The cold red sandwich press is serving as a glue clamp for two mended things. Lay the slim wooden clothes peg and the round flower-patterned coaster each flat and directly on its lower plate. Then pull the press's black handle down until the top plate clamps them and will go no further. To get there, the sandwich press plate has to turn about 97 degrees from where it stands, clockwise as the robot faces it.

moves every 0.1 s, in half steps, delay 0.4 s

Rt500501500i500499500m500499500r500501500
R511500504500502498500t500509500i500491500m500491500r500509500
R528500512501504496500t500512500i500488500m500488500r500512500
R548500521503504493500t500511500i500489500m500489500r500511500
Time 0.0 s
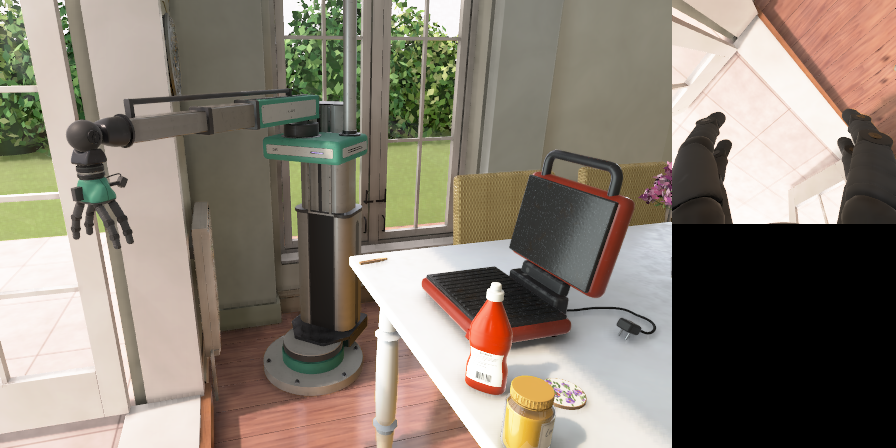C519 R356597520500600500589500455126t518426647i518574647m482574647r482426647e368535541

R563500529505506491500t500508499i500490499m500490499r500510499
R574498536506510489500t500506500i500489500m500489500r500511500
R584498538506510487500t500505500i500489500m500489500r500511500
R591496541506510485500t500506500i500488500m500488500r500512500
R593496543506510485500t500507500i500489500m500489500r500511500
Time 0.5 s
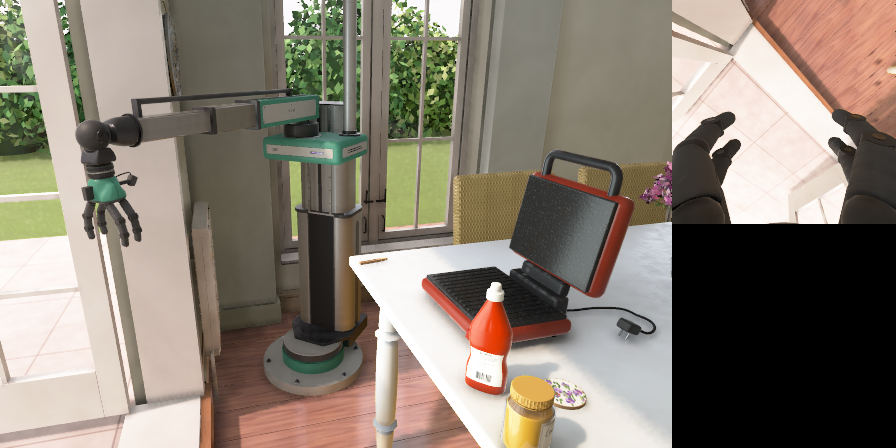C519 R366597524505600502587497451104t518440647i518560647m482560647r482440647e375535545

R591494543508512487500t500508500i500489500m500489500r500511500
R591494543508512487500t500508500i500488500m500488500r500512500
R593492541508510487500t500509500i500488500m500488500r500512500
R591492543508510485500t500509500i500488500m500488500r500512500
R591490543510510486500t500509500i500488500m500488500r500512500
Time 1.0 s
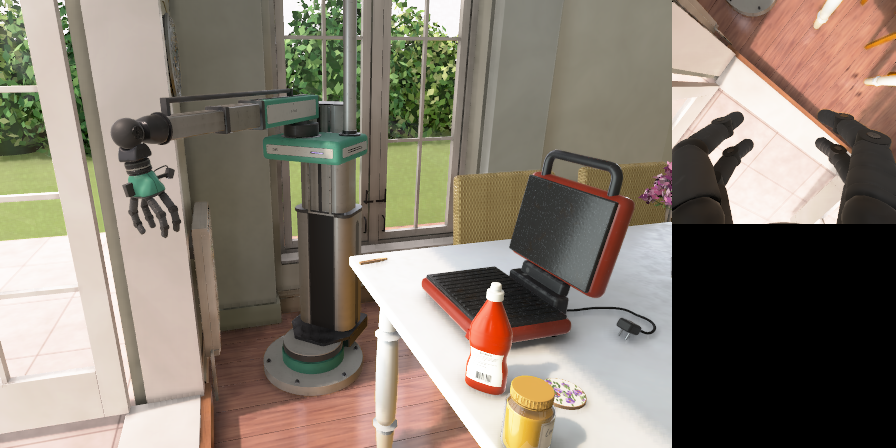C519 R391596536517598507581490442077t518450647i518543647m482543647r482457647e391535554

R591490543510510486500t500512500i500495500m500495500r500505500
R593488541508510487500t500512500i500494500m500494500r500506500
R591488541508510487500t500512500
R591488543510510486500t500504499i500491498m500491498r500509498
R591488541510510486500t500514495i500476491m500476491r500524491
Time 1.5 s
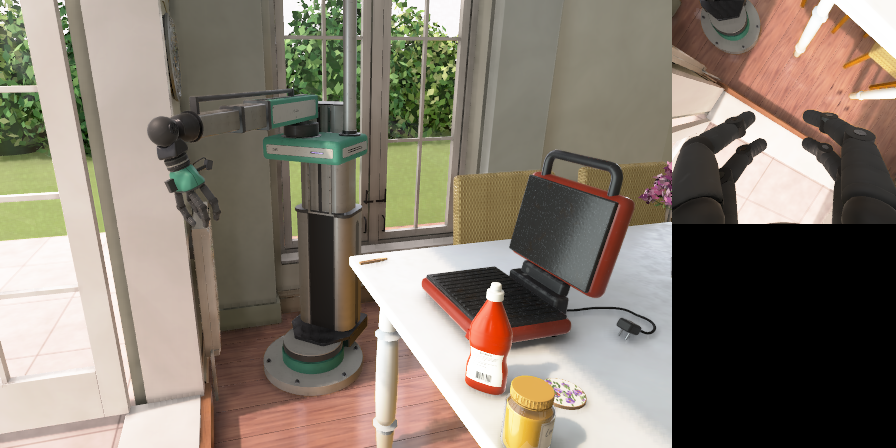C519 R415594547529595512574486434049t518462647i518528647m482528647r482472647e404535561

R591486541510510486500t500505499i500493498m500493498r500507498
R591484543510510486500t500514497i500485495m500485495r500515495
R591484543512508486500t500496503i500513505m500513505r500487505
R591482541512508488500
R591482541510510488500i500514504m500514504r500486504
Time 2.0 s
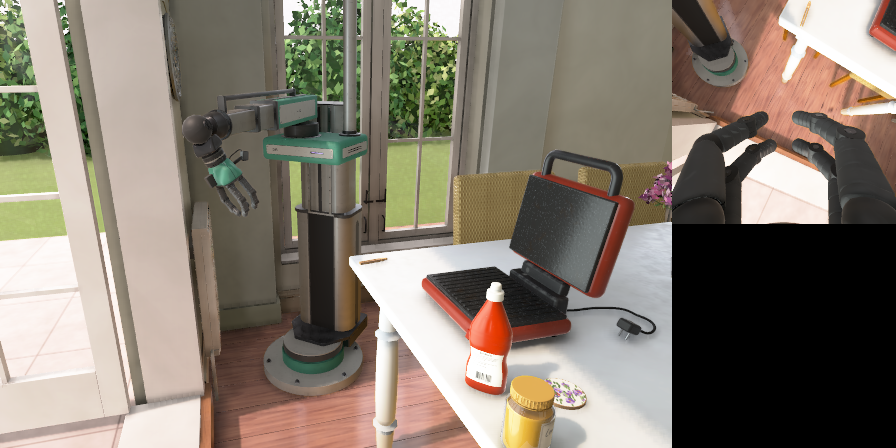C519 R441590558542589517565483426016t518479644i518512643m482512643r482488643e421535571

R591480543510510486500
R591482541512508486500
R591482539512508488500
R591480541512508488500
R591476543512508488500
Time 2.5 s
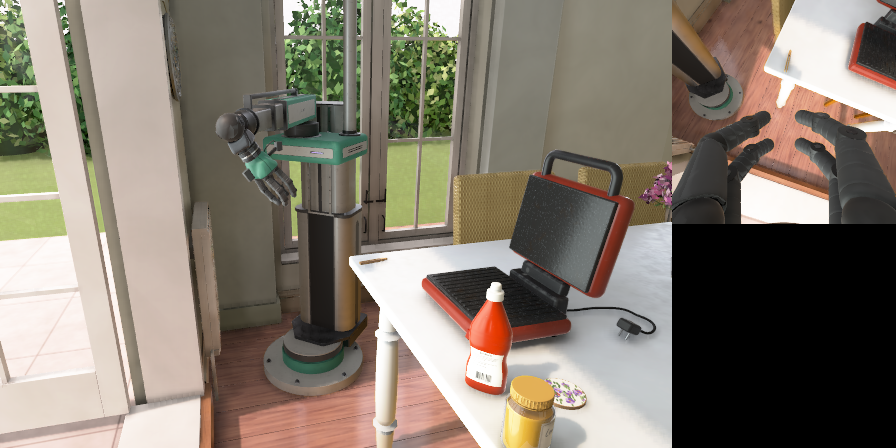C519 R470585572555581522555485418028t518477647i518522647m482522647r482478647e441535583

R589476542512508488500
R589476542512508488500
R591476541512508488500
R591476541512508488500
R589476542513506490500
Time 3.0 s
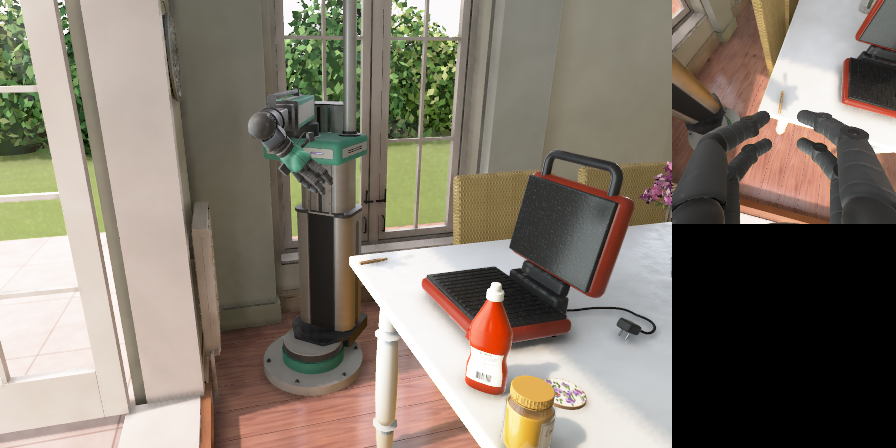C519 R496579583565571526547489413030t518477647i518523647m482523647r482477647e457536592

R585476540513506490500
R578476535511506490500
R567478531509506491500
R552482525509504493500
R539488519507502495500
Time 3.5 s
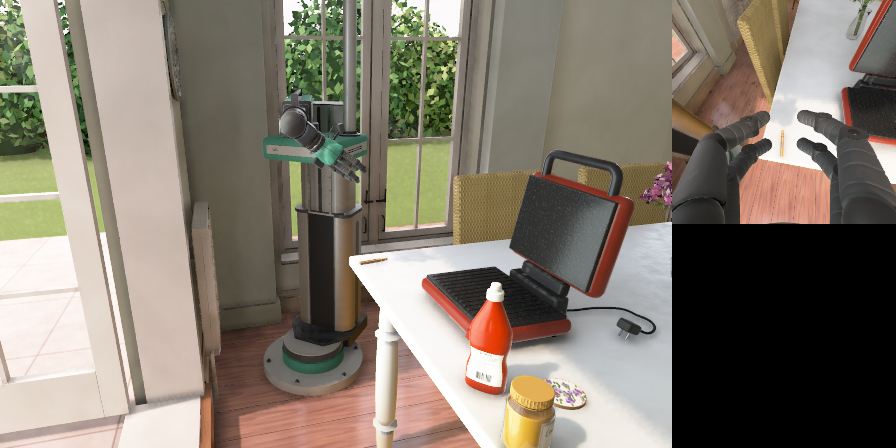C519 R521573595573561530541496409030t518477647i518523647m482523647r482477647e474536601

R524492511503502495500
R509496505
hold
hold
hold
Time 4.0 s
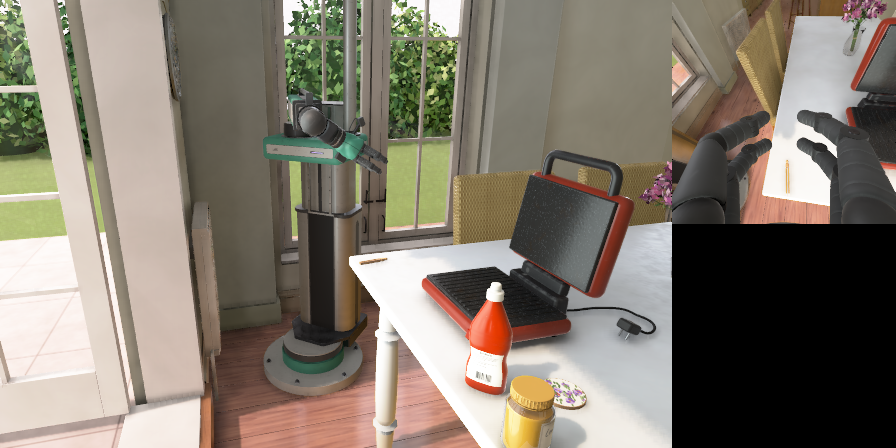C519 R534569601578555531537500407030t518477647i518523647m482523647r482477647e483535607

R500502500
R500510500e500510498
R500518500e500518498
R500526500e500526498
R500534500e500534498
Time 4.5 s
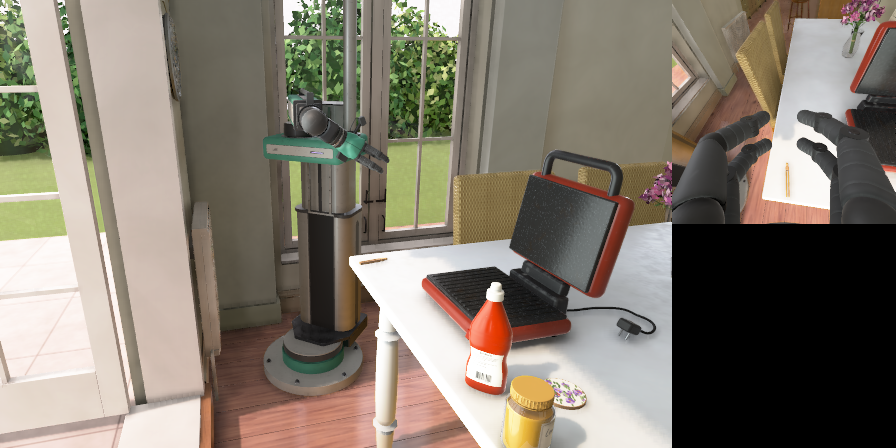C519 R534569601578554531537500407030t518477647i518523647m482523647r482477647e483535607

R500544500e502540500
R500550500e502542500
R500556500e504544499
R500554500e504542499
R500550500e502542500
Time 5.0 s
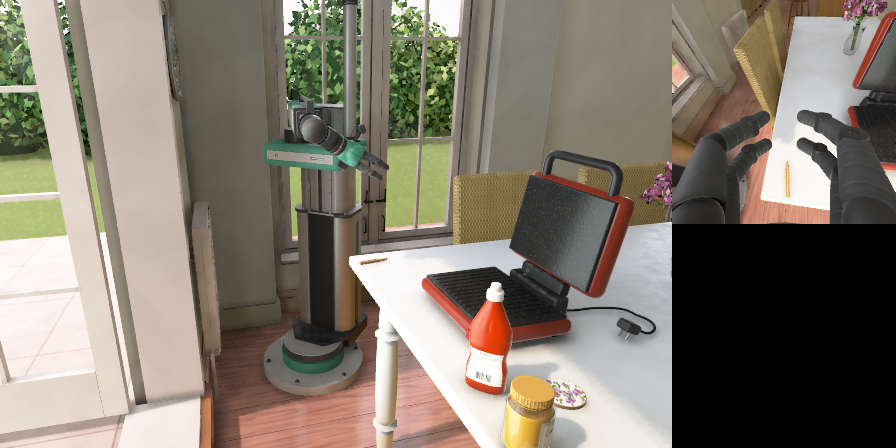C519 R534577601578555531537500407030t518477647i518523647m482523647r482477647e483543607

R500548500e500542498
R500550500e502542500
R500550500e502542498
R500550500e502542498
R500550500e500542498
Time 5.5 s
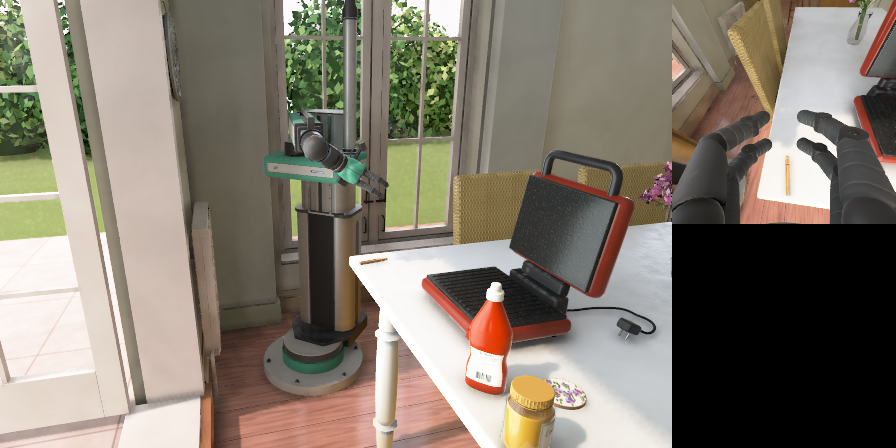C519 R534590601577556531537500407030t518477647i518523647m482523647r482477647e483556607

R500550500e500542498
R500550500e500542498
R500548500e500542498
R500548500e500542498
R500548498e500542498
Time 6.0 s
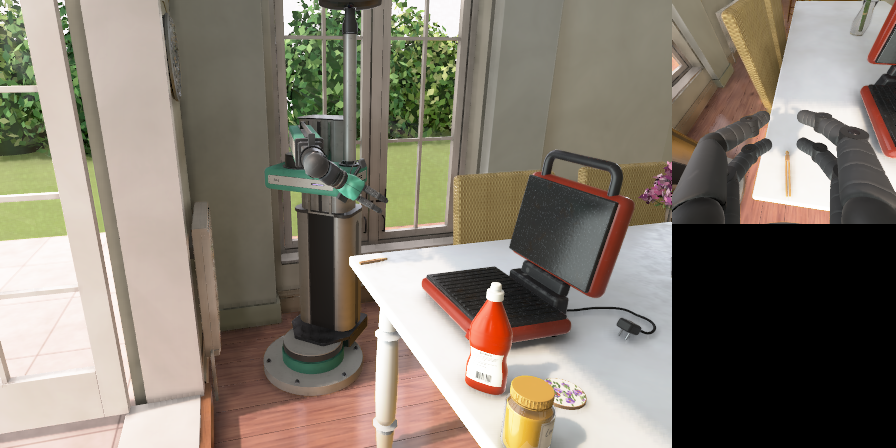C519 R534603601577556531537500407030t518477647i518523647m482523647r482477647e483569607

R500550498e502542498
R500548500e500542500
R500548502e500542500
R500548500e500542500
R500550500e502542500
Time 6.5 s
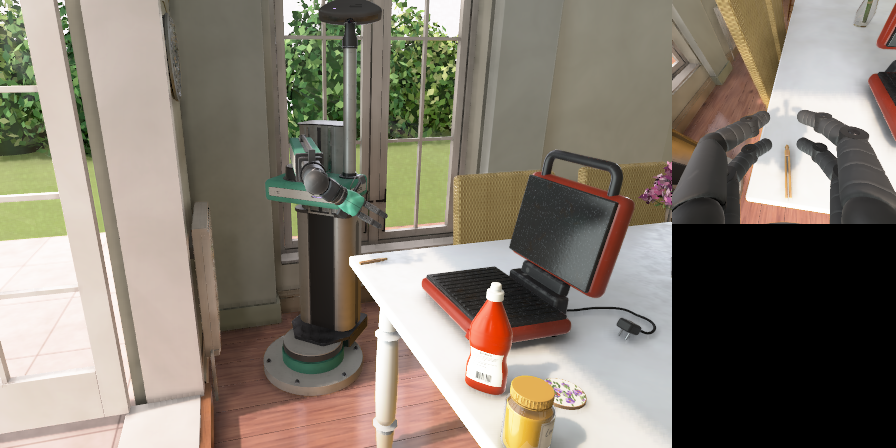C519 R534615601577556531537500407030t518477647i518523647m482523647r482477647e483581607

R500550500e502542500
R500548500e500542500
R500546500e500542498
R500542500e498542498
R500534500e498538498
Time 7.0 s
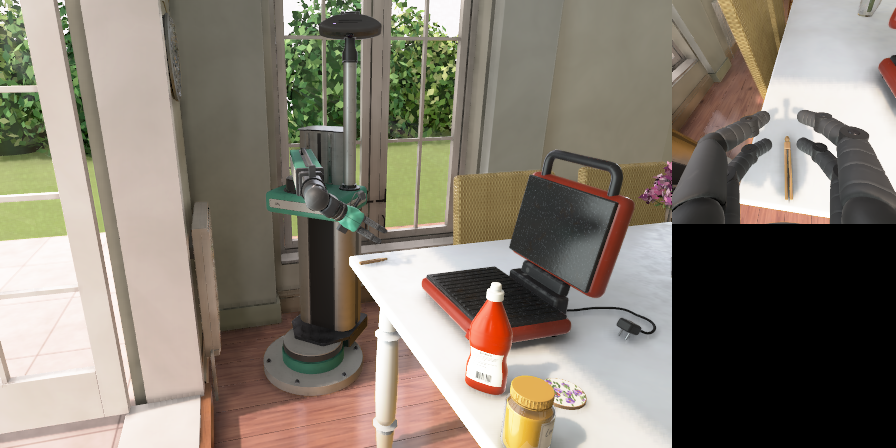C519 R534628601577556531537500407030t518477647i518523647m482523647r482477647e483594607

R500522500e498526498
R500510500e500512498
hold
hold
R495506495499500504500
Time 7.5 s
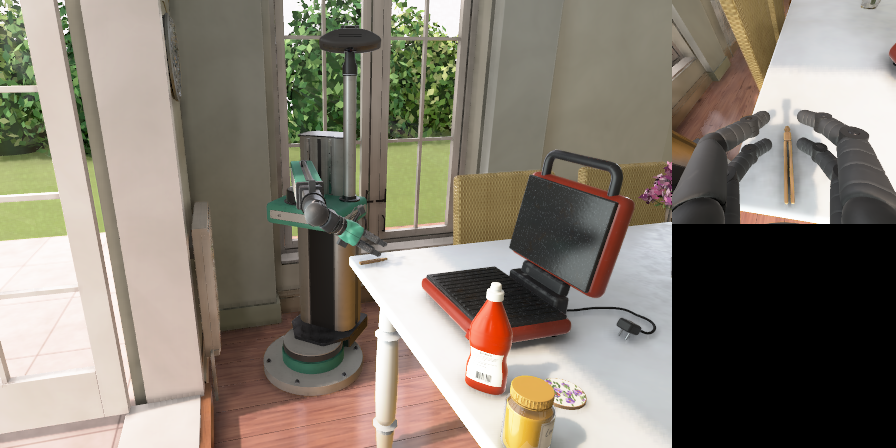C519 R535638601578554531537500407030t518477647i518523647m482523647r482477647e483604607

R491510491499500506500
R493512491497500507500
R495514495497500508500
R497514496497500508500
R500512498497500507500
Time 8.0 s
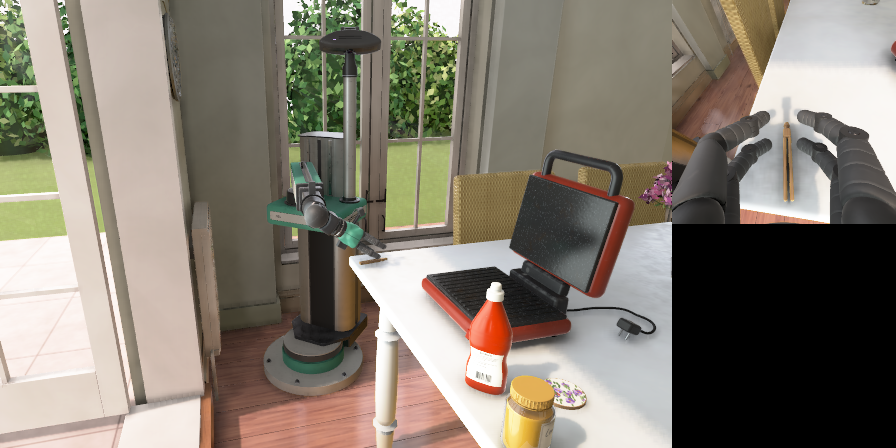C519 R533639600577556531537500407030t518477647i518523647m482523647r482477647e483604606

R500510500497500507500
R500510500497500507500
R502508500
R502506502499500504500
R502508500
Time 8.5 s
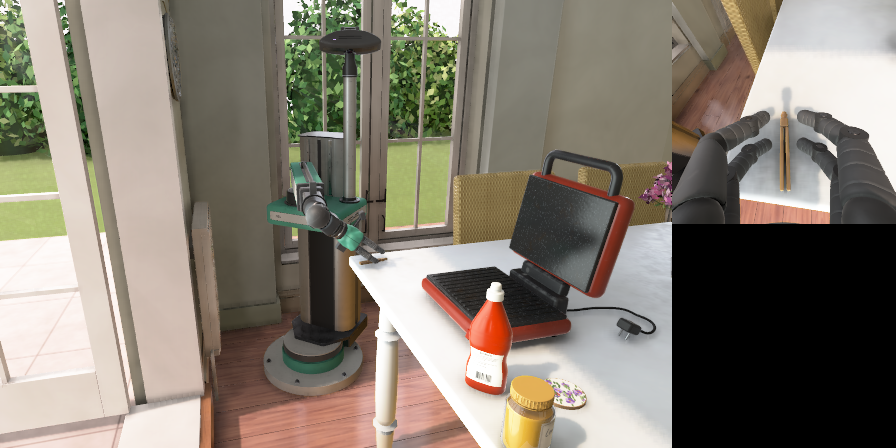C519 R533643599573562529537500407030t518477647i518523647m482523647r482477647e484604606

R502508500499500504500
hold
hold
Rr500499502
Rm500499502
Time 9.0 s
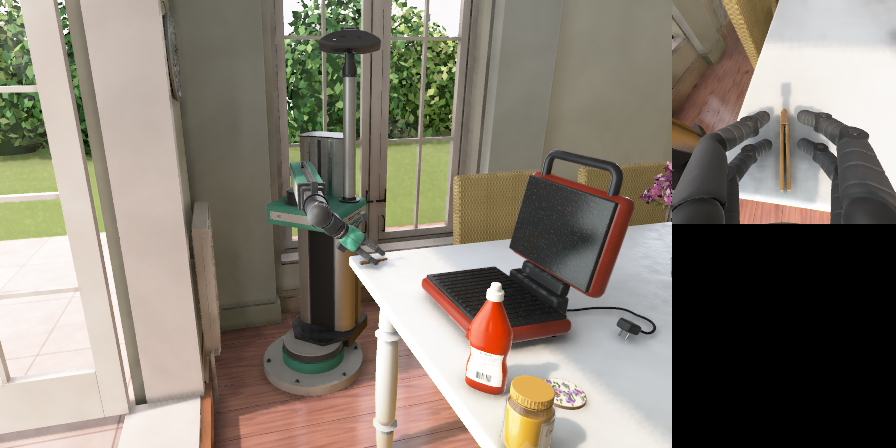C519 R533644599571564528537500407030t518477647i518523647m482523646r482477646e485604606

Rt500505500i500496500m500498502r500501502
R502504498500500502500t500512500i500489500m500490501r500510501
R502502500500500500500t500508500i500489500
Rt500506500i500495500m500488501r500511501
R506504499t500502499i500498499m500496499r500503499
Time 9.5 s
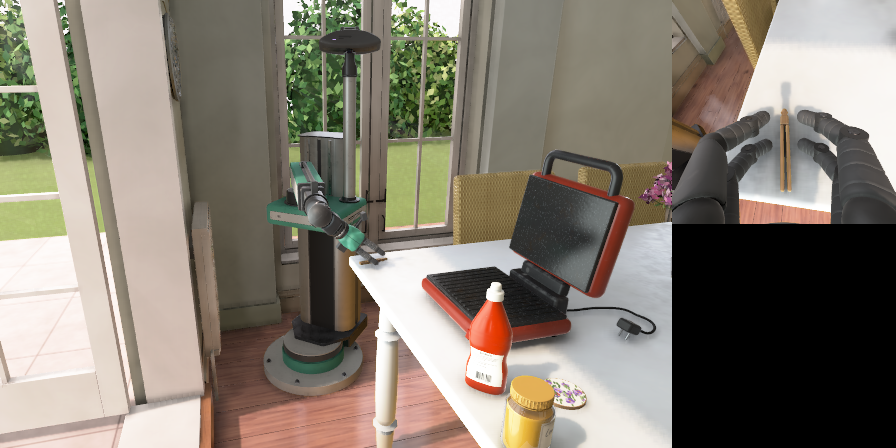C519 R533644600571564528537500407028t518478647i518522647m482524646r482478646e485604606

R508504499500500502500t500511496i500487495m500483494r500515495
R508504501t500520490i500473486m500469486r500530486
R508504501t500528484i500463476m500457476r500543476
Rt500524485i500467477m500468480r500536478
Rt500516490i500476485m500477488r500527487
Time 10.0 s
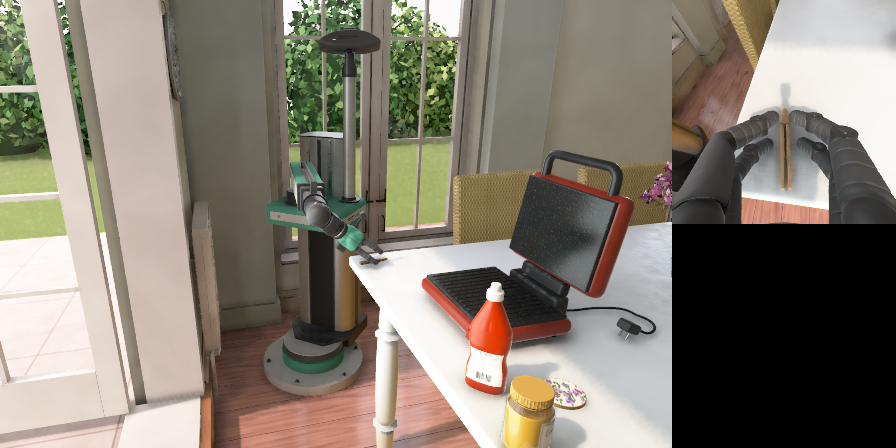C519 R533643599572564528537499407006t518490646i518511646m482522647r482479646e485604606

Rt500509495i500485492m500485494r500518493
Rt500502498i500495497m500494498r500509498
Rt500495501i500505502m500503502r500499502
R502498500t500495501i500506502m500504502r500498502
R502490502e502490502
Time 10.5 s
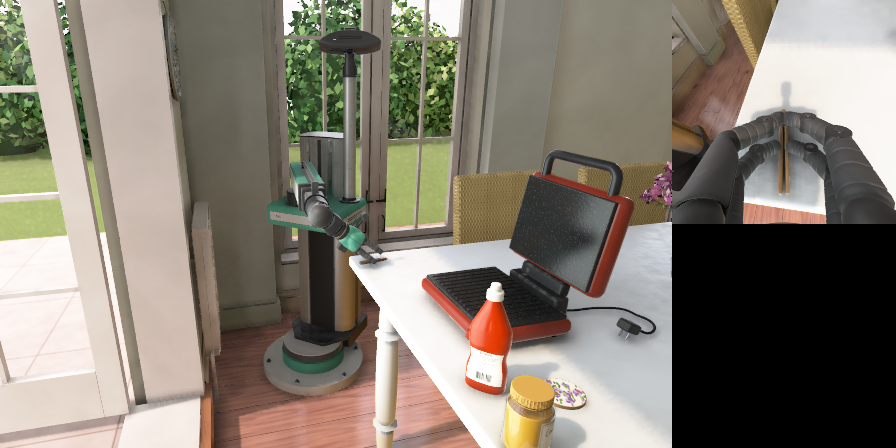C519 R533644600571564528537500407000t518495644i518505643m482510643r482488643e486605607

R502474502t500507497i500491495m500490496r500511496e502474502
R502456500t500518491i500475486m500475487r500525487e500462498
R500446500t500525485i500466476m500466478r500534478e497456496
R500446500t500493503i500508504m500507505r500494505e496456499
R500450500t500493502i500508503m500507504r500493504e500456498
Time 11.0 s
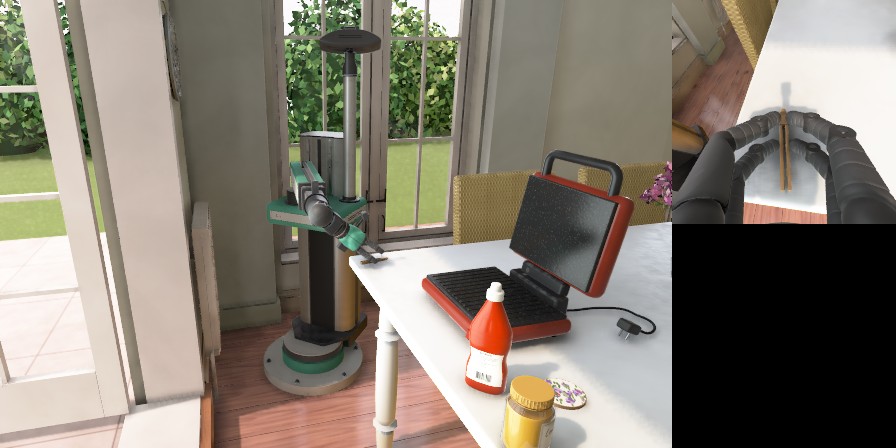C519 R534641600571564528537500407002t518491644i518509644m482513645r482488645e486602607

R500462500i500506503m500506503r500495503e504458499
R500480500i500502501m500501501r500499501e502476500
Rt500507497i500488495m500488495r500512495
Rt500517492i500476487m500476488r500524487
Rt500522488i500470481m500470481r500530481
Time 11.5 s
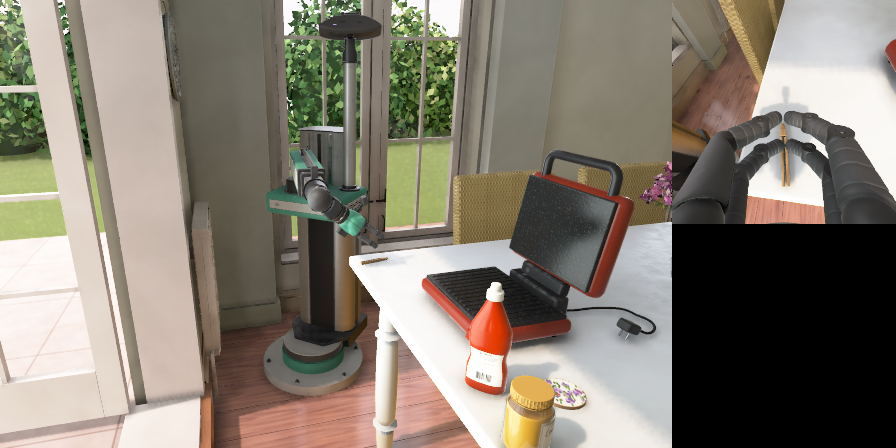C519 R534629600572564528537500407006t518489645i518510645m482511645r482490645e486589607

Rt500515491i500479486m500477485r500523485
Rt500510495i500486492m500484491r500517491
Rt500502499i500494497m500492496r500508496
Rt500481507i500515506m500516506r500484506
Rt500452509i500542511m500548509r500458510
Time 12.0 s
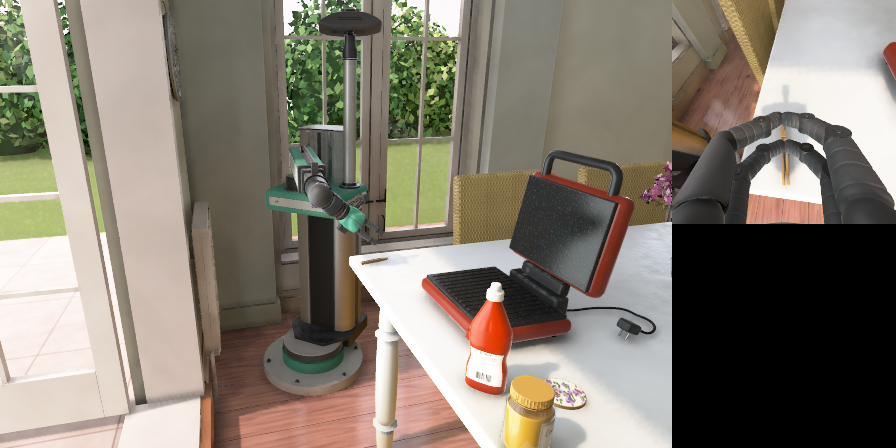C519 R534628600571564528537500407000t518493643i518503642m482505643r482495643e486589607

Rt500437503i500561507m500564505r500440506
Rt500454497i500551501m500555498r500450500
Rt500475494i500538493m500532493r500463493
Rt500489496m500512495r500481494
Rt500494498i500510497r500490497
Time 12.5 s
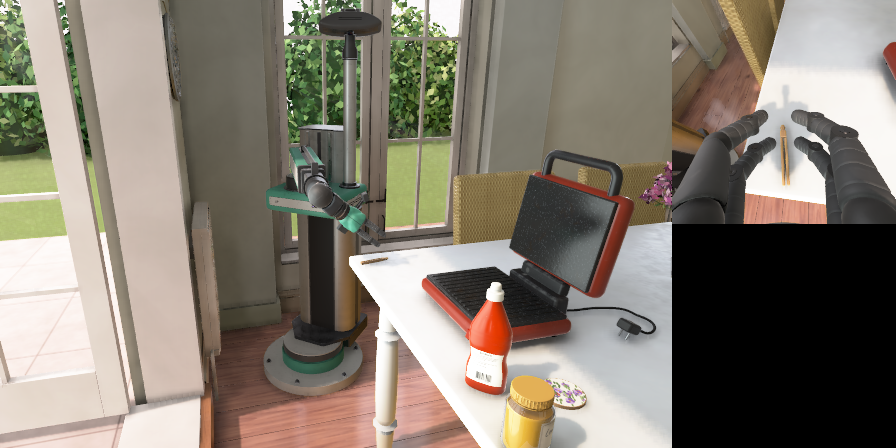C519 R534628600571564528537500407071t518450653i518538653m482544653r482461653e486589607

Ri500503499r500497499
Rt500504500i500498500m500498500r500502500
R502498502502500498500t500513500i500488500m500489500r500512500
R504494501501498496500t500513500i500488499m500488500r500512499
R504492501503498493500t500511500i500490499m500489500r500509499
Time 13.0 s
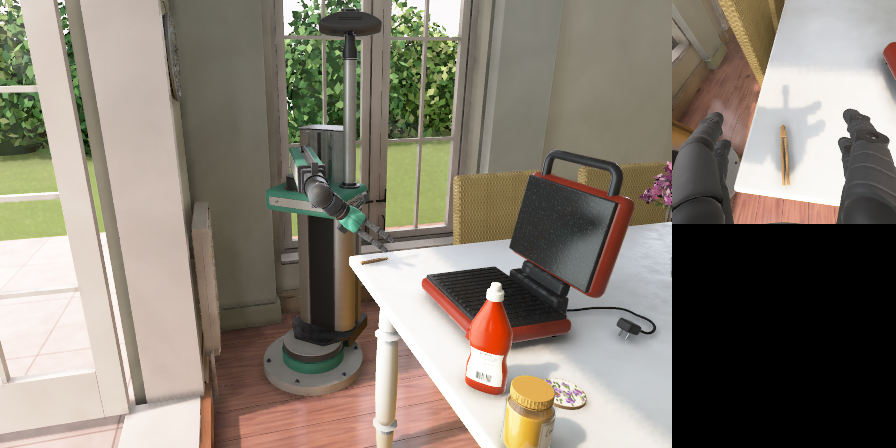C519 R534628600571564528537500407126t518423646i518575647m482575647r482424647e486589607

R505490503503498493500t500507500i500490499m500490499r500509499
R505488503503496493500t500506500i500489500m500489500r500511500
R507484503503496493500t500505500i500488500m500489500r500512500
R507486503503498493500t500506500i500488500m500488500r500512500
R505488503503498493500t500507500i500488496m500488497r500512497
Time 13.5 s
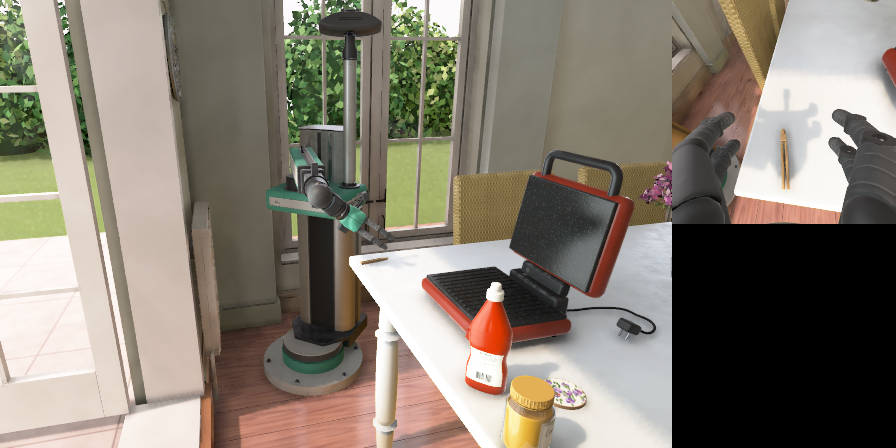C519 R535626600574561530538500407104t518439647i518560647m482560647r482439647e485589606

R504490501503498493500t500508500i500488491m500489492r500512492
R502494502501498496500t500508500i500487485m500487486r500513487
R502496502t500509497i500489488m500489487r500512487
Rt500509493i500489492m500489491r500511491
Rt500509490i500490497m500490496r500510496
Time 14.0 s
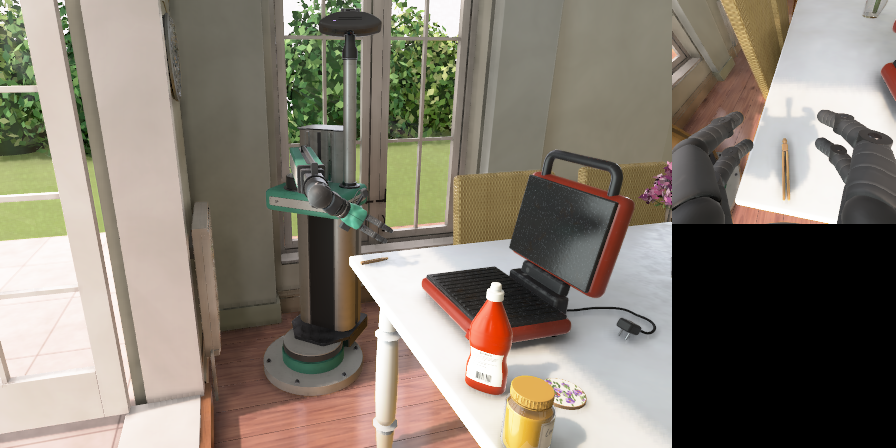C519 R536623601576556533540500408078t518448647i518543645m482543645r482456645e485589605

Rt500512487i500494499m500491499r500509499
Rt500511490i500495500m500495500r500506500
Rt500509494i500496500m500496500r500504500
Rt500506498
Rt500505500
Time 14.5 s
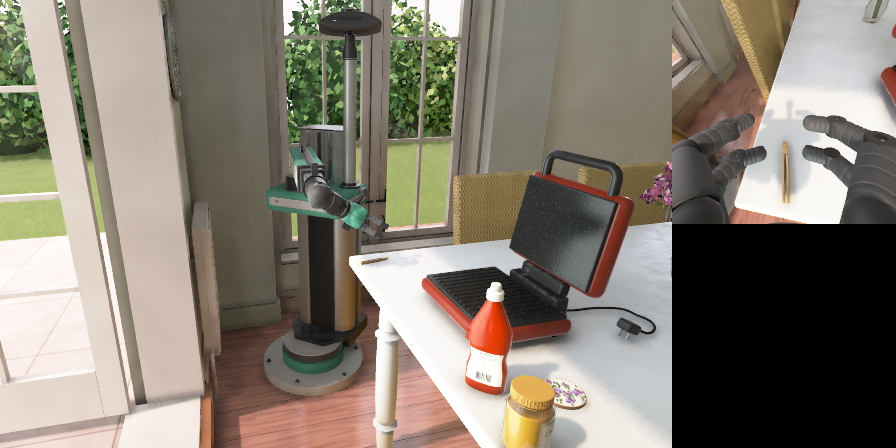C519 R536622601576555534541500409044t518465637i518525631m482525631r482475631e485589605

Rt500506500
R500508500t500505499i500497498m500497498r500504498e498508500
R500522500t500502500i500499500m500499500r500501500e498522500
R500538500t500501499i500496499m500496499r500504499e500536500
R500550500t500500501i500501501m500501501r500498501e500542502
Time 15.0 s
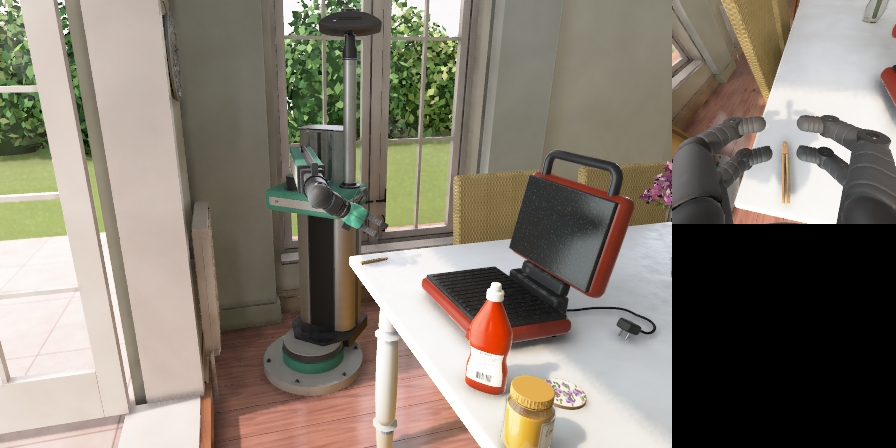C519 R536622601576555534541500409028t518477631i518521631m482521631r482479631e485589605

R500556500t500501500e502544502
R500552500e502542502
R500548500r500499500e500542500
R500538500e496542499
R500522500e496530499
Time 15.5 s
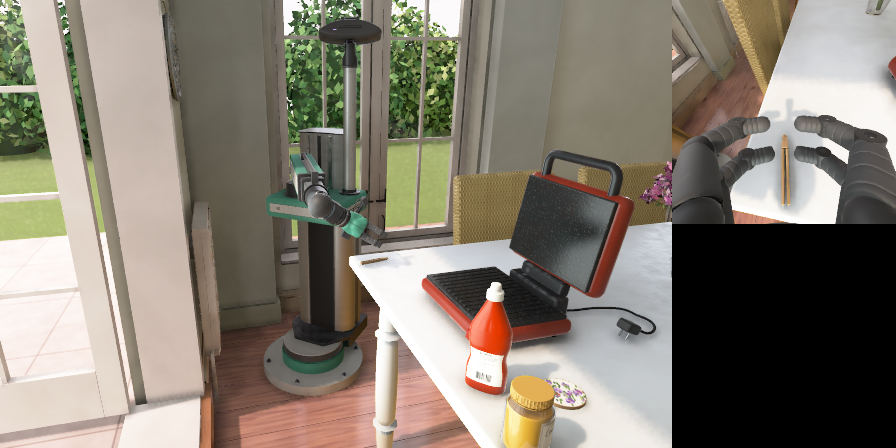C519 R536633601576556534541500409024t518479631i518519630m482519630r482481631e486598605

hold
hold
hold
hold
R498506500498500502500
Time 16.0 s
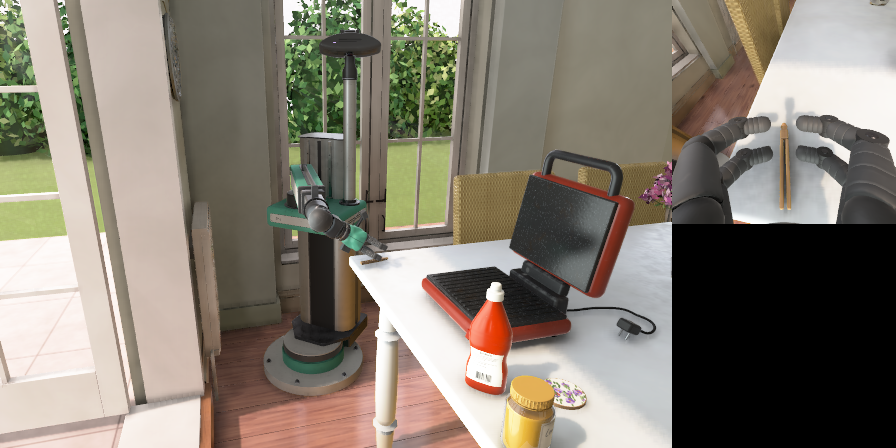C519 R536641601577555534541500409024t518480630i518520630m482520631r482480631e485607605

R498512500497500505500
R500514500497500507500
R500514500497500508500
R500514500497500508500
R500514500497500507500
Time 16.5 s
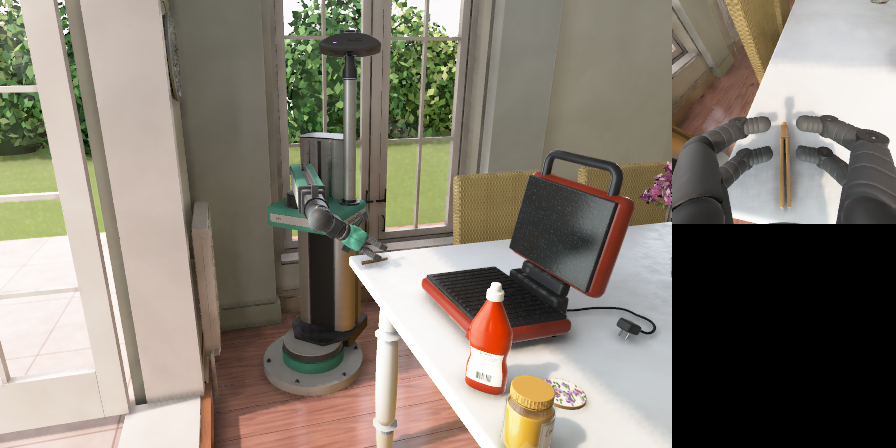C519 R536642601575557533541500409024t518480630i518520630m482520631r482480631e486607605

R500512500497500507500
R500510500
R502508500499500504500
R502508500499500504500
R500506500499500504500
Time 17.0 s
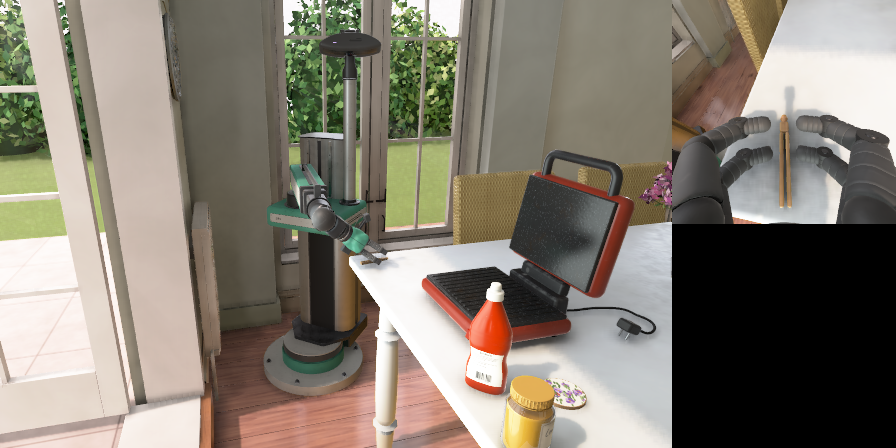C519 R536645601571563532541500409024t518480630i518520630m482520631r482480631e488607606

R500506500499500504500t500504500i500496500m500496501r500503501
Rt500505500i500495500m500491501r500509501
Ri500495500r500509502
Rt500503500i500495500m500497502r500503502
R501502496t500497500i500502500m500502502r500500502
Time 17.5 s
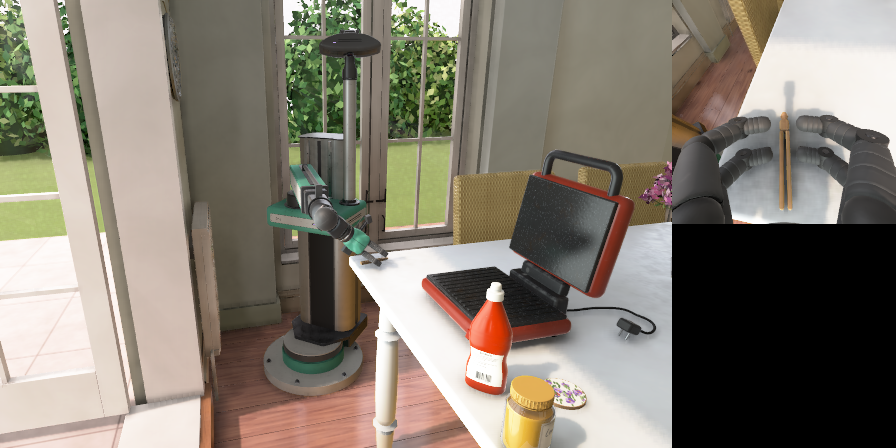C519 R536647601569565531541500409023t518481630i518520631m482521629r482480629e489607606

R501502496t500497500m500503502r500499502
Ri500504500m500504503r500499503
Rm500504504r500499504
Rm500505505
Rt500503500i500497500m500503505
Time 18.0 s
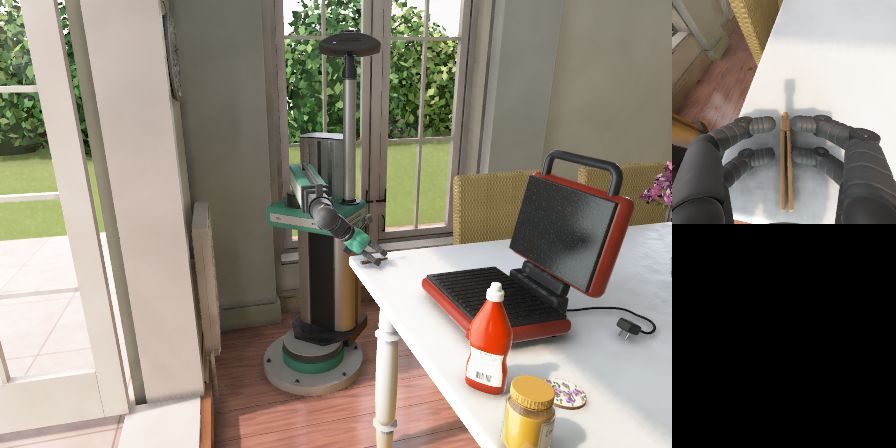C519 R536647602569566531541500409017t518483630i518516631m482516628r482482628e489607607

Rt500506500i500495500m500499503r500502503
R501498492500500498500i500495500
Rt500504500i500495500m500498503
R501498492i500497500m500498503
R501498492502500498500m500498502
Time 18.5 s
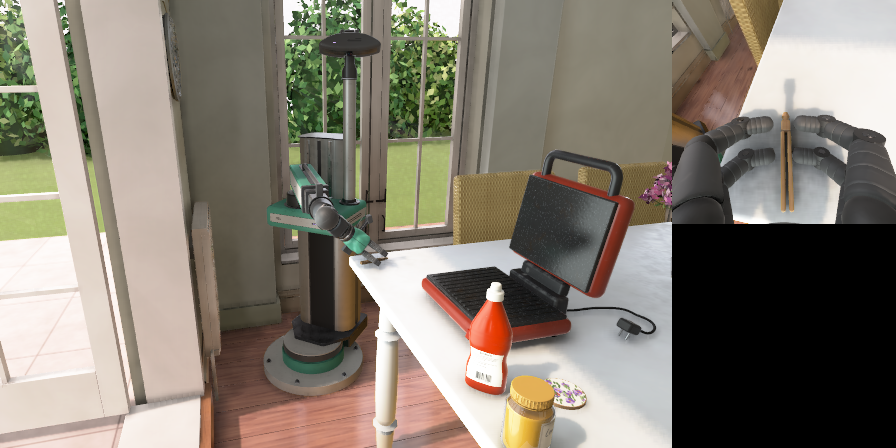C519 R536647602569566531541500409015t518484630i518516631m482516628r482482628e489607607

R501498492m500497502r500498502
Rt500499500i500499500m500501502r500500502
R501498496t500504497i500491495m500494498r500507498
Rt500510494i500484490m500487493r500516493
R501498496t500514491i500479485m500481488r500522488
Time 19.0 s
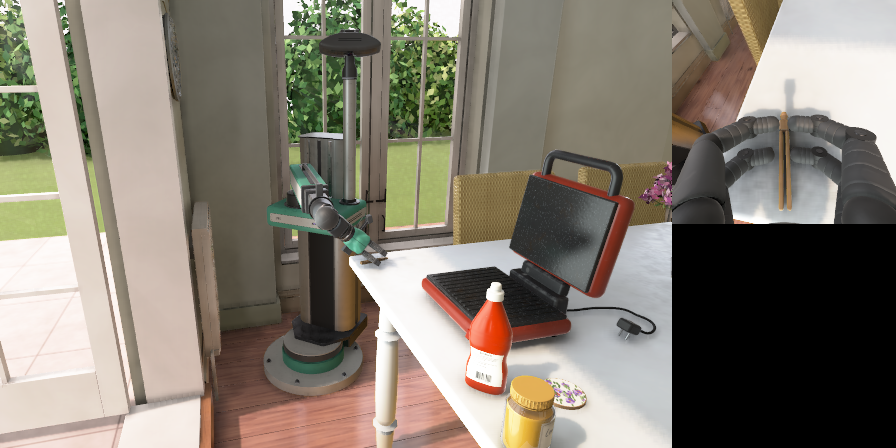C519 R536647601569565531541500409007t518488630i518512631m482513629r482481629e489607606

Rt500510494i500486491m500485491r500516492
Rt500505498i500491496m500490496r500511496
R500498500500500498500t500494504i500508504m500502504r500501504
Rt500494503r500503503
Rm500502503r500503503
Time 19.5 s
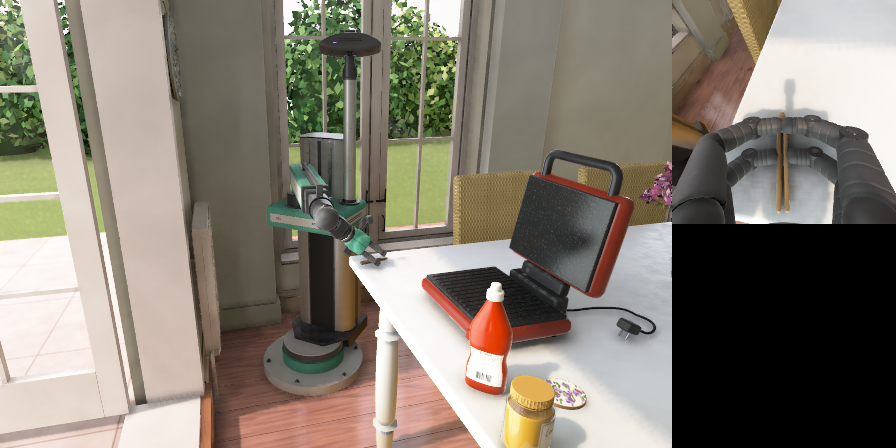C519 R537647601569565531541500409000t518493627i518504627m482510627r482486627e489607606

Rm500501502r500503502
R502498500m500501502r500503502
R504486499e500488500
R504468499t500501500e502468500
R502452502i500499500m500499500r500503500e500458500
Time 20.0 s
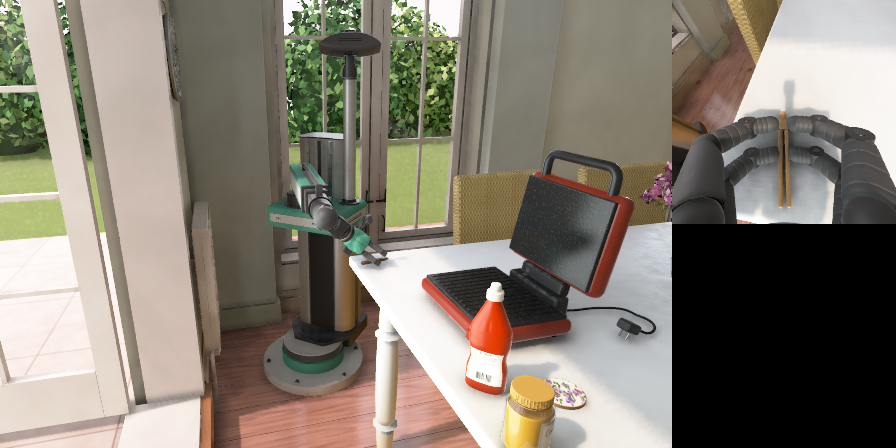C519 R536646601569565531541500409008t518488630i518512631m482512630r482488630e489606606

R500446500m500498499r500503499e496456499
R500448500r500503498e496456499
R500454500m500497499e498458500
R500468500m500497498e502464502
R500486500m500496498r500502498
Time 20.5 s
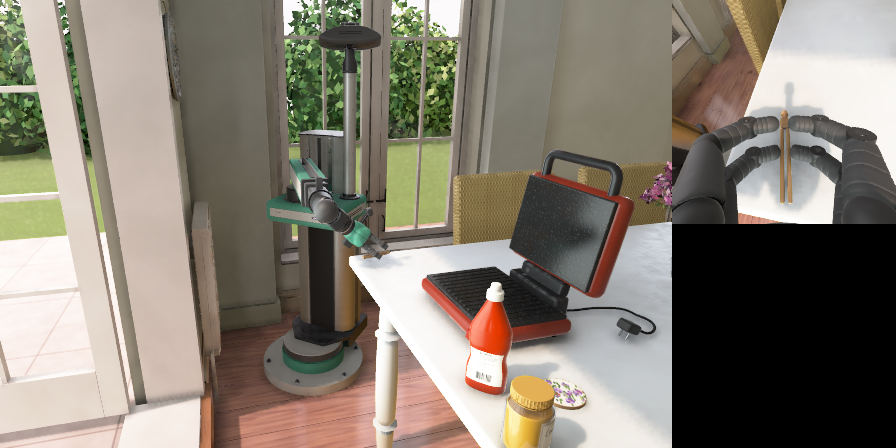C519 R537637601570564531541500409007t518488631i518512631m482514633r482489633e489598606

Rm500496497r500502497
Rm500496497
Rm500496497
Rm500496498
Rm500496498r500503498
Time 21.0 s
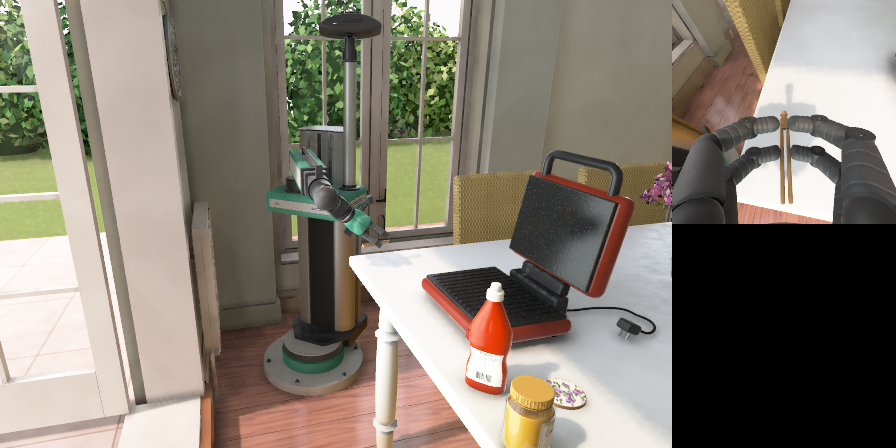C519 R537631601570565531541500409007t518488631i518511631m482513632r482488632e489591606

hold
R500498500
R500490498503502495500m500495498
R503484492505506491500r500504498
R510482482504512489500
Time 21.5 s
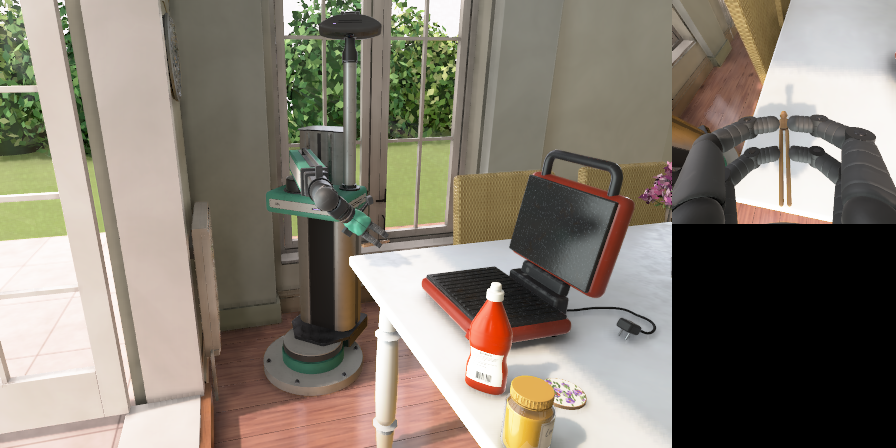C519 R537631601570565531541500409007t518488631i518511631m482512631r482488631e489591606

R516482473504518489500
R523486462503524490500
R528488454501530492500
R531492449501534496500r500505498
R533492447500536498500
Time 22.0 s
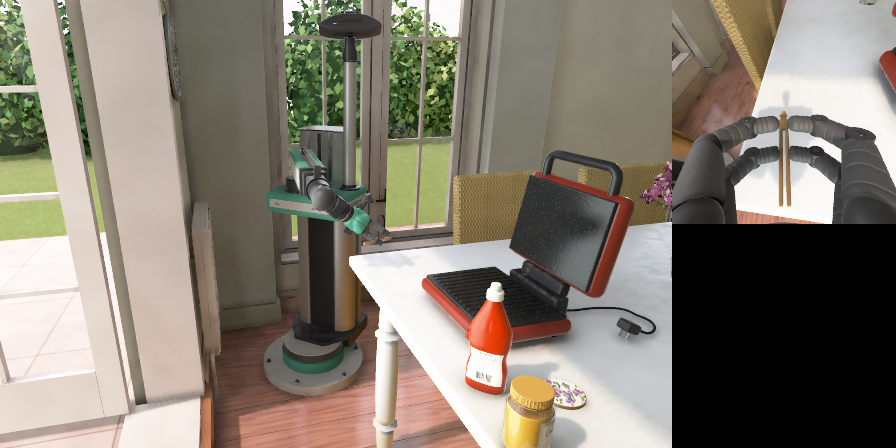C519 R539627597577558527533500406007t518488631i518511631m482512630r482488631e488591605

R535494446500538498500m500495499
R533494447499538496500
R533498447499536496500r500505498
R535498446500536498500
R535498446500538500500
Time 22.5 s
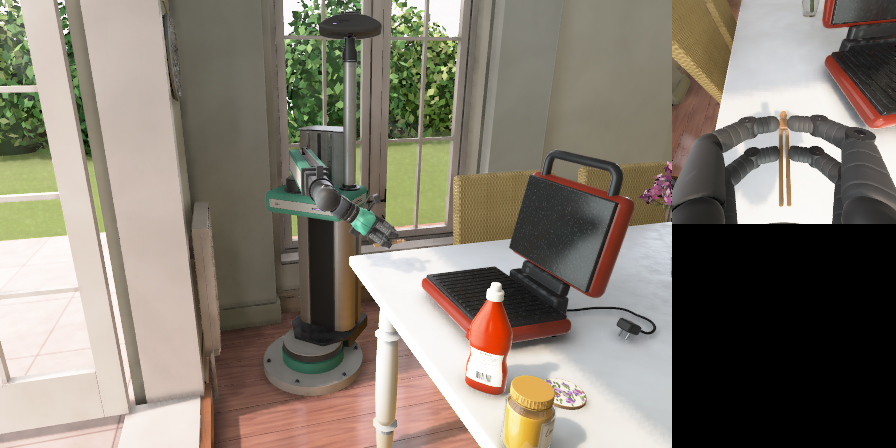C519 R548624582584555501501500400006t518489631i518511631m482512631r482488631e491591606

R535498446498538500500m500495497
R537498446498536498500r500506497
R537498446500536498500
R535500446500538500500
R534500444500538500500
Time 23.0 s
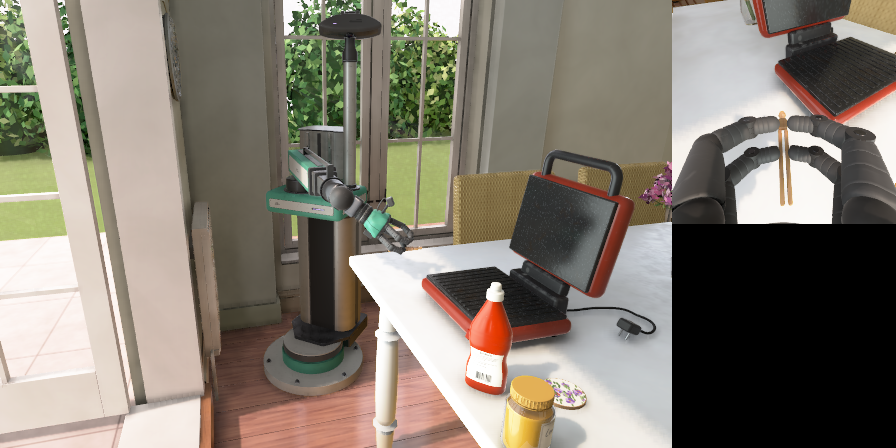C519 R557624566580554472467500406006t518489631i518511631m482512631r482488631e501591607

R536500444500536500500
R537500446500536500500r500507497
R537502446500538500500
R537502446500538502500m500495497
R537502446500536502500
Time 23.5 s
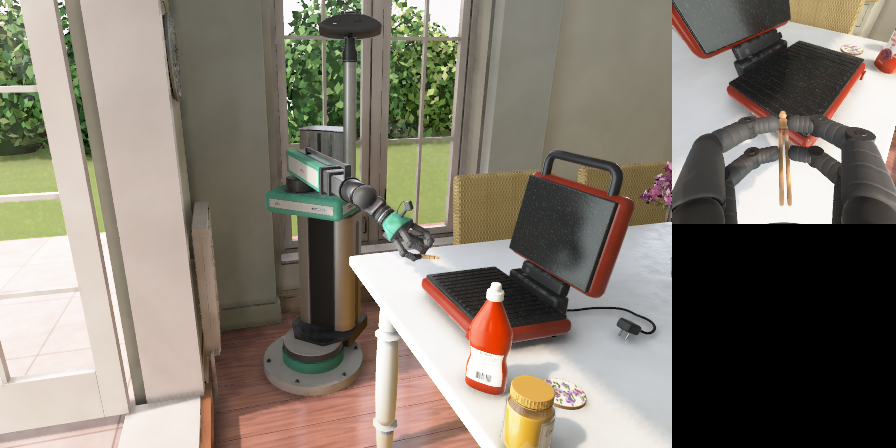C519 R567624550565553446436500423006t518489631i518511631m482511631r482488631e517591605

R535502446502534500500
R533504451502532500500
R530506455502530502500
R524508460504528501500
R521510465504524501500m500495496
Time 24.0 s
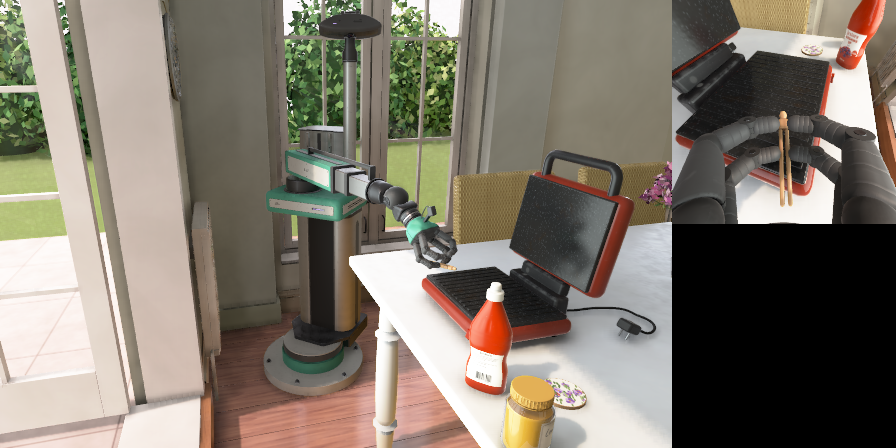C519 R577624534543554428414500449006t518489631i518511631m482512631r482488631e537591600

R518512471507520503500
R515516478508514503500
R510518486510510503500m500494497
R505516491508506503500
R501512496507502503500
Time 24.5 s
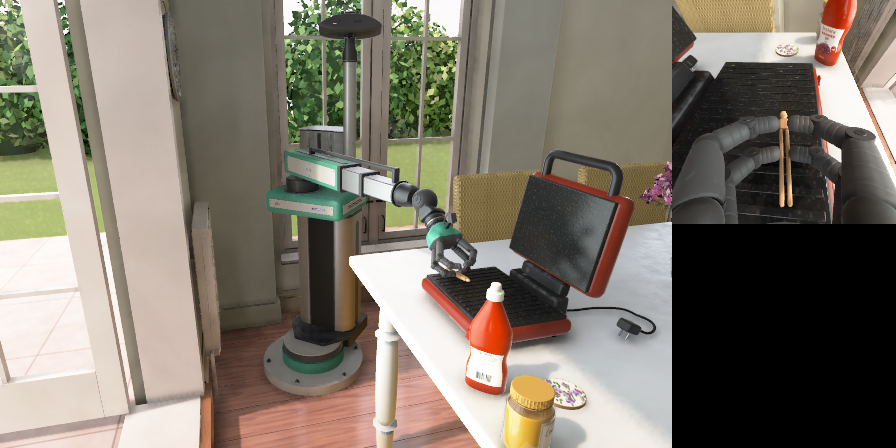C519 R583627523524558422404500471006t518489631i518511631m482512630r482489631e554591592

R500510498506500501500m500494498
hold
Rm500493498
hold
hold
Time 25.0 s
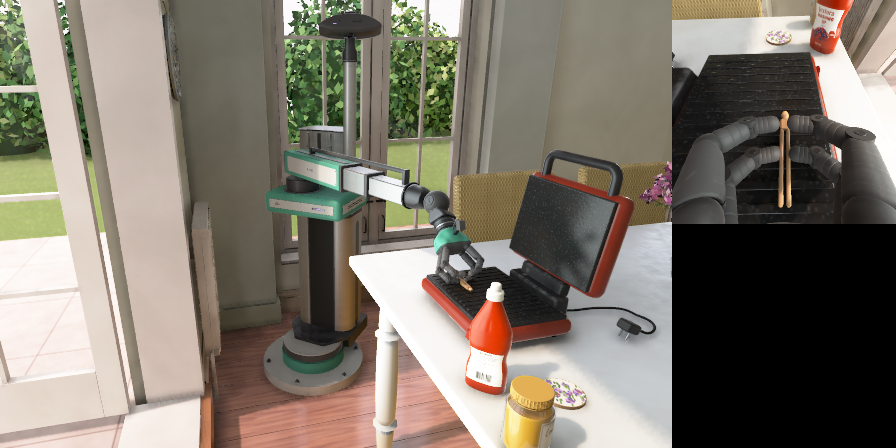C519 R584631521519565426403500476006t518489631i518511631m482512630r482489631e559591587

Rt500495500i500505500m500499498r500500498
R500502502t500489500i500512500m500507498r500492498
Rm500509498r500490498
R500502502500500500500t500493500m500510499r500490499
R500500502m500507501r500494501
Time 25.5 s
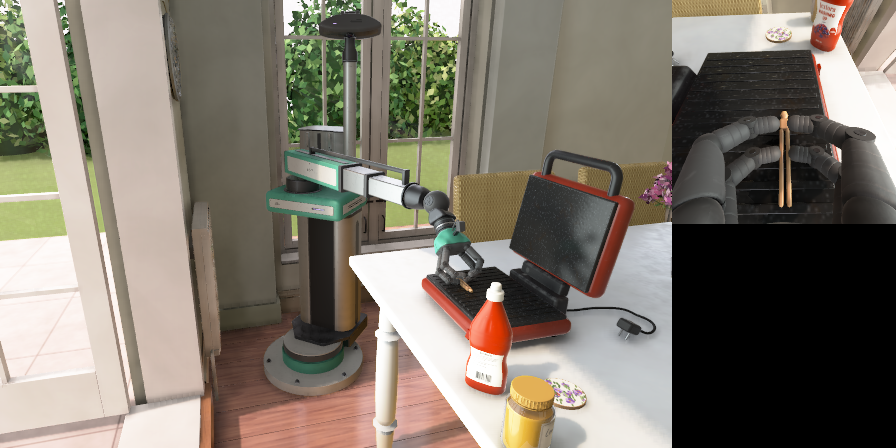C519 R584631521519565426403500476007t518488631i518511631m482512631r482489631e558591587

R500498502498500500500m500504502r500497502
R500494500496500499500
R500488500493500497500t500497500i500503500m500503501r500497501
R498482500490500497500t500493501i500507500m500507501r500493501
R500478500486500498500t500494500r500493500
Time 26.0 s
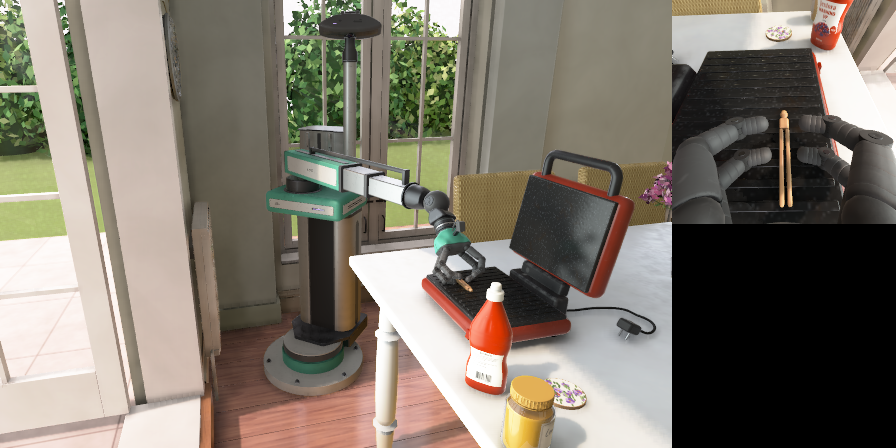C519 R584631522518565426403500476030t518477631i518523631m482523629r482478629e559591587

R502476498485500496500t500496500m500505500
R501476496485500496500
R501484496
hold
hold
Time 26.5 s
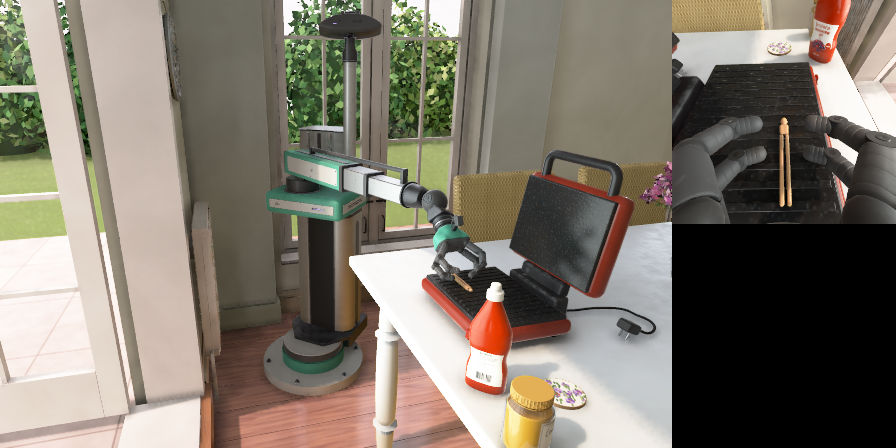C519 R584626521520558421403500476042t518471631i518529631m482529631r482471631e558591590

hold
R508496483498500500500t500497501i500503502m500503502r500497502
R515494463496502499500t500494507i500512513m500512513r500488513
R522492446496504499500t500483515i500519516m500519516r500481516
R529492435496504499500t500478514i500522512m500522512r500478512
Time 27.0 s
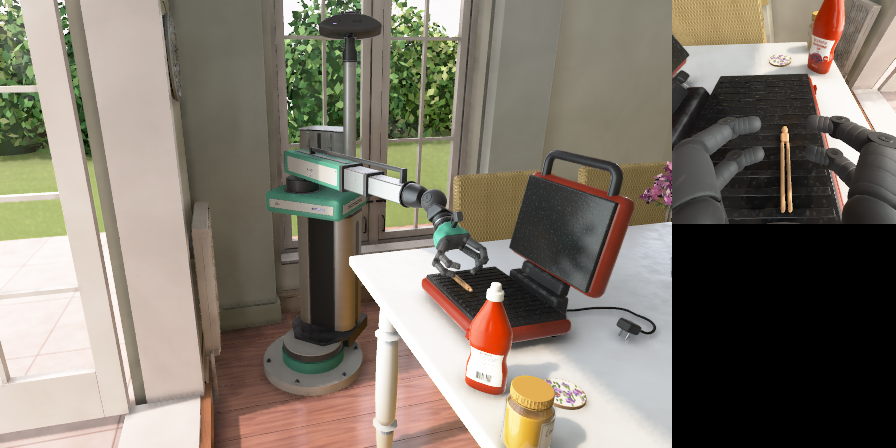C519 R584624521521553418403500476044t518470631i518530631m482530631r482470631e557591591

R535494422496504499500
R540496411
R541498407498504500500
R539500405498506500500t500498499
R539500405500504500500
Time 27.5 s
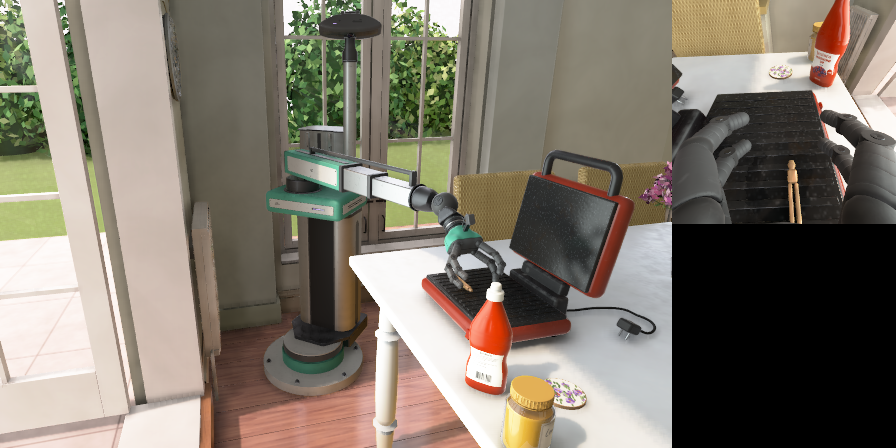C519 R590622507519550416402500478085t518450646i518551646m482551646r482449646e563591582

R537504406502504500500
R533504406502504500500
R530506403504504501500
R526508401504506501500
R522508402504506499500
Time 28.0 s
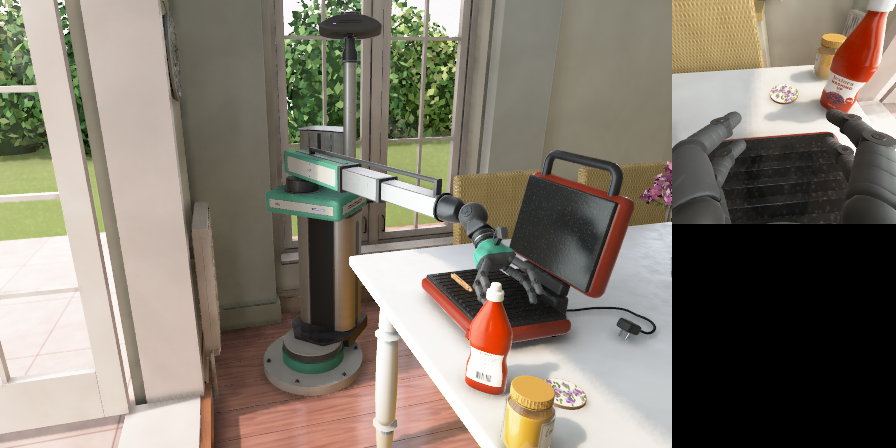C519 R602622479515550415402500483095t518444647i518555647m482556646r482444646e579591552

R514508405504504499500
R509508410504504501500
R505506421
R498504434502502500500
R493502451502502500500
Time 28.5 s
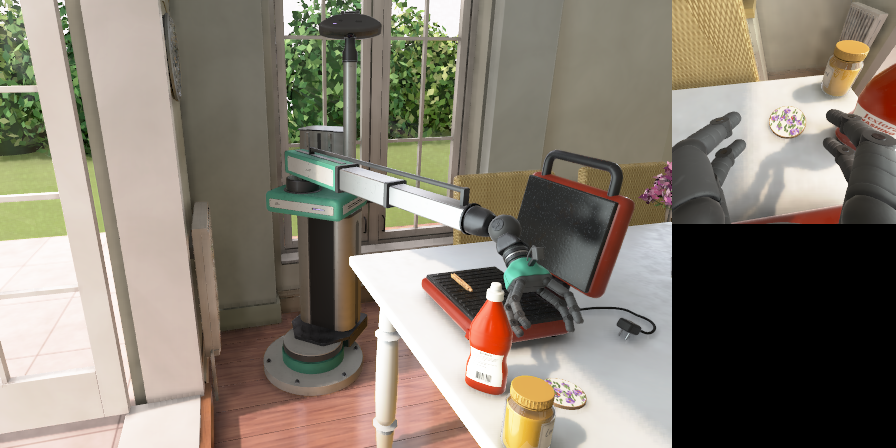C519 R608624451511554416401500487095t518444646i518555647m482556646r482444646e588591524

R495502466
R498500484
hold
R500500500
hold
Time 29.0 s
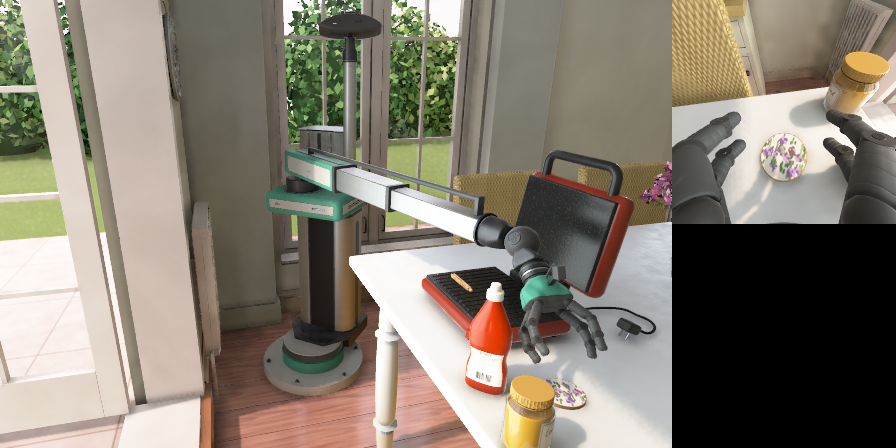C519 R608625435509556418401500489095t518444646i518555647m482556646r482444646e590591508

R500502500
R500510500e500510500
R500528500e500528500
R500542500e500540500
R500548500e502544498
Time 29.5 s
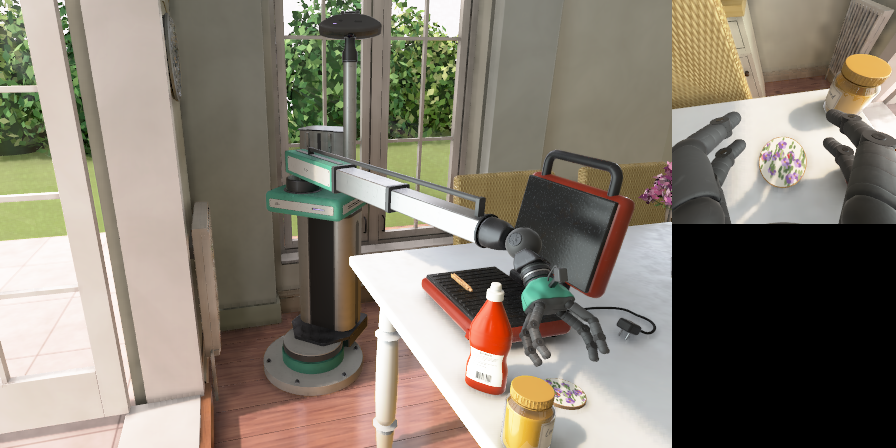C519 R608625434509556418401500489095t518444646i518555647m482556646r482444646e590591506

R500546500e502544498
R500538500e500538500
R500522500e500522500
hold
hold
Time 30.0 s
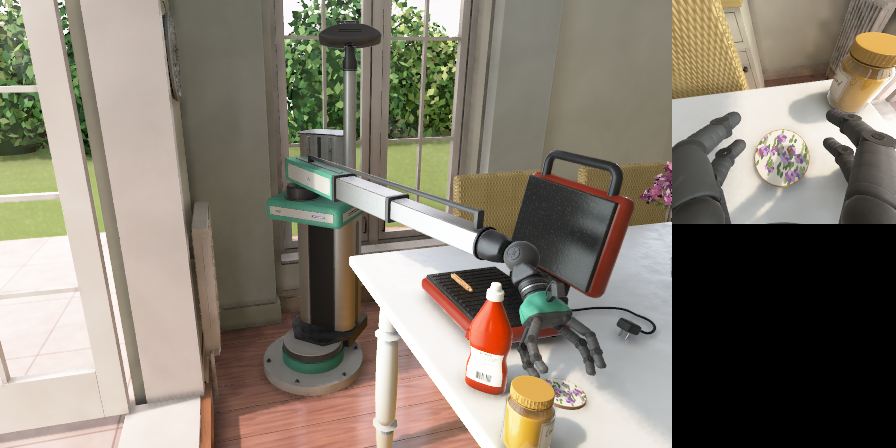C519 R608636434509556418401500489095t518444646i518555647m482556646r482444646e590601506

hold
hold
R502504502502500500500
R505510503506500501500
R505512503508500501500
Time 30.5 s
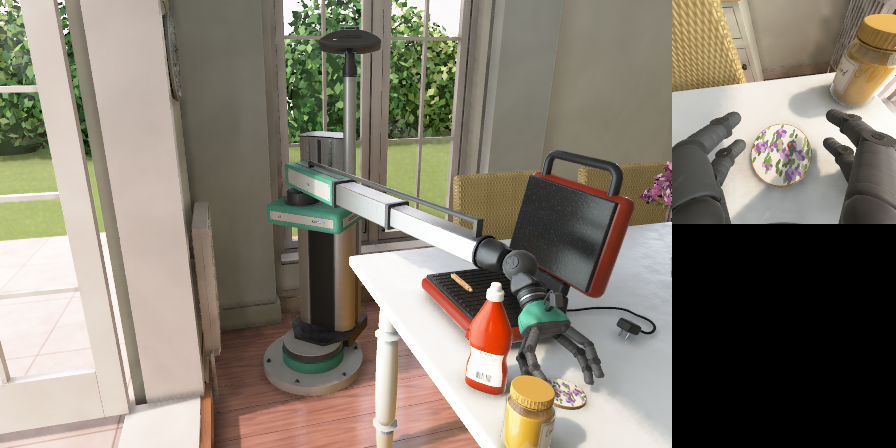C519 R608638434509556418401500489095t518444646i518555647m482556646r482444646e590604506

R502514502508500501500
R502512500508500501500
R502512498508500501500
R500510498506500501500
R500508500506500501500
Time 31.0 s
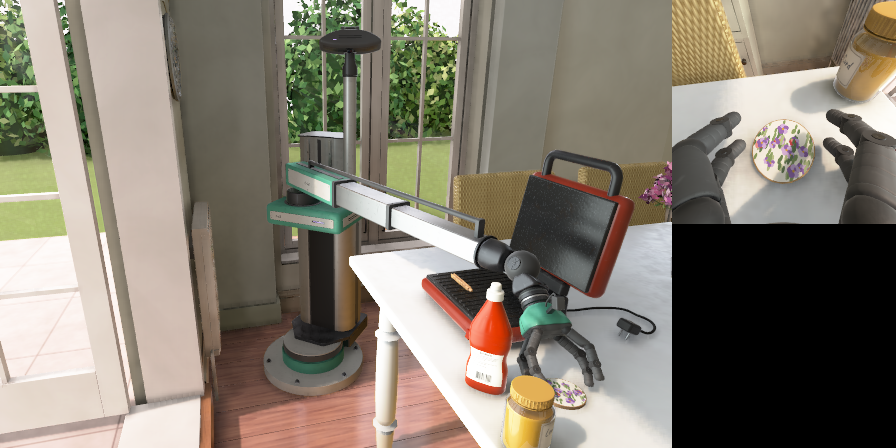C519 R609641435509560421401500489095t518444646i518555647m482556646r482444646e591604505

R500506500
hold
R500504500502500500500
Rt500505500i500496500m500495500r500505500
R500504498t500513499i500488500m500487499r500513499
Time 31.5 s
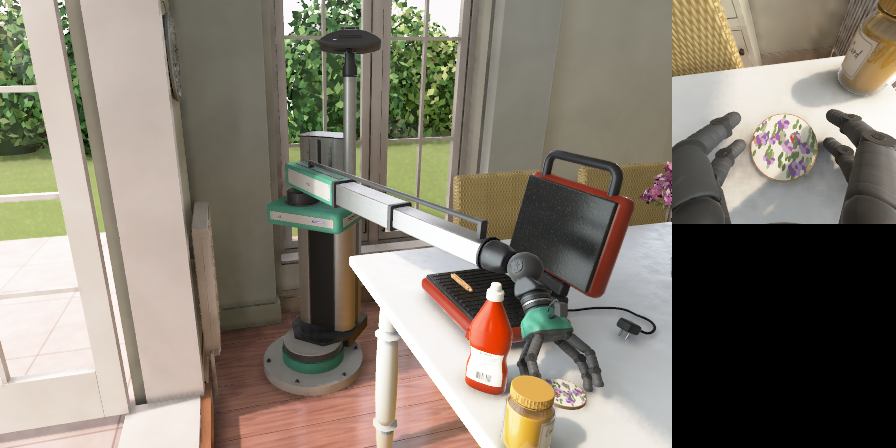C519 R609643435508564424401500489095t518444646i518555647m482556646r482444646e591604503

Ri500488499
R500504498t500508498i500488494m500486496r500514496
Rt500504498i500489490m500486491r500514491
Rt500503497i500495493m500495500r500505500
Rt500504495i500497495
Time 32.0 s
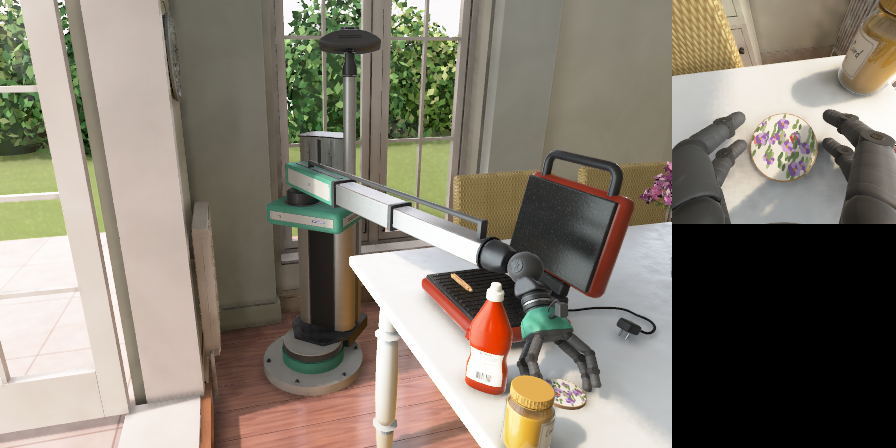C519 R609644435508565424401500489076t518455646i518547647m482550645r482450645e591604503

Rt500505494i500501500m500493500r500507500
Rt500505500i500494500m500485497r500515497
Rm500485496
Ri500494500
hold
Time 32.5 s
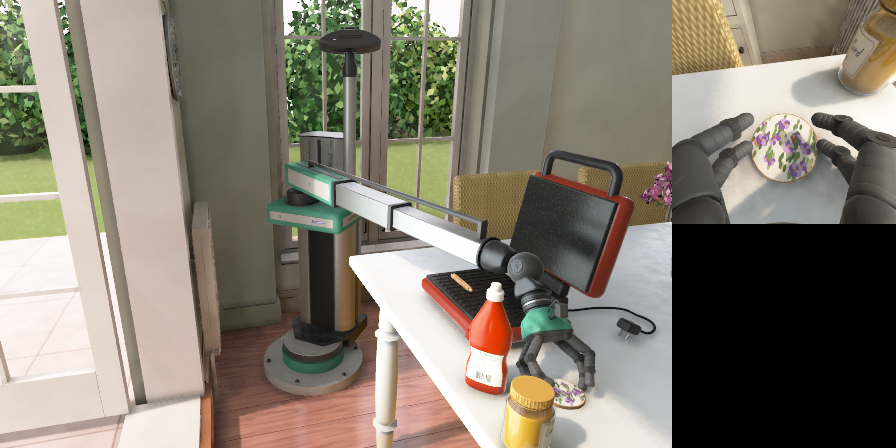C519 R609644435508565424401500489058t518462640i518536637m482546643r482455643e591604503

hold
hold
Rr500513498
hold
Rt500502498i500498498m500486497r500514497
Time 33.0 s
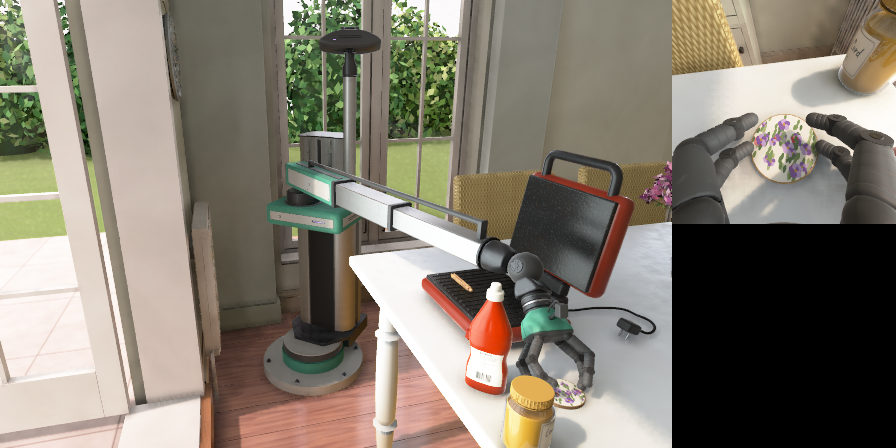C519 R609644434508565424401500489050t518465642i518531638m482544641r482456642e591604502

Rt500503498i500497498m500485497r500515497
Rt500503498i500496498m500484497r500516497
Rt500503498i500497498m500482496r500518496
Rt500503499i500496499m500481496r500519496
Rt500503499i500496499m500480495r500520495
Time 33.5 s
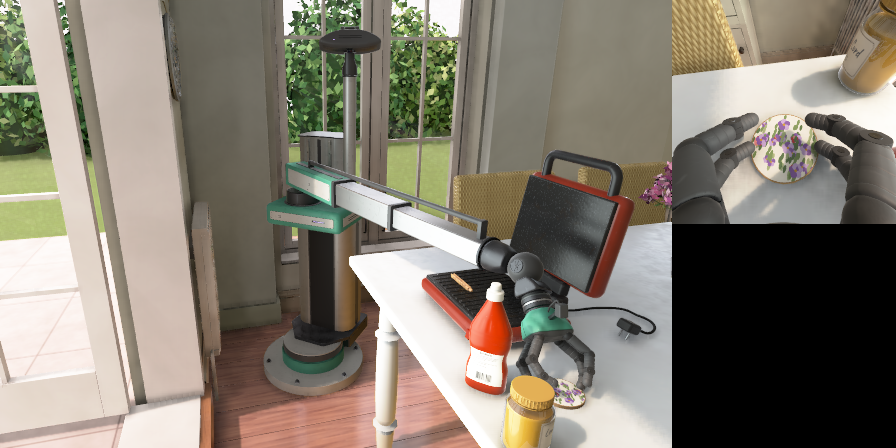C519 R609644434508565424401500489046t518467641i518529637m482543640r482457641e591604502

Rt500503499i500496499m500478495r500521495
Rt500492500i500511501m500492495r500507495
Rt500493497m500491494r500509494
Rm500490494r500510494
R500500498m500488495r500512495
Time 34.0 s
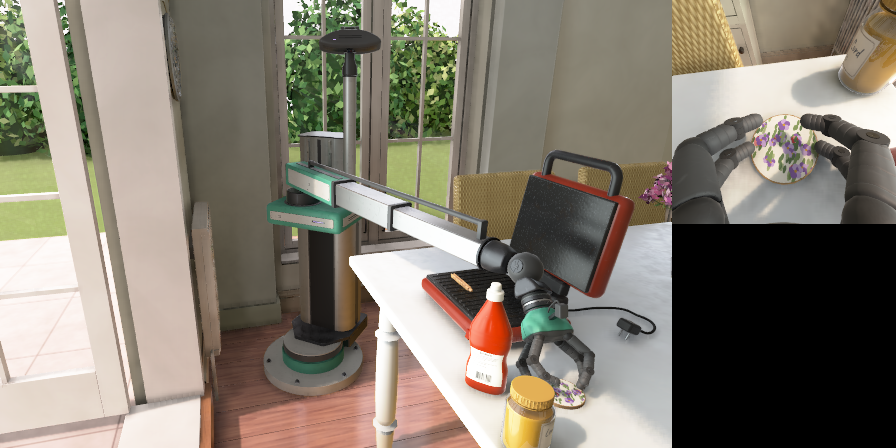C519 R609644434508565424401500489036t518471639i518524635m482543640r482457640e591604502

Rm500486496r500514496
R500500498m500485497r500515496
R502500498m500483497r500517496
Rm500482497r500518496
R500500498m500480497r500520496
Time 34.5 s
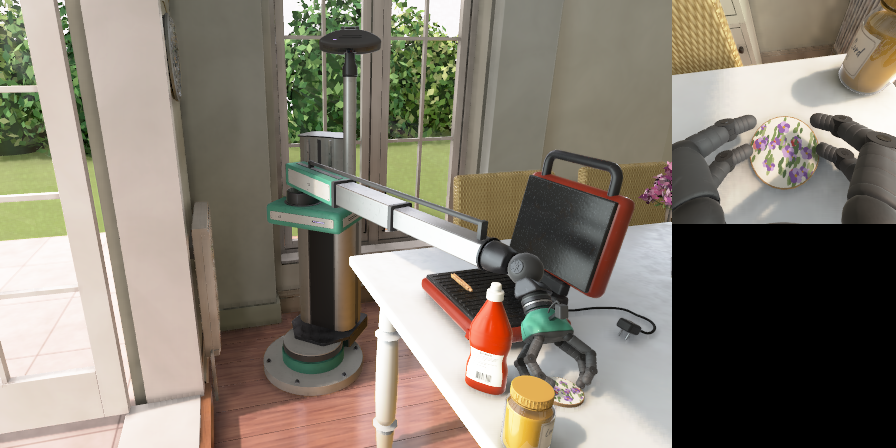C519 R609644434508565424401500489055t518464636i518535636m482544635r482456636e591604502

R500500498m500479496r500521496
R500500498m500477496r500523496
R500500498m500476495r500524495
R500500498m500475495r500526495
R500500498m500473494r500527494
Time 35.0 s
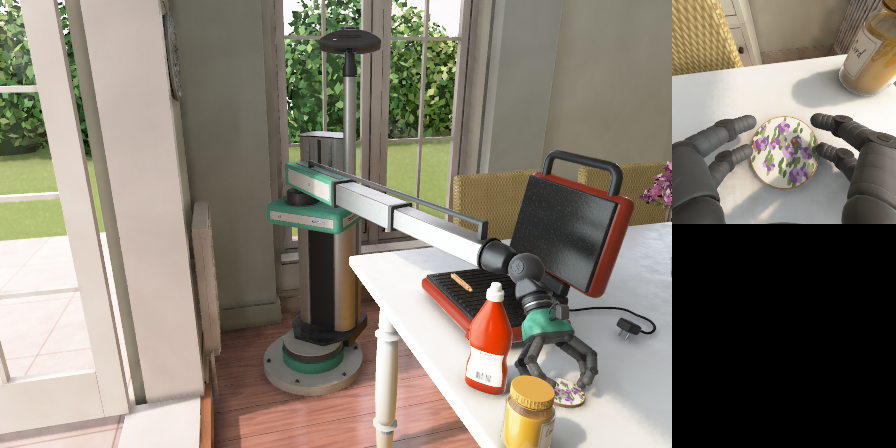C519 R609644434508565424401500489055t518464636i518535636m482544636r482456636e591604502

R500500498m500472493r500528493
Rm500471493r500529493
Rm500469492r500531492
Rm500468491r500532491
R500498500m500467490r500533490
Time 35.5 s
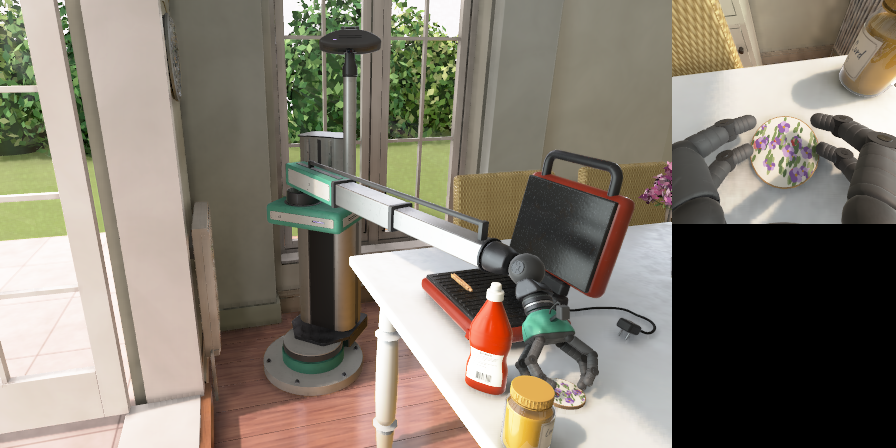C519 R609644433508565424401500489055t518464636i518535636m482544637r482456636e591604501

R500490500m500466489r500534489e502490500
R500474500m500465489r500535489e502472500
R500458500m500463488r500536488e502462502
R500448500m500462487r500537487e501456504
R500448500m500461486r500539486e501456504
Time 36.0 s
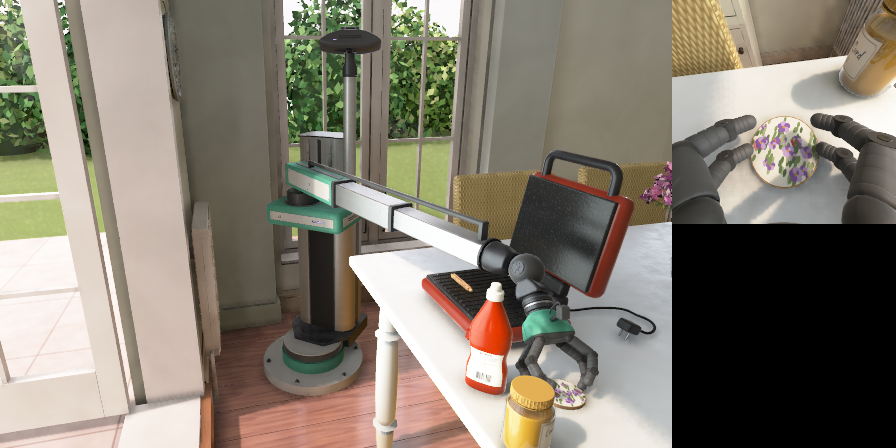C519 R609643433508565424401500489055t518464636i518535636m482544637r482456637e591603501

R500454500m500460486e502458500
R500466500r500540486e502462498
hold
hold
hold
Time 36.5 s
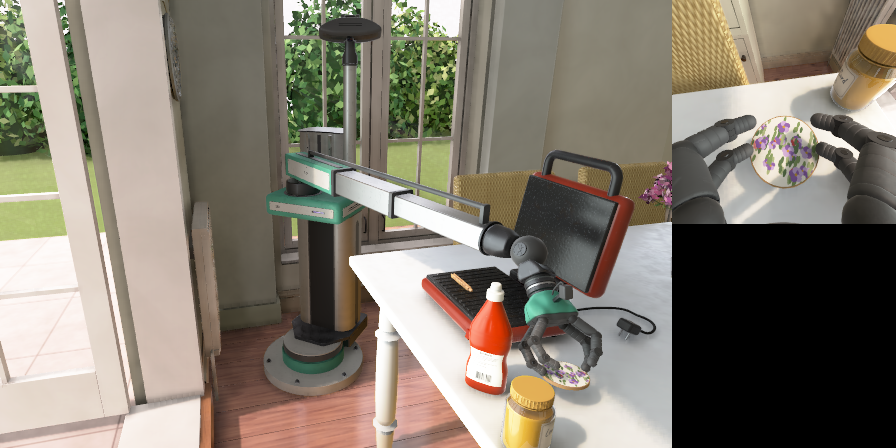C519 R609631433508564424401500489055t518464636i518535636m482544637r482456637e591591501

R500500500
hold
R500498502
R503492508496500499500
R507486517492500499500
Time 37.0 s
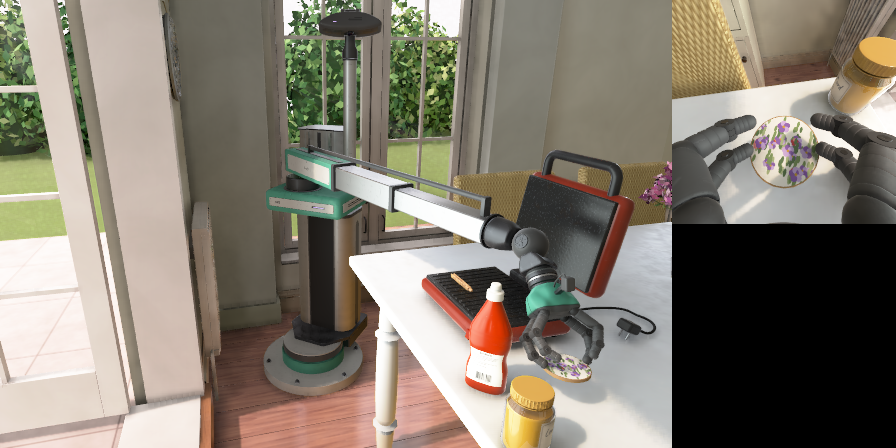C519 R609629433508565424401500489055t518464636i518535636m482544637r482456637e591589501

R507482531490500499500
R504480544490500499500
R502480556490498499500
R502484568490498499500
R497488579492498499500
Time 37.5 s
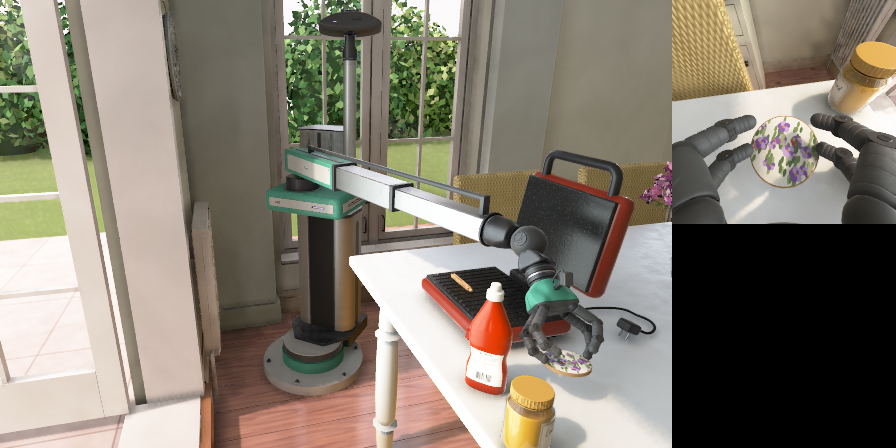C519 R610627437509561421401500489055t518464636i518535636m482544637r482456637e592589507

R492490586492498499500
R491492590494496499500
R489494591
R485496589500498500500
R486500587500498500500
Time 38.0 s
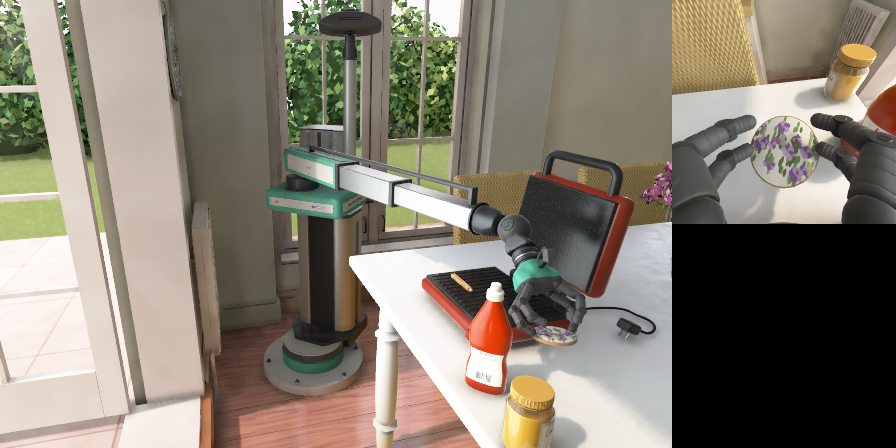C519 R609622456510554416401500488055t518464636i518535636m482544637r482456637e589589529

R486504583500496500500
R485506575502496500500
R485508565504498501500
R488510556506500501500
R491514548510500501500
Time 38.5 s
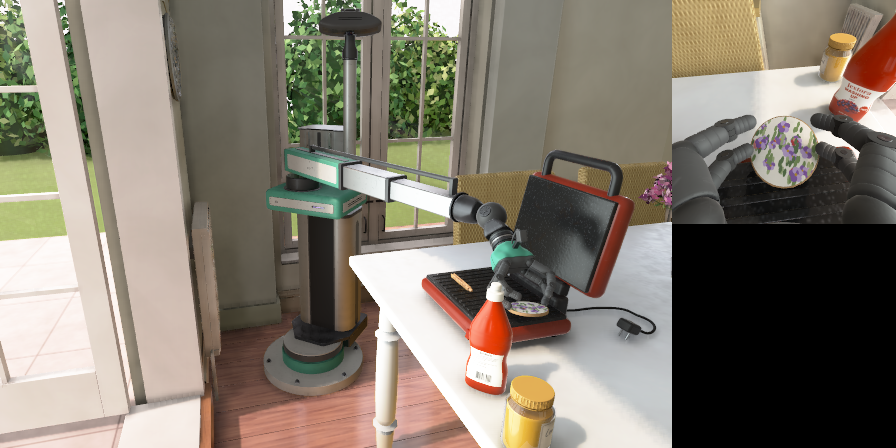C519 R606621481513552416401500484055t518464636i518535636m482544637r482456637e583589553

R493518537512498502500
R497520523512498502500
R499520510510500503500
R500514502508500501500
R500510500506500501500
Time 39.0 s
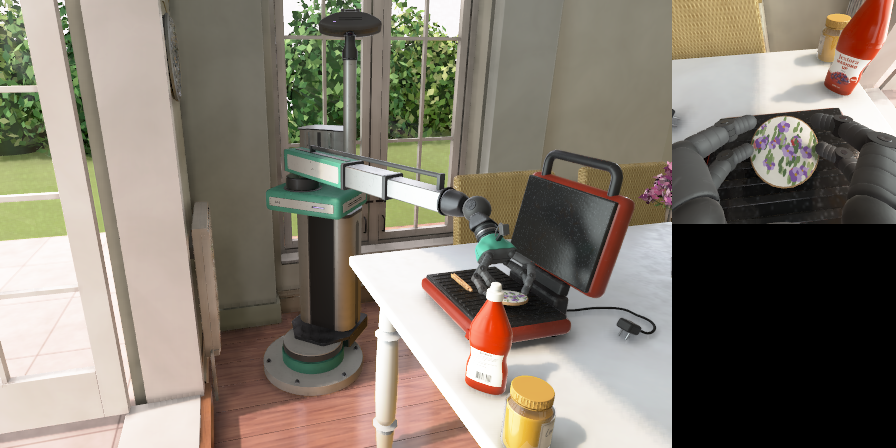C519 R603625496514558420401500483055t518464636i518535636m482544637r482456637e580589565

hold
hold
hold
R500502500
R500504500502500500500t500498502i500503502m500461489r500539489
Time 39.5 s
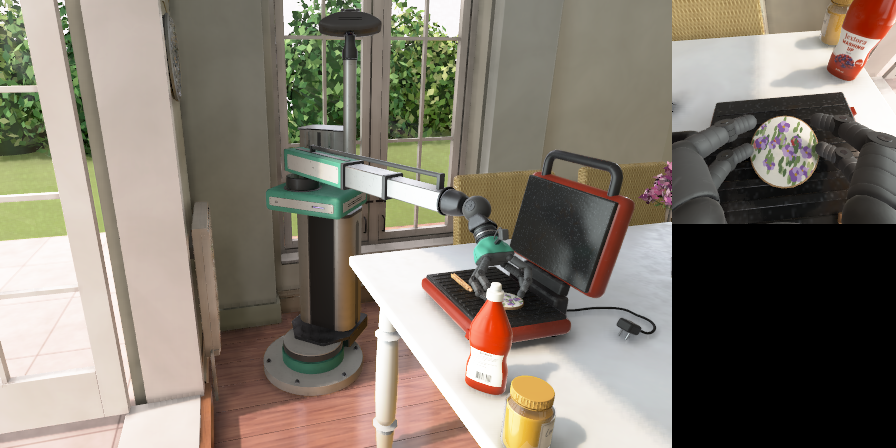C519 R603628497513564424401500483055t518464636i518535636m482544637r482456637e580589564

R500502502t500498503i500503503
R499500504t500497504i500504505m500462493r500539493
R499498504498500500500m500462493r500538493
R499498506496500499500t500497504i500503505m500463497r500537497
R499498504t500497504m500465496r500536496
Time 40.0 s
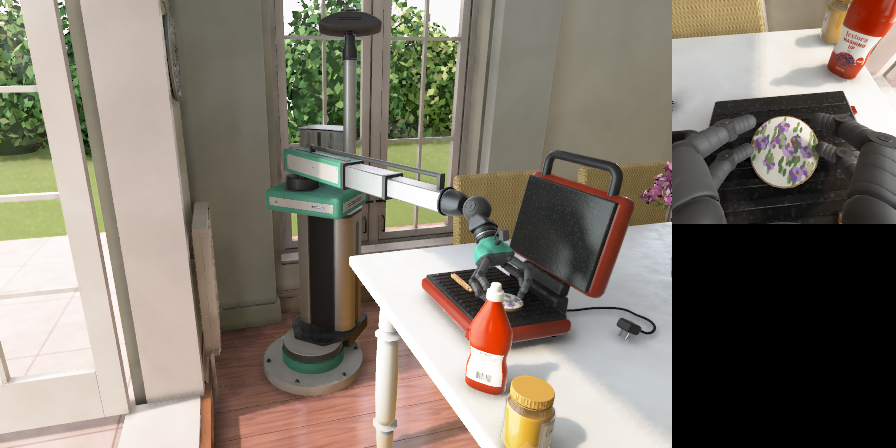C519 R603628498513565425401500483059t518463638i518538638m482543638r482456638e580589564

R499498504498500500500t500498504i500503504m500466498r500535498
R500498502t500495505i500504504m500470500r500532499
R500498502498500500500t500497503i500503502
R500498500t500494501i500505501m500475499r500526498
R500496498498500498500t500497500i500503500
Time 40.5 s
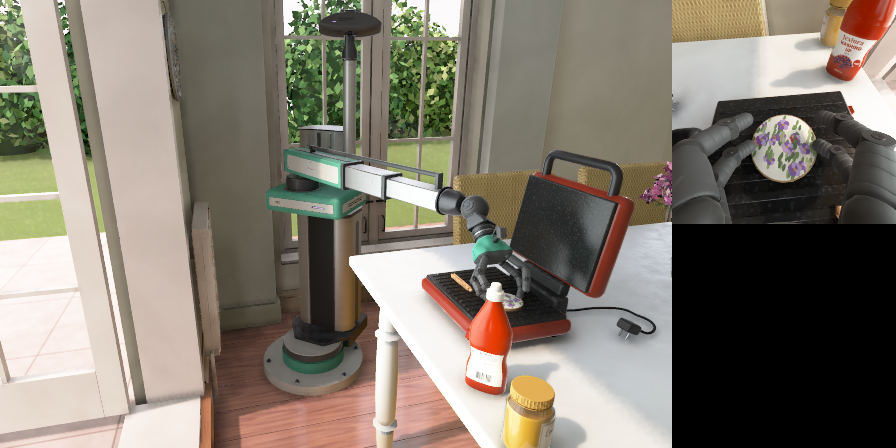C519 R602627499514562423402500483068t518458644i518543644m482542645r482457645e579589566

R500492498496500499500t500494500i500506500m500481499r500519498
R500488498492500499500t500498500i500502500m500481497r500519497
R500484502490500497500t500494500i500505500m500487499r500513499
R500480502488500498500t500496500i500504500m500490498r500510499
R500480502488500498500m500493498r500507499
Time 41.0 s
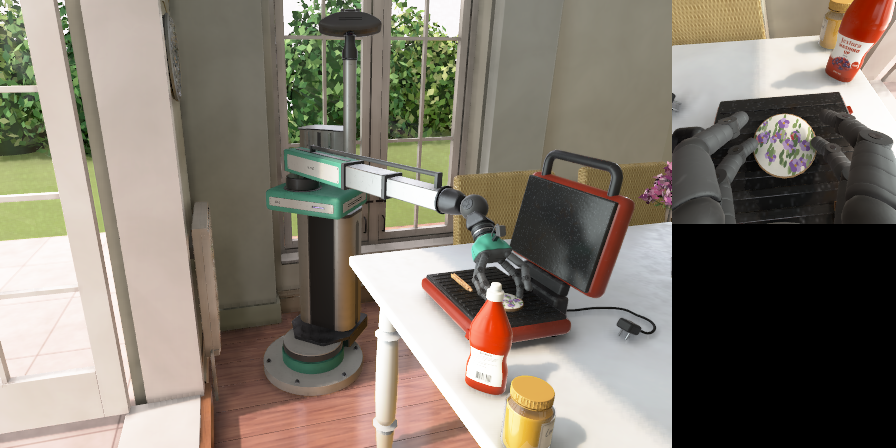C519 R602626500514560422402500483081t518452646i518549646m482541649r482460649e579589568

R500482502488500498500m500495498r500505499
R498488502m500498499r500502499
Rm500500499r500500499
Rm500503499r500497499
Rm500507499r500492499
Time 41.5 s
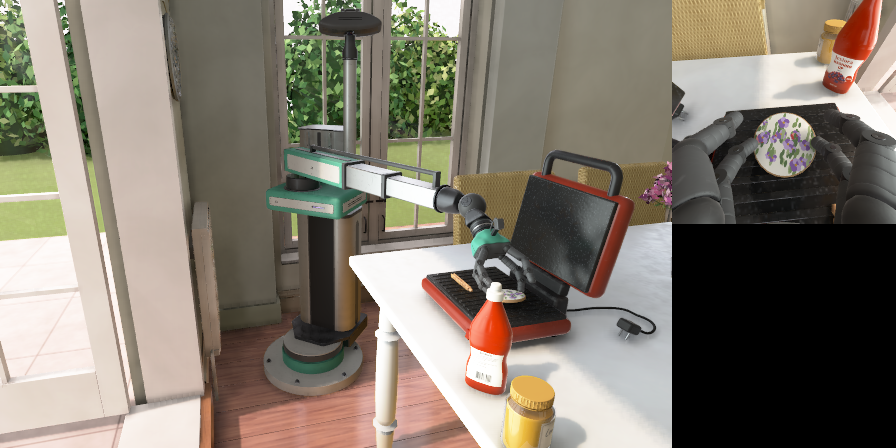C519 R602621500515552416402500483091t518446646i518554646m482541648r482459648e578589571

Rm500511499r500488499
Rm500510499r500490499
Rm500507500r500493500
Rm500504500
Rr500498500
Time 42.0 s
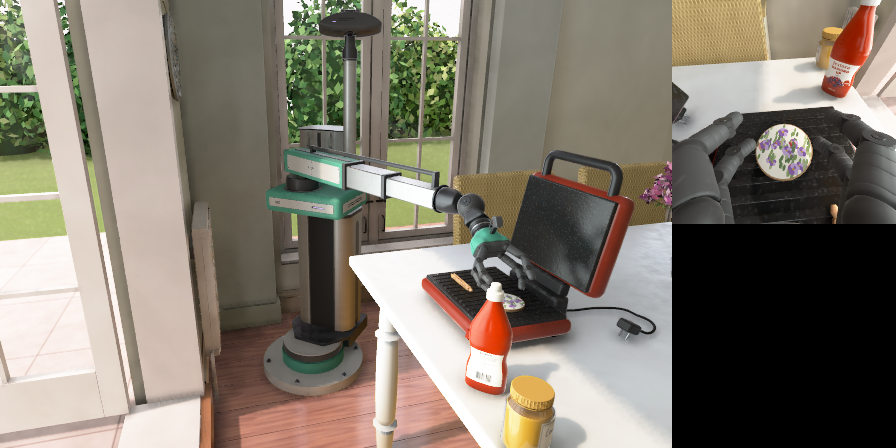C519 R602620500515551415402500483091t518446647i518554646m482547647r482453647e578589572

hold
Rt500497501i500503501m500504501r500497501
Rt500490501i500510501m500510501r500490501
Rt500486501i500516500m500516500r500484500
Rt500484499i500516499m500516499r500484499
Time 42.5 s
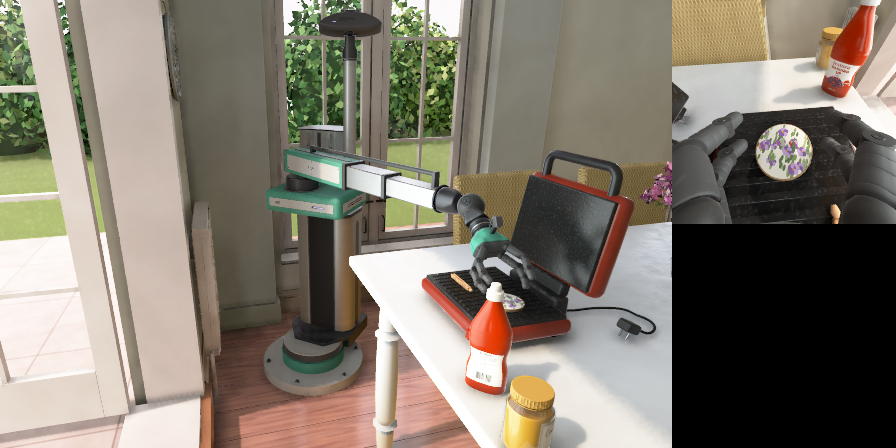C519 R602620500515551415402500483091t518446647i518554646m482554647r482446647e578589572

Ri500511499r500489499
Rt500494499
hold
hold
hold
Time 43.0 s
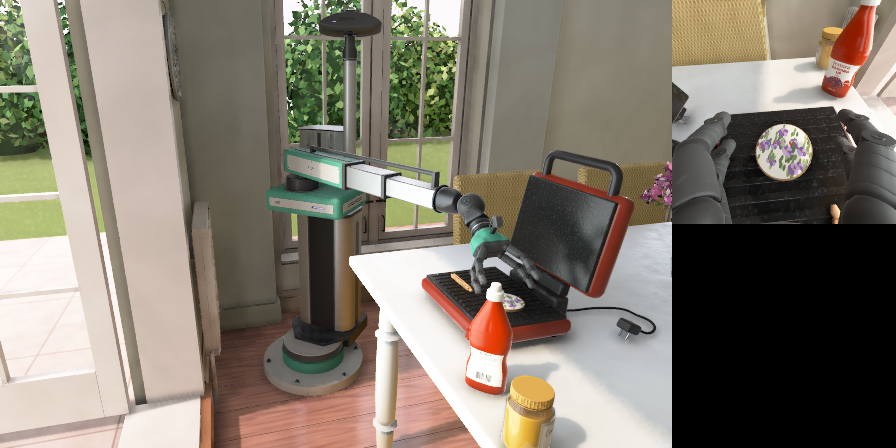C519 R602620500515551415402500483126t518428647i518572646m482573647r482427647e578589572

R500492500e500492498
R500482500e500480498
R500468500e500468500
R500458500e500460500
R500448500e500456502
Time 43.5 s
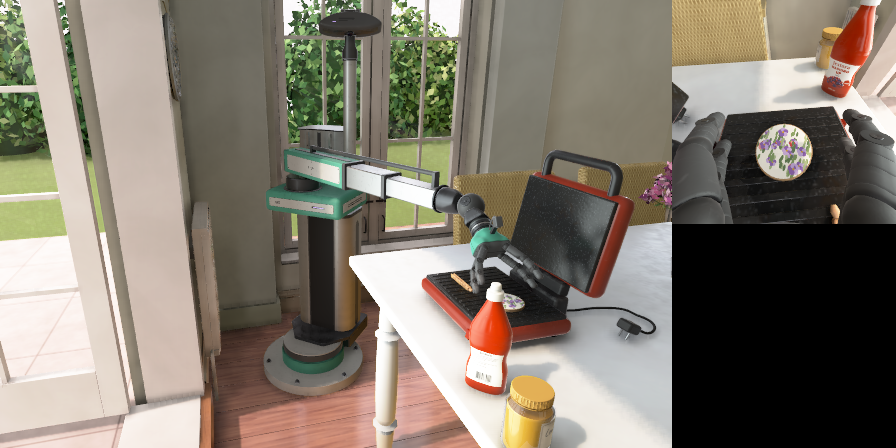C519 R602620500515551415402500483126t518426646i518574646m482574646r482426647e578589572

R500444500e499456504
R500446500e498458502
R500448500e500458502
R500452500e500458500
R500450500e500458500
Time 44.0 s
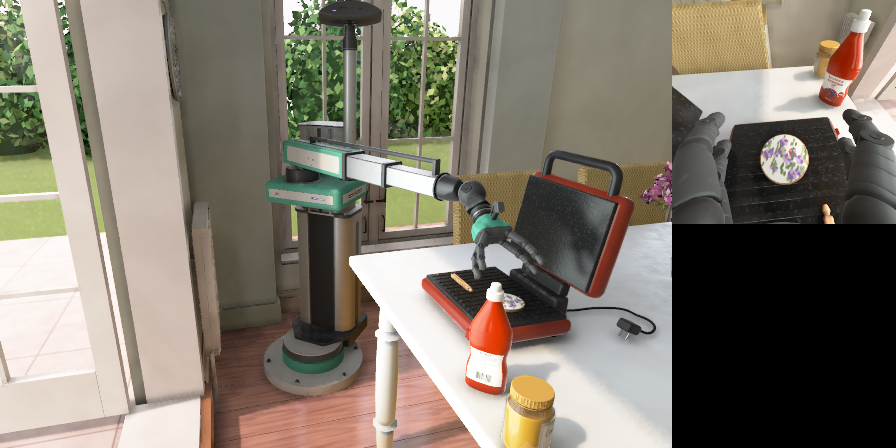C519 R602608500515550415402500483126t518426646i518574646m482574646r482426647e578578572

R500452500e500458500
R500452500e500458500
R500450500e500458500
R500450500e500458500
R500452500e500458500
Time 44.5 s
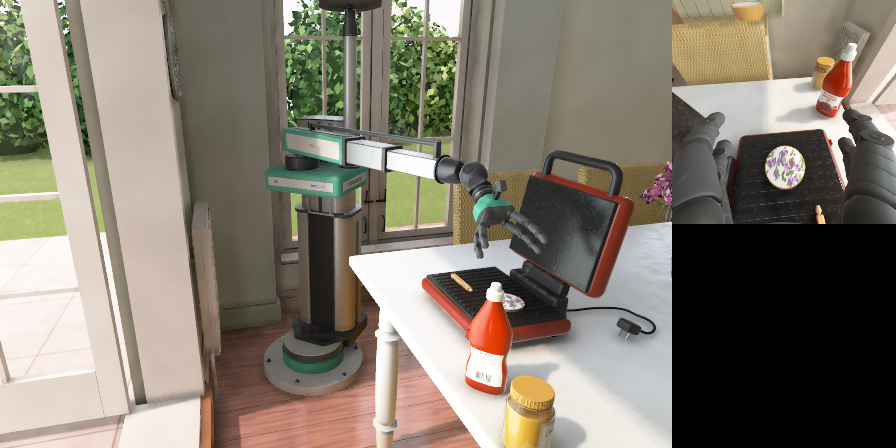C519 R602595500515549414402500483126t518426646i518574646m482574646r482426647e578565572

R500454500e500458500
R500462500e499458496
R500474500e499468496
hold
hold
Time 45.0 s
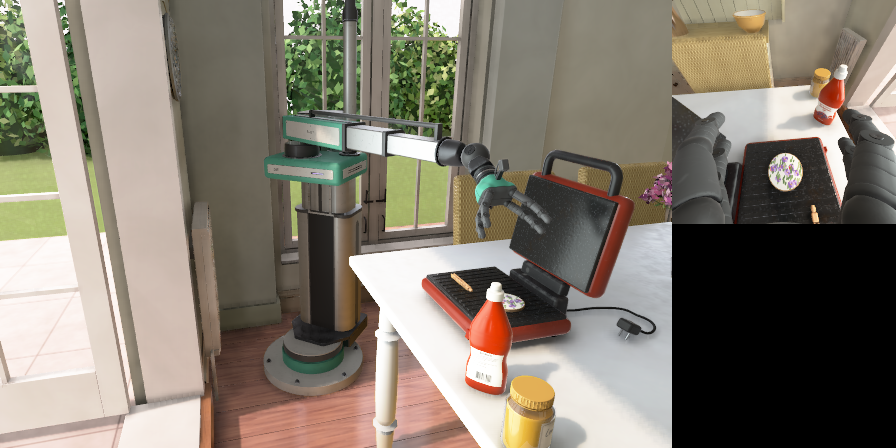C519 R602583500515550414402500483126t518426646i518574646m482574646r482426647e578553572

hold
hold
R505496503499496494500t500504500i500496500m500496500r500504500
R509492507498492488500t500513500i500488500m500488500r500512500
R510488511497490482500i500488500m500488500
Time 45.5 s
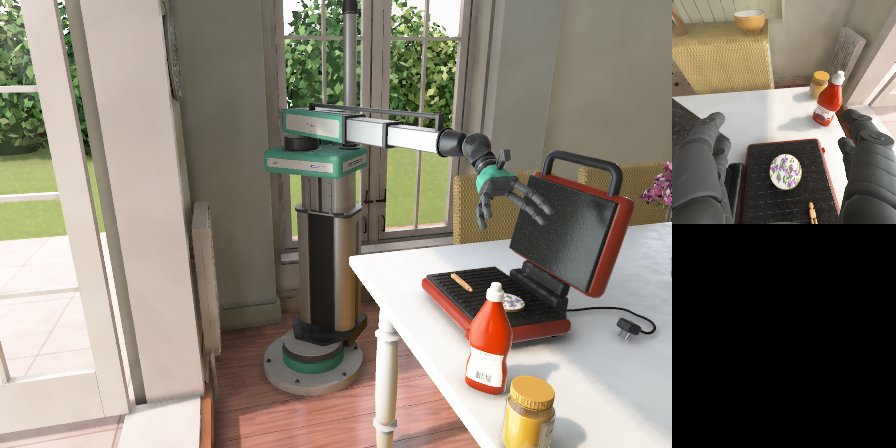C519 R602580500515551415402500483126t518426646i518574646m482574646r482426647e578549572

R512488510499488480500t500510500i500489500m500488500r500510500
R514486512500484476500t500506500i500489500m500488500r500510500
R516484514502482471500t500505500i500488500m500488500r500511500
R516482516504482471500t500505500i500488500m500488500r500511500
R514482514506482471500t500506500i500488500m500488500r500510500
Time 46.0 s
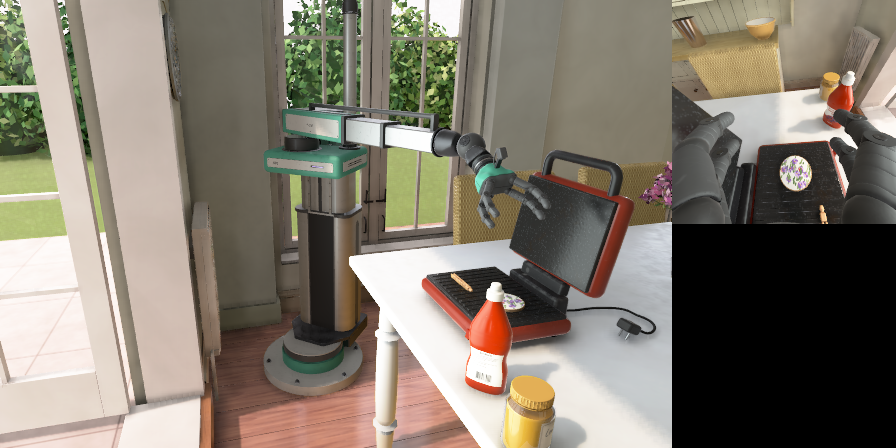C519 R605578502527547416404512475106t518439647i518561647m482561647r482438647e573549573

R512482512506480473500t500507500i500488500m500488500r500511500
R512482512508480473500t500508500i500488500m500488500r500511500
R512482512510480472500t500509500i500488500m500488500r500511500
R510482513512480474500t500509500i500488500m500488500r500512500
R512482512514478474500t500509500i500488500m500488500r500512500
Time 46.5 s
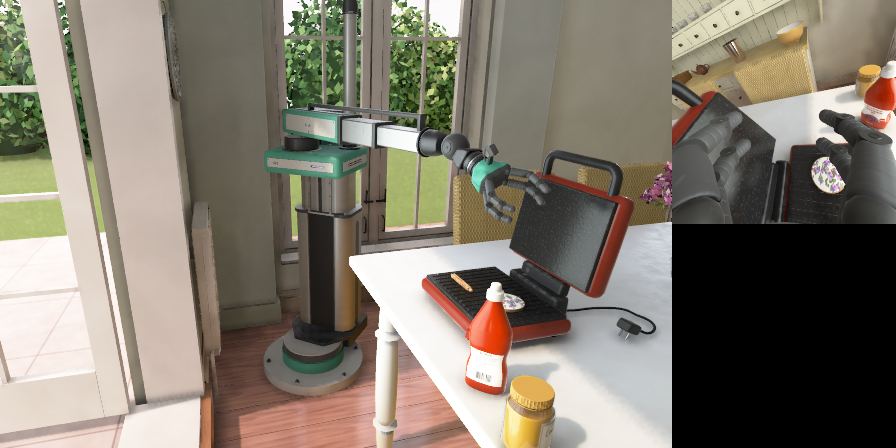C519 R610573506553540425416537461080t518448647i518544647m482543647r482453647e564549573

R512482510515478476500t500510500i500489500m500494500r500512500
R510482511515480478500t500512500i500495500m500495500r500506500
R510482511517480477500t500512500i500496500m500496500r500506500
R510482511519478477500t500509500i500499500m500499500r500502500
R509482509519478479500t500508498i500486496m500485496r500516496
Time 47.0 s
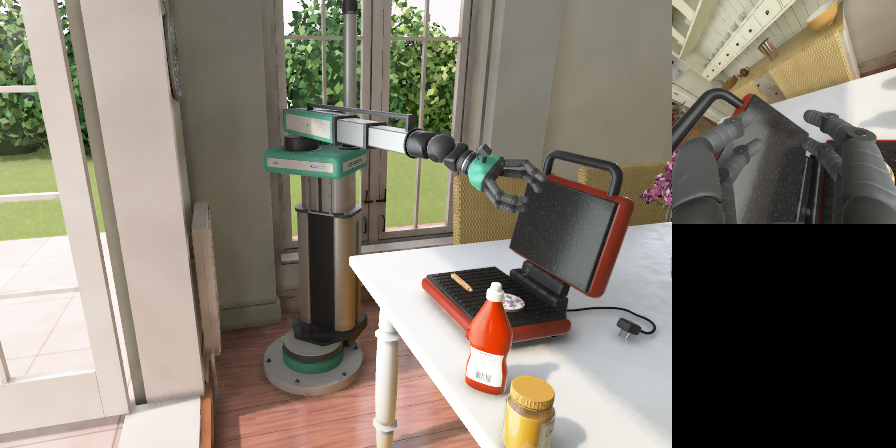C519 R613568510575532441437561452049t518462647i518527647m482527647r482470647e555549567

R510482511519478481500t500503500i500499500m500499500r500502500
R509482509522478483500t500508498i500490497m500489497r500511497
R509484509522478485500t500501501i500506502m500506502r500495501
R512484510522476485500i500505501
R512482510522476487500
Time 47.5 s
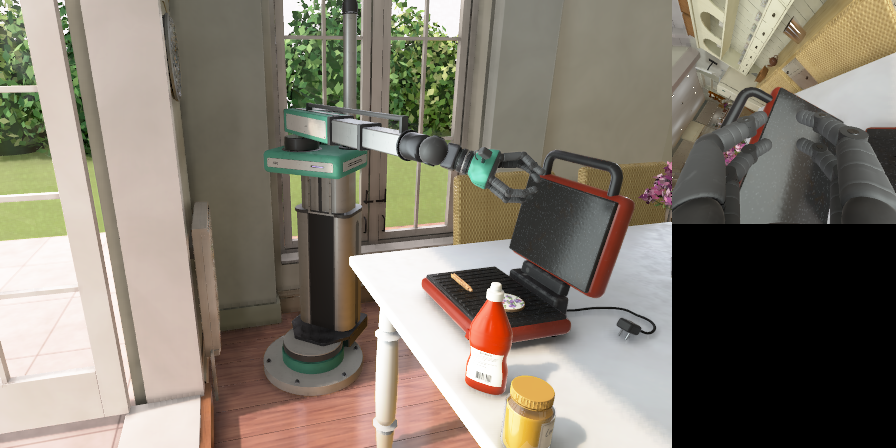C519 R616563513590523463460580455025t518476646i518517645m482517645r482482645e550549558

R513484508525478488500
R513484508525478490500m500501500
R516484510525476490500
R518484512525476492500
R522484511523476495500
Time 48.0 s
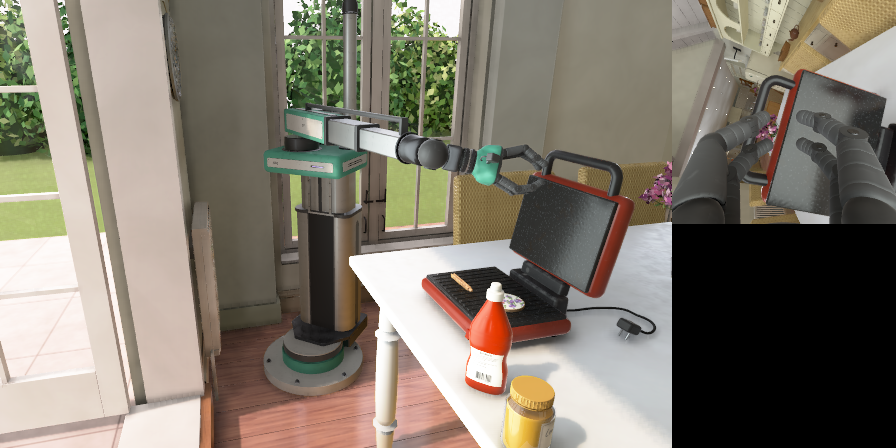C519 R620558517598516488481593468029t518477647i518522646m482523647r482478646e549549547

R526484512523478495500
R530486512522480497500
R537488515518482497500
R540492514514486500500
R538496511510490501500
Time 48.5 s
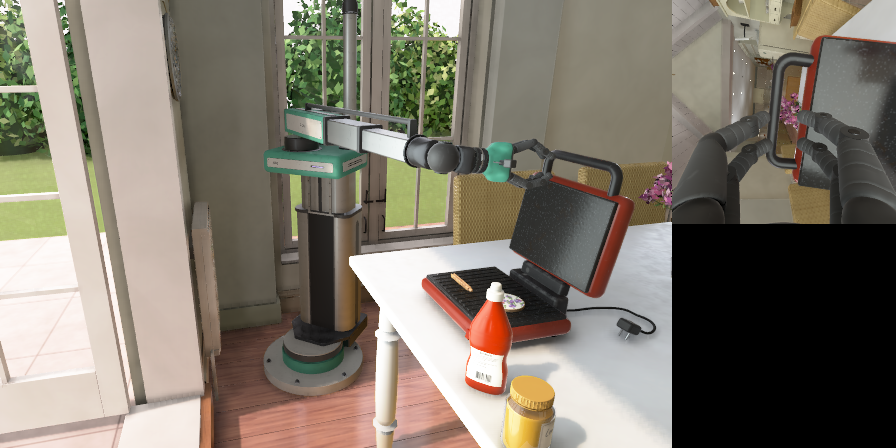C519 R624554520599509510492599485029t518477647i518523646m482523647r482478646e552549537

R529498508
R517498504
hold
R500500500
hold
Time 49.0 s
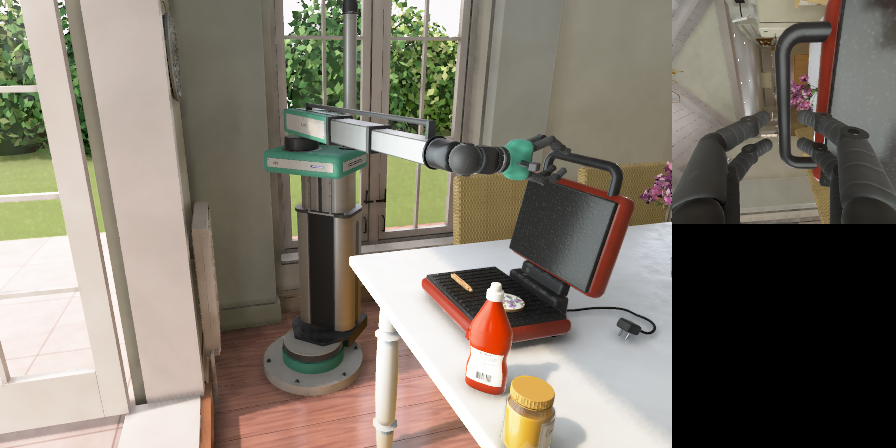C519 R635552524597506524495600499029t518477647i518523646m482523647r482478646e564549531

R502500500
R510500501
R520502501
R529502504
R533502507500500502500
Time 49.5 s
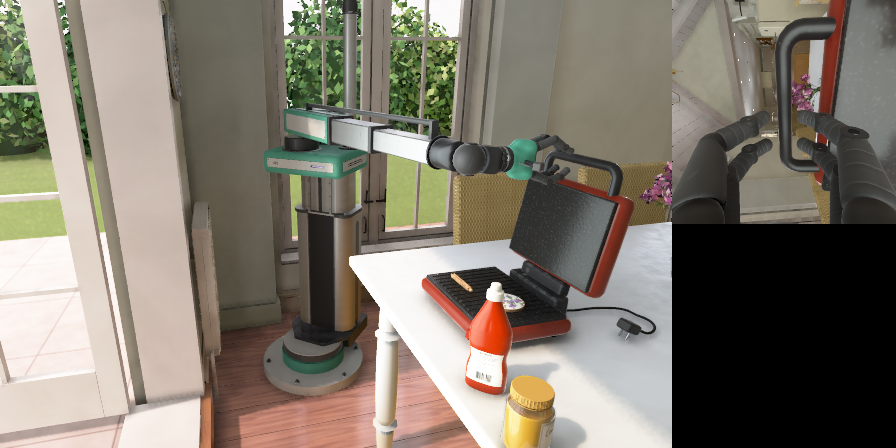C519 R636552524597506524495600499029t518477647i518523646m482523647r482478646e565549531

R536502509
R534502509
R527502508
R523502507
R521502505
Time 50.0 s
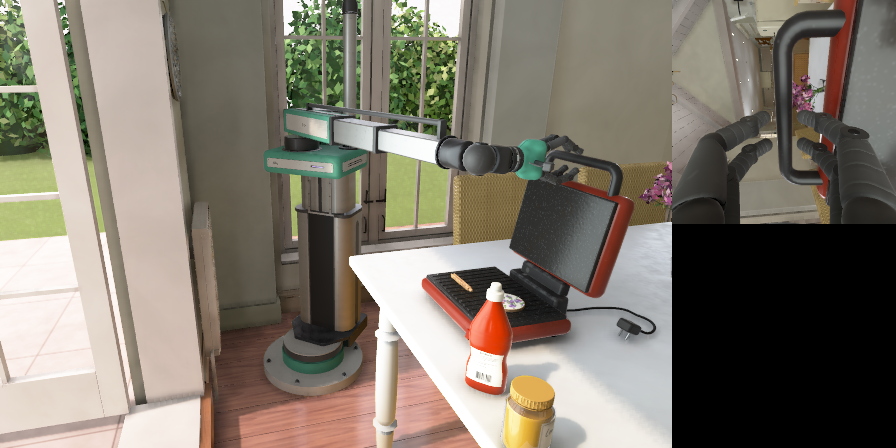C519 R644553526597506524494600499029t518477647i518523646m482523647r482478646e572549532

R519502503500500502500t500505500i500496500m500495500r500504500
R517502504i500495500
R515502504t500506500m500495500r500504500
R510500503t500505500i500495500m500494500r500504500
R508500501t500505500i500495500m500495500r500504500
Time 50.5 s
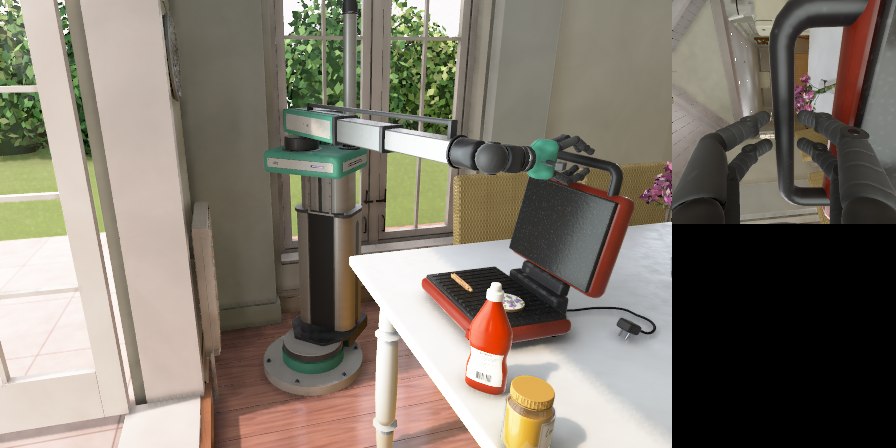C519 R650553527597507524493600499028t518478647i518522646m482522647r482478646e578549534

R506502501498500500500t500505500i500495500m500494500r500504500
R504502501t500505500i500495500m500494500r500504500
R504500501t500505500i500495500m500494500r500504500
R504500501t500505500i500495500m500494500r500504500
Rt500505500i500495500m500494500r500504500
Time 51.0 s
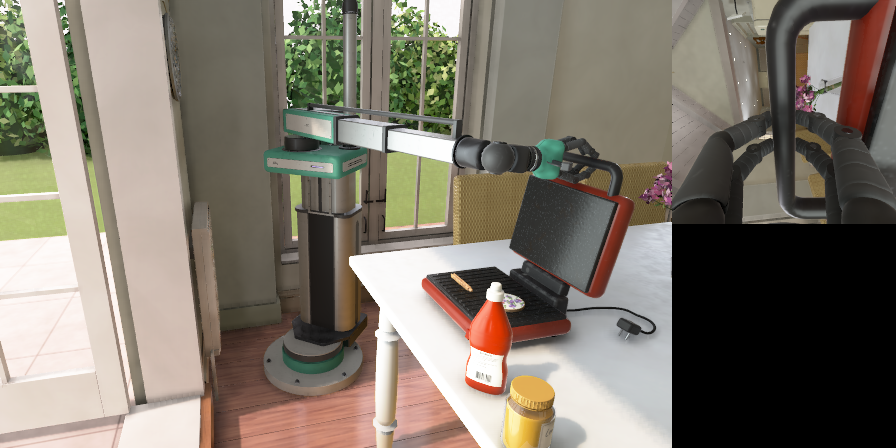C519 R653553528597508524492600498012t518487647i518515647m482514647r482484646e581549534

Rt500501500i500495500m500495500r500504500
Ri500495500r500505500
Ri500496500r500505500
Rt500500499r500505500
R494500499t500506497i500494497m500492496r500506497
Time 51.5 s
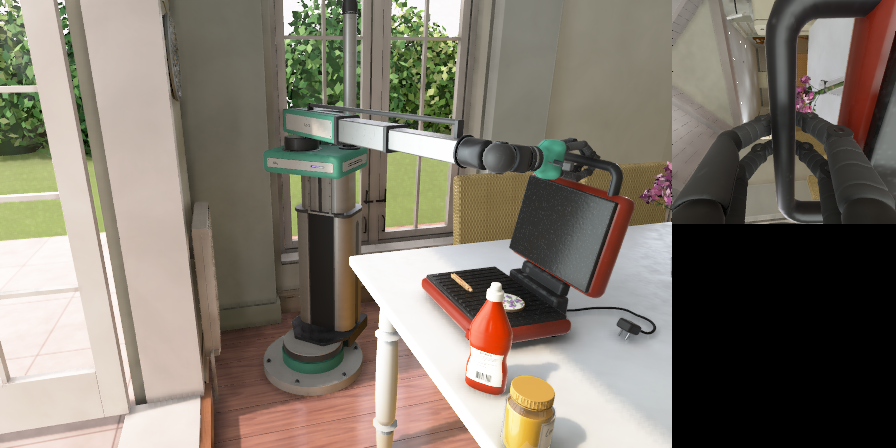C519 R654553528597508524492600498000t518492647i518508647m482506647r482490646e581549534

R487498496t500517492i500480488m500477487r500520489
R481496495t500528484i500466475m500463473r500534476
R475496494502500498500t500533477i500459465m500456463r500542466
R469494492502500498500i500460466
R464492491501500496500t500532478i500461467r500541467
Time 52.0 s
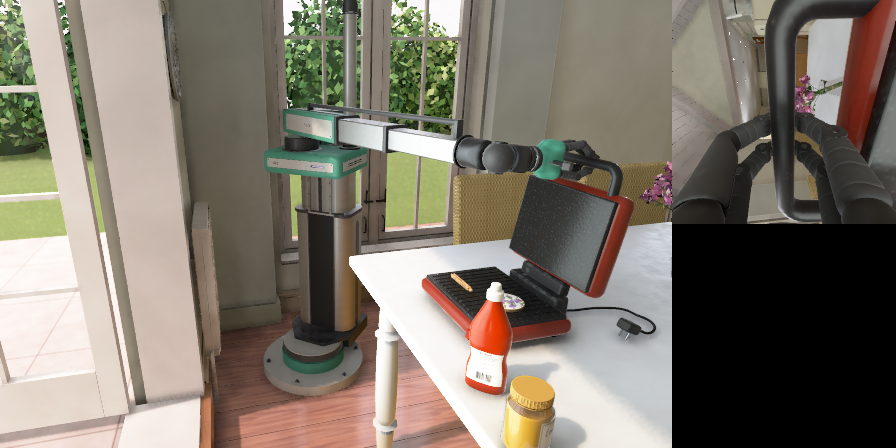C519 R653553528597508524493600498000t518492647i518504646m482505647r482493646e580549534

R460488490501500494500
R456486488503500493500
R450484487503500493500
R446486488501500494500m500458464
R441490486i500460467
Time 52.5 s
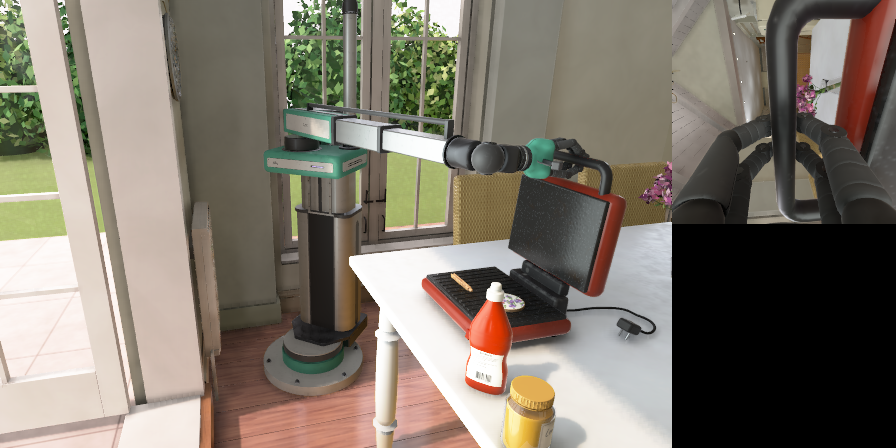C519 R645551526597504525496600498000t518494646i518503645m482503646r482494645e573549533

R433494484r500540468
R427500482500500502500
R422508481499500506500
R420514481497500508500
R420518481497500510500t500524484i500465474m500462472r500533476
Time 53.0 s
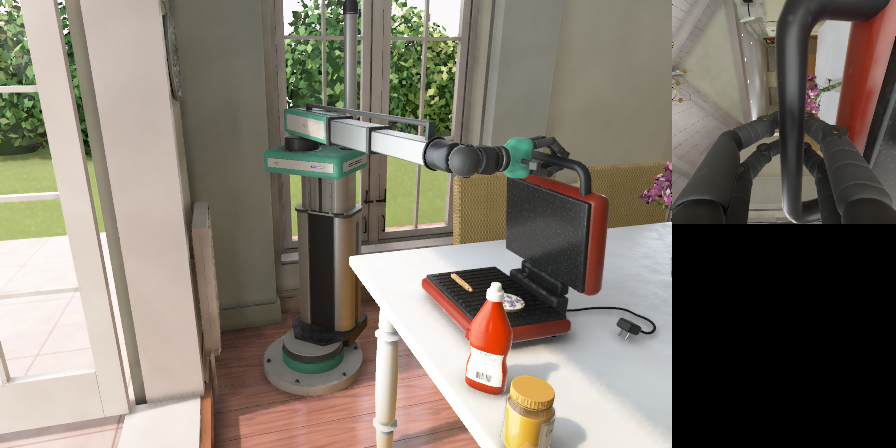C519 R630549522597500524500600500000t518495645i518505645m482505646r482496645e559549530

R422524481496500515500t500518489i500473482m500470480r500525483
R423532483494500517500t500511493i500481489m500479487r500516490
R425540483495500519500t500504497i500491496m500488494r500505496
R429546482495500523500t500498500i500498500m500496498r500497500
R431552484494500525500t500498500r500497500
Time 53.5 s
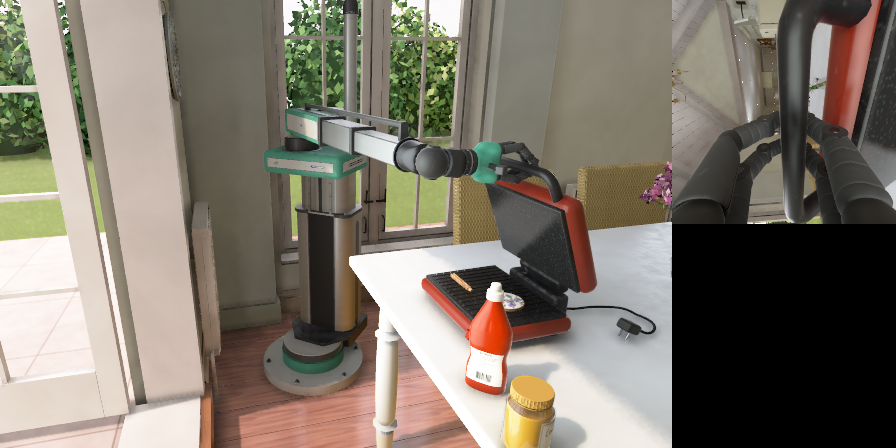C519 R610554517597508524492600498000t518495645i518505645m482505646r482496645e541548526

R435554485492500527500
R437558485492500529500t500505497i500488494m500487494r500507496
R439558487492500531500t500518490i500471482m500470481r500525485
R441558486492500531500t500527481i500459467m500457466r500537471
R439558487493500533500t500521486i500465475m500463474r500529479
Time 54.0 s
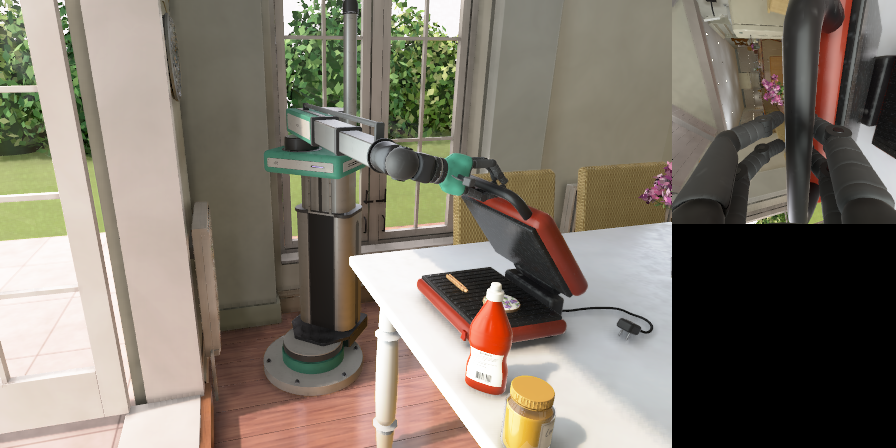C519 R591566512593527523473596493000t518493645i518508646m482508646r482493645e527549522

R441562486491500536500t500514491i500474483m500472482r500520487
R450564487489500538500t500506496i500483491m500481490r500511494
R454562491490500540500t500499500i500492497m500491496r500501500
R458558492492500540500t500495501i500500501m500498499r500495502
R462552491491500538500t500496501i500501500m500499499r500495501
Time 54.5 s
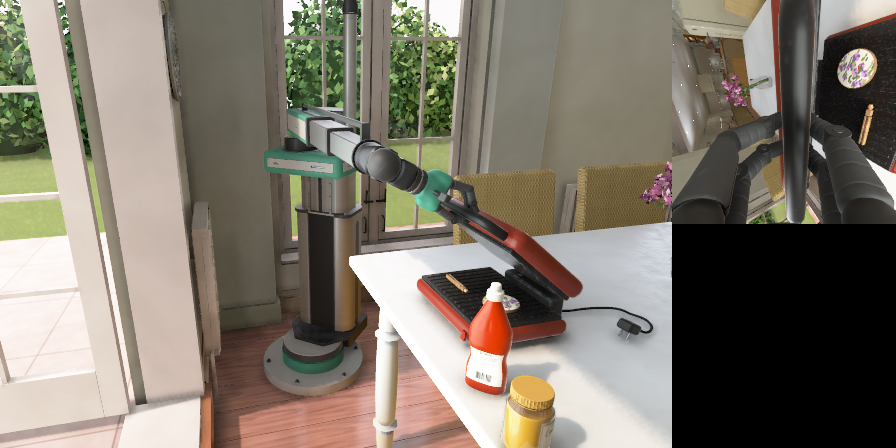C519 R576582509582553520448585487000t518497643i518506645m482506645r482497642e519549520

R464548491491500534500
R471542492492500531500t500511495i500482490m500480489r500515492
R475534494492500529500t500524486i500465475m500464474r500532479
R479528495494500527500t500528481i500460467m500459465r500537471
R481522497494500525500t500527482m500460467r500536473
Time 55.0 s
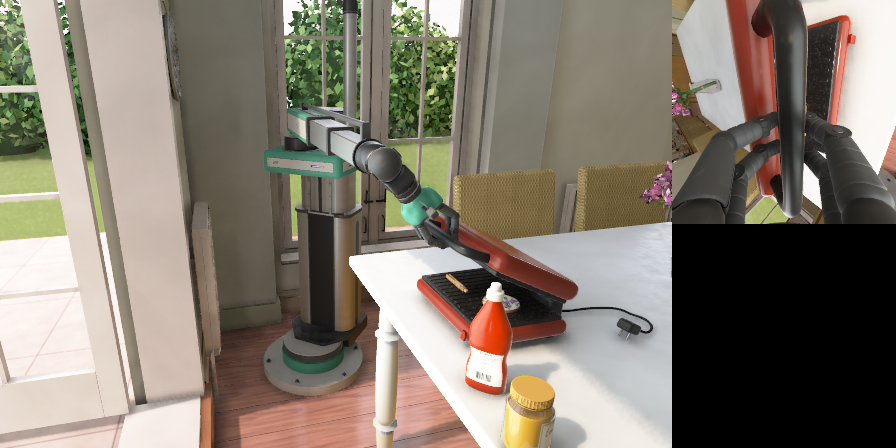C519 R565597506559579515423561481001t518491644i518508646m482508646r482491644e521548521

R481520497493500521500t500490503i500507503m500506502r500492505
R481516497495500519500r500493505
R486510498496500517500t500491503m500505502r500495504
R494508499496500513500t500501500i500495498m500495498r500502499
R498506500497500510500t500516493i500473485m500473485r500522488
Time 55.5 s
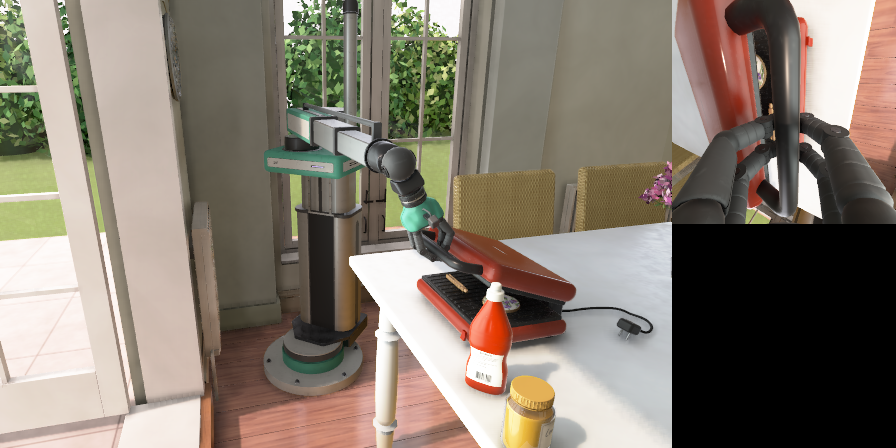C519 R560605505539592510411540477000t518494643i518504644m482505645r482495642e528549522

R498506500497500508500t500528484i500459470m500459470r500536474
R500502500499500506500t500529481i500459467m500459467r500539470
Rt500527483i500464471m500464471r500535473
Rr500535474
R496498501i500465472
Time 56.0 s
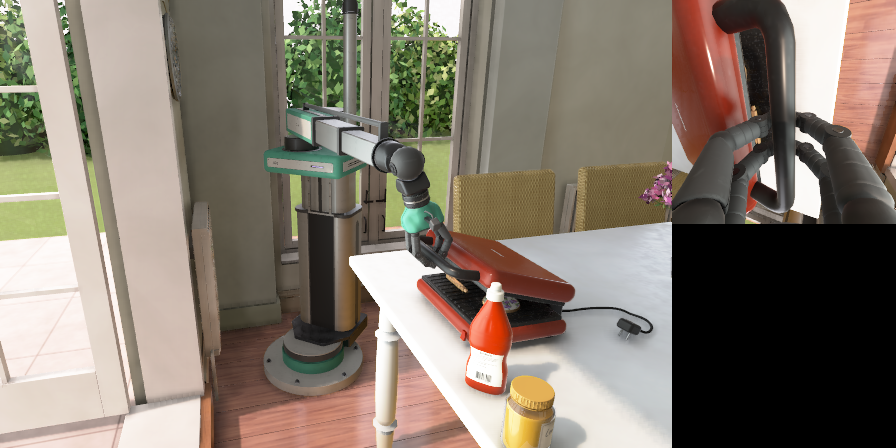C519 R558608504528596507407529476000t518491644i518502643m482503643r482494643e533549523

Rm500463471
R496506501e496508501
R496520501e496522501
R498538500e498536502
R500550500e501542504
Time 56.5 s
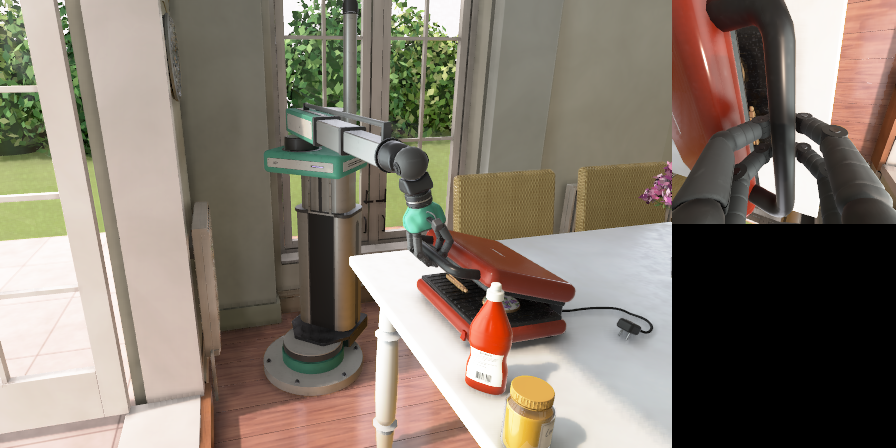C519 R558608504526596507407527476000t518491643i518501643m482503644r482494643e533549523

R502556502t500525484e505544503
R502554502e505544503
R504554501e505542503
R507554503e505542503
R508554503m500462470e507542503
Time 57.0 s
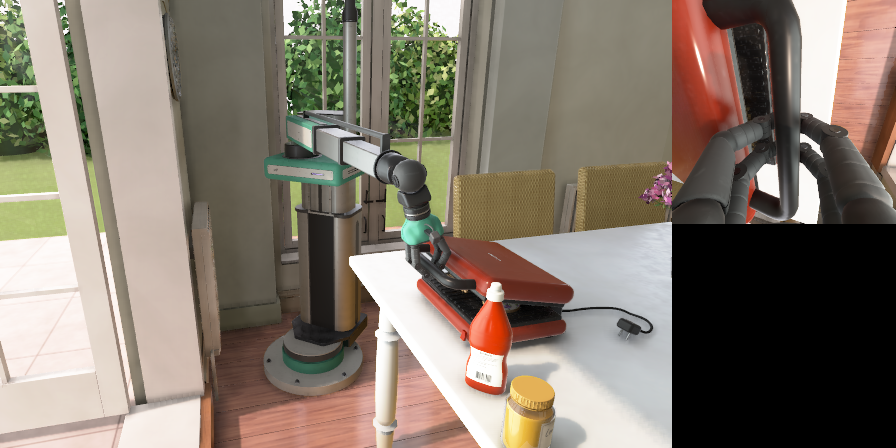C519 R557618504525596507406526477000t518492643i518502643m482503644r482494643e533558523

R510550503e507542503
R511540504e503542504
R513522504t500522486i500467475m500466474r500532477e505524503
Rt500515491i500475484m500473482r500524485
Rt500511494i500480488m500479487r500519489
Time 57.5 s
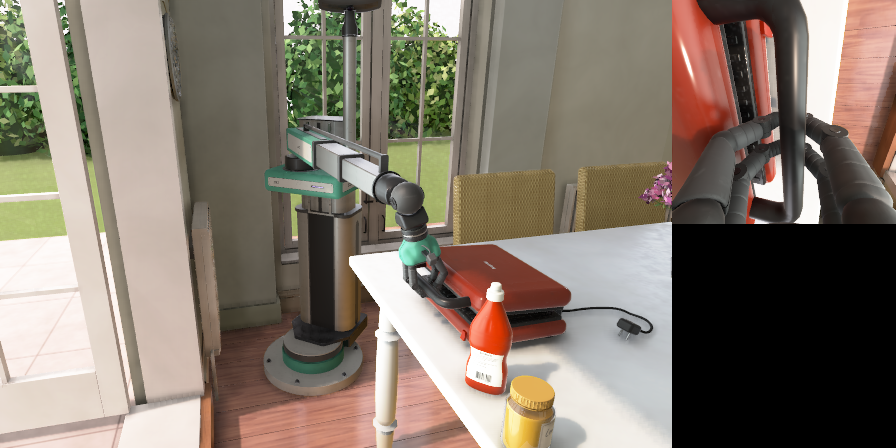C519 R556629504525596507406526477000t518493643i518502643m482504644r482494643e533568523

Rt500522486i500467475m500465473r500533476
Rt500525484i500464471m500463470r500536473
hold
R504500501t500520488i500470478m500468477r500530480
R500500502t500504497i500491494m500490493r500510494
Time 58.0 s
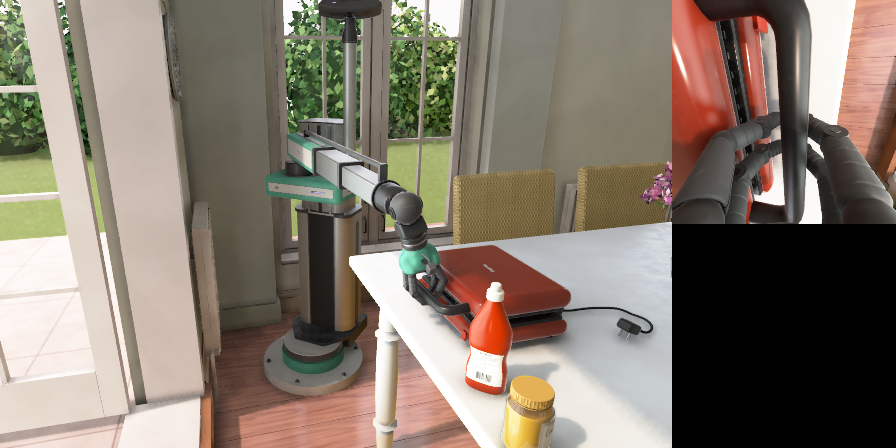C519 R557633504527596507407528477000t518492643i518502643m482504644r482494643e532574523

R498498500500500498500t500488503i500515503m500513502r500488503
R494496499501500494500t500485503i500521503m500519502r500483503
R492494497501500492500t500485503i500524504m500520503r500484504
R492494497503500490500i500513502m500512502
R494492499502500488500t500498501i500504501m500504501
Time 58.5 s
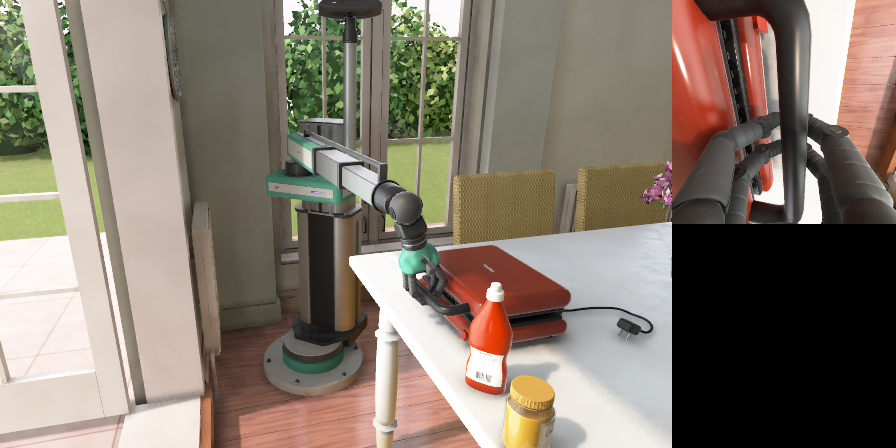C519 R556633504528596507407529477000t518490644i518504643m482506644r482493643e531574523

R494492499502500488500
R496492499503500490500t500501500i500499500r500499500
R496492499503500490500
R496492499503500490500
R494490499504500489500
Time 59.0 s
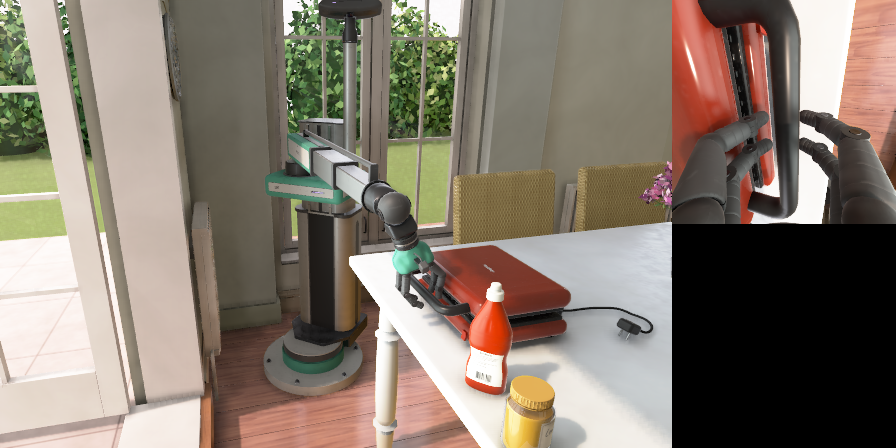C519 R555630503537592509410538478031t518477647i518524647m482523647r482478647e524574522

R492488499504500487500
R490484497504500483500
R487480496503500481500
R483480494505500481500
R479478495505500481500
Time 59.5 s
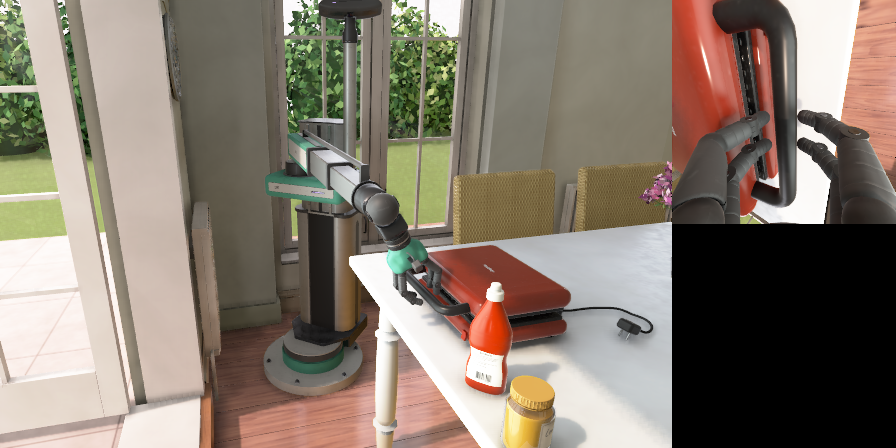C519 R553628503547588512415548479030t518477647i518523647m482523647r482477647e518574520

R475474494505500481500
R469472492505500481500
R464472491505500481500
R466476491504500483500
R469478492504500485500
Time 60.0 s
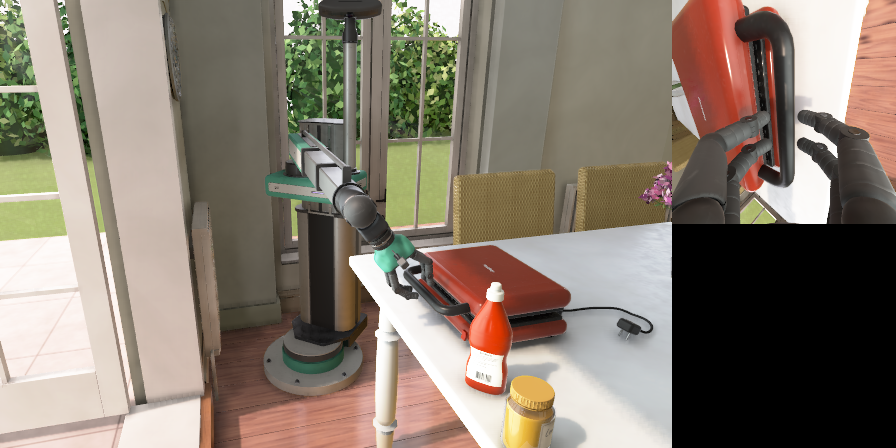C519 R549622502560578515424562481030t518477647i518523647m482523647r482477647e509574518

R475484494503500490500
R479488495503500492500
R488494498
R496498499
hold
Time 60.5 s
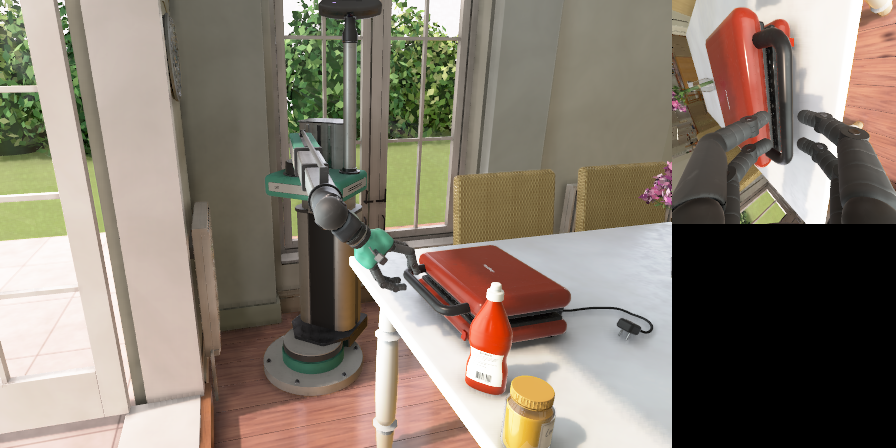C519 R540615500572567518435574484030t518477647i518523647m482523647r482477647e492574513

hold
hold
hold
hold
hold
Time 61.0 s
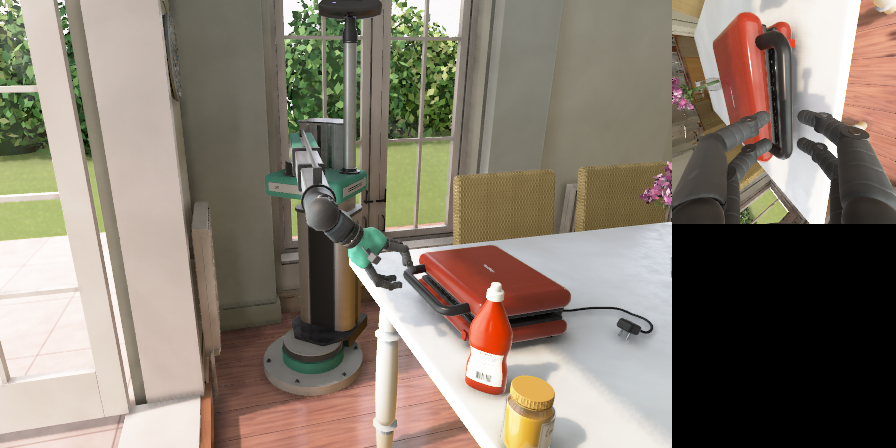C519 R539614499573565518437576485030t518477647i518523647m482523647r482477647e490574513

hold
hold
hold
hold
hold
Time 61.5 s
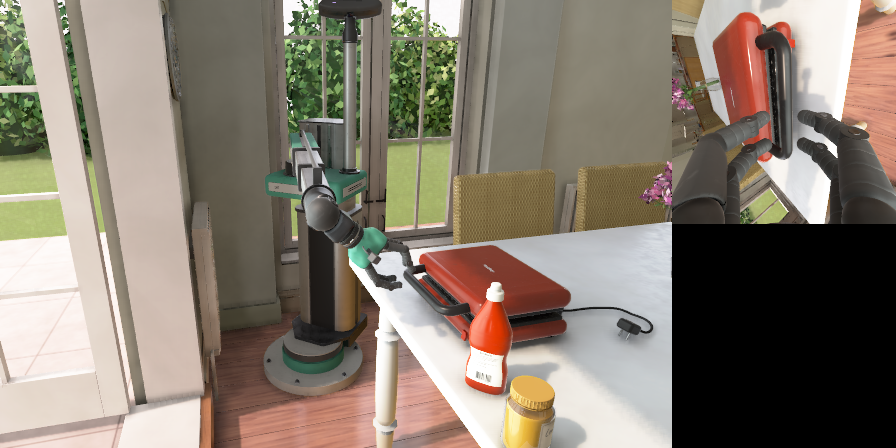C519 R539614499573565518437576485030t518477647i518523647m482523647r482477647e490574513

hold
hold
hold
hold
hold
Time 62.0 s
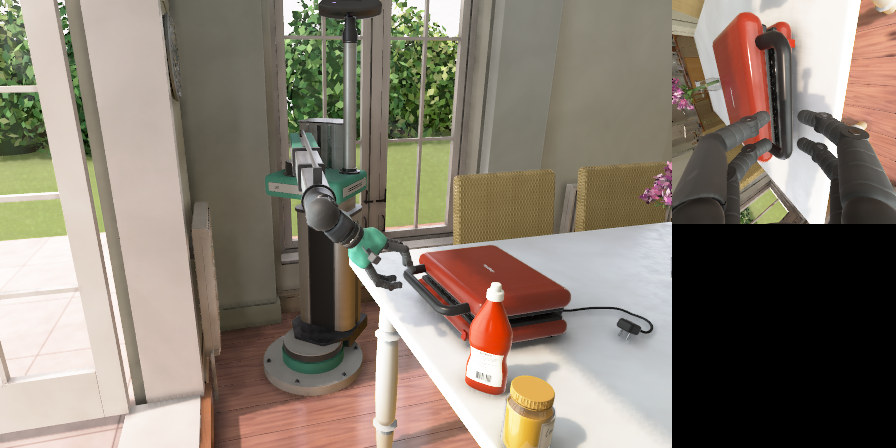C519 R539614499573565518437576485030t518477647i518523647m482523647r482477647e490574513

hold
hold
hold
hold
hold
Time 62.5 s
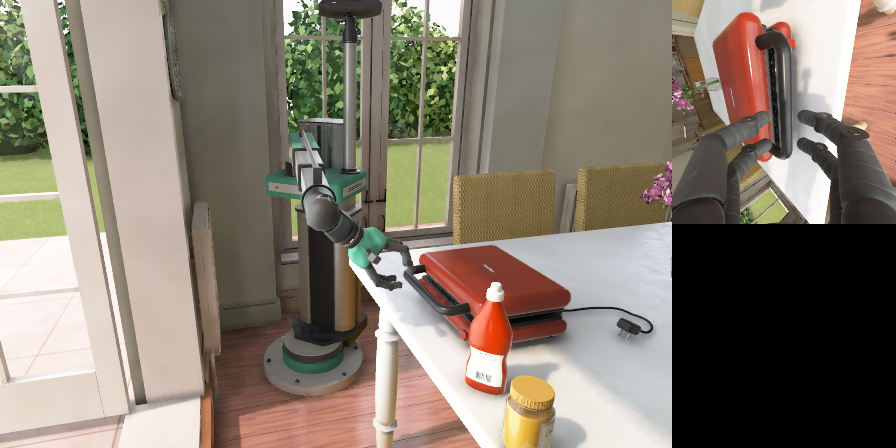C519 R539614499573565518437576485030t518477647i518523647m482523647r482477647e490574513

done
